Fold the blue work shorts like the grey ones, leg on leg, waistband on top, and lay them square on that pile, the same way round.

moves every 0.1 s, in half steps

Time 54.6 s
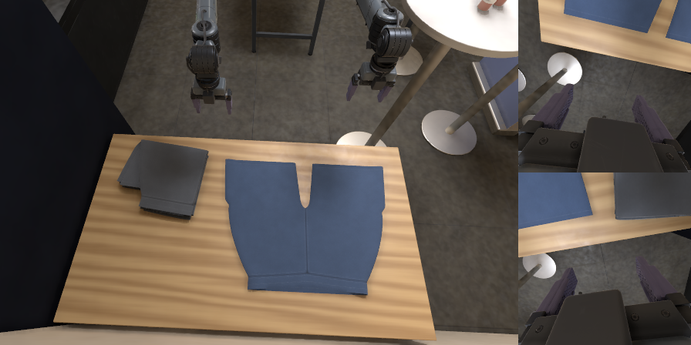C565 R466691398500600500400500503094e462629488 L591681405500600500400500503094e584635495

hold
R499500502 L498500499
R496500503 L496500500 B501500502
R490500506500502500500 L491500500500502500500 B501500504
R487500507 L489500499 B502500506
R484500512500504500500 L486500497500504500500 B502500507
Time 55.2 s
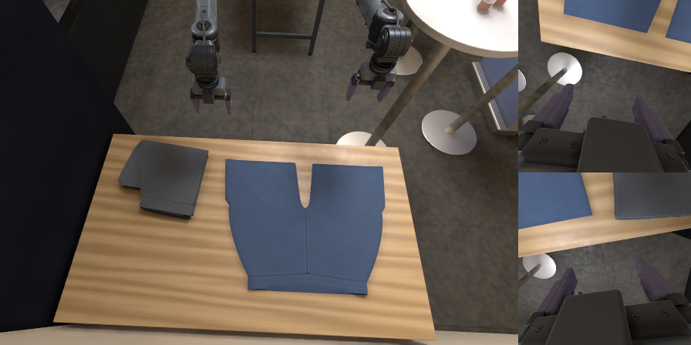C565 R465691398500600500400500503094e461630489 L591681405500600500400500503094e584635495

R483500514500504500500 L482500495500504500500 B503500509
R478500515500504500500 L479500497500504500500 B504501511
R474502518500504500500 L476500498500504500500 B504501512
R472500519500506500500 L473500495500506500500 B504501514
R467500523500506500500 L469500494500506500500 B505500516
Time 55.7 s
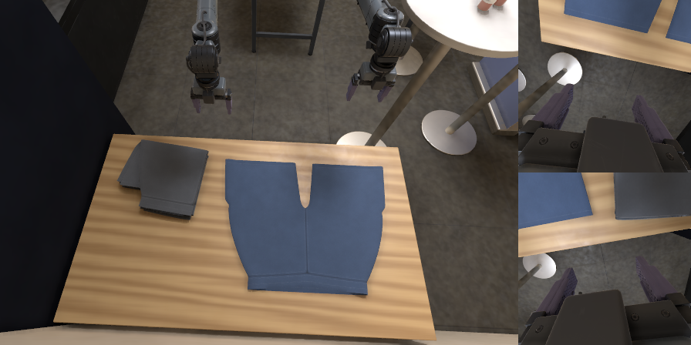C565 R466691399500600500400500503094e462633489 L591681405500600500400500503094e585634495

R466500525500506500500 L466500495500506500500 B506500517
R463500526502508501500 L464500494500508500500 B506501518
R462500527500508500500 L463500496500508500500 B506501519
R461500529500508500500 L462498495500508500500 B506501520
R458500532500508500500 L458500493500508500500 B507500521
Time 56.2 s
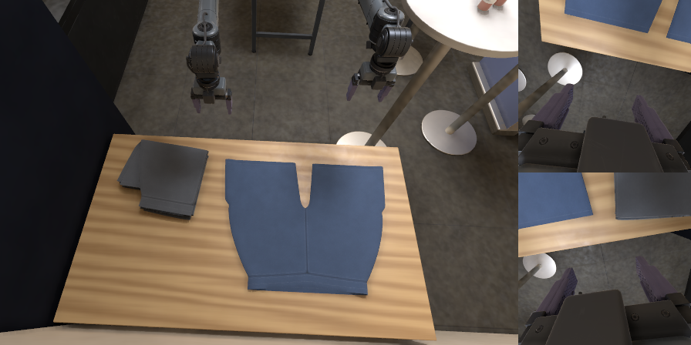C565 R466691399500600500400500503094e462637489 L591681405500600500400500503094e586634495

R455500532500510500500 L458500493500508500500 B507500522
R455500532500510500500 L455500494500510500500 B508501522
R454502534500508500500 L455500494500510500500 B508501523
R455500532502508501500 L456500492500508500500 B507501523
R452500533502510501500 L454500493499508502500 B507501524
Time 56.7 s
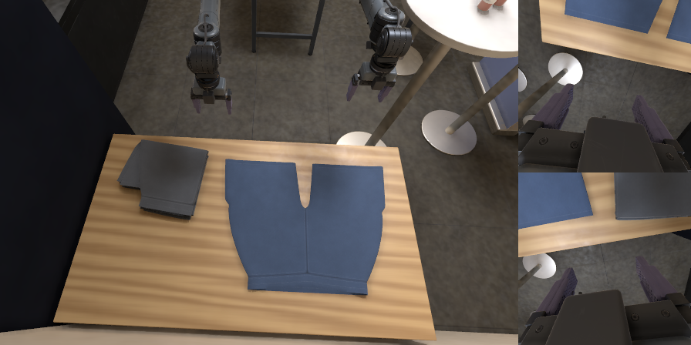C565 R466691398500600500400500502094e464640489 L591681405501600500400501503094e587633495

R451500535500510500500 L453500495499510502500 B508501524
R454500534500510500500 L454500493500510500500 B508501523
R454500534500510500500 L454500493500510500500 B508501523
R454502534500508500500 L455500494500510500500 B507501523
R455502532500508500500 L457500495500508500500 B507501523
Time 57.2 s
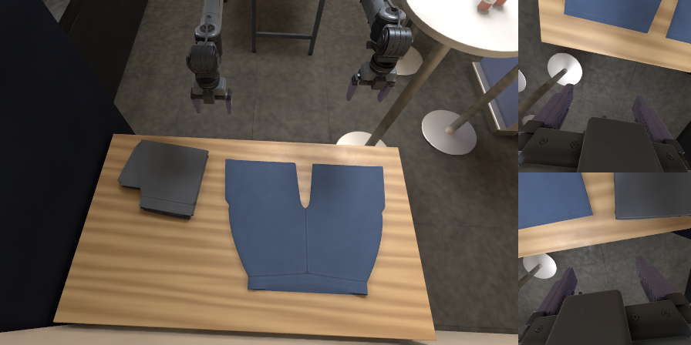C565 R466691398500600500400500503094e467642489 L591681405500600500400500503094e587633496

R456500531500508500500 L458500493500508500500 B507501522
R457500529502508501500 L460500494500508500500 B507500521
R459500530502508501500 L460500494500508500500 B507500520
R460498528500508500500 L462500495502508501500 B507501519
R465500527500508500500 L464500494500508500500 B506501518
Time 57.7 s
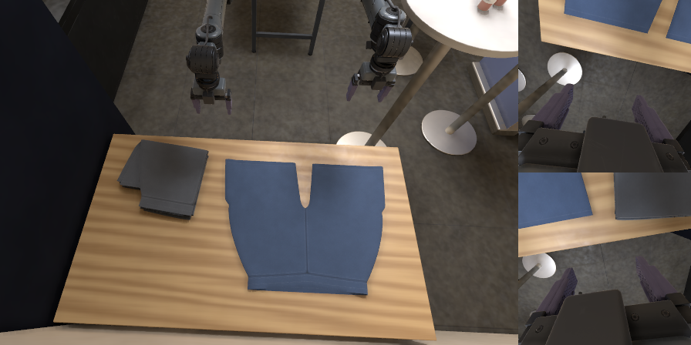C565 R466691398500600500400500502094e470643488 L591681405500600500400500503094e588632495

R469500524500506500500 L469500494500506500500 B505501517
R467502523500506500500 L470500497500506500500 B505500516
R471500520499506502500 L472500496500506500500 B505500514
R475500516499506502500 L475500496500504500500 B504501512
R478500515 L479500497500504500500 B503501511
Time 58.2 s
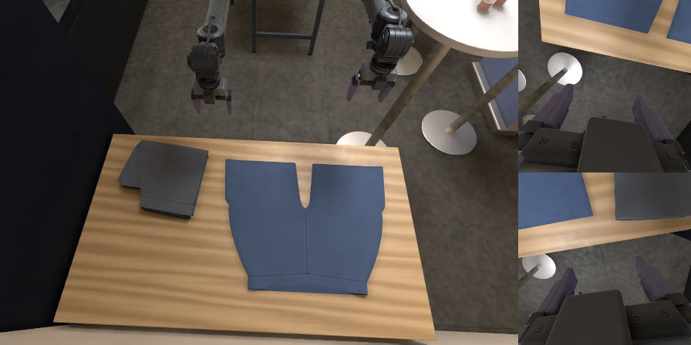C565 R466691398500600500400500503094e473643488 L592681405500600500400500502094e588631496

R483500514500502500500 L483500498500504500500 B503500510
R484500512500504500500 L486500497 B503500508
R487500507 L490500497500502500500 B502500506
R493500505 L494500499 B501500504
L496500500
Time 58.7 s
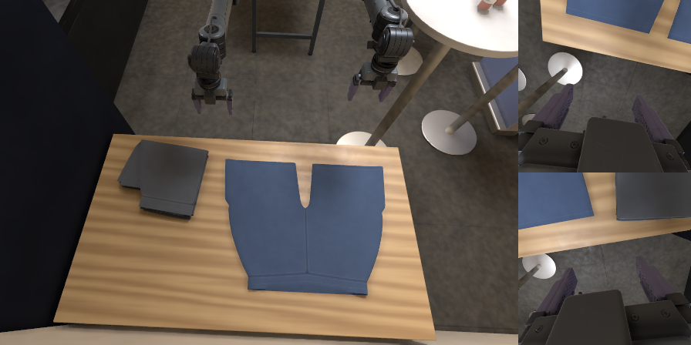C565 R467691398500600500400500502094e475643488 L592681405500600500400500502094e589631496

R497500501
hold
hold
hold
B503501500
B514503500
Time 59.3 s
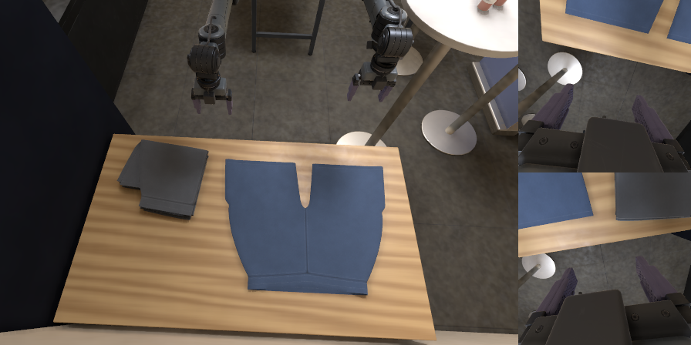C565 R466691398500600500400500502094e475643488 L592681405500600500400500502094e589631495

B525505500
B529506499
B521505499
B508502504
B499500517
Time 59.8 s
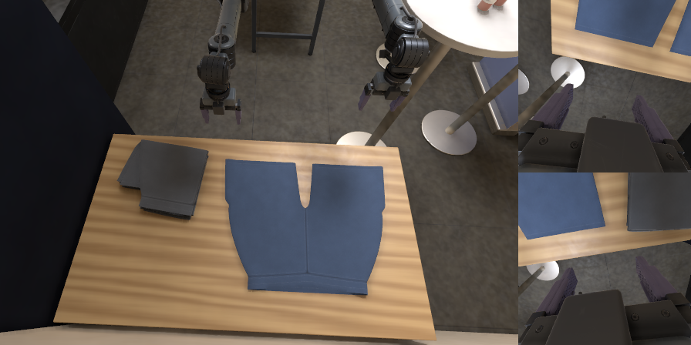C565 R474691388500600500400500501094e482643479 L600681396500600500400500502094e596631487

B498499535
B499500549
B500500555
B500500553
B500500542
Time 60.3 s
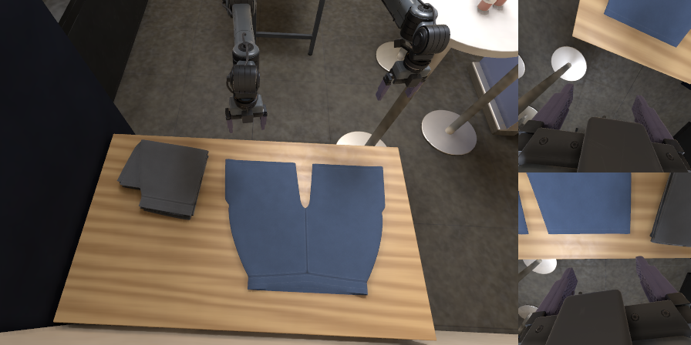C565 R496691380500600500401500484094e488643470 L618681410500600500401500484094e599631498

B500500525
hold
hold
hold
hold
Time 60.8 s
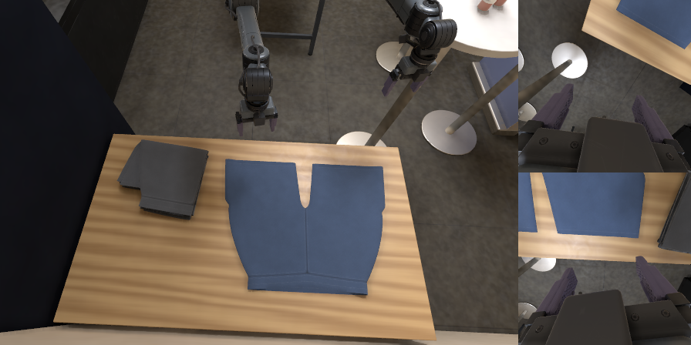C565 R502691379500600500402500480094e490643469 L623681414500600500402500480094e600631501

hold
hold
R497490496496502500494 L501494482494502499494
R493478492489506499489 L500486462488506498489
R491470488485508499500 L499480447485510499500
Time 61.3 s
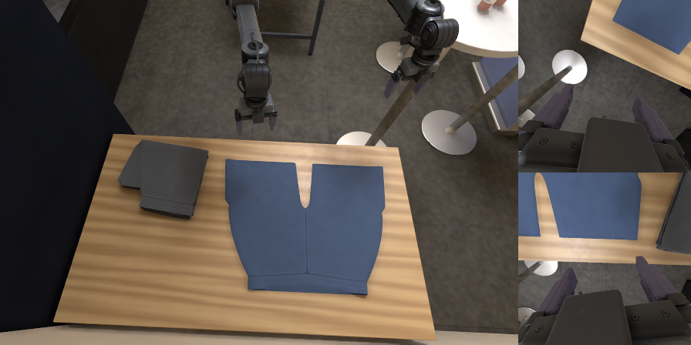C565 R501688377500600494402499483094e490643470 L623679408501600494401500483093e600630500

R489466487485508499483 L500478441482510499483
R490462485482508499500 L501474435479510497500
R489458483480510498484 L501472430477510497494
R488456484479510497500 L499472427477512497500
R486456483479510497494 L500472425477512497494
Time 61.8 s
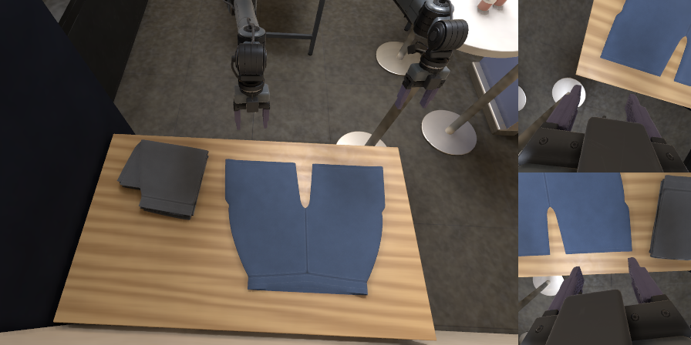C565 R498677373501597476400499492065e488643474 L623672389502596474400500494066e601625492

R486456483479510497500 L501472428476512498500
R488456484480510498494 L501470428476512498495
R488460484482510499500 L501472432477510497500
R488462484482508499495 L499476438480510496494
R492468489485506499500 L498478449483510498500
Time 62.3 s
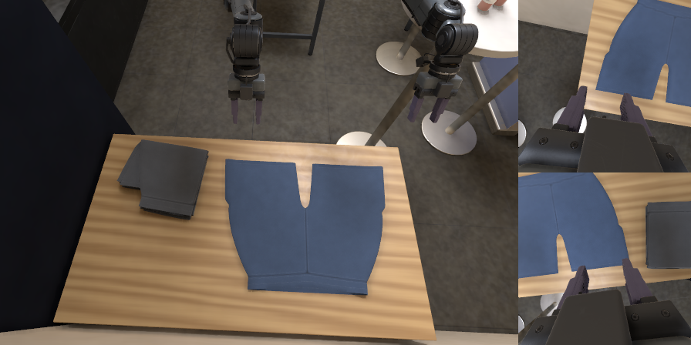C565 R495665369499591459400500501054e486642477 L623664370501589455400503504054e602617484

R493476492487506500500 L500482459485508499500
R496486495 L501490478
hold
L500500500
hold
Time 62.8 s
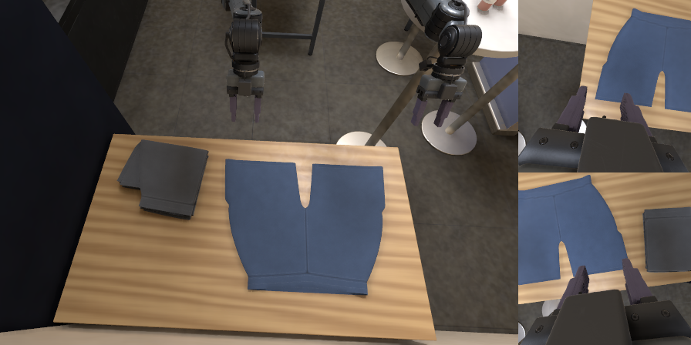C565 R494663368499589455400500503054e484642478 L623662366500587450400503506054e603614481

L500502500
R500504500 L500506500
R500512500e504512500 L500512500e500512500
R500520500e504524500 L500518500e500524500
R500528500e501530498 L500526500e500532500
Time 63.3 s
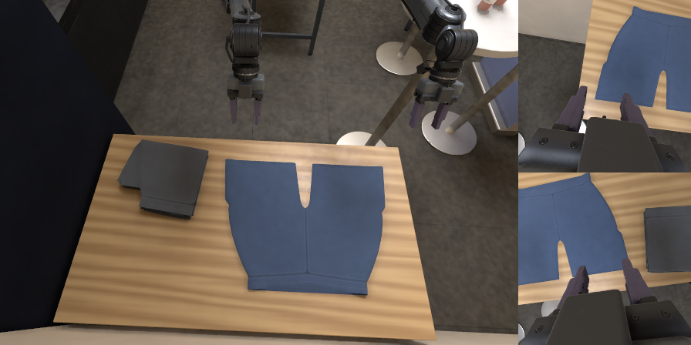C565 R494666368498589455400500503054e484644478 L623666366500587450400503506054e603617481

R500534500e500534500 L500534500e500536500
R500540500e502538501 L500542500e500540500
R500548500e503540504 L500548500e500542500
R500552500e503540504 L500550500e502542501
R499546502e501540503 L500544500e502542501
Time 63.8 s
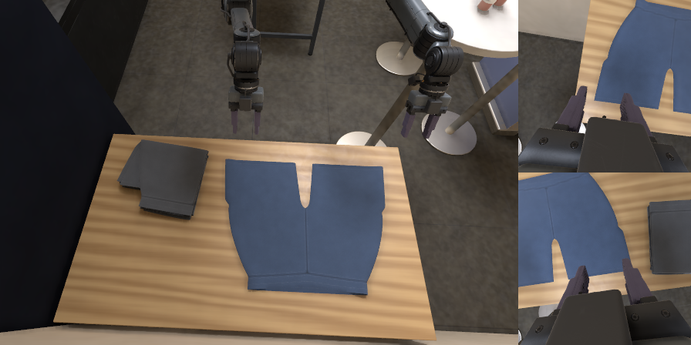C565 R494679368499589455400500503054e485655479 L623679366500587450400503506054e603628481

R500542500e502540501 L502542501e500542500
R500540500e500540500 L500542500e500540500
R500538500e498540499 L500540500e500540500
R500538500e498540499 L500538500e500542500
R500540500e500540500 L500540500e500542500
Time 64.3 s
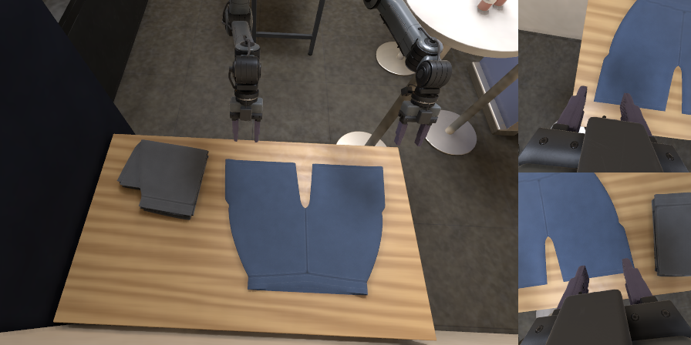C565 R494690368499589455400500503054e485666479 L623690366500587450400503506054e603639481

R500540500e500540500 L500540500e500542500
R500542500e500540500 L500542500e500542500
R500540500e501542498 L500540500e500542500
R500540500e500542500 L500540500e500542500
R500542500e500542500 L500542500e500542500
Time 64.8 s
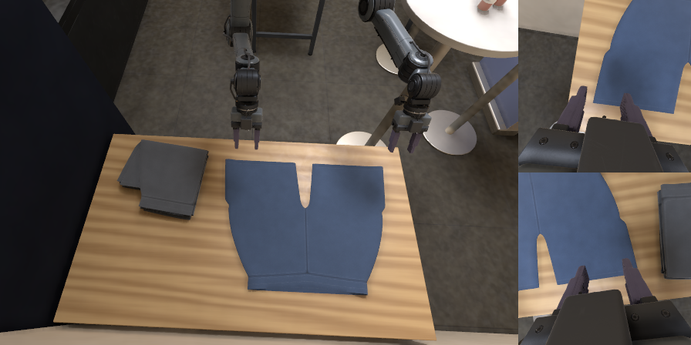C565 R494702368499589455400500503054e485678479 L623702366500587450400503506054e603651481

R500542500e500542500 L500542500e500542500
R500542500e500542500 L500542500e500542500
R500542500e500542500 L500542500e500542500
R500542500e500542500 L500542500e500542500
R500542500e500542500 L500542500e500542500
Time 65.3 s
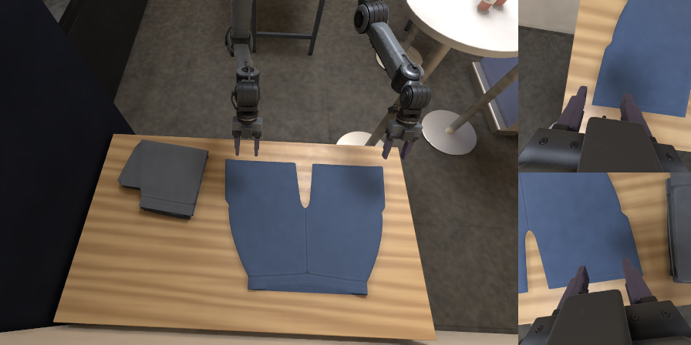C565 R494714368499589455400500503054e485690479 L623713366500587450400503506054e603662481

R500542500e500542500 L500542500e500542500
R500540500e500542500 L500540500e500542500
R500540500e500542500 L500540500e500542500
R500542500e500542500 L500542500e500542500
R500542500e500542500 L500542500e500542500
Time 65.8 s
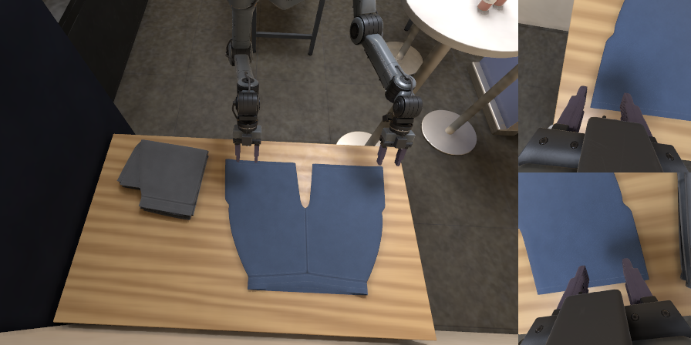C565 R494725368499589455400500503054e485702479 L623725366500587450400503506054e603674481

R500542500e500542500 L500542500e499542502
R500540500e500540500 L500540500e499542502
R500538500e500540500 L500538500e500542500
R500534500e499540497 L500534500e500542500
R500528500e496540495 L500528500e500540500
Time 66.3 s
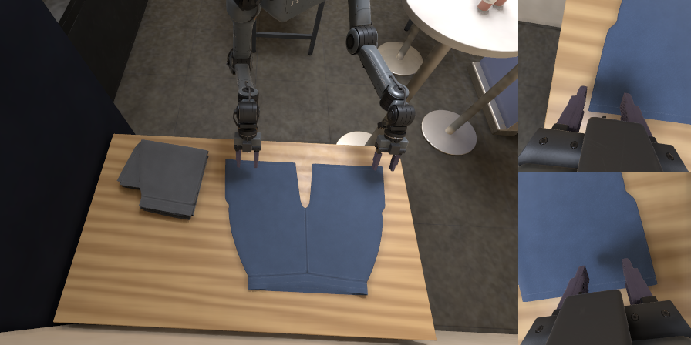C565 R494736368499589455400500503054e485713479 L623736366500587450400503506054e603686481

R500518500e497526496 L500520500e500528500
R500510500e500512500 L501510498e500512500
Re500502500
L500502500
hold
hold
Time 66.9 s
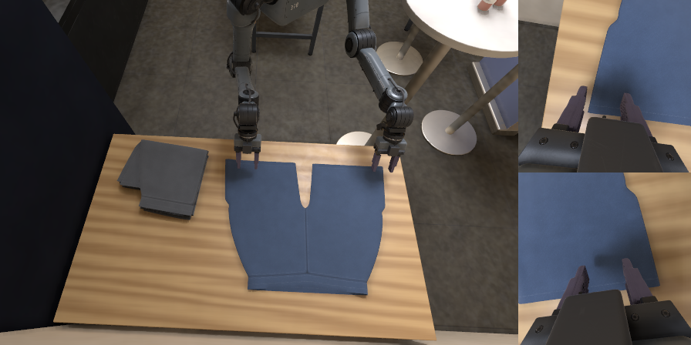C565 R494738368499589455400500503054e484717478 L623737366500587450400503506054e603689481

hold
R499514493 L499516493
R500528487 L500530484
R500532484 L501532482
R500530484 L500528484
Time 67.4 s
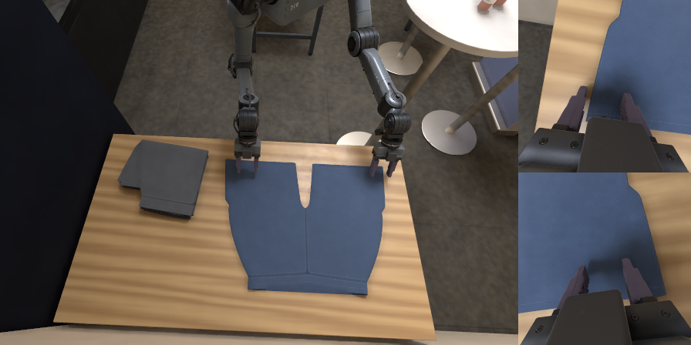C565 R494743365499589455400500503054e486717477 L623743363500587450400503506054e604686479

R500522491 L499520490
R501512498 L500512496
R499508502 L500510500
R499508502 L502510501
L501510503
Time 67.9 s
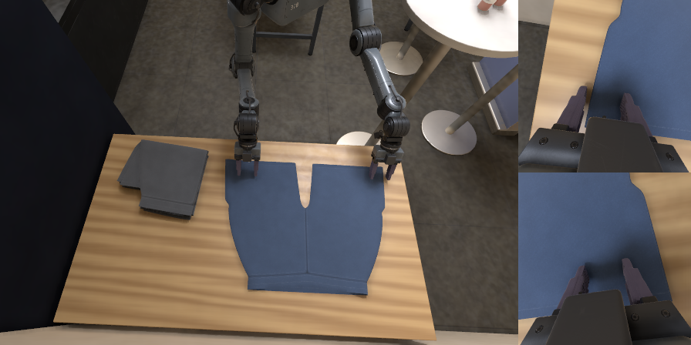C565 R494746364499589455400500503054e487717477 L623745362499586450400503506055e604683476

R499506502
hold
hold
L500510504501500507500
R499506502500500500493 L500510504502500517494
L500510504502500513500
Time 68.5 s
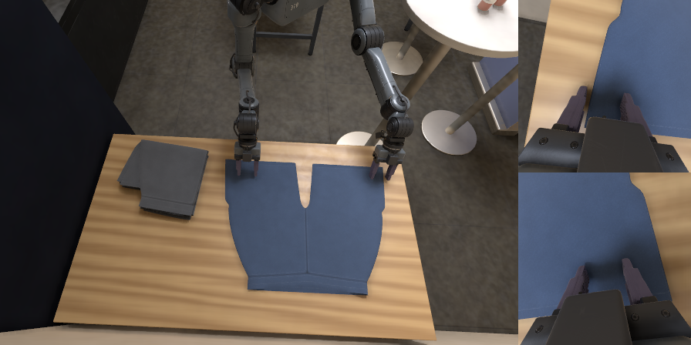C565 R494746364499589454400500503054e487717478 L623746362493586450400495506054e606681475

L498508504
R499506502500500500504
L498508504
hold
R499506502502500501494 L495508504501500503493
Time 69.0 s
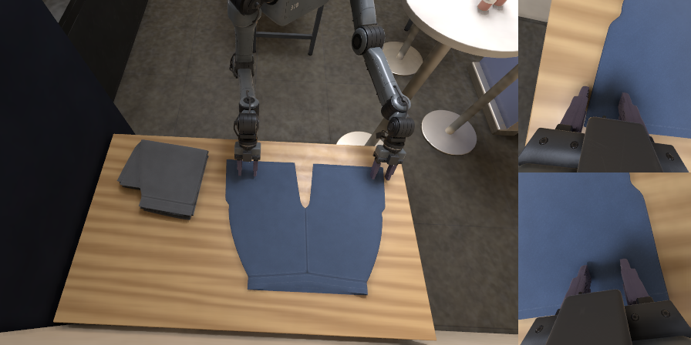C565 R494746364499589454400500503048e487717478 L624746362493586450400495506043e606680475

R501506503 L494508503
R501506503502500501490 L489508503502500501493
R504506502501500498490 L486508504
R501506503501500498490 L488508505500500500494
R503506504 L491506504
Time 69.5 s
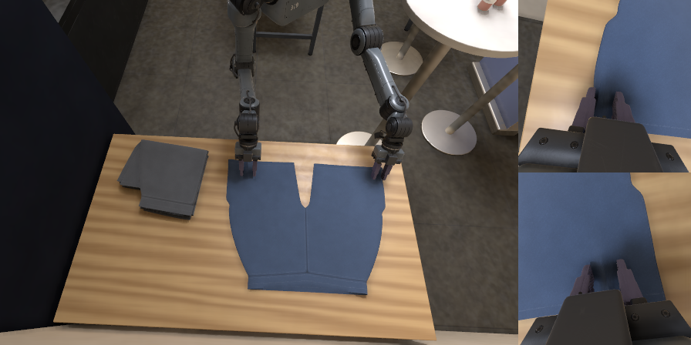C565 R495746364499589454400501503038e488717478 L622746362493586450400495506030e605681475

R504506502502500501490 L493508505502502501494
R504506502 L491508504
R504506502500500500490 L493508505500500500494
R504506505500500500490 L490508506
R502506505502500501490 L492508507502500501494
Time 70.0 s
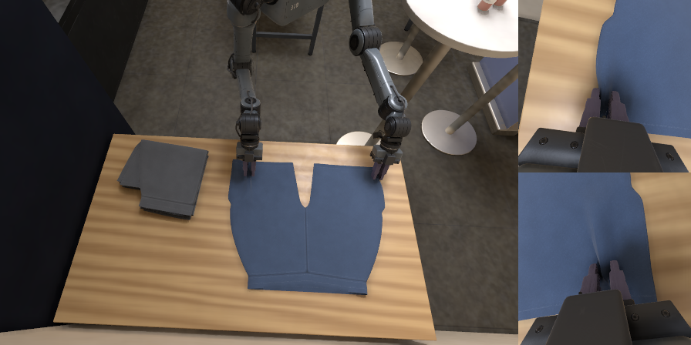C565 R496746364499589454400500503017e485717477 L620746362492586450400495506013e604682476

R503506504503500499492 L490508506
R504506505501500498492 L493508505500500500495
R504506505500500500495 L493508505
R503506504502500501495 L490508506503500499494
R503506504 L488508505503500499494
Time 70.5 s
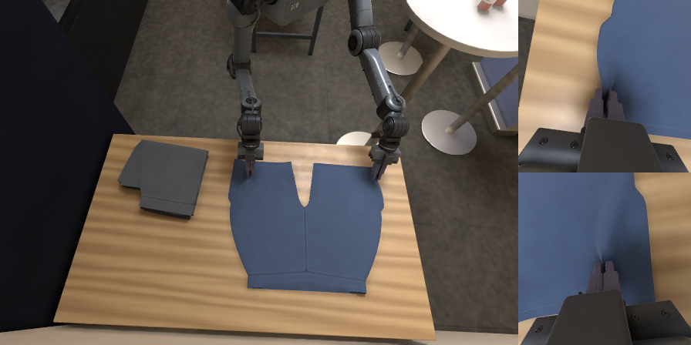C565 R497746364499589454400500503005e484717477 L619746362493586450400495506010e603683476

R503506504 L490508506502500501495
L492508507502500501495
hold
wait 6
R503506504
hold
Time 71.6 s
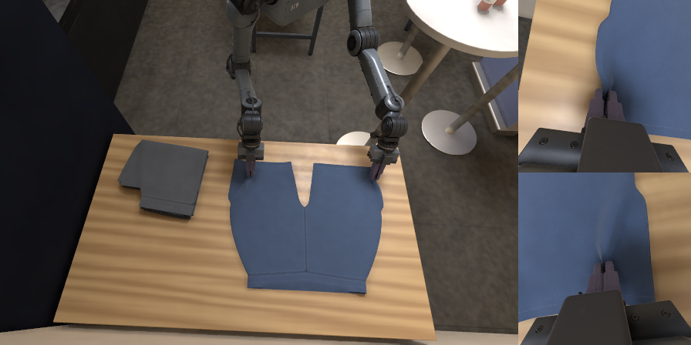C565 R497746364499589454400500503005e483717477 L618746362493586450400495506009e603684476

Re496498503
R499504506 L496506507
R497498514 L495500513
R496492525501502498490 L495492522500502500500
R494490533 L492490527e501534528
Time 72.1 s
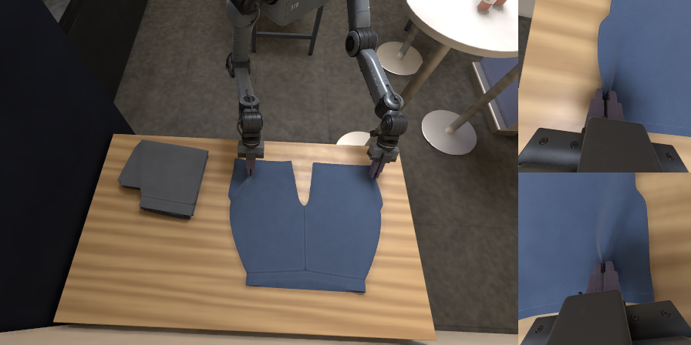C565 R497745367499589454400500503005e483717479 L617745364493586450400495507005e601687479

R493492535 L491494529e501532528
R493496537 L494498531502502501500e492532527
R492500539500502500500 L492500532e489530528
R490502543 L491502534500502500490e494530531
R490502544502502501500 L490502535e499528531
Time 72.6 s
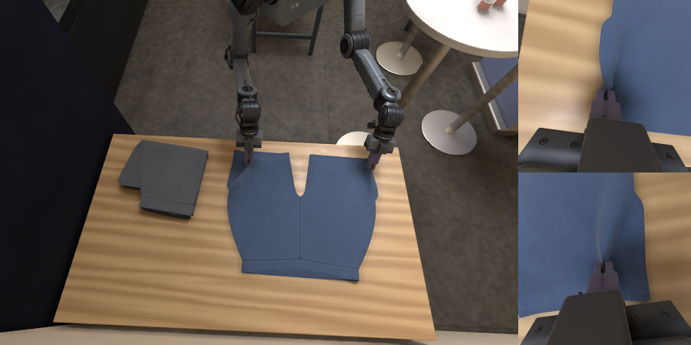C565 R494744377498589454400500504004e481714490 L615744372492586450400495508004e600696487

R491502545 L491502538500502500500
R490500544500502500500 L492502536500504500500
R491500545500502500500 L490502535e494522528
R492500544500502500500 L490500535e499520527
R491500541500502500500 L491500534502502501500e496518525
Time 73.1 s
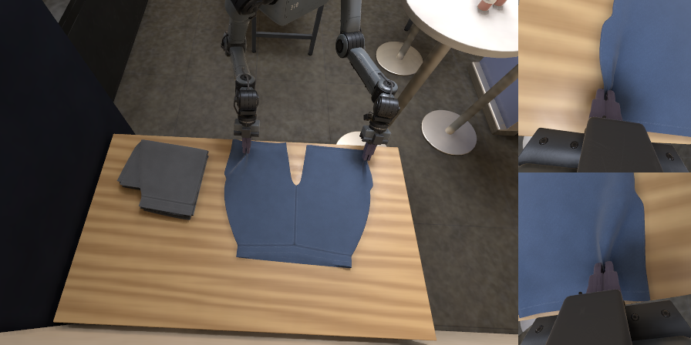C565 R492744389497589455400500506004e477709502 L612744383491586450401495510004e599703496

R491502541500502500500e472474539 L494502533e494516524
R491506538e463472535 L493504530499502502500e497514523
R491508534500500500500e474474531 L490504527e496512520
R498514529501502498500e479478525 L494502524500502500500
R498514524e468480517 L498500520
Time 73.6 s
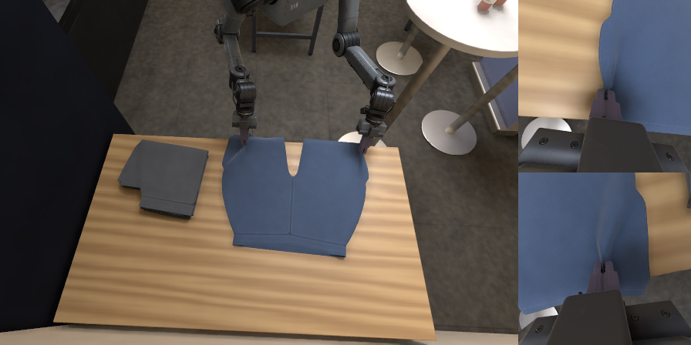C565 R490745399497589454400501508004e469702512 L610744391490586450401495511004e597707502

R497508514e480488507 L497502510
Re498496504
Re503500499
Re499500497
Re501502498
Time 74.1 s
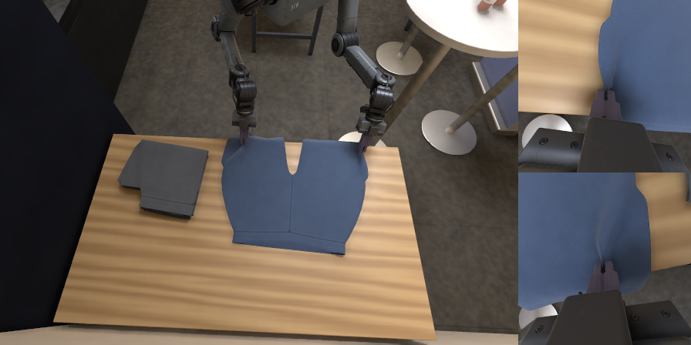C565 R490746400497589454400500508004e466700513 L610744392490586451401495511004e596708503

Re501502498
Re501502498
Re501500498
R499504502502500501514e503500499
R499506502502500501510e503502499
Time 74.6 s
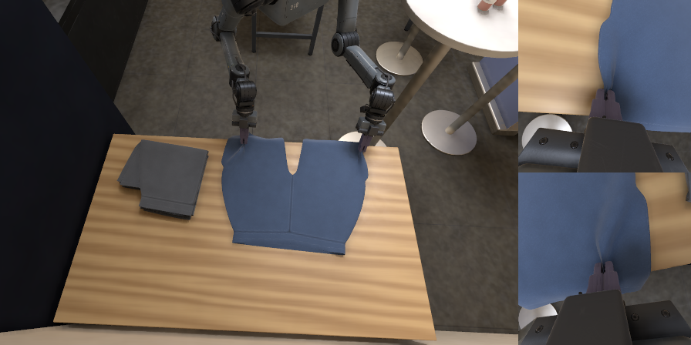C565 R490746400496589454400500508004e466700513 L610744392490586451401495511004e596707503

Re501502498
R499504502
R500504500500500500506
R499504502
R497504501502500501516
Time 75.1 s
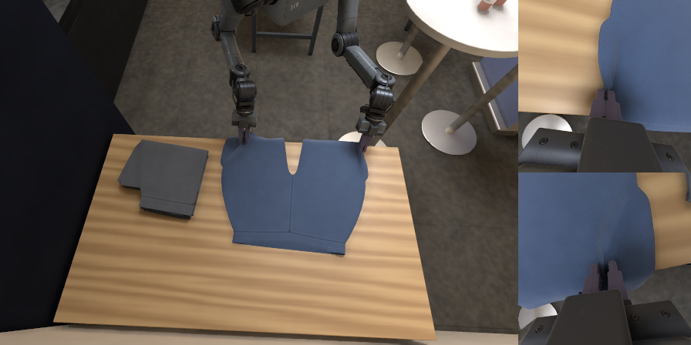C565 R489746401496589454400500508017e467700513 L610744392490586451401495511004e596708503

R495504502
R495504502e514502503
R497504501500500500497e489498496
R498504499500500500490e464494487
R499504502500500500490e457492483
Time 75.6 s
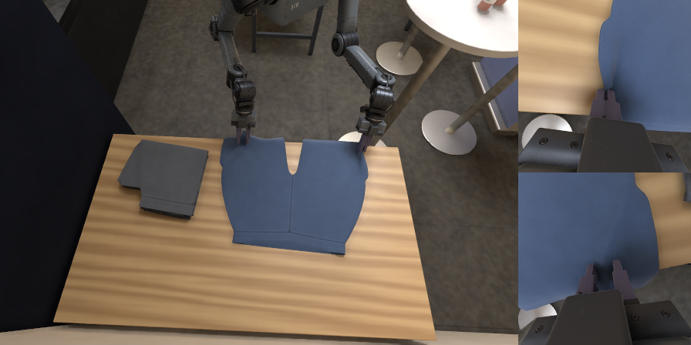C565 R489746401496589454400500508021e465699512 L610744392490586451401495511004e596707503

R499504502500500500511e461494483
R497504501e484498491
R495504502502500501525e511502501
R496504503e522506505
R497504501e517506502
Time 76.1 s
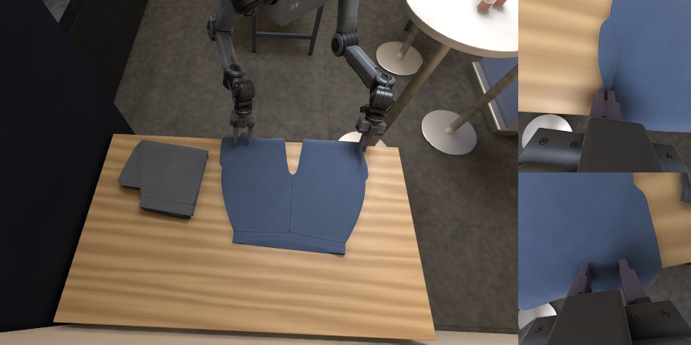C565 R488746401496589455400500508045e462699512 L610744392490586451401495511004e596708503

R496504500e490500493
Re459492483
Re445488475
Re443488471
R500504500e444486469
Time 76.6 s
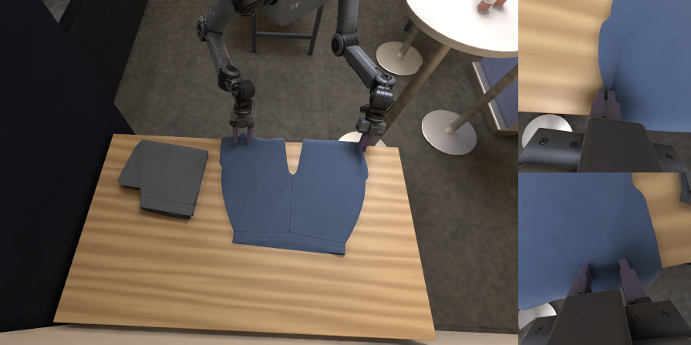C565 R487746401496589455400500509045e453697507 L610744392490586451401495511004e596708503

Re444484465
Re443480462
Re445478459
Re444476456
Re444472452
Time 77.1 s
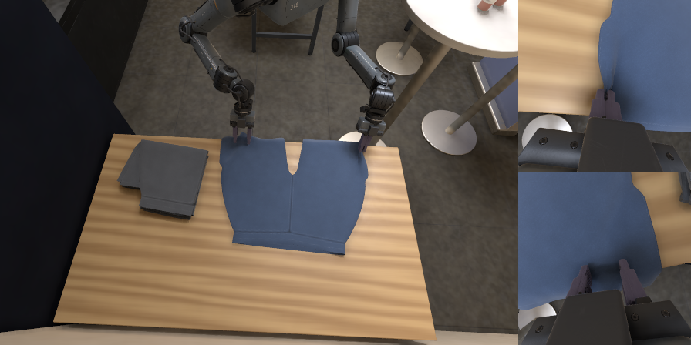C565 R487746401496589455400500509045e437691497 L610744392490586451401495511004e596707503

Re446470448
Re448468445
Re450466441
Re452462438
Re457458433
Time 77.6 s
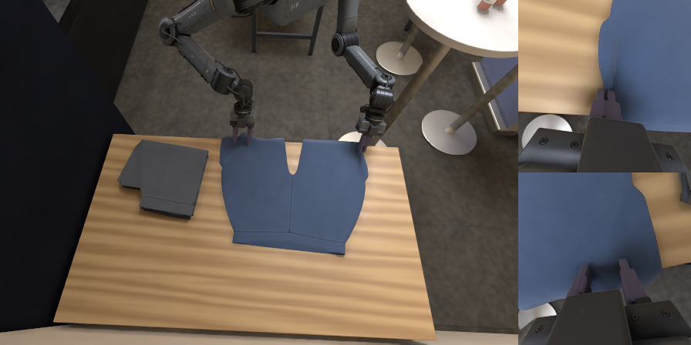C565 R487746401496589454400500509045e424681482 L610744392490586451401495511004e596707503

Re460456431
Re464456428
R500504500501500498509e471454427
R498504499e480464448
R496504500e492480477
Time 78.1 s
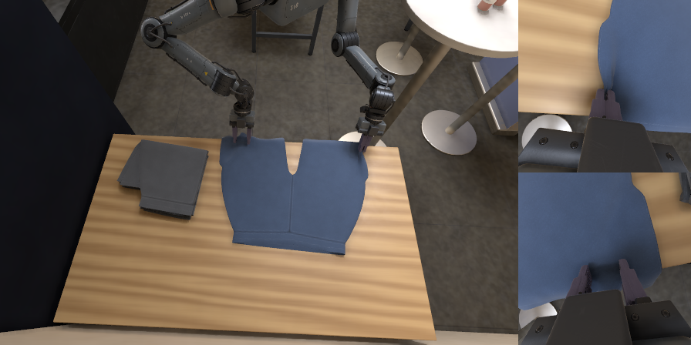C565 R487746401497589455400501509049e415670464 L610744392490586451401495511004e596708503

R495504502
hold
R500490496e505510491
R504470489e514522466
R505456482e515514431
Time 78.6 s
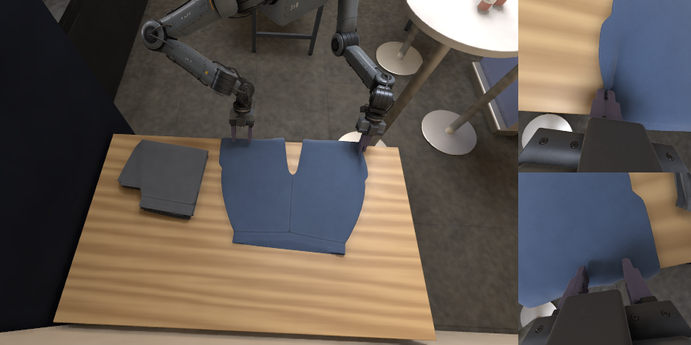C565 R488741400497589455400501508054e416670461 L610744392490586451401495511004e596708503

R510462473e514494394
R521482466499498502500e521474373
R532498458e529462363
R538502455499498502500e539460369
R537500452496500503500e546482398
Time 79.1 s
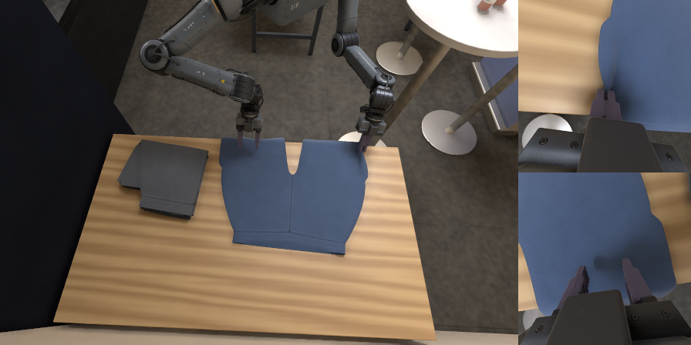C565 R495738389497588453400500507054e423664429 L610744392490586451401495511004e596708503

R538498450e546524441
R544500453497498501500e549544465
R552502451e552530455
R553500445497496501500e553506445
R556498435e556500444
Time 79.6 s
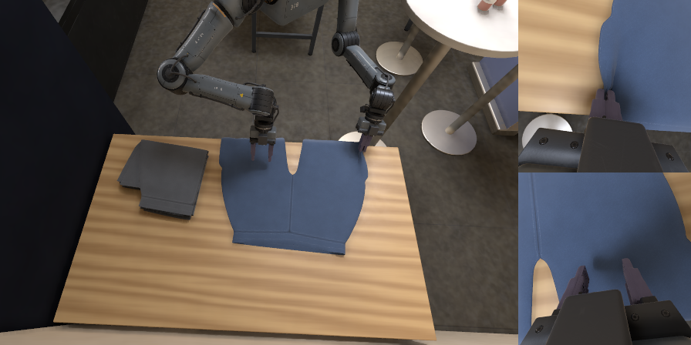C565 R508738375496587451400499505054e437670414 L610744392490586451401495511004e596707504

R561498430497498501500e562510449
R569498428496496500500e566516458
R571500427496496500500e566516463
R571500425495498502500e567520468
R572498423493496501500
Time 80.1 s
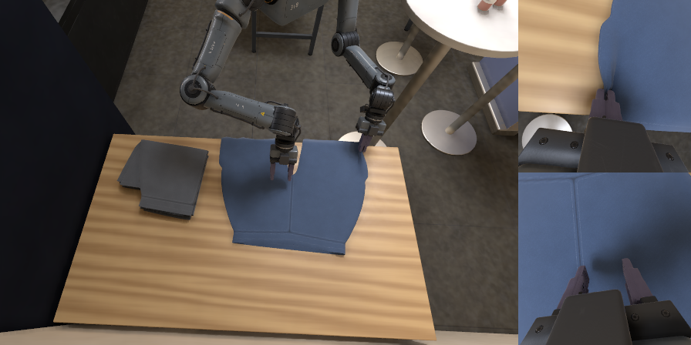C565 R527738354496585447400498503054e455674402 L610744392490586451401495511004e596707503

R573500424
R572500423496498500500
R572500423495496502500
R571500425495496502500
R568500425494496499500
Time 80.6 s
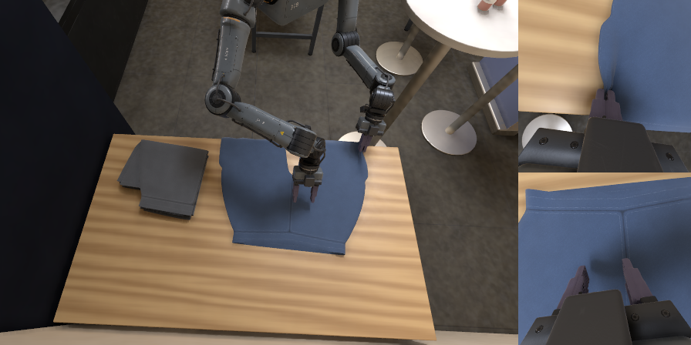C565 R547739333497583444400496500054e475678397 L610744392490586451401495511004e596707503

R567500427494496499500
R565500431
R564500432496498500500
R560502435496496500500
R556502439496496500500
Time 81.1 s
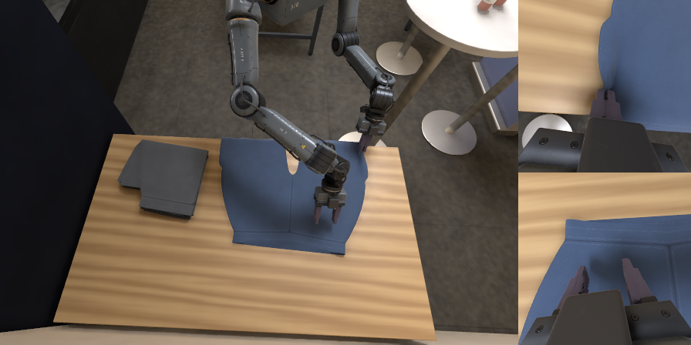C565 R565739313498581441400495497054e495674393 L610744392490586451401495511004e596707503

R550502445496498500500
R547502451496498500500
R544502456
R540502460498498499500
R526502473
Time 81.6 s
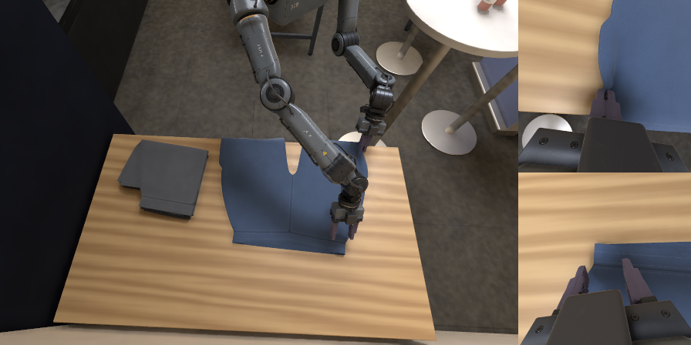C565 R577738300498579439400495496054e518667393 L610744392490586451401495511004e596707503

R509504491498500499500
hold
hold
hold
hold
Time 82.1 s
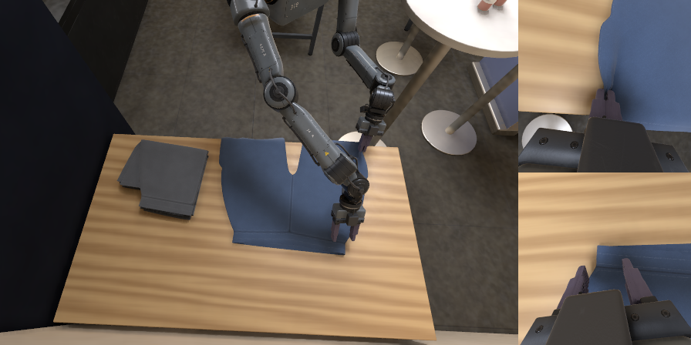C565 R577739300499579438400495496054e520666394 L610744392490586451401495511004e596707503

R502512496
R502522492
R506524489
R502524492
R501518498
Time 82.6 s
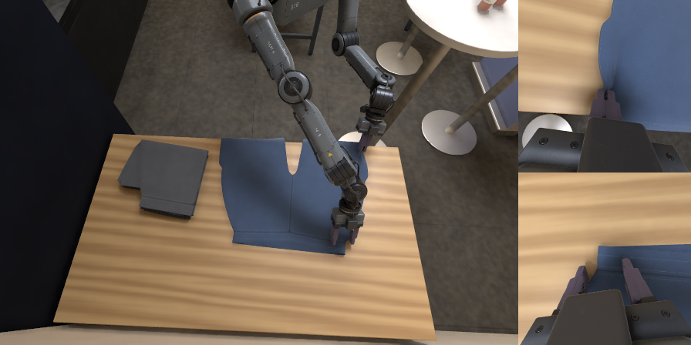C565 R578744298499579439400495496054e531664398 L610744392490586451401495511004e596707503

R498512499
R498508499
R500510500
hold
R497508501499500502494
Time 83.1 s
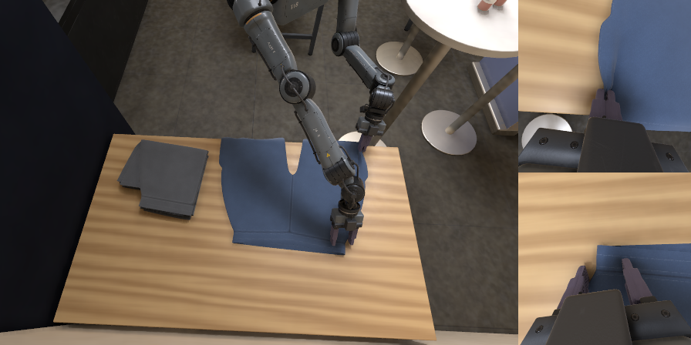C565 R578745298499579438400495496054e533664400 L610744392490586451401495511004e596707504

hold
hold
hold
hold
hold
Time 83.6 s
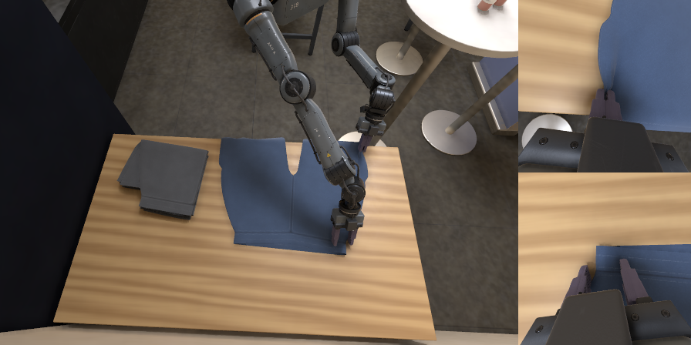C565 R578745298499579438400495495047e533664400 L610744392490586451401495511004e596707503

R495508502500502500494
R493508501e488510498
R489508503500502500493e477514492
R487508502e473516492
R489508503500500500495
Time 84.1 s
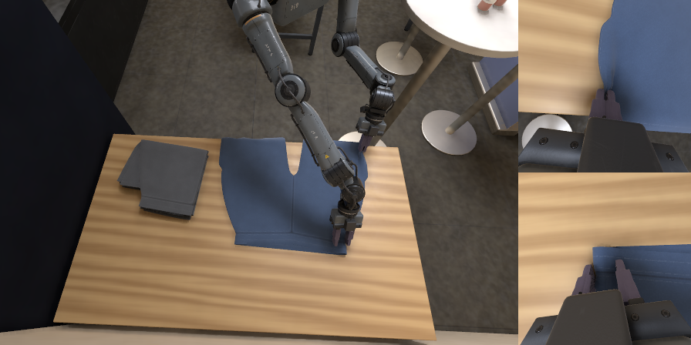C565 R577745297498578438400495496030e530667399 L610744392490586451401495511004e596708503

R489508503
R489508503502500501493
R489508503
R491508504500500500494
R489508503
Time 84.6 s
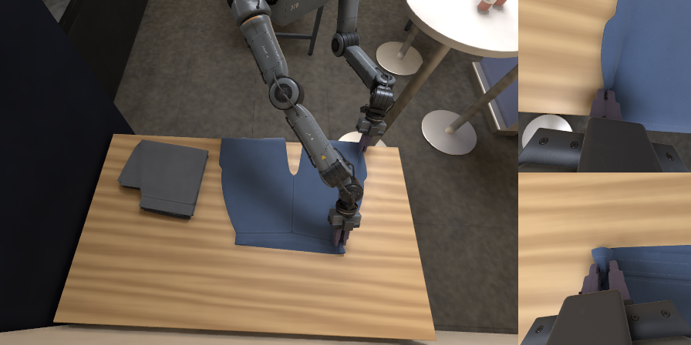C565 R575745297498578438400495496017e525669397 L610744392490586451401495511004e596708503

R489508503503500499494
R489508503
R491508504500500500495
R489508503
R487508502502500501495
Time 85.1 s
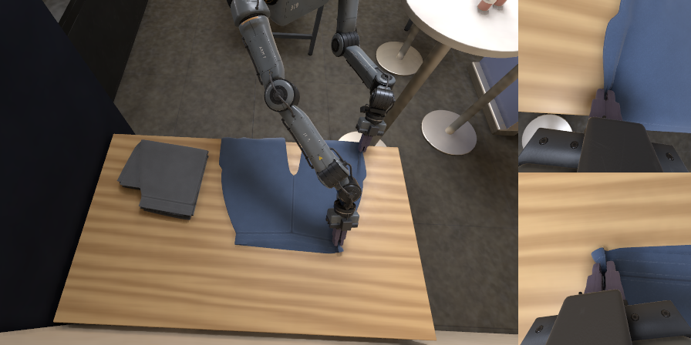C565 R574745297499578438400495496007e522670396 L610744392490586451401495511004e596708503

R487508502502500501500
R489508503
hold
hold
R492508502
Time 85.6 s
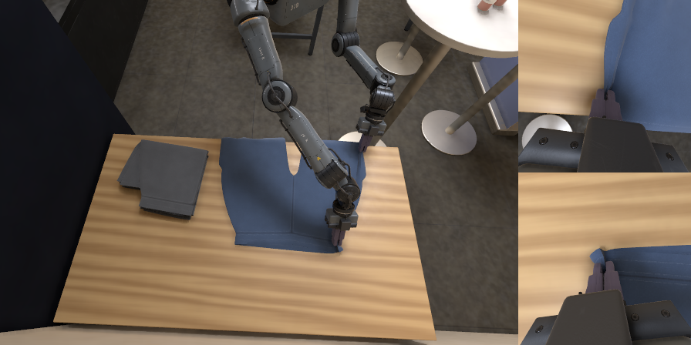C565 R573745298499578438400495496006e520671396 L610744392490586451401495511004e596708503

hold
hold
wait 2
Le513496498
Le531494497
Le546490495
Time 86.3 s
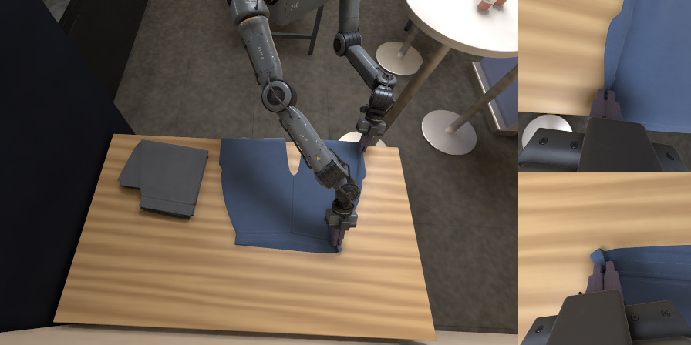C565 R573745298499578438400495496006e520671396 L610744392490586451401495511004e600707503

L499500502e550488495
Le556484494
Le557480495
Le557476495
Le558474493
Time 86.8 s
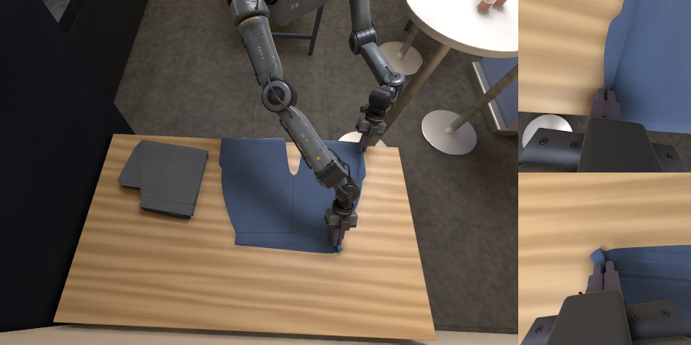C565 R573745298499579438400495496006e520670396 L610744391490586450401495511004e615702503

Le558470493
Le557466492
Le555464491
Le553460490
Le550456488
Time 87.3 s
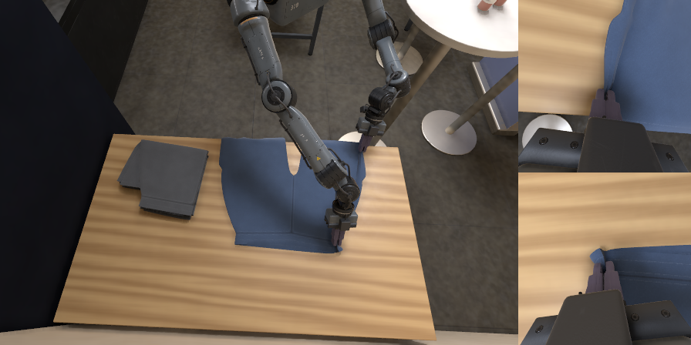C565 R573745298499578438400495496006e519671396 L610744392490586450401495511004e631693501

Le546454486
Le542452486
Le538450484
Le536448483
Le532446483
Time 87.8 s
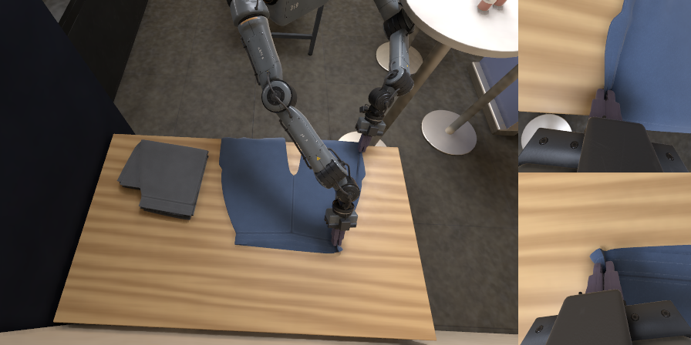C565 R572745298499578438400495496006e519671396 L609745392490586451401495511004e641681497

R503500499500500500500 L502500501
hold
hold
hold
hold
hold
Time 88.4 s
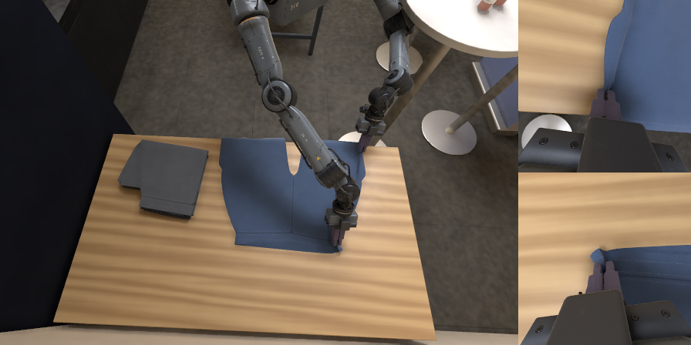C565 R573745298499578438400495496006e520670396 L609744392490586451401495512004e641682498

L498500499e484522505
Le467544511
Le458550514
Le454546514
Le452544513
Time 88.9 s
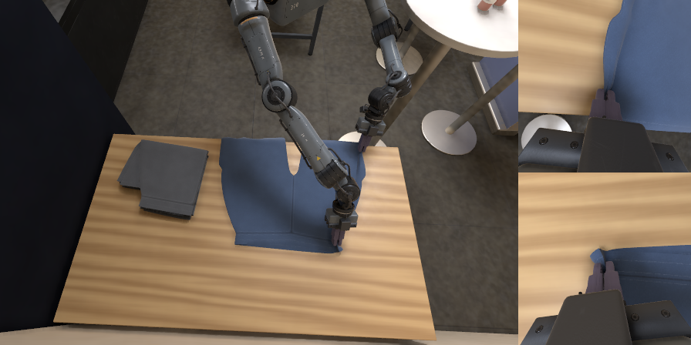C565 R573745298499578438400495496006e520670396 L609744392490586451401495512004e632691500

Le449542511
Le447538510
Le446534507
Le444532506
Le442528507
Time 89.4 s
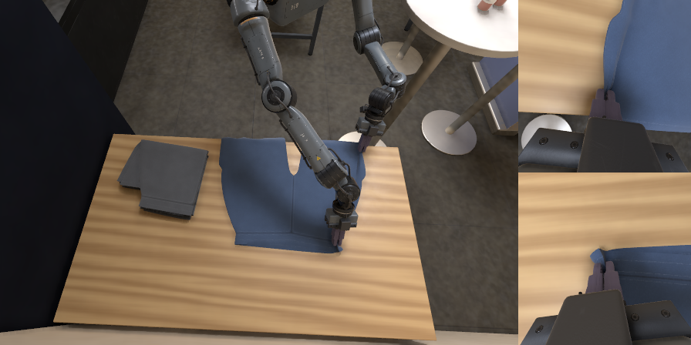C565 R573745298499578438400495496006e519671396 L609744392489586451401495512004e618702502

L499502502e454518505
Le480508503
hold
hold
hold
hold
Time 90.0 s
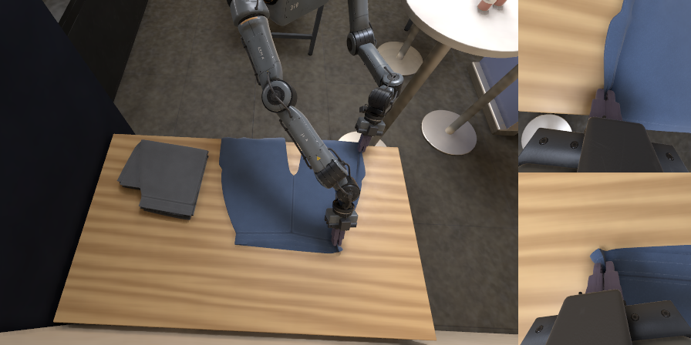C565 R573745298499578438400495496006e520671396 L609745392490586451401495511004e612704503

R499496502 L500488500498500499500
R497488501501500498500 L497474501495500497500
R496478500 L495464502492500493500
R496472500501500498500 L493456501490500493500
R494468499500500496500 L488446500489500492500
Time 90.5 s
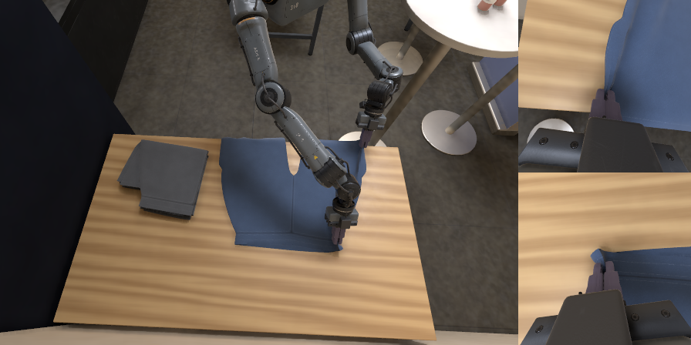C565 R572740298500579439400497496006e515671394 L608735392494583445401501511004e611705505

R491464500500500496500 L484438500487500491500
R487462500500500496500 L477436501487502491500
R484460500500500496500 L474436502486502492500
R482460499500500496500 L470436502484502496500
R479462500500500496500 L464438503483502498500
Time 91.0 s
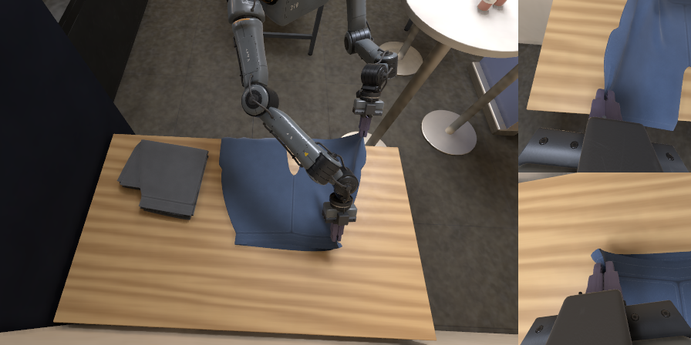C565 R568729298503579439400501496006e504672392 L601717393499575434401509512004e610707507

R477464501501500494500 L460438503484502500500
R472464501501500494500 L457440504484502500500
R471466503500500496500 L452444504484502500500
R471468503500500496500 L450448505485500503500
R467472502500500496500e462496498 L445450504488500505500
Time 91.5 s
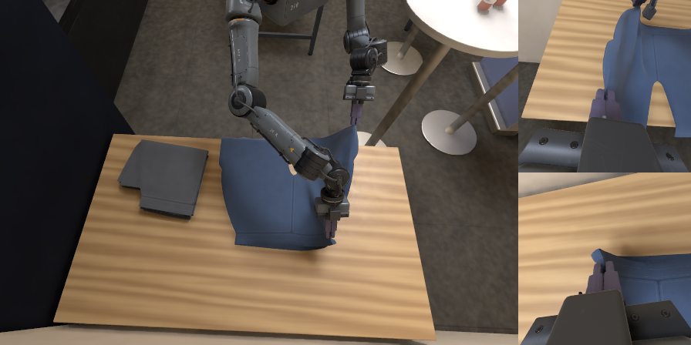C565 R560720299507579439400506496006e494673392 L588702394497564423401509511004e609708509

R465474501499500493500 L443452505494502506500
R463474501500500491500 L438456505498502508500
R462478502501500489500 L435462506498500508500
R469482503501500489500 L444468506496500507500
R476486503500500491500 L457478504497500505500
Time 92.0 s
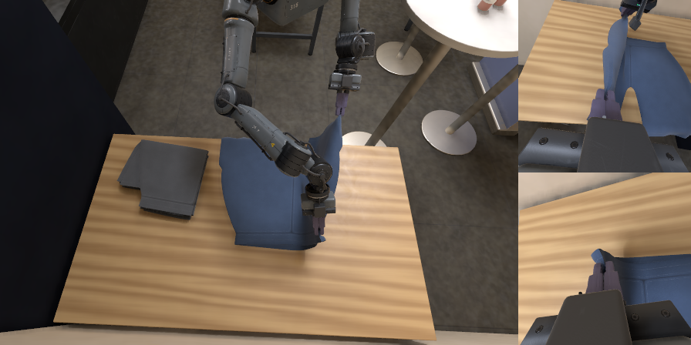C565 R550713300514578439401515496006e483673393 L572691395493562422401503511004e600708504

R487492500 L474486502
L491494500499500502500
hold
R500500500
hold
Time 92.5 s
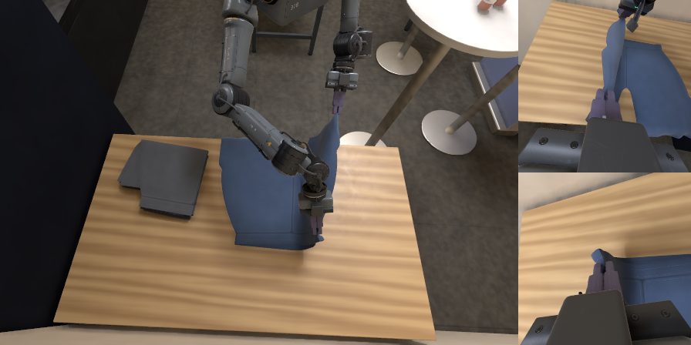C565 R549713300515578439401516496006e481673393 L569690396492561421401502511004e599707504

hold
hold
hold
hold
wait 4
R486494501500500496500 L476490503499500502500
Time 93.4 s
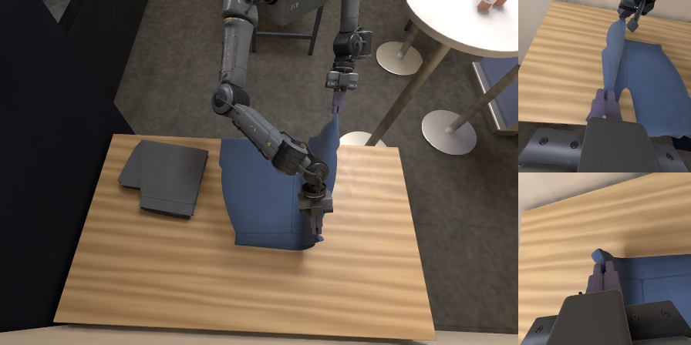C565 R549713300515578439401516496006e481673393 L569690395492561421401502511004e599707504

R471490503500500491500 L450482505498500504500
R461488501501500489500 L435480506497500505500
R460488503500500488500 L433482507496502507500
R461490504500500488500 L433486507497502505500
R460494503501500489500 L430490507497500505500
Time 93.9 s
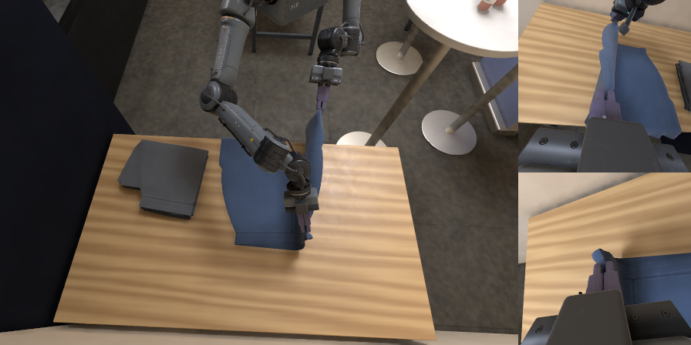C565 R539710301523576439403526496006e470674396 L553685397489559420401497512004e600704499

R458496502501500489500 L428492507497500505500
R460498503500500488500 L433496507
R464502503500500491500 L437500507498500504500
R470502502501500494500 L449502506
R484500500 L474502502
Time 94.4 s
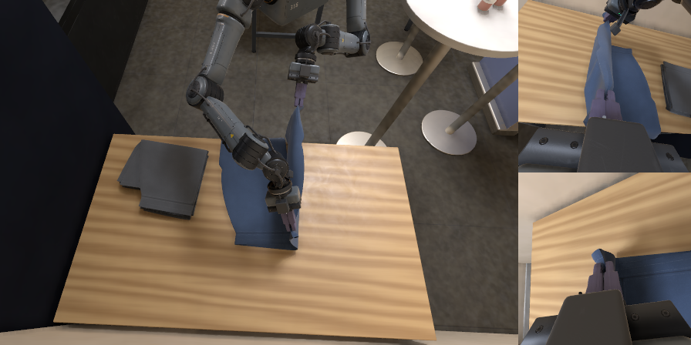C565 R529710302529574440406534496006e460674399 L535685399488557419401495511004e604697490

L491500500
L499500502
hold
hold
hold
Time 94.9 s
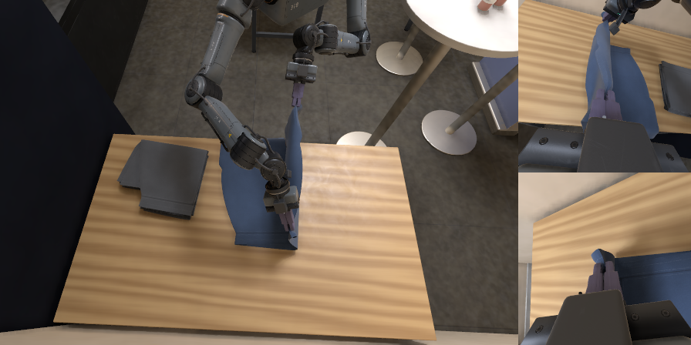C565 R528710302530574440406534496006e459673400 L534685399488557419401494511004e603697490

hold
R503500499 L503500499
R507500499 L505500498 B498498500
R510500499 L509498500 B497496500
R510500499 L511498501 B496495500
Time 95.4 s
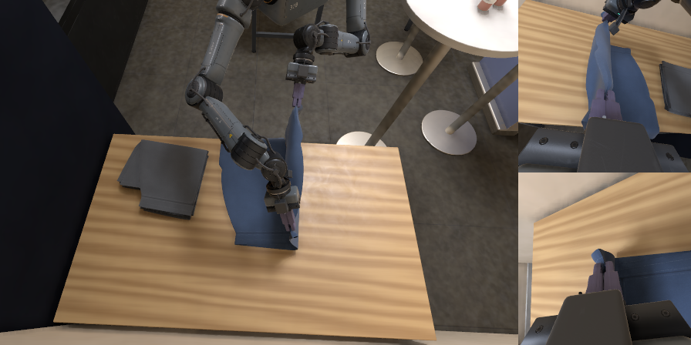C565 R529710302530574440406534496006e459674399 L535685399488557419401494511004e602698491

R515500497 L516500500 B494494500
R523500499 L522500498 B493492500
R525500500 L523498499 B492491500
R524500497 L525498500 B491490500
R526500498 L530500500 B491489500
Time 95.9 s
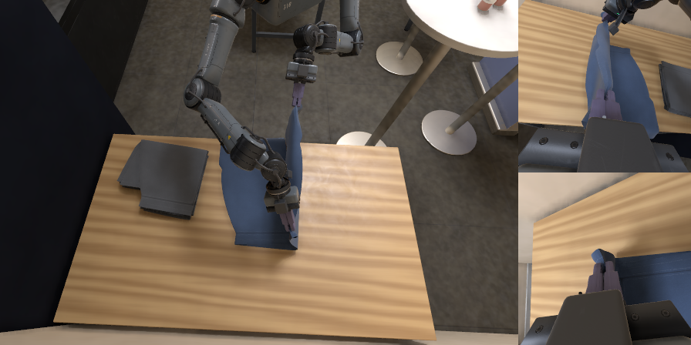C565 R529710302529574440406534496006e458675398 L534685399488557419401494511004e597700495

R530500500 L530500500 B490489500
R532500499 L530500498 B490489500
R530500498 L530500498 B490488499
R530500498 L530500498 B490488499
R529498497498500499500 L528498499 B490489500
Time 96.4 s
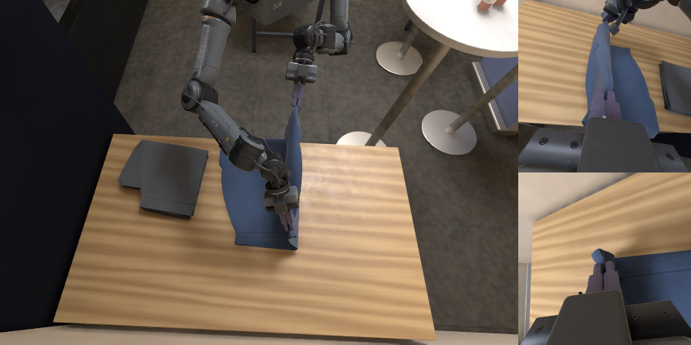C565 R528710302529574440406534496006e456676397 L534685399487557419401494511004e587704500

R526500498 L525498500 B491490500
R525500500 L525500500 B492491500
R524498497 L522500498 B493492500
R520500497 L519500499 B494493500
R514500499 L516498500 B495494500
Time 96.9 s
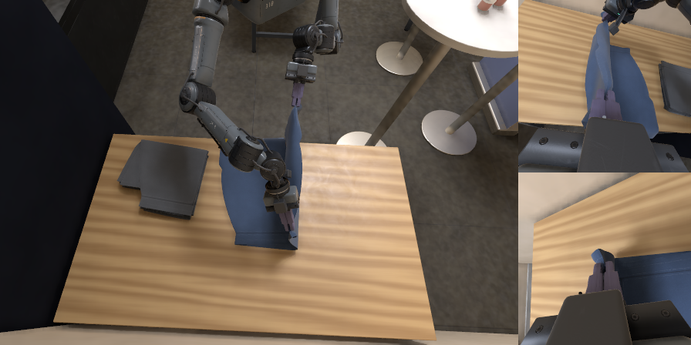C565 R528710302530574439406535496006e454676397 L534685399487557419401494511004e578706503

R509500500e506494494 L511498501 B497496500
R507500499 L507500499e489500499 B498498500
Le496498498
hold
L499500502
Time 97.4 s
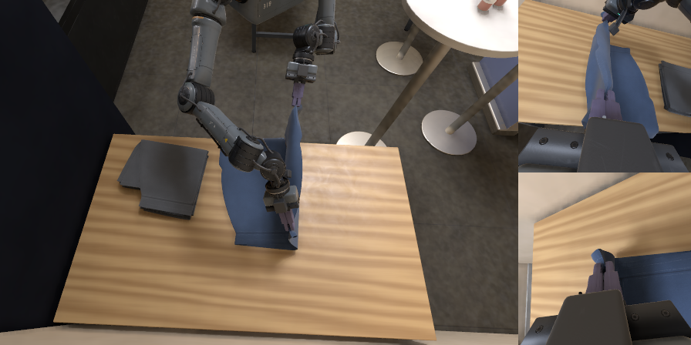C565 R529710302530574439406535496006e453675396 L534685399487557419401494511004e575707503

hold
hold
L500500500
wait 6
R504500500 L504500500 B499499500
R512500500 L512500500 B497496500
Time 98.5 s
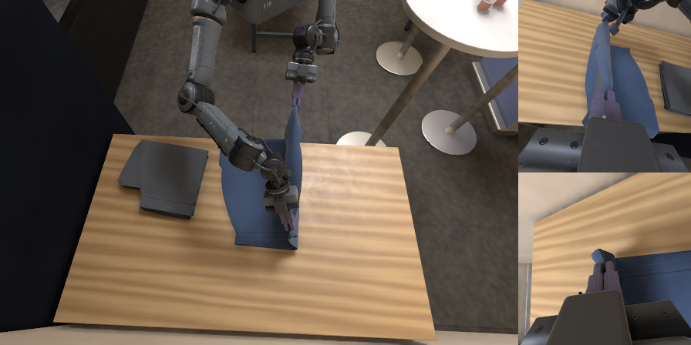C565 R529710302530574439406535496006e453676396 L534685399488557419401495511004e575707504

R517500498 L516498500 B495494500
R517498498 L516498500 B493492500
R517498498 L516500500 B493492500
R514500499 L513500500 B495494500
R512500500 L510498499 B497496500
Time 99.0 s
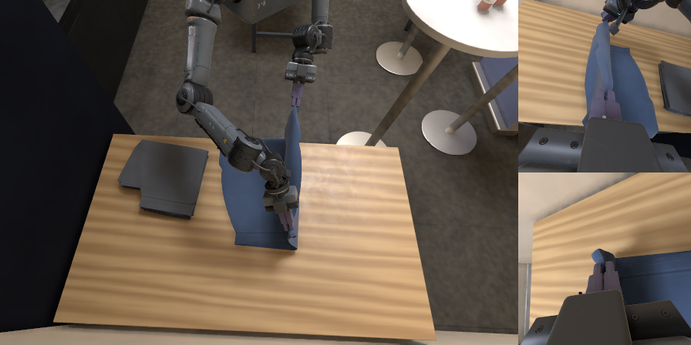C565 R528710302530574439406534496006e452676396 L534685399487557419401494511004e567708506

hold
hold
L502500501
hold
hold
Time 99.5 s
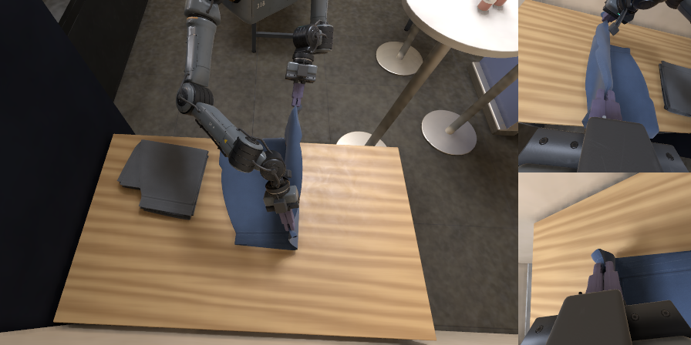C565 R529710302530574439406535496006e452676396 L534685399488557419401495511004e567708506

R498500499
hold
hold
L500500500
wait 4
Le513494489
Le527486480
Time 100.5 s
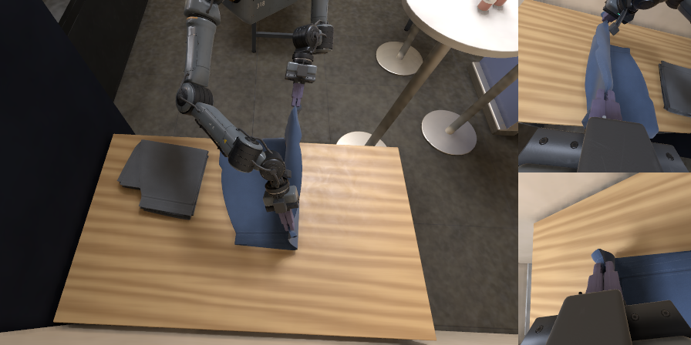C565 R528710302530574439406534496006e452676396 L534685399488557419401494511004e568708504

Le528482479
Le529482477
Le536478476
L497500501e538474475
R493500501 L486502501502500501500e519480481
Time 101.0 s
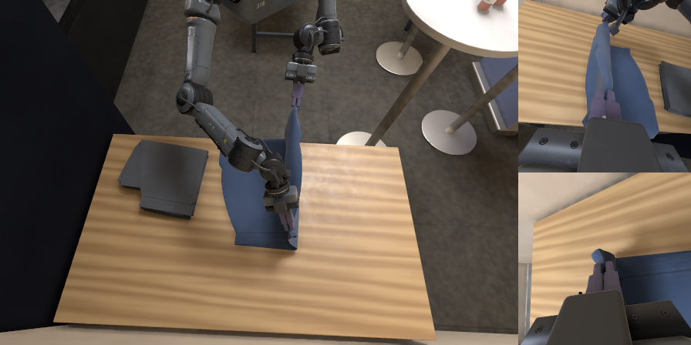C565 R528710302530574439406535496006e452676396 L534685399488557419401495511004e579701498

R481502501 L470504502504502502500e491494488
R470506502503502499500 L452508504504502505500e478500490
R467508502 L442512507504502505500
R464506503501502498500 L440516506505502503500
R463510505501502498500 L437520507505504503500
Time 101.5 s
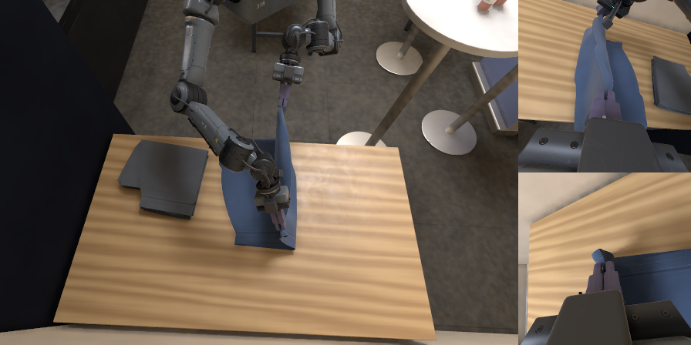C565 R521711303529574440406535498006e446676397 L521688400485560421401491512004e575700495

R462514502501502498500 L437524507504504505500
R464516503504502497500 L437526507506504506500
R464518503504502497500 L440530506506504506500
R465518501501502498500 L440534506504504505500
R467522502501502498500 L444538506504504505500
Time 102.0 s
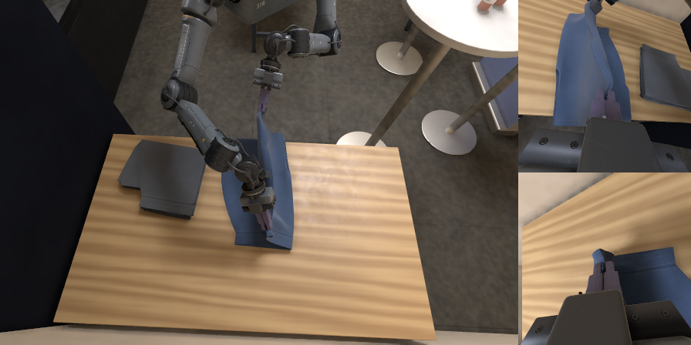C565 R510716304530575441407537500006e439677400 L504696402480563425402487515004e574698491

R470524502501504498500 L447540505506504506500
R470524502504504497500 L449544506506504506500
R471526503 L451546506507504504500e495490488
R474528502501502498500 L454548505509504505500e487494491
R474528502501502498500 L457550504511506506500e479502497
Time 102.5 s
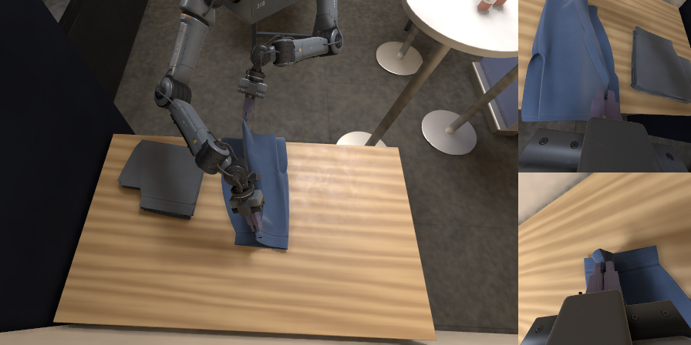C565 R502723304530576442408539504006e433679403 L490709403475567430403482516004e573695488

R478530504502502496500 L461554504513506505500e477506501
R481532501 L466556504513506505500e477504501
R484532500501502498500 L470554504511504504500
R486530501503502499500 L475552505511504504500
R487528502503502499500 L479550505511506504500
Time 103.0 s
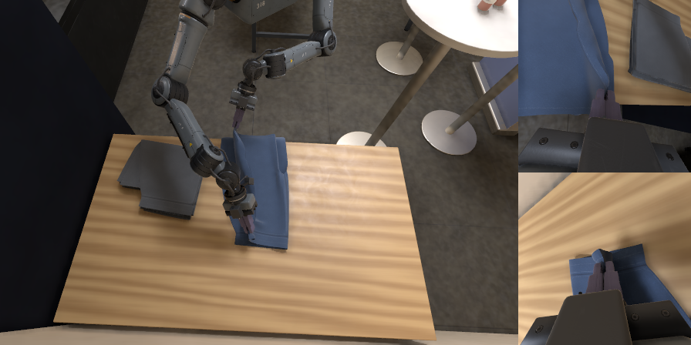C565 R497732305530576443409540506006e430680406 L481724404470574440405476518004e567696488

R488530500501502498500 L483550502510506503500e492496493
R493530501501502498500 L486550501510504503500e500488487
R496526500501502498500 L490546501510504503500e497490489
R497522501 L493542501510504503500e499490490
R497522501501502498500 L495538502508504502500e502488488
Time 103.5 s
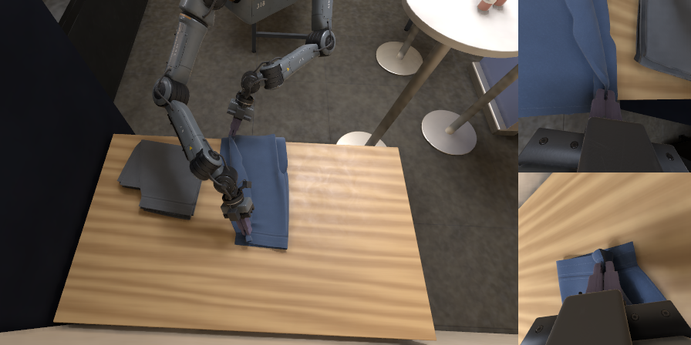C565 R495739305530576443409542508006e430682407 L477737404465578448406471520004e565694486

R497520501 L497532501507504504500e502488488
R497516501 L499528502505502503500e503490490
R500510500 L499518502504502502500
hold
hold
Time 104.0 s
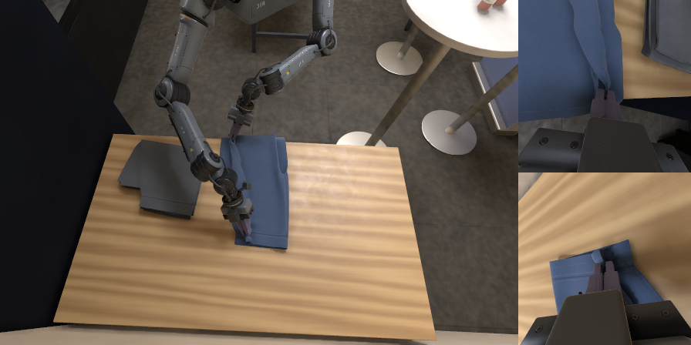C565 R495743305530576443410542509006e431683408 L476743404463579452407469521004e566692484

hold
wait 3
R505496498 L507490499497498496500
R512490500 L517478498496498495500
R519482499499498502500 L530466498494498494500
R527476496 L543456496491496495500
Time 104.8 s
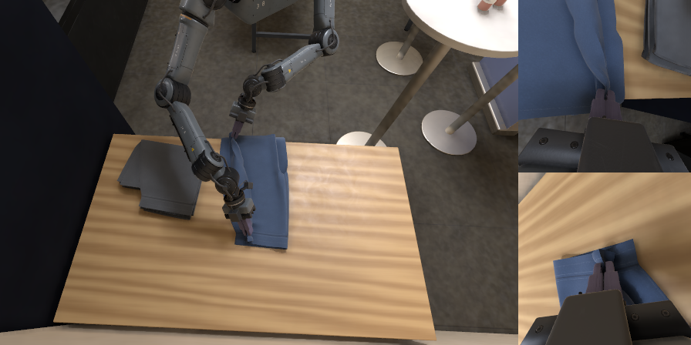C565 R497741305530576443409542508006e432683407 L480739404466579449406473520004e569692484

R532470495498498504500 L551446494489494496500
R536466497498498504500 L558438493487494495500e550492504
R537462495498498504500 L563434493485494494500e551488503
R540462494498496504500 L567434493485494494500e549490506
R541462495496496503500 L568434492485494494500e547492510
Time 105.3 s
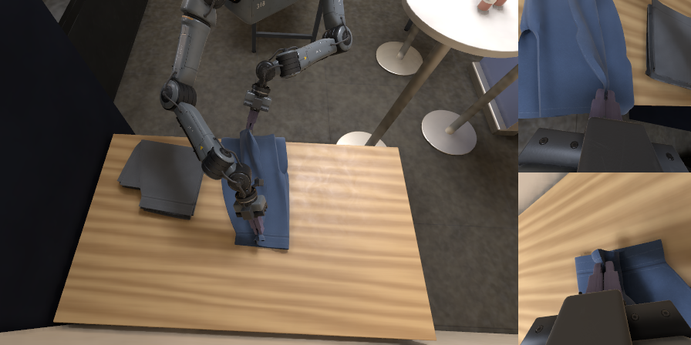C565 R507731304529576442408539505006e438682403 L497722402473573437404480518004e582690486

R540464497495496504500 L568436492485494494500e544490510
R540466497497498505500 L570438493487494495500e542488511
R541468495498498504500 L570440493489494496500e539490512
R543468496498496504500 L573444492489496494500e537490511
R541470495498496504500 L572446493489496494500e537488511
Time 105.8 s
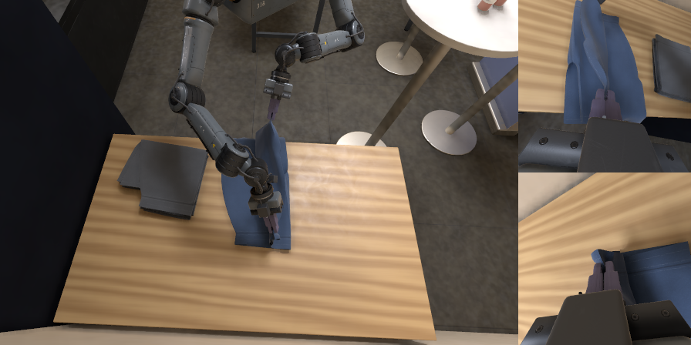C565 R518722303528576441406535501006e446680399 L517705401480566428402487515004e594687489

R540472494496498503500 L570448493489496494500
R539474496495498504500 L568452492489496494500
R539476496497496505500 L565456494491496495500
R536476497 L562458495491496495500
R529480497497498501500 L551464494493496496500
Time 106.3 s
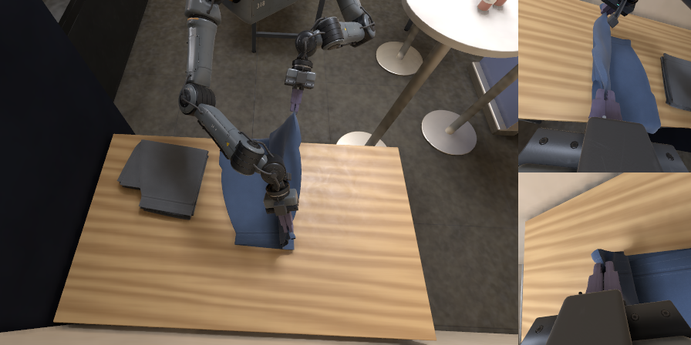C565 R529714302527575440405532498006e455677396 L535691399486560421401493513004e603684493

R524486497497498501500 L540474494494498499500
R519492499499498502500 L529486497496498498500
R517496498 L523492499
L513496498498500499500
hold
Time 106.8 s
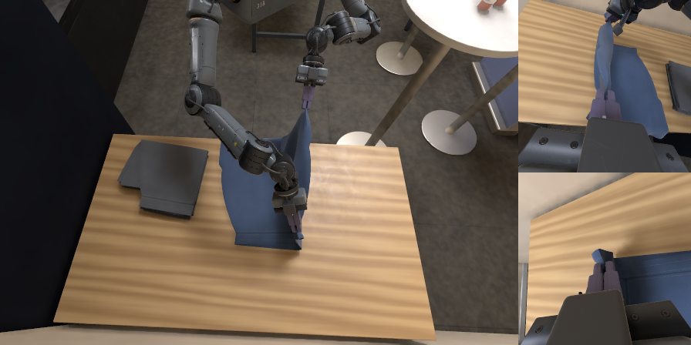C565 R534712301527575440405531496006e459676395 L543687398488557419401495511004e608682495

hold
hold
hold
hold
hold
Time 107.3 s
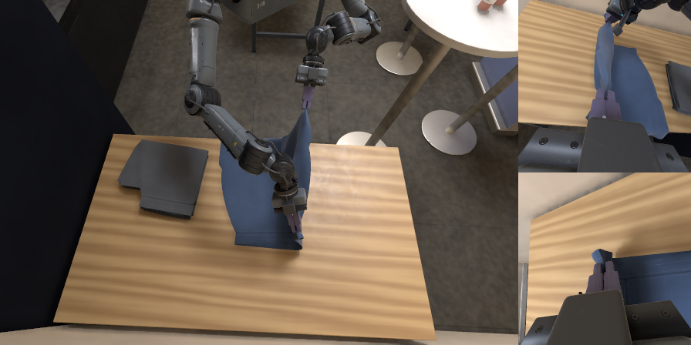C565 R534712301527575440405531496006e458676395 L543687398487557419401495512004e608682495

hold
hold
hold
hold
R496504500 L493510501502500501500
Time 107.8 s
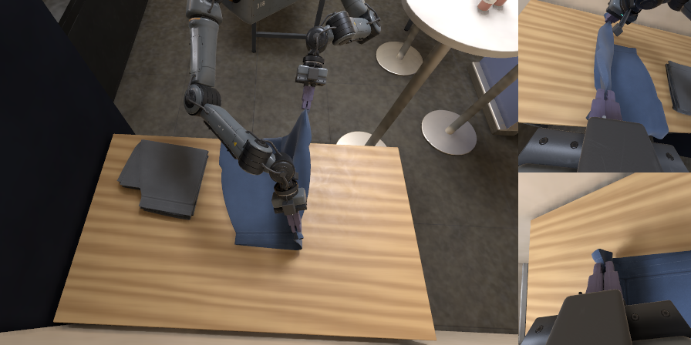C565 R534712301527575440405531496006e458676395 L543688398487557419401494512004e608682495

R490510501500502500500 L481520501504500502500
R483516502501502498500 L471528503504502502500e492506498
R478520502 L466536504505502503500e490508497
R478522502501502498500e479502505 L461540504507502504500e486514497
R478522502502502496500 L459542505507504504500e482514499
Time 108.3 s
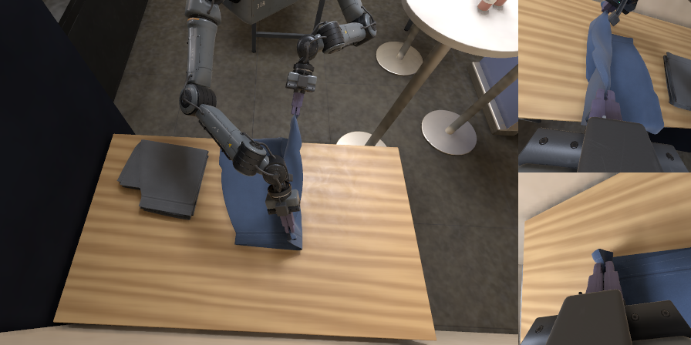C565 R529717302527575440406533498006e454678396 L534697399485561422401491513004e604685494

R474524502504502497500 L456546506507504504500e480512498
R473526504504502497500 L451546506507504504500
R473526504502502496500 L451546506507502504500
R472524501502502496500 L451546506507502504500
R471524503502502496500 L451546506507504504500
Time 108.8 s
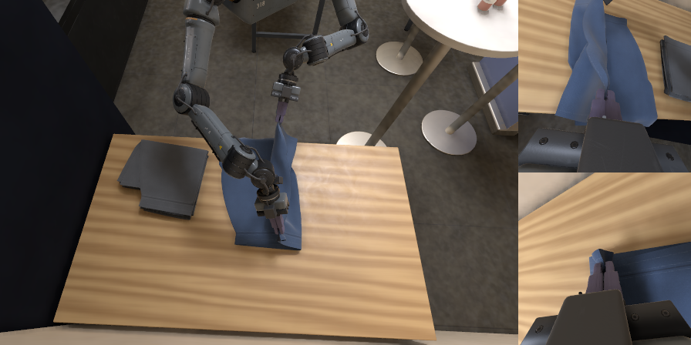C565 R521724303528576441407536501006e449680399 L521710400480566427402487515004e598688493

R471524503502504496500 L451546506507504504500
R471524503 L450544505510504503500
R471524503501502498500 L450544505510504503500e469506486
R472522501502502496500 L450542505509504505500e471504486
R471522503504502497500 L450542505511504506500e466508491
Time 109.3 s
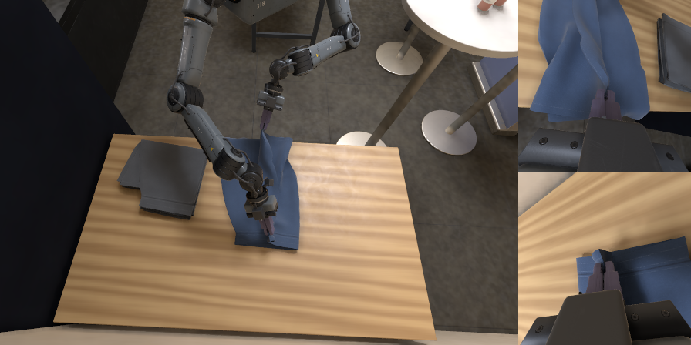C565 R513731303529576442408538504006e443682401 L507723401475571434403482517004e590691490

R473522504504502497500 L451540507511506504500e462508491
R473522504502502496500 L451536506511506504500
R474520502 L454536505511504504500
R474520502501502498500 L454536505509504505500
R474518502501504498500 L454534505509504505500
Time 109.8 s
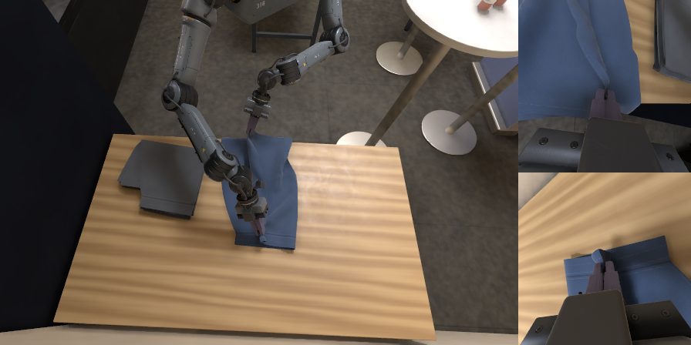C565 R506737304530576443409540506006e438683404 L493733403469576443405476519004e579693488

R476518503501502498500 L459530505510504503500
R478516502502502496500 L460526506508504502500
R479516500 L463526505507504504500
R481514501 L467524502507504504500
R483512502501502498500 L471520503505504503500
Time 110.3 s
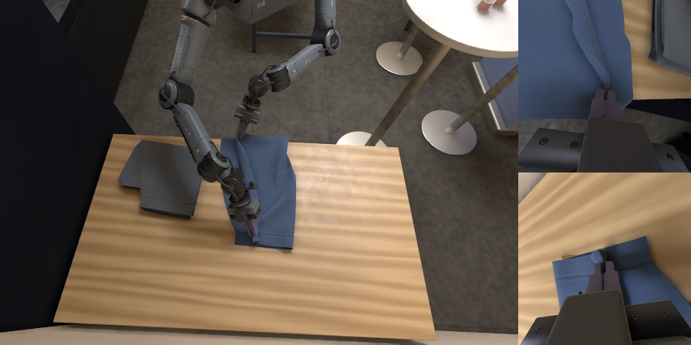C565 R500741305530577443410542508006e434683406 L483740403465579450406472520004e570694486

R487508500 L478516504505502503500
R491506500 L485510503
L493504501
hold
L500500500
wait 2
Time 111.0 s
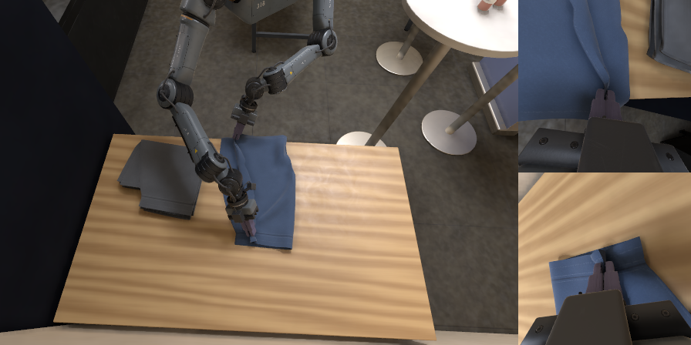C565 R499742305530577443410542509006e433683406 L480742404464580452407471520004e567694486

R496500500 L495500502
R494500499 L489500503
R490500497 L486500504
R490500497 L489500503
R494500499 L492502502
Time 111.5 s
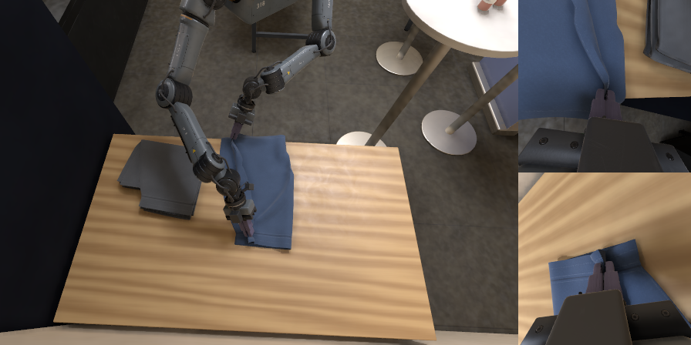C565 R497742304530577443410542509006e433683407 L478742404464580451407471520004e565694485

R498500499500500500515 L495502502500502500517
Le501494494
R500498500
L500498500502500501500e506490489
L499500502e510480482
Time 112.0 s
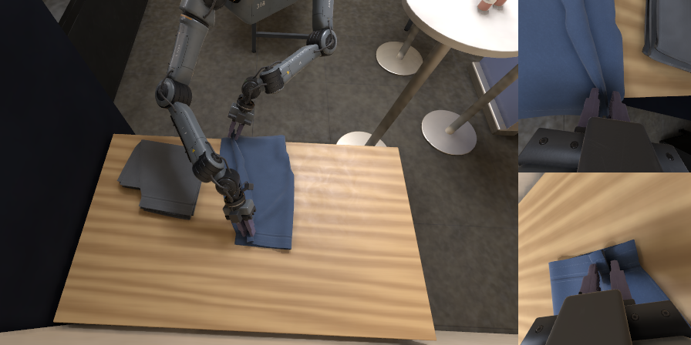C565 R496742305530577443410542509021e432683407 L477742405464580452407470521021e566692484

R500500500500500500516 L500500500500500500516e510476481
R498496499 L497498501
R493494501 L493496501
R492494502
L496498500e502486488
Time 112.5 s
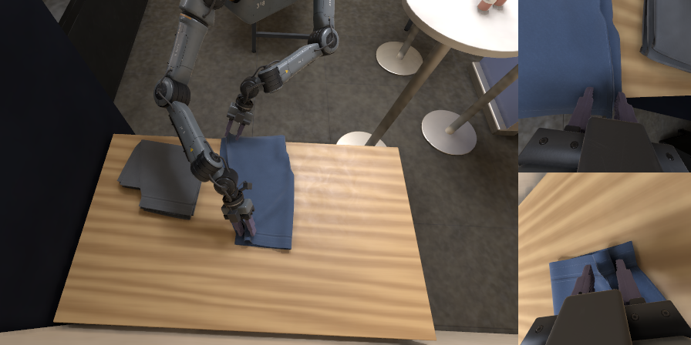C565 R495741305530577443410542509036e431682407 L476742405464580452407470521036e566689481

R500498500500500500508 L500500500500500500508e507476479
R496494498 L498498499e502480483
R487490500 L490496501e494490490
R480486503 L483490502
R480484503 L486484501
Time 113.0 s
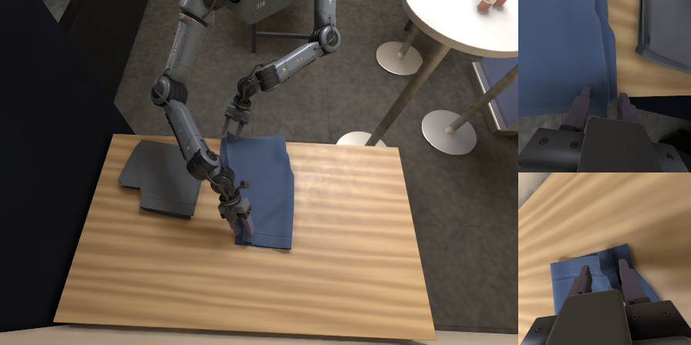C565 R492738305530577443410542509044e429682407 L474741405464580452407470521044e566685478

R483478502 L493476501
R484470505 L500468500e494504503
R485462506 L505458498
R487456507e480478496 L512450500
R490456506 L520450497
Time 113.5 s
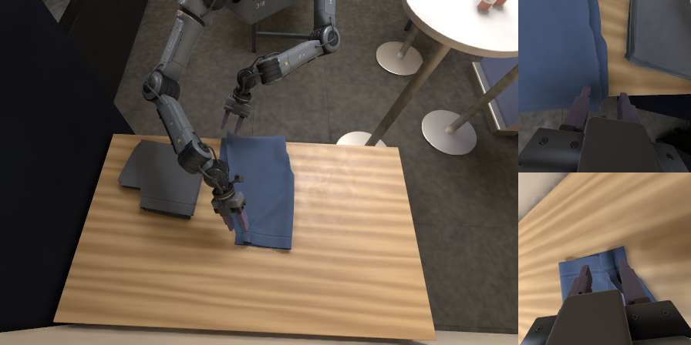C565 R488728306530577443410542509044e423677407 L475729405464580452407470521044e566685478

R495462504 L522460496
R498478504 L516476500
R499492502 L507490499
hold
L498500499
hold
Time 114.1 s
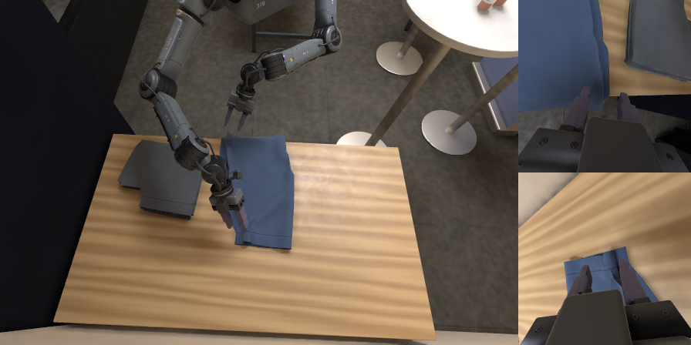C565 R488724307530577443410542509044e422675407 L478725404464580452407471521044e567684477

hold
hold
L501500498
L506496494497502496500
L511494488494506494500e504502502
L516492484490508493500e504510509
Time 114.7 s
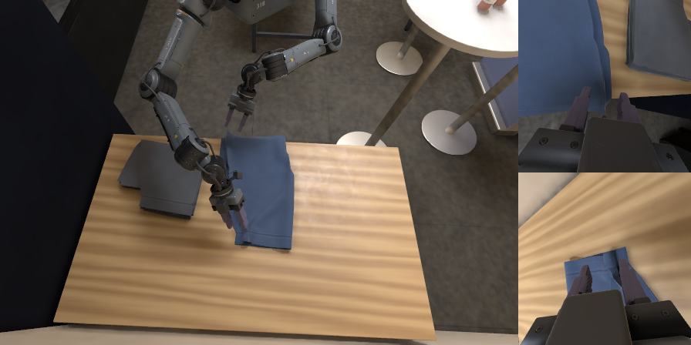C565 R488724307530577443410542509044e422675407 L480724402465579450407474524044e568684477

L524490481488510489500e506512510
L529488475484512487500e508512511
L539486471484512484500e508514514
L546486470484512480500e508516514
L553488470483514477500e509518516
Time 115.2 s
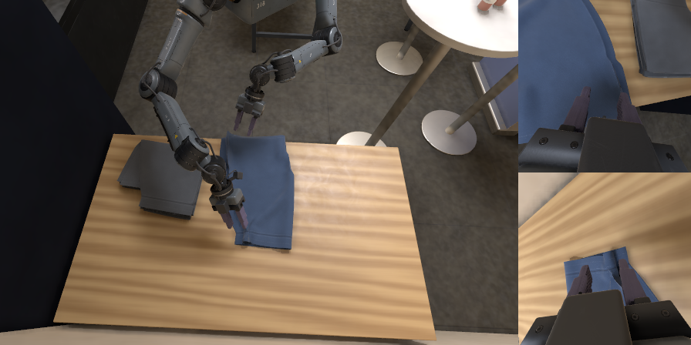C565 R488725307530577443410542509044e422675407 L490720395471577443408494538044e570688480

L561490467483516473500e510520519
L569492469485516469500e509520521
L577494471488516468500e511520522
L581496476489516467500e513520523
L587502479492516464500e513520523
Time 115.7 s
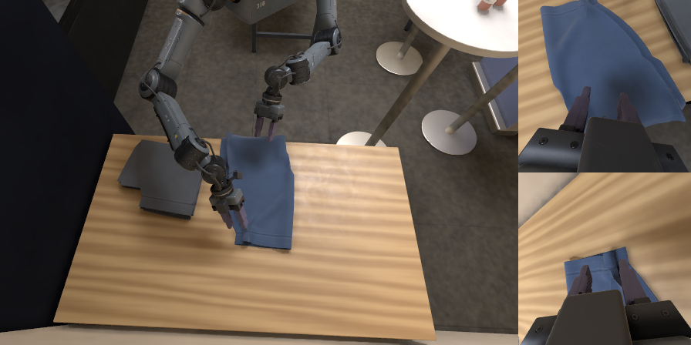C565 R488724307530577443410542509044e422675407 L511719387485576437418526551044e573693486

L590506485495516463500e512520525
L591506492498516462500e512520525
L590510497501516464500e512518525
L586514501505514466500e510516524
L581514505506514469500e511514522
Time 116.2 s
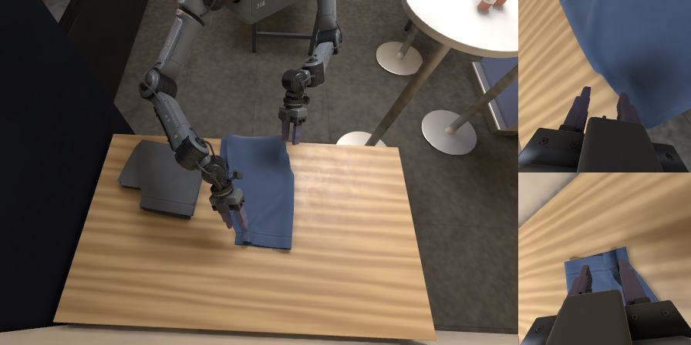C565 R488724307530577443410542509044e422675407 L536721386501580439439549563044e575699493

L574514511508514473500e509514521
L568514512509512475500e507510517
L558512511509510480500e508508515
L549510511508510481500e507508513
L538510509508508486500e505508512
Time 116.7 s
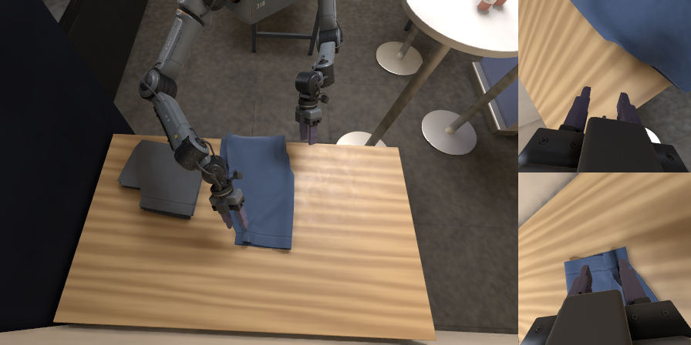C565 R488725307530577443410542509044e422675407 L552725389511583445458554573044e577702498

L527506508505504491500
R500498500 L513502505503502495500
hold
L500500500
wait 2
R502500501
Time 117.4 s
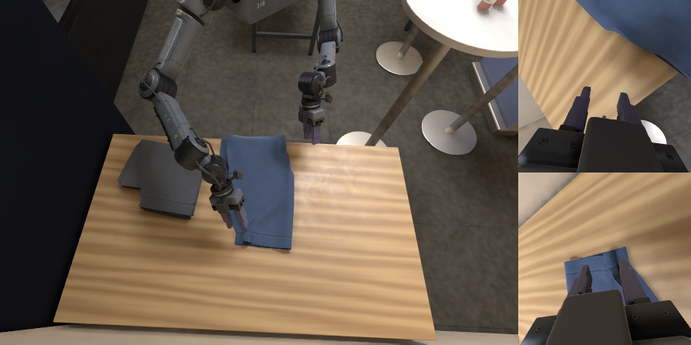C565 R488724307530577443410542509044e422675407 L555725390513584447461554575044e578702499

R509500500497498501500
R520500502494494503500e509516505
R533498506488492505500e515530510
R544496510485490508500e520540518
R548494512481490510500e528548524
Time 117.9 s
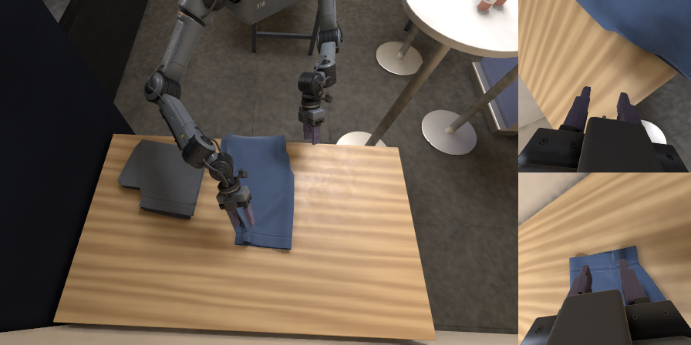C565 R495724308531573439408539500044e425681409 L555725390513584447461554575044e577703499

R548492517479490514500e532558533
R539490524480494516500e534564541
R525490529483498518500e537566550
R508492536489500521500e541566559
R489498546495504522500e541564568
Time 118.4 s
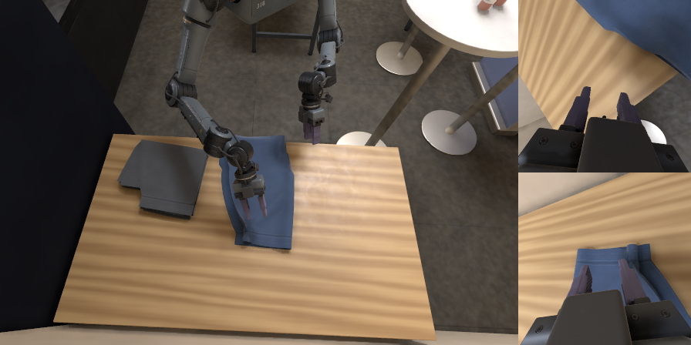C565 R503721315523567429403523490044e435698421 L555725390513584447461554575044e578702499

R470506554501508523500e541562575
R456516565510508524500e540554577
R444524574518508521500e539546578 L500500500
R439528578522506519500e535538578
R441532584525504516500e531530574
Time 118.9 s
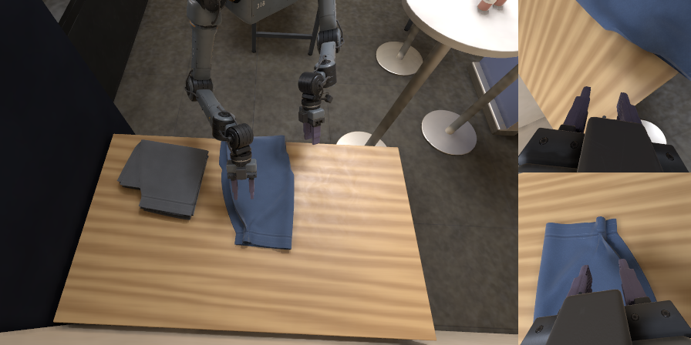C565 R490726334505577437400504497044e447713443 L555725390513584447461554575044e577702499

R445532584527504513500e527522567
R454530577525502509500
R464524567522500505500
R471518553518500505500
R484512534512500502500e503502520
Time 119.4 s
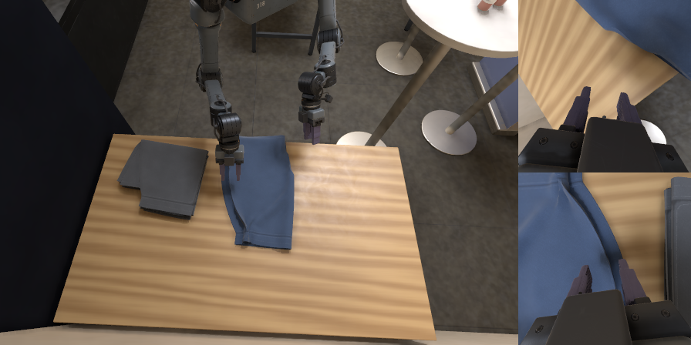C565 R478733355498589455400497498044e454717459 L555725390513584447461554575044e577703499

R492504514e499500506
R499500502502500501500
hold
hold
hold
hold
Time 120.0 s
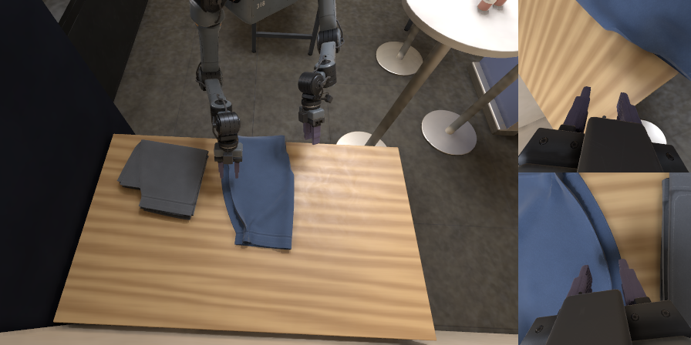C565 R477734356498591458400496498044e454717460 L555725390513584447461554575044e578702499

R503500499 L502500501 B500500499
R505500498 L505500503 B500500498
R508500498500498500500 L507500504500498500500 B500500496
R510500499 L508500502 B500500495
R513500498500498500500 L510500503500498500500 B500500494
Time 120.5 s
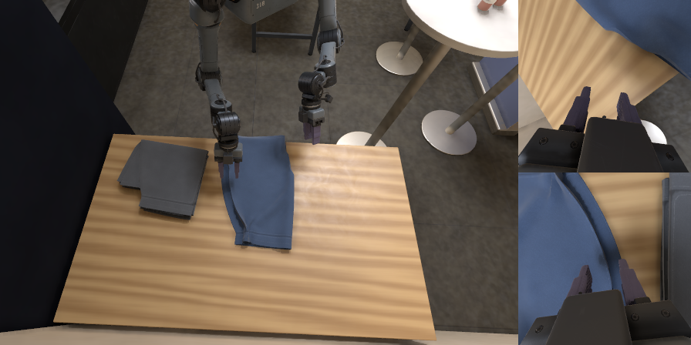C565 R477734356498591458400496498044e453717460 L555725390513584447461554575044e578703499

R515500497500496500500 L513500505500498500500 B500500493
R518500496500496500500 L515500506500496500500 B500500492
R522500498500496500500 L515500506500496500500 B500500491
R522500496500496500500 L517500507500496500500 B500500490
R525500495500496500500 L519500508500496500500 B500500489
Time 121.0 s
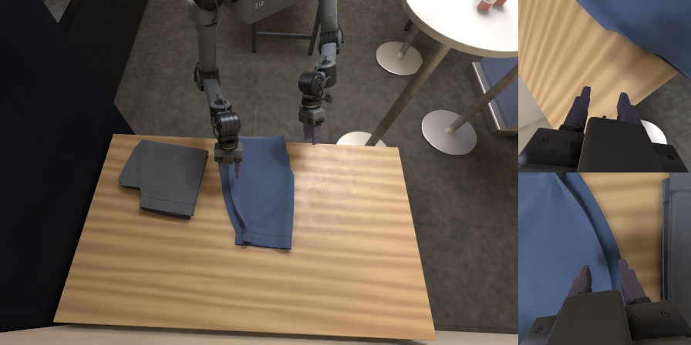C565 R477734356498591458400496498044e452717459 L555725390513584447461554575044e578704498

R527500496500496500500 L520502509500496500500 B500500487
R528500495500494500500 L522502510500494500500 B500500486
R531500494500494500500 L524500511500494500500 B500500486
R534500496500494500500 L527498510500494500500 B500500485
R535500494500494500500 L528500511500494500500 B500500484
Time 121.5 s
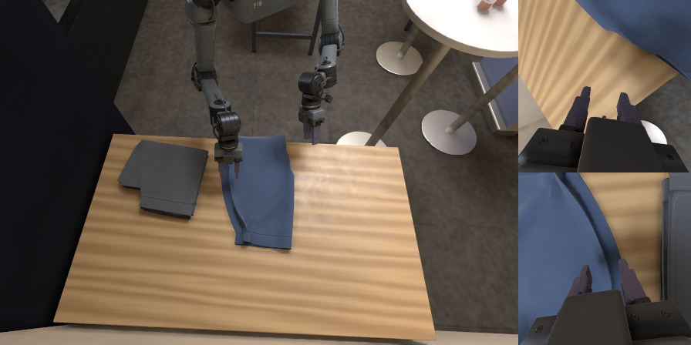C565 R477734356497591458400496498044e449716459 L555725390513583446461554575044e579705498

R538500493500494500500 L529500514500494500500 B500500483
R540500494501492498500 L529500514500492500500 B500500482
R540500494501492498500 L532502513500492500500 B500500481
R542500493498492499500 L534500514500492500500 B500500480
R543500492498492499500 L534500514500492500500 B500500480
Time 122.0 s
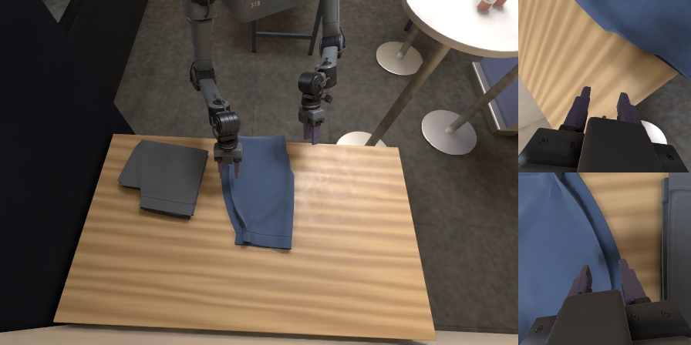C565 R477734356498591458400497498044e448716459 L555725390513583446461554575044e581707496

R545500493500492500500 L535500515500492500500 B500500479
R547498494500492500500 L537500516500492500500 B500500479
R548498492500492500500 L537500516500492500500 B500500478
R548500492500490500500 L537500516500490500500 B500500477
R548502492500490500500 L537500516501490498500 B500500477
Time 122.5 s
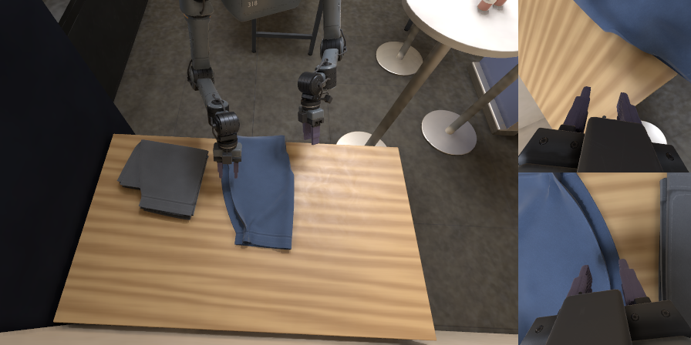C565 R476734356498591458400496498044e445715458 L554725390513583446461554575044e582709495

R550500491500490500500 L539500517501492498500 B500500477
R552500492500492500500 L542500516500492500500 B500500477
R552498492500492500500 L539500517500490500500 B500500476
R551500494500490500500 L539500517500490500500 B500500476
R552500492500490500500 L541500517500490500500 B500500476
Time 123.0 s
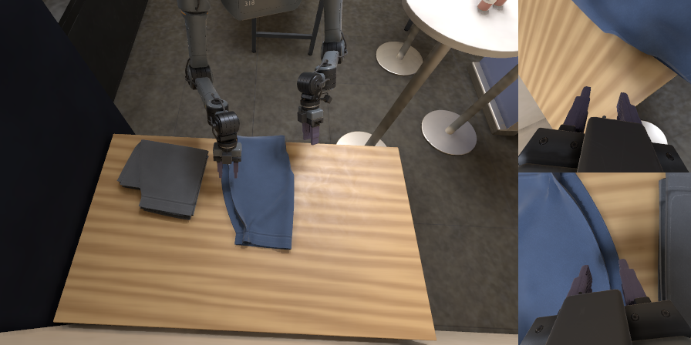C565 R476733357497591458400496498044e444713458 L554725390513583446461554575044e583711493

R552502492500490500500 L543500517500490500500 B500500476
R553500490501490498500 L542500516500490500500 B500500476
R552500492501490498500 L541502517500490500500 B500500475
R552498492498490499500 L541500517500490500500 B500500475
R552500492500490500500 L541500517500492500500 B500500476
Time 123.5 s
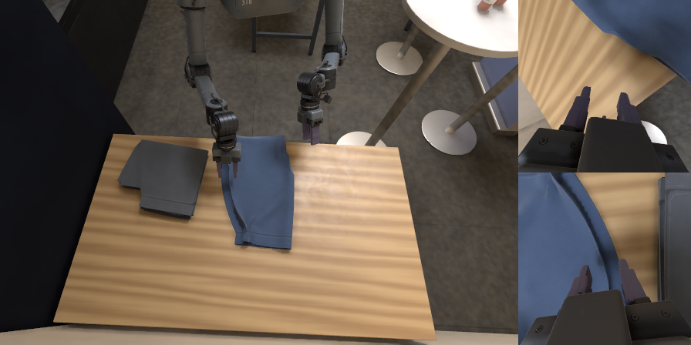C565 R476734357498591458400497498044e443712459 L554726390513583446461554575044e584712492

R552500492500490500500 L539500517500492500500 B500500477
R552500492500492500500 L540500515500490500500 B500500477
R550500491500492500500 L540500515500490500500 B500500476
R550500491500490500500 L539500517500490500500 B500500476
R548500492500490500500 L539500517500490500500 B500500477
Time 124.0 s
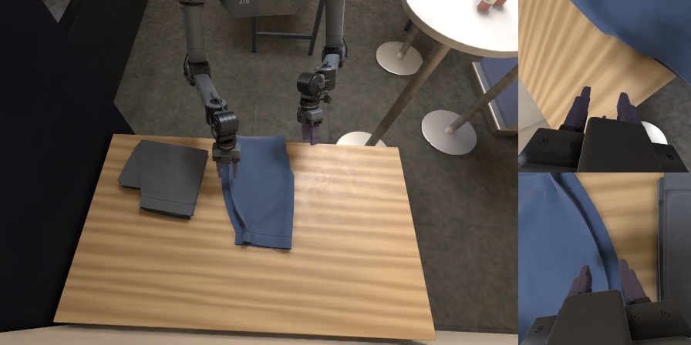C565 R475734357497591458400496499044e443710460 L553725390512583446461554575044e585713491

R547500494500492500500 L537500516500492500500 B500500478
R547500494500492500500 L535500515500492500500 B500500479
R546498491498492499500 L535500515500492500500 B500500479
R543500492500492500500 L534500514501492498500 B500500480
R541500492500492500500 L532500513501492498500 B500500481
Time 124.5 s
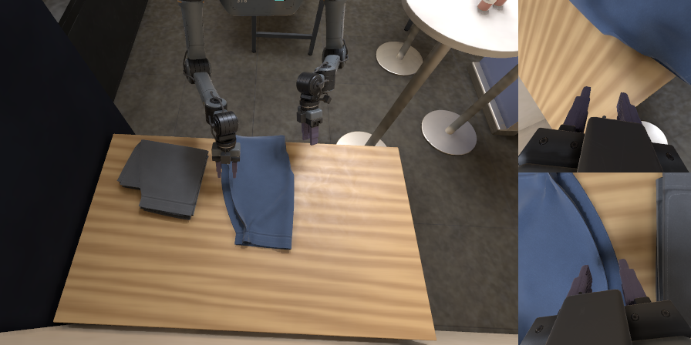C565 R475734357497591458400496499044e443708460 L553725390513583446462554575044e585714490

R541500492500492500500 L533500511500492500500 B500500481
R540500494500492500500 L532500513500492500500 B500500481
R538500493500494500500 L529500514500494500500 B500500482
R535500494500494500500 L528500511500494500500 B500500484
R532500495501494498500 L527500510500494500500 B500500485
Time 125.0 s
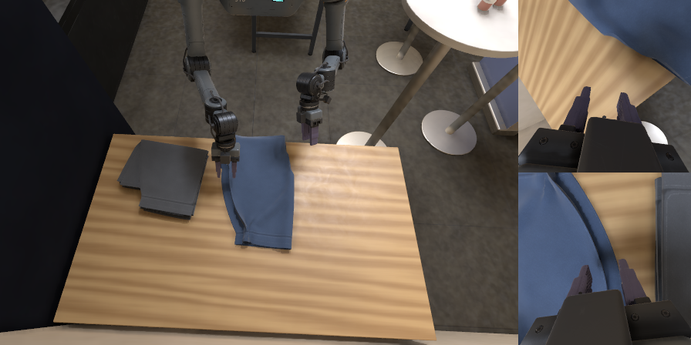C565 R475734357497591458400496499044e443706461 L553725390512583446462554575044e585715490

R532498495500494500500 L525500509500494500500 B500500485
R530500496500494500500 L523500508500494500500 B500500486
R528500495 L520500509500496500500 B500500487
R525500495500496500500 L520500509500496500500 B500500488
R522500496500496500500 L519500508500496500500 B500500490
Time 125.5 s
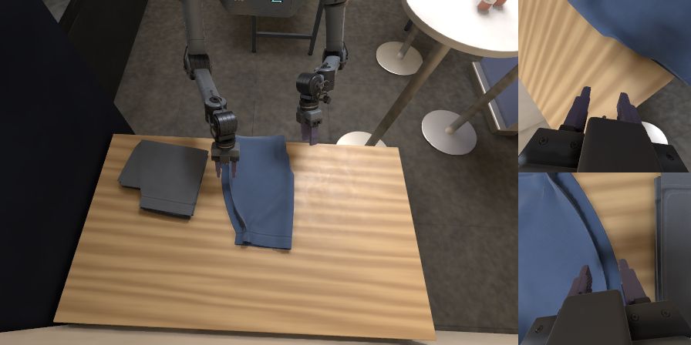C565 R474734357497591458400496500044e444704462 L553725389512583446462554575044e585715490

R519500494500496500500 L517500507500496500500 B500500491
R518498496498496499500 L515500506500496500500 B500500491
R515500497 L511500504 B500500492
R513502498500498500500 L510500503500498500500 B500500494
R510500499 L508500502 B500500495
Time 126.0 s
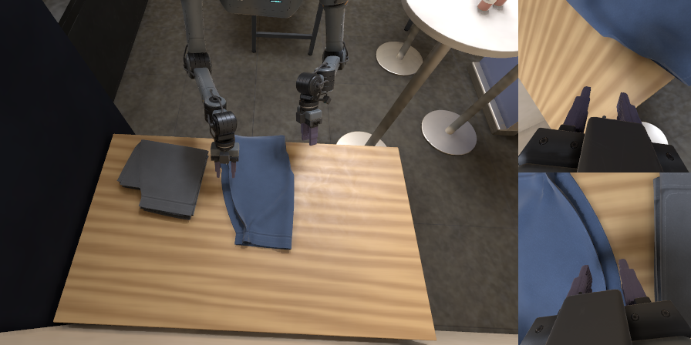C565 R474734357497591458400497500044e444703463 L552725389512583446462554575044e586715490

R510498499500498500500 L508500502500498500500 B500500496
hold
R503500499 L504500502 B500500499
L502500501
hold
R500500500
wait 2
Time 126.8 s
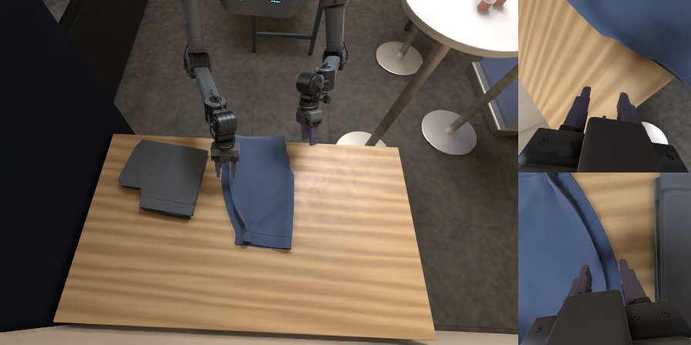C565 R474733357497590458400497500044e444703463 L553725389512583446462554575044e586715490

R509510496500498500500
R520522493500496500500
R525526491500494500500
R523524492500494500500
R512520495
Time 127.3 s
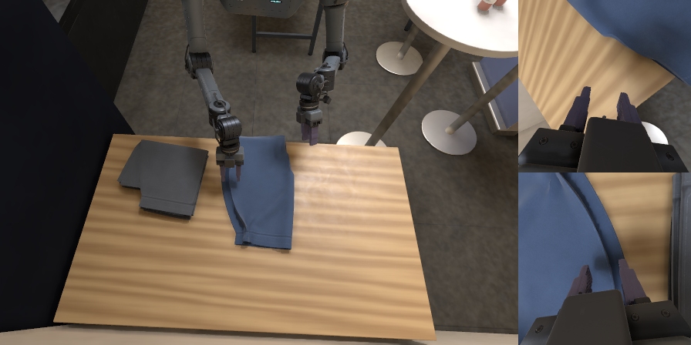C565 R479739355498591458400496496044e446702461 L553725389512583446462554575044e586715490

R504518497
R501518498
R499518497
R500516496
R500514496
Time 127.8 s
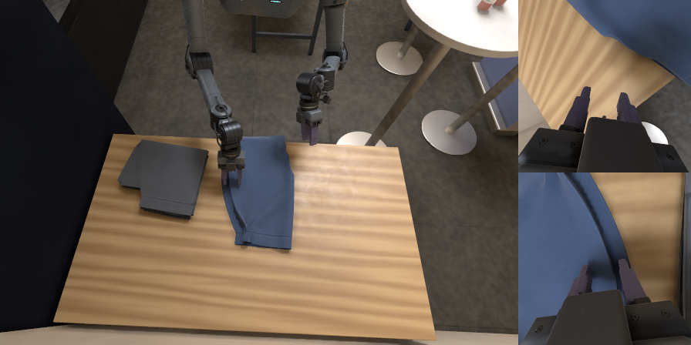C565 R479744354499591458400496496044e446701461 L553725389512583446462554575044e586715490

R501508498
hold
hold
R500500500500500500497
hold
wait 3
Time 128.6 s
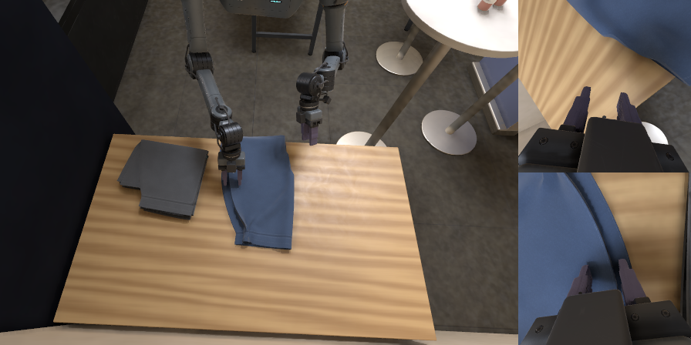C565 R479745354499591458400496496041e446701461 L553725389512583446462554575044e586715490

R500500500500500500497
R497500501
R496500500500500500497
R496500500
R496500500500500500497
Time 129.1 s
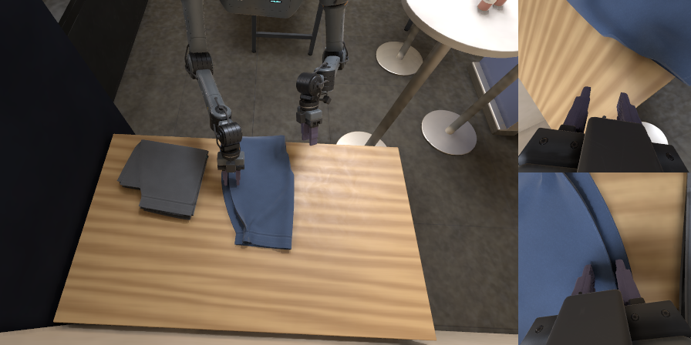C565 R479745354499591458400497496035e446702461 L553725389512583446462554575044e586715490

R496500500
R494500499500500500497
R493500501
R495500502500500500497
R496500500
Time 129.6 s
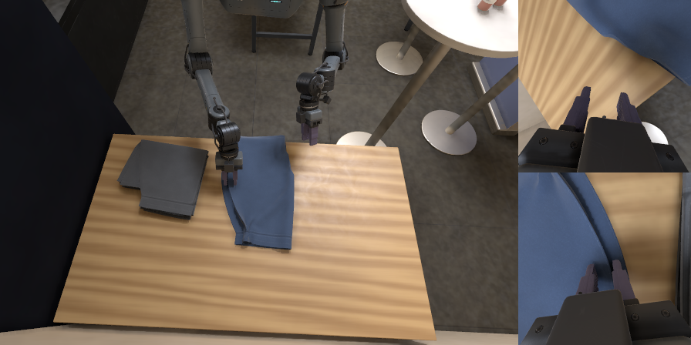C565 R477745354499591458400497496026e445702461 L553725389512583446462554575044e586715490

R496500500500500500497
R494500499
R494500499500500500497
R496500500
R497500501500500500497
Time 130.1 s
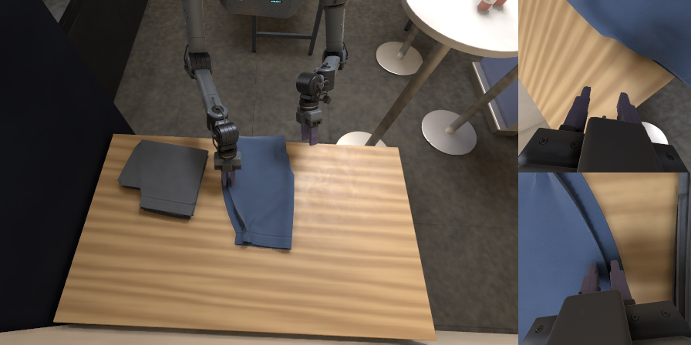C565 R476744354499591458400497496020e445702462 L553725389512583446462554575044e586715490

R497500501
R498500499500500500497
hold
R500500500500500500497
hold
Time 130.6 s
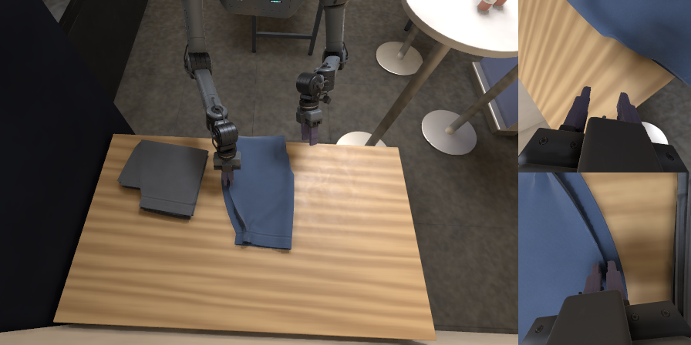C565 R476744354499591458400497496011e445702462 L553725389512583446462554575044e586715490

R500500500500500500497
R500500500
R500500500500500500497
hold
hold
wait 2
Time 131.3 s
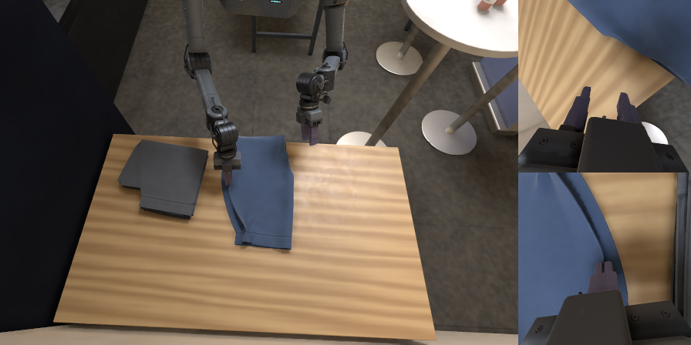C565 R476744354499591457400497496002e445702462 L553725389512583446462554575044e586715490

R497492501
R495482502
R490480501
R488482500
R486492501
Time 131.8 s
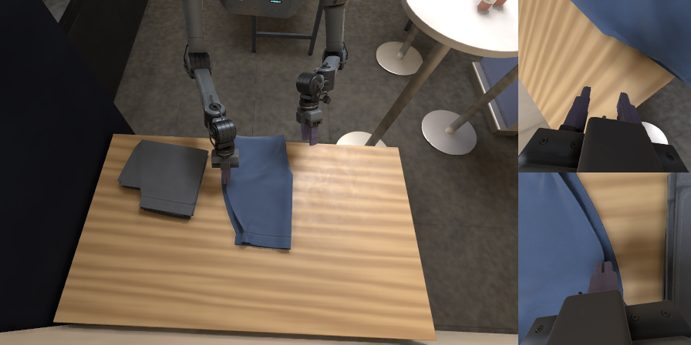C565 R474740354499591458400497496002e444702462 L553725389512583446462554575044e585715490

R484502500
R486510501
R490514501
R493514501
R496510500500500500514
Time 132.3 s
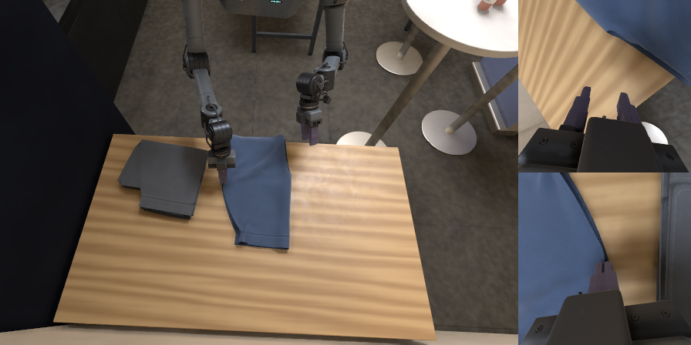C565 R471743354499591458400497495002e443703463 L553725389512583446462554575044e585715490

R498506499
hold
hold
R500500500500500500514
R497498501
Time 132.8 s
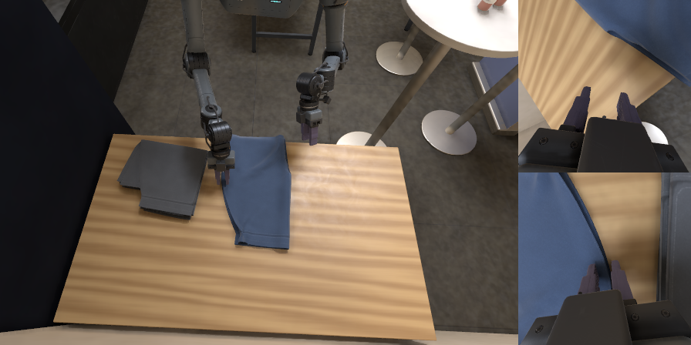C565 R471744354499591458400497496030e443703463 L553725389512583446462554575044e586715490

R493496501500500500506
R490490501
R492480502
R498468504
R505460507
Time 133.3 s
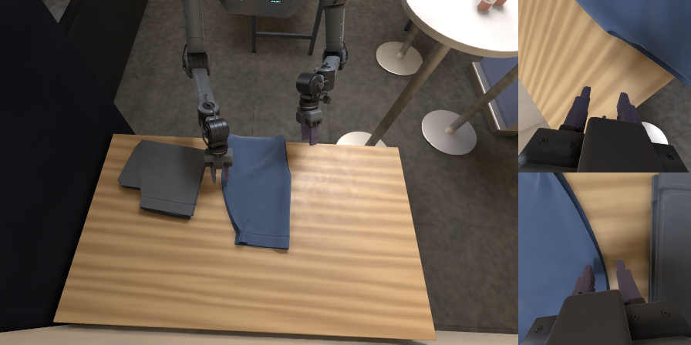C565 R469739355499591458400497496036e443703463 L553725389512583446462554575044e586715490

R513458509
R515464510
R511478506
hold
hold
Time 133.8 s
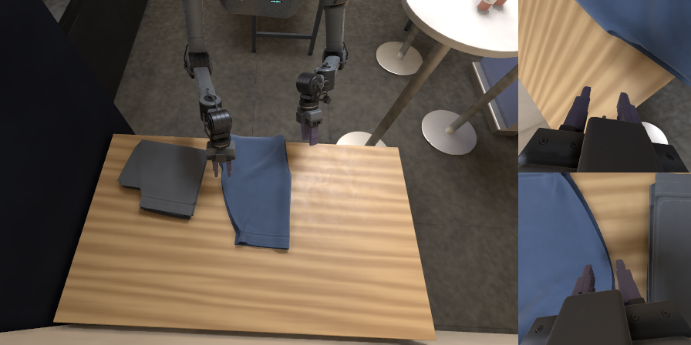C565 R471732357499591458400497496036e444703463 L553725389512583446462554575044e586715490

R500500500
hold
R500500500501498503500
R499502502503494504500
R499502502505486507500
R499504502508480511500
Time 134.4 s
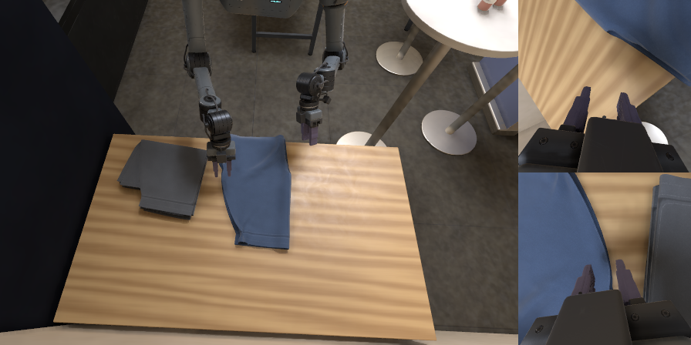C565 R471732357498592460401492488036e444703463 L553725389512583446462554575044e586715490

R499504502509472512500
R500502504511466513500e515494492
R501504507514460517500
R504506509516454518500
R504504509518450517500e518488487
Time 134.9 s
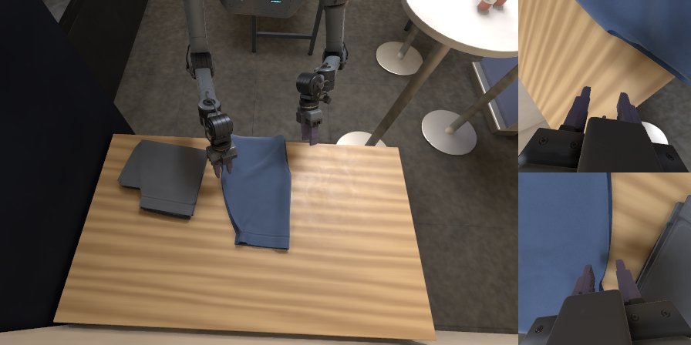C565 R471733359497596471415483451036e448700459 L553725389512583446462554575044e586715490

R506502510519446515500
R510504515518444512500
R510502515518446510500
R508502514519446508500
R510502515518448505500e515488490
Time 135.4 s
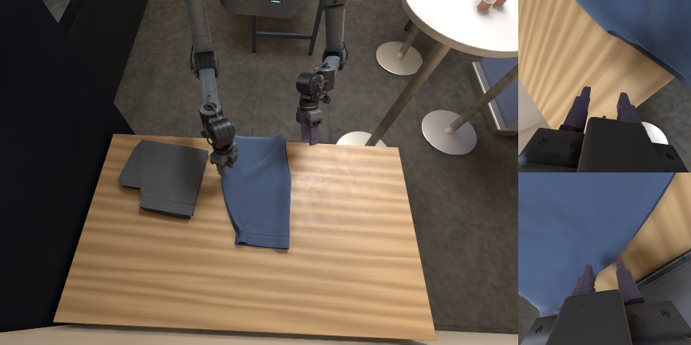C565 R474734362498599488454489412036e453696455 L552725389512583446462554575044e586715490

R512498516516452504500e513492493
R513498514514456503500
R510500510511462501500
R507498508509472500500
R505498507507480499500
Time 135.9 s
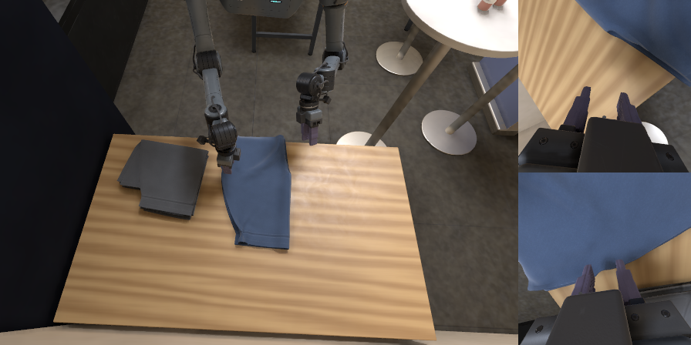C565 R477733366499600499488499401036e456694453 L553725389512583446462554575044e585715490

R504498505503488499500
hold
hold
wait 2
L500502496
L502506488504500497500
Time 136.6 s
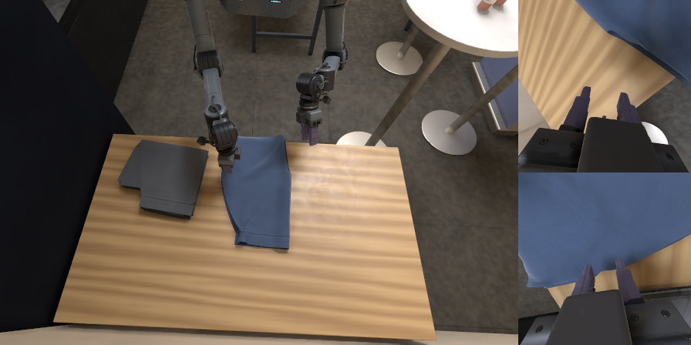C565 R477733366500600499491499400036e457693453 L553726389512584446462554575044e586715489

L503512474509502496500
L499518461514504496500e466502461
L494522451519508494500e464498449
L490524447523510495500e455494437
L480524444525514495500e448488428
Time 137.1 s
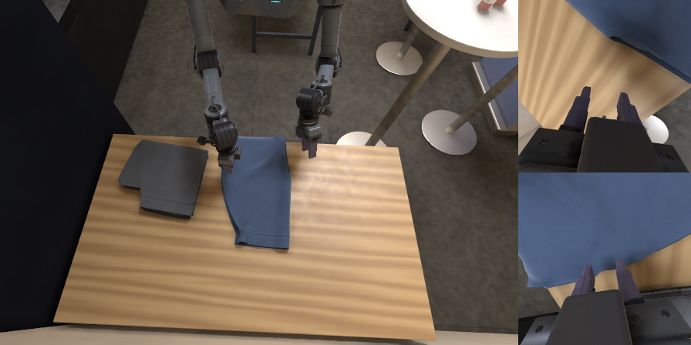C565 R477733366500600499491499400036e457693453 L552731378513590459469543585044e576715477

L468522446529518497500e445482425
L456518451532522499500e442474423
L448512458531526501500e440468426
L442504464528528504500e443466433
L440498472526528507500e450464441
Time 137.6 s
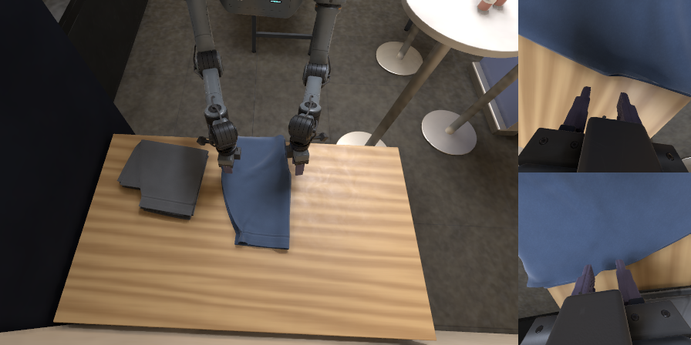C565 R477733366500600499491499400036e457693453 L539735365506599485490516598044e559707457

L444492481522526505500e457464449
L451490489518522505500e464468462
L464492494513516505500e473478474
L479496497507510504500e485486485
L492498498502504501500
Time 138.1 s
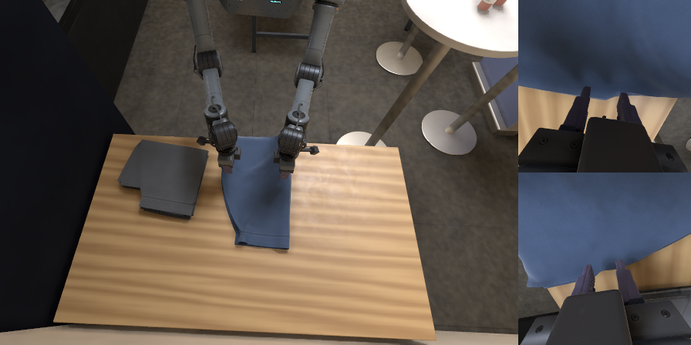C565 R477733366500600499491499400036e457693453 L528734362500600500508500600044e551700447

L498498499500502500500
hold
hold
R500510500501500498534 L500510500500500500526
R500520500 L500520500
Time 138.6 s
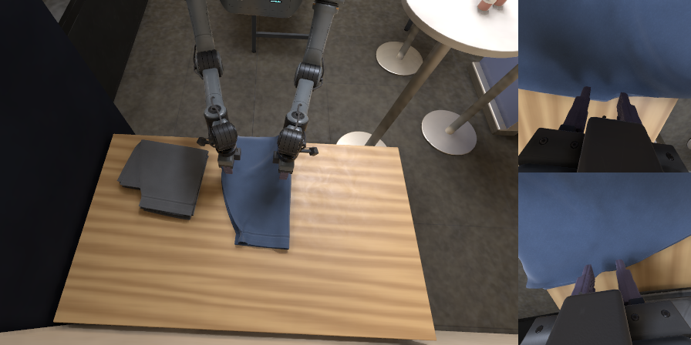C565 R477735366501600500491500400036e457693453 L528735362500600500509500600044e551700447

R499526502 L499526502
R500528500 L499528502
R500530500 L500530500
R500530500 L501530498
R500526500 L501526498
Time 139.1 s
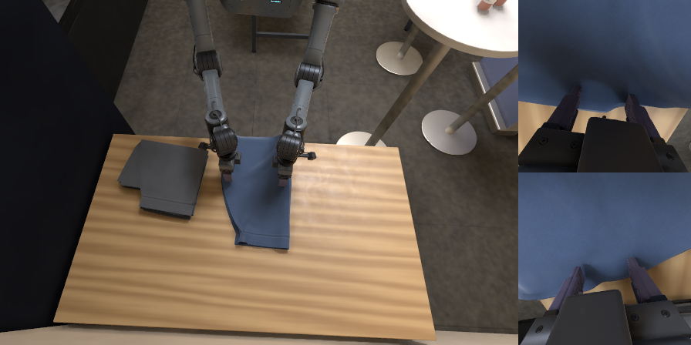C565 R477743366500600500491500400070e456694454 L528743362500600500509500600070e551701448

R500522500 L502522501
R500516500 L502516501
R500510500 L500512500
R500508500 L500510500
R500510500 L500508500
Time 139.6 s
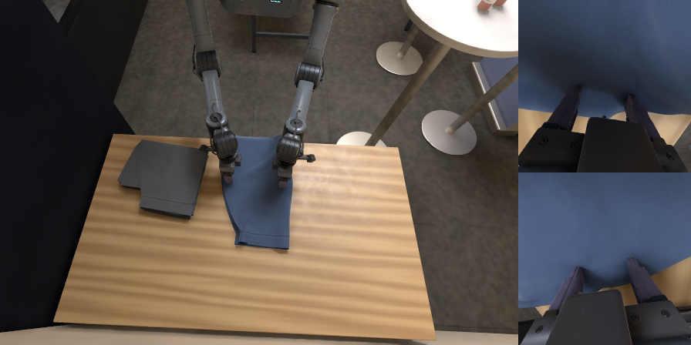C565 R477747366500600500491500400070e456694454 L528747362500600500509500600070e551701449

L499506502
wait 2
R500504500500500500495 L499504502500500500495
hold
L500506500
hold
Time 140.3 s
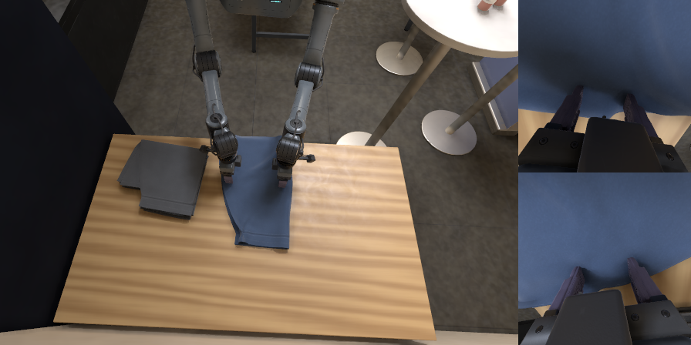C565 R477747366500600500491500400069e456694454 L528747361500600500509500600065e551701449

hold
R501506503
R501506503500500500493 L501506503500500500493
hold
hold
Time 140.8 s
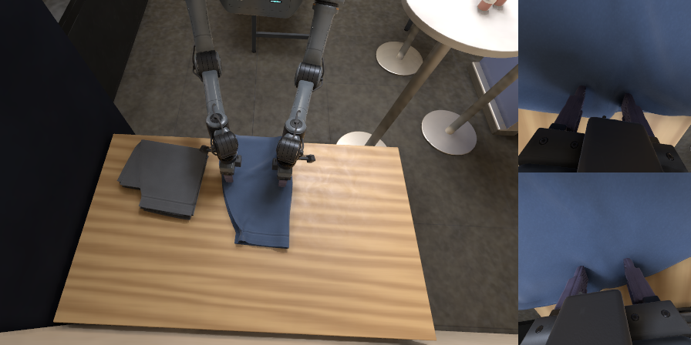C565 R477747366500600500491500400058e456694454 L528747361500600500509500600058e551701449

hold
R499506502500500500494 L501506503500500500494
hold
hold
hold
R500506504502500501493 L500506504501500498494
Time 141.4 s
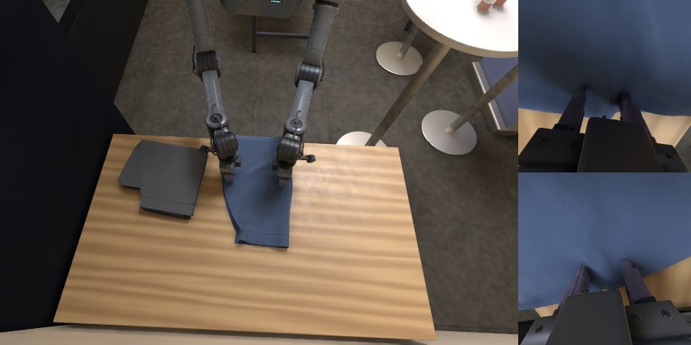C565 R477747366500600500491500400047e456694454 L528747361500600500509500600048e551701449

hold
hold
hold
R501506503500500500494 L501504503502500501493
hold
hold
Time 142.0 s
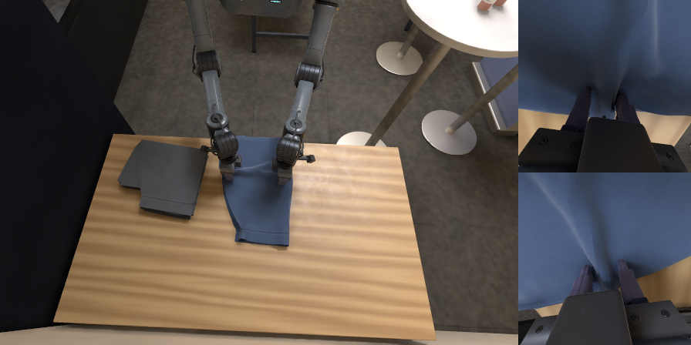C565 R477747366500600500491500400041e456694454 L528747361500600500509500600041e551701448

hold
R498506504500500500493 L501506503500500500494
hold
hold
hold
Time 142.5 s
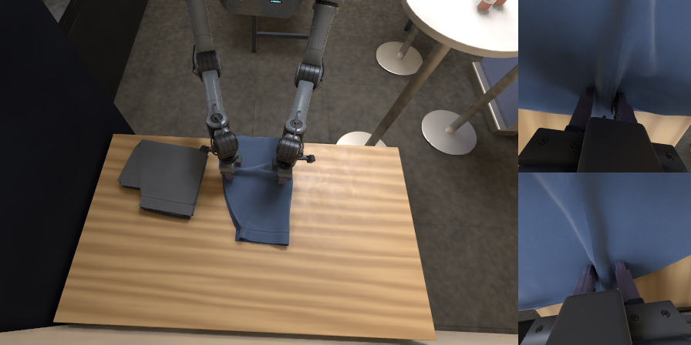C565 R477747366500600500491500400034e456694454 L528747361500600500509500600035e551701449

R500506504500500500494 L500506504500500500494
hold
hold
hold
R498506504502500501494 L501506503500500500493
hold
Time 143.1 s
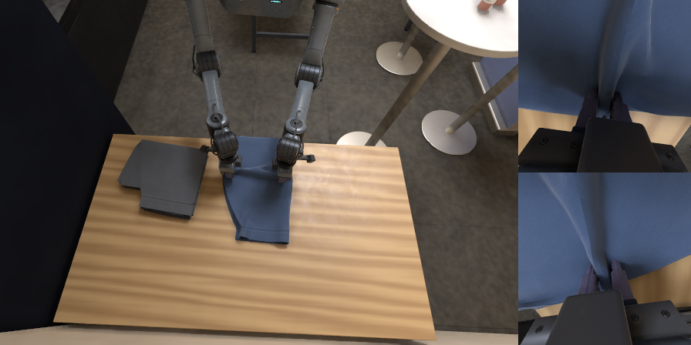C565 R477747366500600500491500400023e456694454 L528747361500600499509501600023e551701449

hold
hold
R500506504500500500493 L501504503501498498493
hold
L501506503500500500500
hold
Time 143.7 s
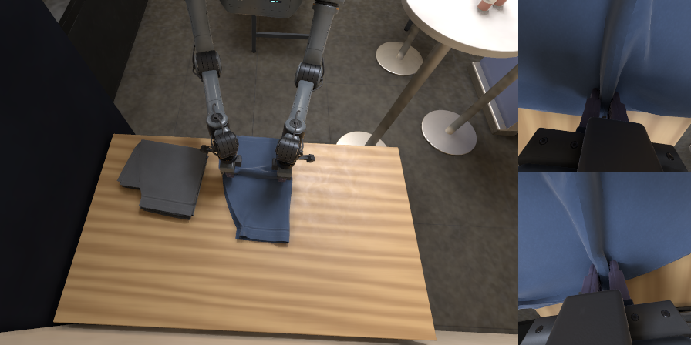C565 R477747366500600499491499400018e456694454 L528747361500600500508500600018e551701449

R498506504502500501493 L501506503500500500493
hold
hold
hold
R500506504501500498495 L501506503500500500495
hold
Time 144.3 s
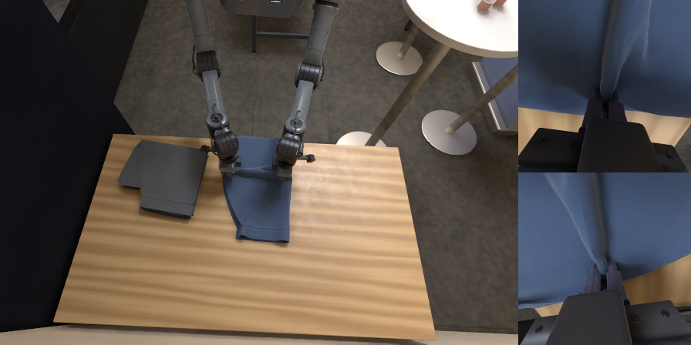C565 R477746366500600499492499400012e456694454 L528747361500600499508501600013e551701449

R498508504
hold
R498506504502500501496
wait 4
R498502504 L501500503
R498496504 L501494503
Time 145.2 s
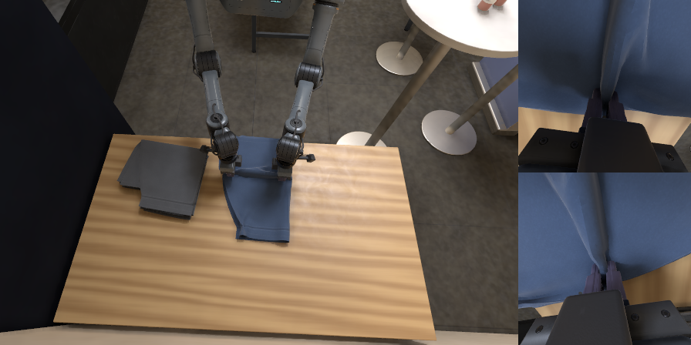C565 R477746366500600500492500400011e456694454 L528746362500600499509501600013e551701449

R497488501496500500500 L500488500497500501500
R498478499491500500504 L500478496493500501500
R498466492488500498500 L500464491487500502504
R498452483483500498500 L500450484482500504504
R498438474479502497500 L498438474479500505500
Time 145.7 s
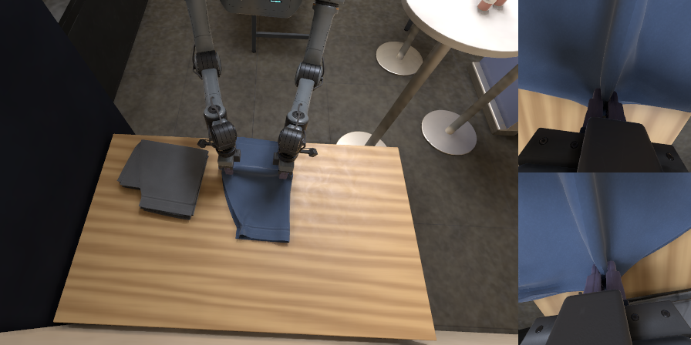C565 R477737363502599488491488401011e455696456 L527737359498599488508512599010e552703450

R497432469475502496500 L497432469475500505500
R497426464472502496500 L498428462473500504504
R496424461472502496500 L498424462475498505500
R496422457472502496500 L496422457474498506500
R495422454472502496500 L496422452472500505500
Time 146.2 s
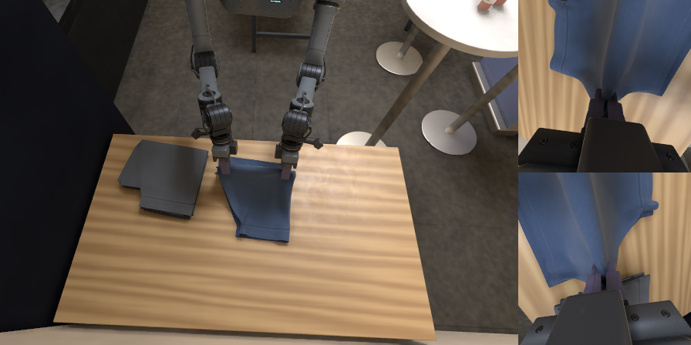C565 R476716353505593463489464408011e453696456 L527716348493593464506536593009e553701448

R494422451472502496500 L496422452472500505500
R494422451472502496500 L494420451472498505504
R494422451475504496500 L494422451475498505500
R493424451477504497500 L493424451478498504500
R488424450476502498500 L490426451478498504500
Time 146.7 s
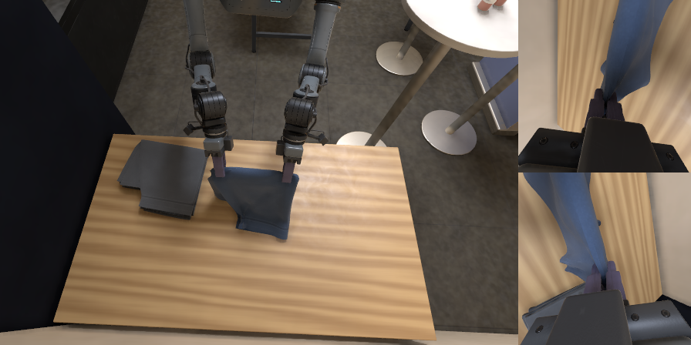C565 R474694339507581442485443419011e450691450 L525694335490582443503558582009e554696442

R483426452476502498500 L486426451478498504500
R474430456478504499500 L476430455478500502500
R466434459481504501500 L467434457481500501500
R457440461485502503500 L456440460483498502500
R447448464486502504500 L447446464484498500500
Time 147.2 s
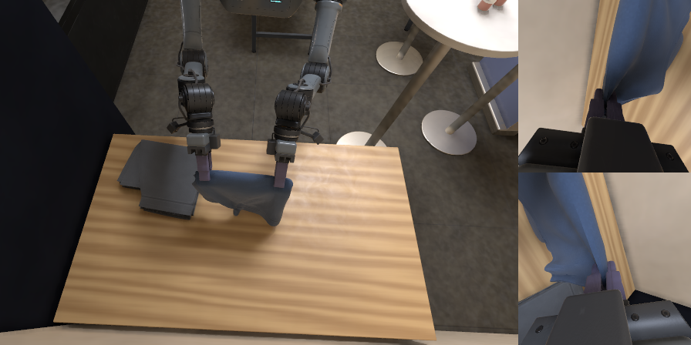C565 R465676327504569428483429431011e445684443 L516676323490570429501571570008e553687433

R438458468487502507500 L438458467487500500500
R432470470491502509500 L434470471489500499504
R432482474493502508500e477488492 L433482477492500498500e472464480
R436488479495500509500 L438490480495500497500
R450496487498500508500 L450496487497500496504
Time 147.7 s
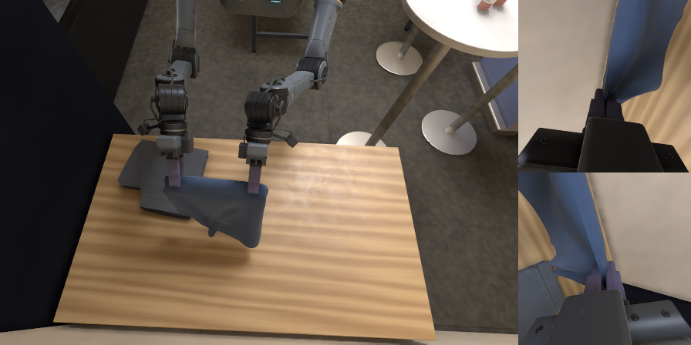C565 R448670320499564423489424436011e438679440 L498670316491565424503576565007e547676426

R464498492499500506500 L464496492
R482500495 L482498495498500499500
hold
R502500501
hold
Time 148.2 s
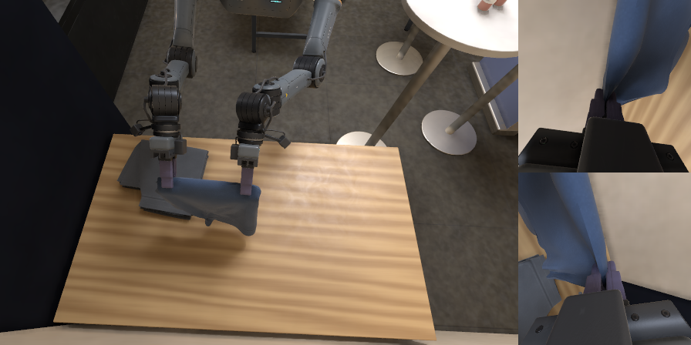C565 R444670319498564423490424436011e436678440 L495670315492564424503576564007e545672425

L500500500
hold
hold
hold
hold
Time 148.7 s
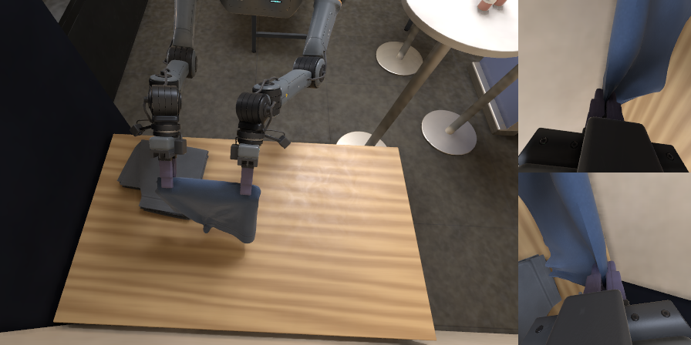C565 R444670319498564423490424436011e436679440 L495670315492564424503576564007e545673425

hold
hold
hold
hold
hold
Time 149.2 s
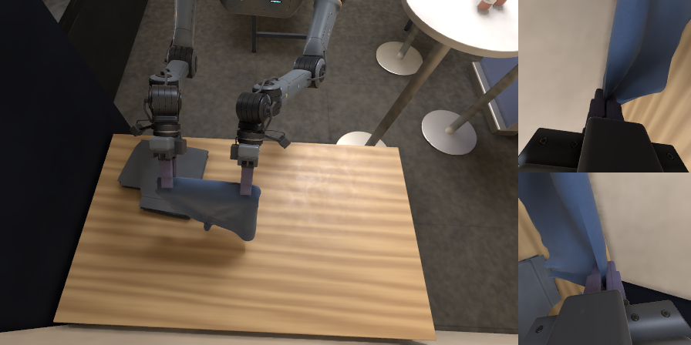C565 R444670319498564423490424436011e436679440 L495670315492565424503576564007e545673425

hold
hold
hold
hold
hold
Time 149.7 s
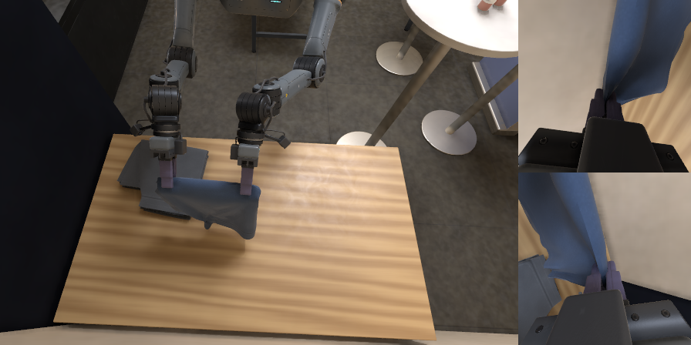C565 R444670319498564423490424436011e436679440 L495670315492565424503576564007e545673425

hold
hold
hold
hold
hold
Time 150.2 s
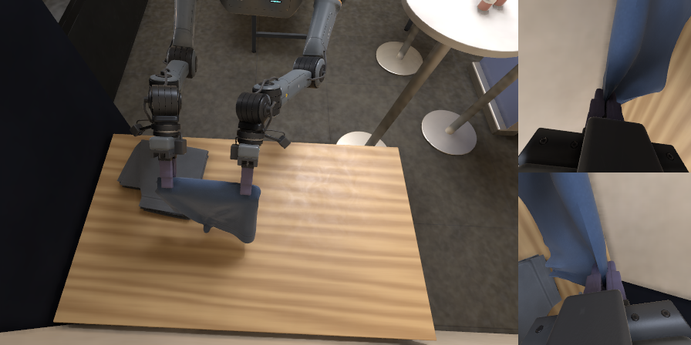C565 R444670319498564423490424436011e436679440 L495670315492565424503576564007e545673425

hold
B500498500
B501490497
B503476493
B504461489
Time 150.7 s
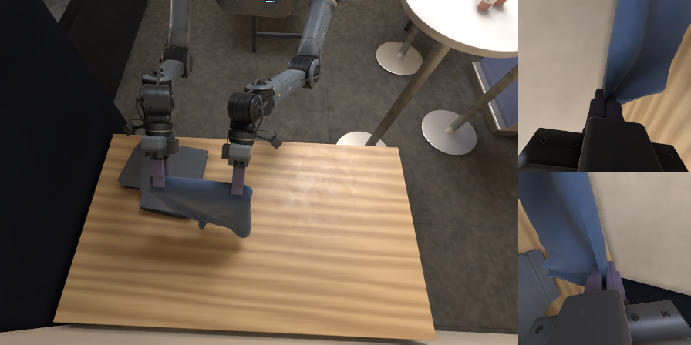C565 R436670320497564423489424436011e431679440 L486670315491565424505576564007e539673425

B505451486
B506446485
B506445485
B505448486
B504457488
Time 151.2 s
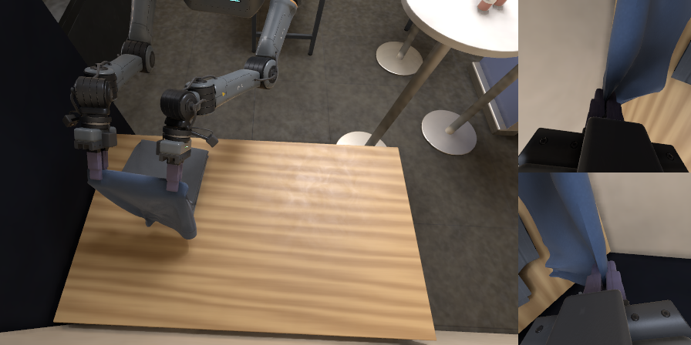C565 R394670325492564424486424437011e398679445 L444670317486564425508576564007e505673423

B503469491
B502484495
hold
hold
hold
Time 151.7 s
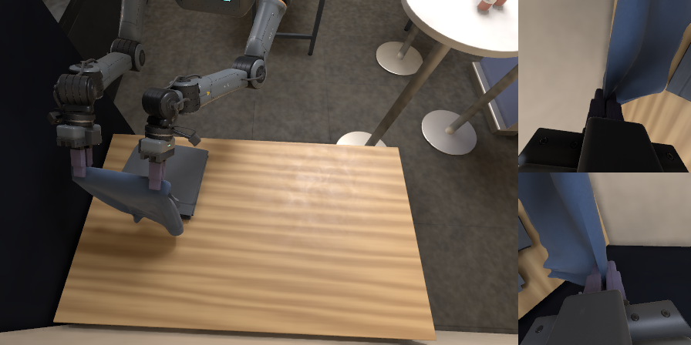C565 R386670326491564424485424437011e388679447 L436670318486565425509576564007e495673423

hold
hold
hold
hold
hold
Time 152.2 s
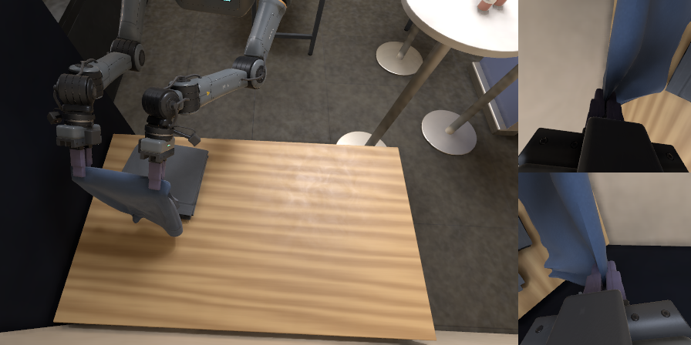C565 R386670327491564424485424437011e388679447 L436670318486565425509576564007e495673423

hold
hold
hold
hold
hold
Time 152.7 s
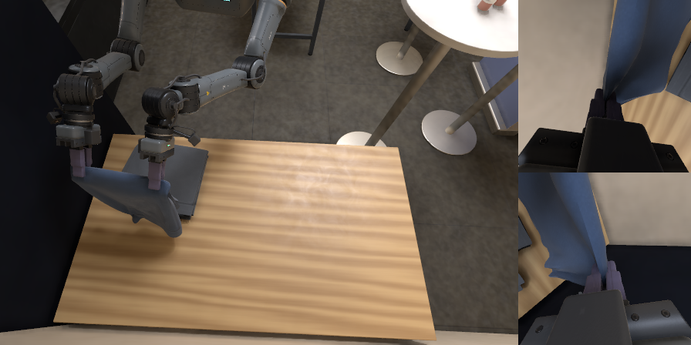C565 R386670327491564424485424437011e388679447 L436670318486565425509576564007e495673423

hold
hold
hold
hold
hold
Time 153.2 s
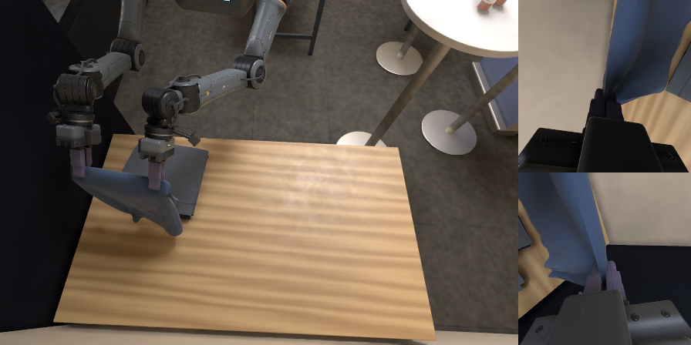C565 R386670327491564424485424437011e388679447 L436670318486565425509576564007e495673423

hold
hold
hold
hold
hold
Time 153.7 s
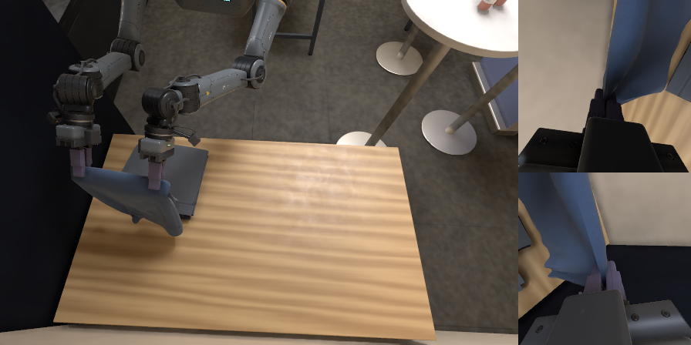C565 R386670327491564424485424437011e388679447 L436670318486565425509576564007e495673423

hold
hold
hold
hold
hold
hold
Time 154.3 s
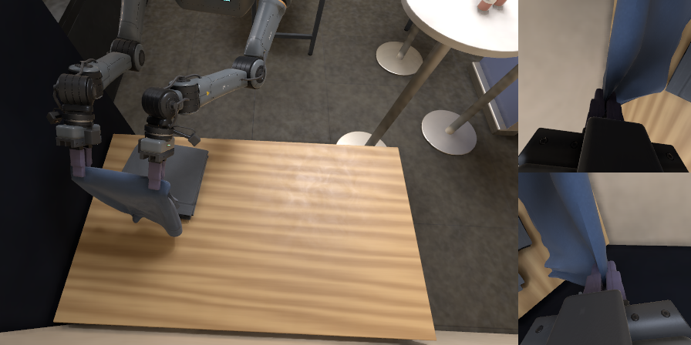C565 R386670327491564424485424437011e388679447 L436670318486565425509576564007e495673423

hold
hold
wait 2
R496506498 L498506499
R495516497 L496516498
R496528500 L496528498
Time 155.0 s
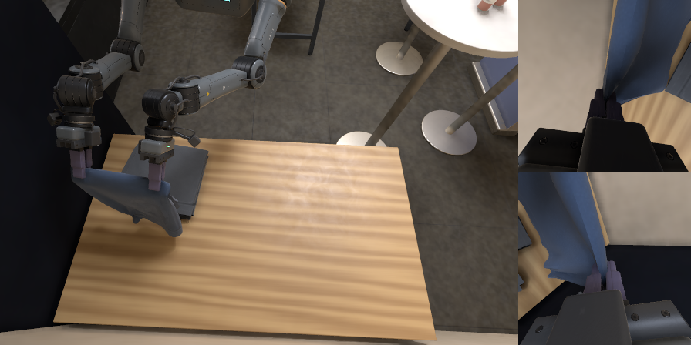C565 R385672326491564424485424437011e387679448 L435672318486565425509576564007e495673424

R499536502 L499536502501500503500
R502542508503500499500 L501544510
R502548517 L505546516502500501500
R503548524 L505548523502500501500
R505548532503500499500 L506548531501500503500
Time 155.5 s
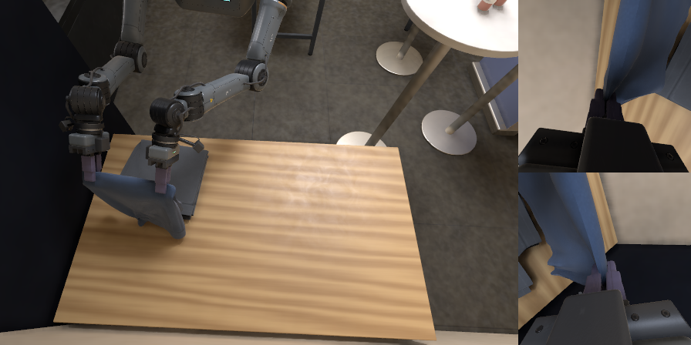C565 R386684330492565425484425436011e387686453 L436684321485566426508575565007e497680427

R507546538 L507546538501500503500
R506544540 L508542541504500502500
R507538542 L507536542
R507532545502500501500 L508532543502500501500
R506524547 L509526546
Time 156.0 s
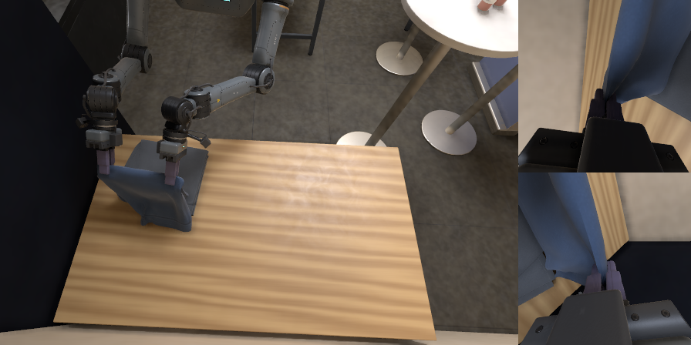C565 R388695341492566426484426435011e386697464 L438695333483567427506574567007e504691435

R506518547 L509518546
R507512542 L506512544
R507510538 L507510538502500501500
R504506530 L505506528
R503504520 L504504518
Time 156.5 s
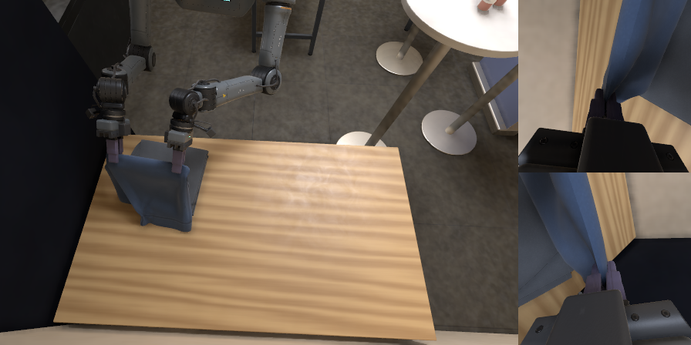C565 R390699353492567426484426435011e386704473 L440699344483567428506574567007e510697440

L501502510
R499500502
hold
hold
hold
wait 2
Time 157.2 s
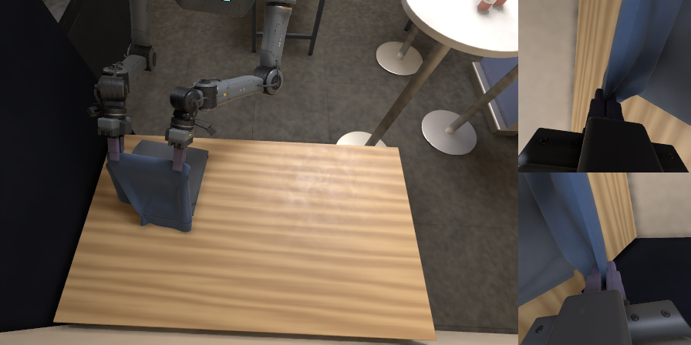C565 R390699354492567426484426435011e386704474 L440699345483567428506574567007e511698440

R501502510 L503504511
R504508522 L505508523
R507520538503500499500 L508520536
R508530548 L507530545501500503500
R509538550 L509538550
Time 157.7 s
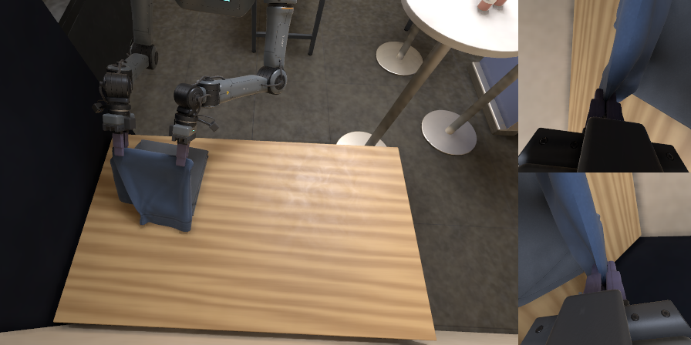C565 R391703361492567427484426434011e386708481 L441703353482567428505574567007e517701443

R508544552502500501500 L510544553504500502500
R506548551503500499500e495522559 L509548550504500502500
R508550548503500499500 L508550548
R509554546 L509552546502500501500e529516530
R507554545502500501500 L507552545503500504500e525518534
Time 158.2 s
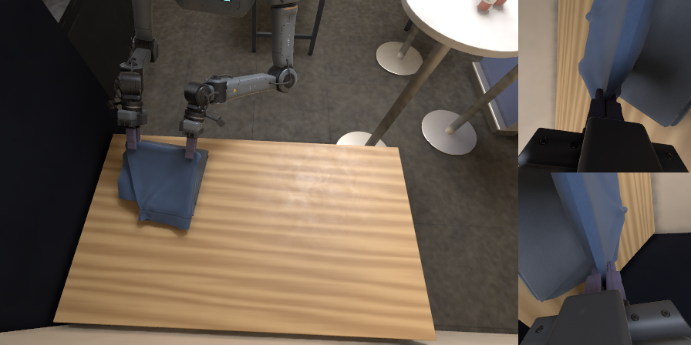C565 R394717375492569428484428433011e381713497 L444716366481568429504572569007e526706451

R504552543503500499500 L506552544503500504500e529512527
R507550538 L509550537502500501500e530508521
R508544532 L508544532504500502500e522508519
R504538527502500501500 L504536527e517506518
R502530522 L503530524e513504514
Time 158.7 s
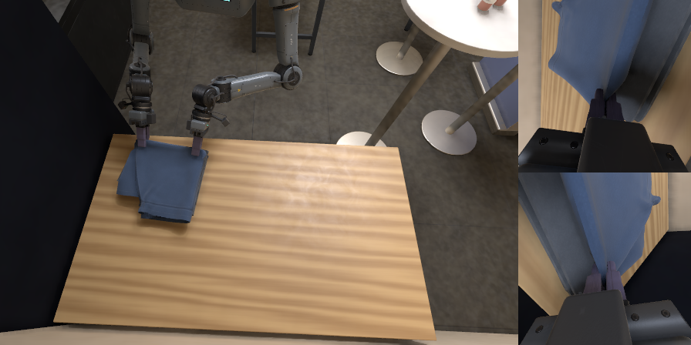C565 R395729385492570429484429432011e375714509 L445729377479569431502571571007e533709457

R502522517503500499500 L504522518502500501500e510504510
R503514511 L503516511
R502508505 L503510506
R498504504
hold
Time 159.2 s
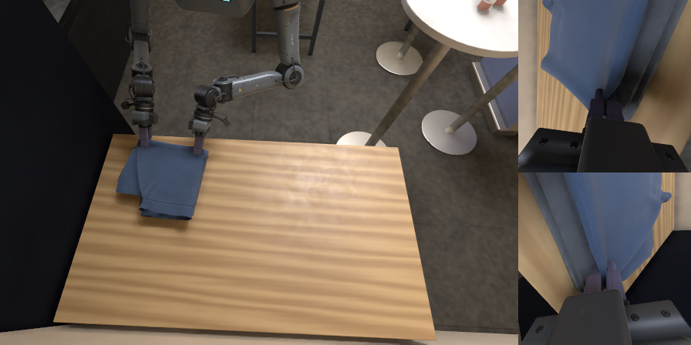C565 R395733387493571429484429431011e374714511 L445733379478569431502571571008e535709459

R501502503
hold
R498500504 L500502504
R497496510 L498500508
R498494517 L498496512
R497496523 L497496519
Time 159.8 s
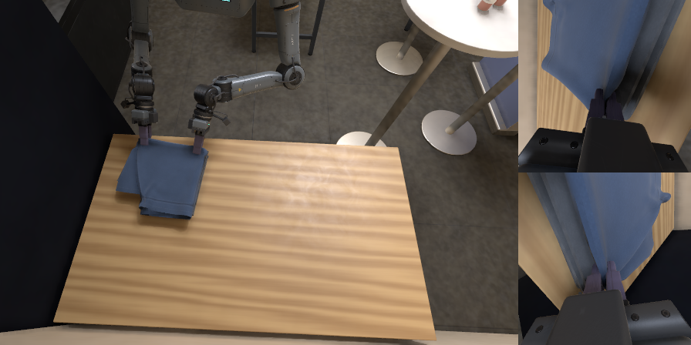C565 R395732389493570429484429431011e374714513 L445732380479569431502571571007e535708458

R496498525 L494498519
R495500518 L495500513
R496500507 L497500505
hold
R499500502
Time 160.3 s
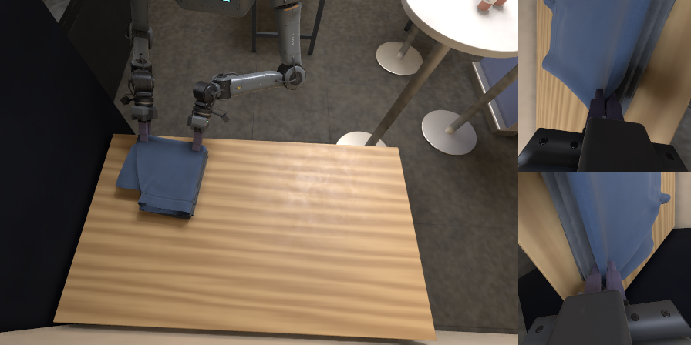C565 R394732393493571430484429431011e373714516 L444732383479570432502570571007e536708456

hold
hold
R499500502500500500514 L499502502500500500514
R499500502500500500509 L499502502500500500513
hold
hold
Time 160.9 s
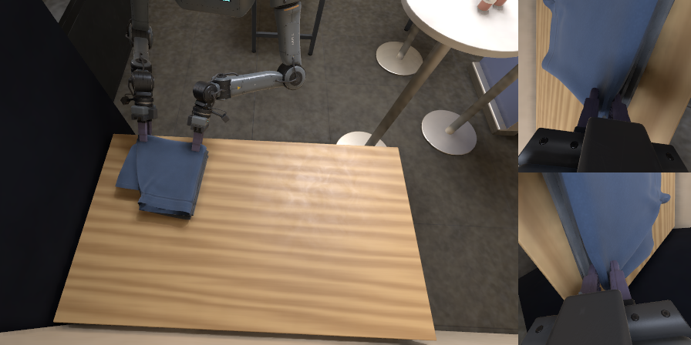C565 R394732393493571430484429431025e373714516 L444732383479570432502570571021e536707456

hold
hold
R501500498500500500514 L501498498502500501514
R500496496 L499496497
R498492492500500500528 L498492495500500500528
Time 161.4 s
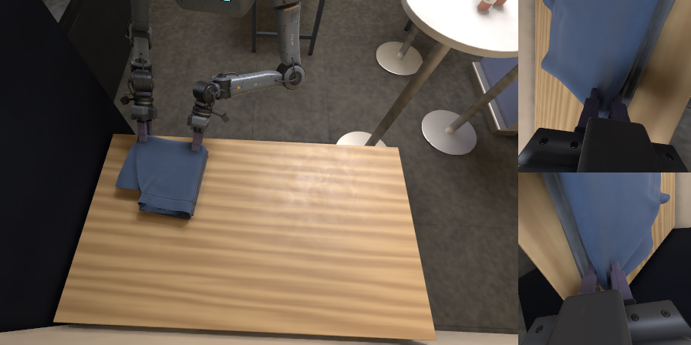C565 R394732392493571430484429431029e373714516 L444732383478570432502570572020e535708457

R499490490 L500488488
R500488488 L499488486
R497488489 L497490489
R498490492 L498490492
R501490503 L501488503
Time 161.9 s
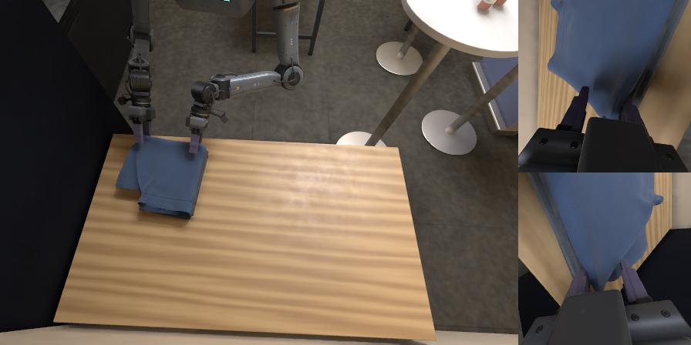C565 R394729390493571430484429431048e376715513 L444728380479570432502570571048e533708456

R503486515 L503486515
R505482528 L504484530
R507476538 L505478537
R507468545 L507466545
R509458550 L509456550
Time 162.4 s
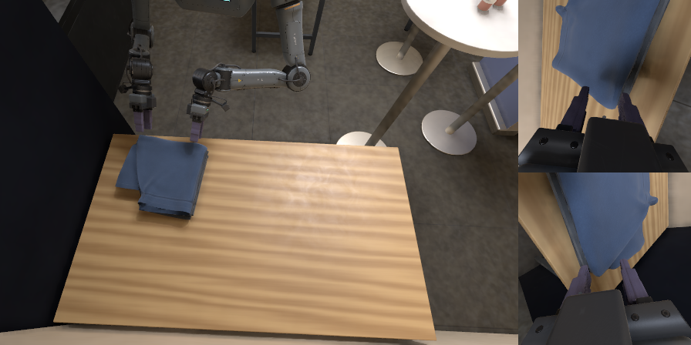C565 R395721400493570429484429431048e375714519 L445721390478570432502570571048e539703449

R510450553 L510448553
R508442552 L509442550
R507440545 L507440545
R508444536e529506505 L507444538
R504458522 L505458525
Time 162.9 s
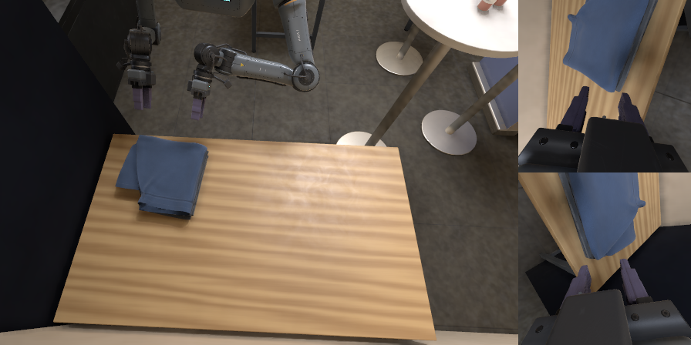C565 R398706412493570429484429431048e380716525 L448706402478570432502570571048e544687433

R502474513 L501474514
R502488505 L501488507
hold
R500500500
hold
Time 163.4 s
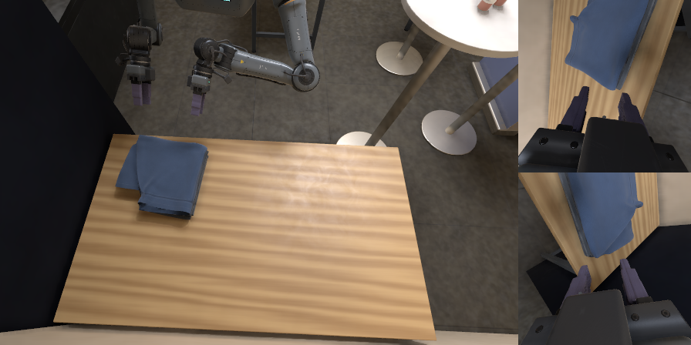C565 R398704413493571430484429431048e382716524 L448704404479570432502570571048e544686432

hold
hold
hold
hold
hold
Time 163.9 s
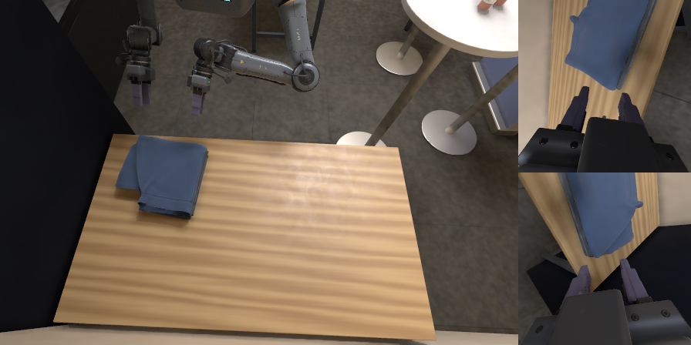C565 R398704413493571430484429431048e382716524 L448704404479570432502570571048e544686432

done
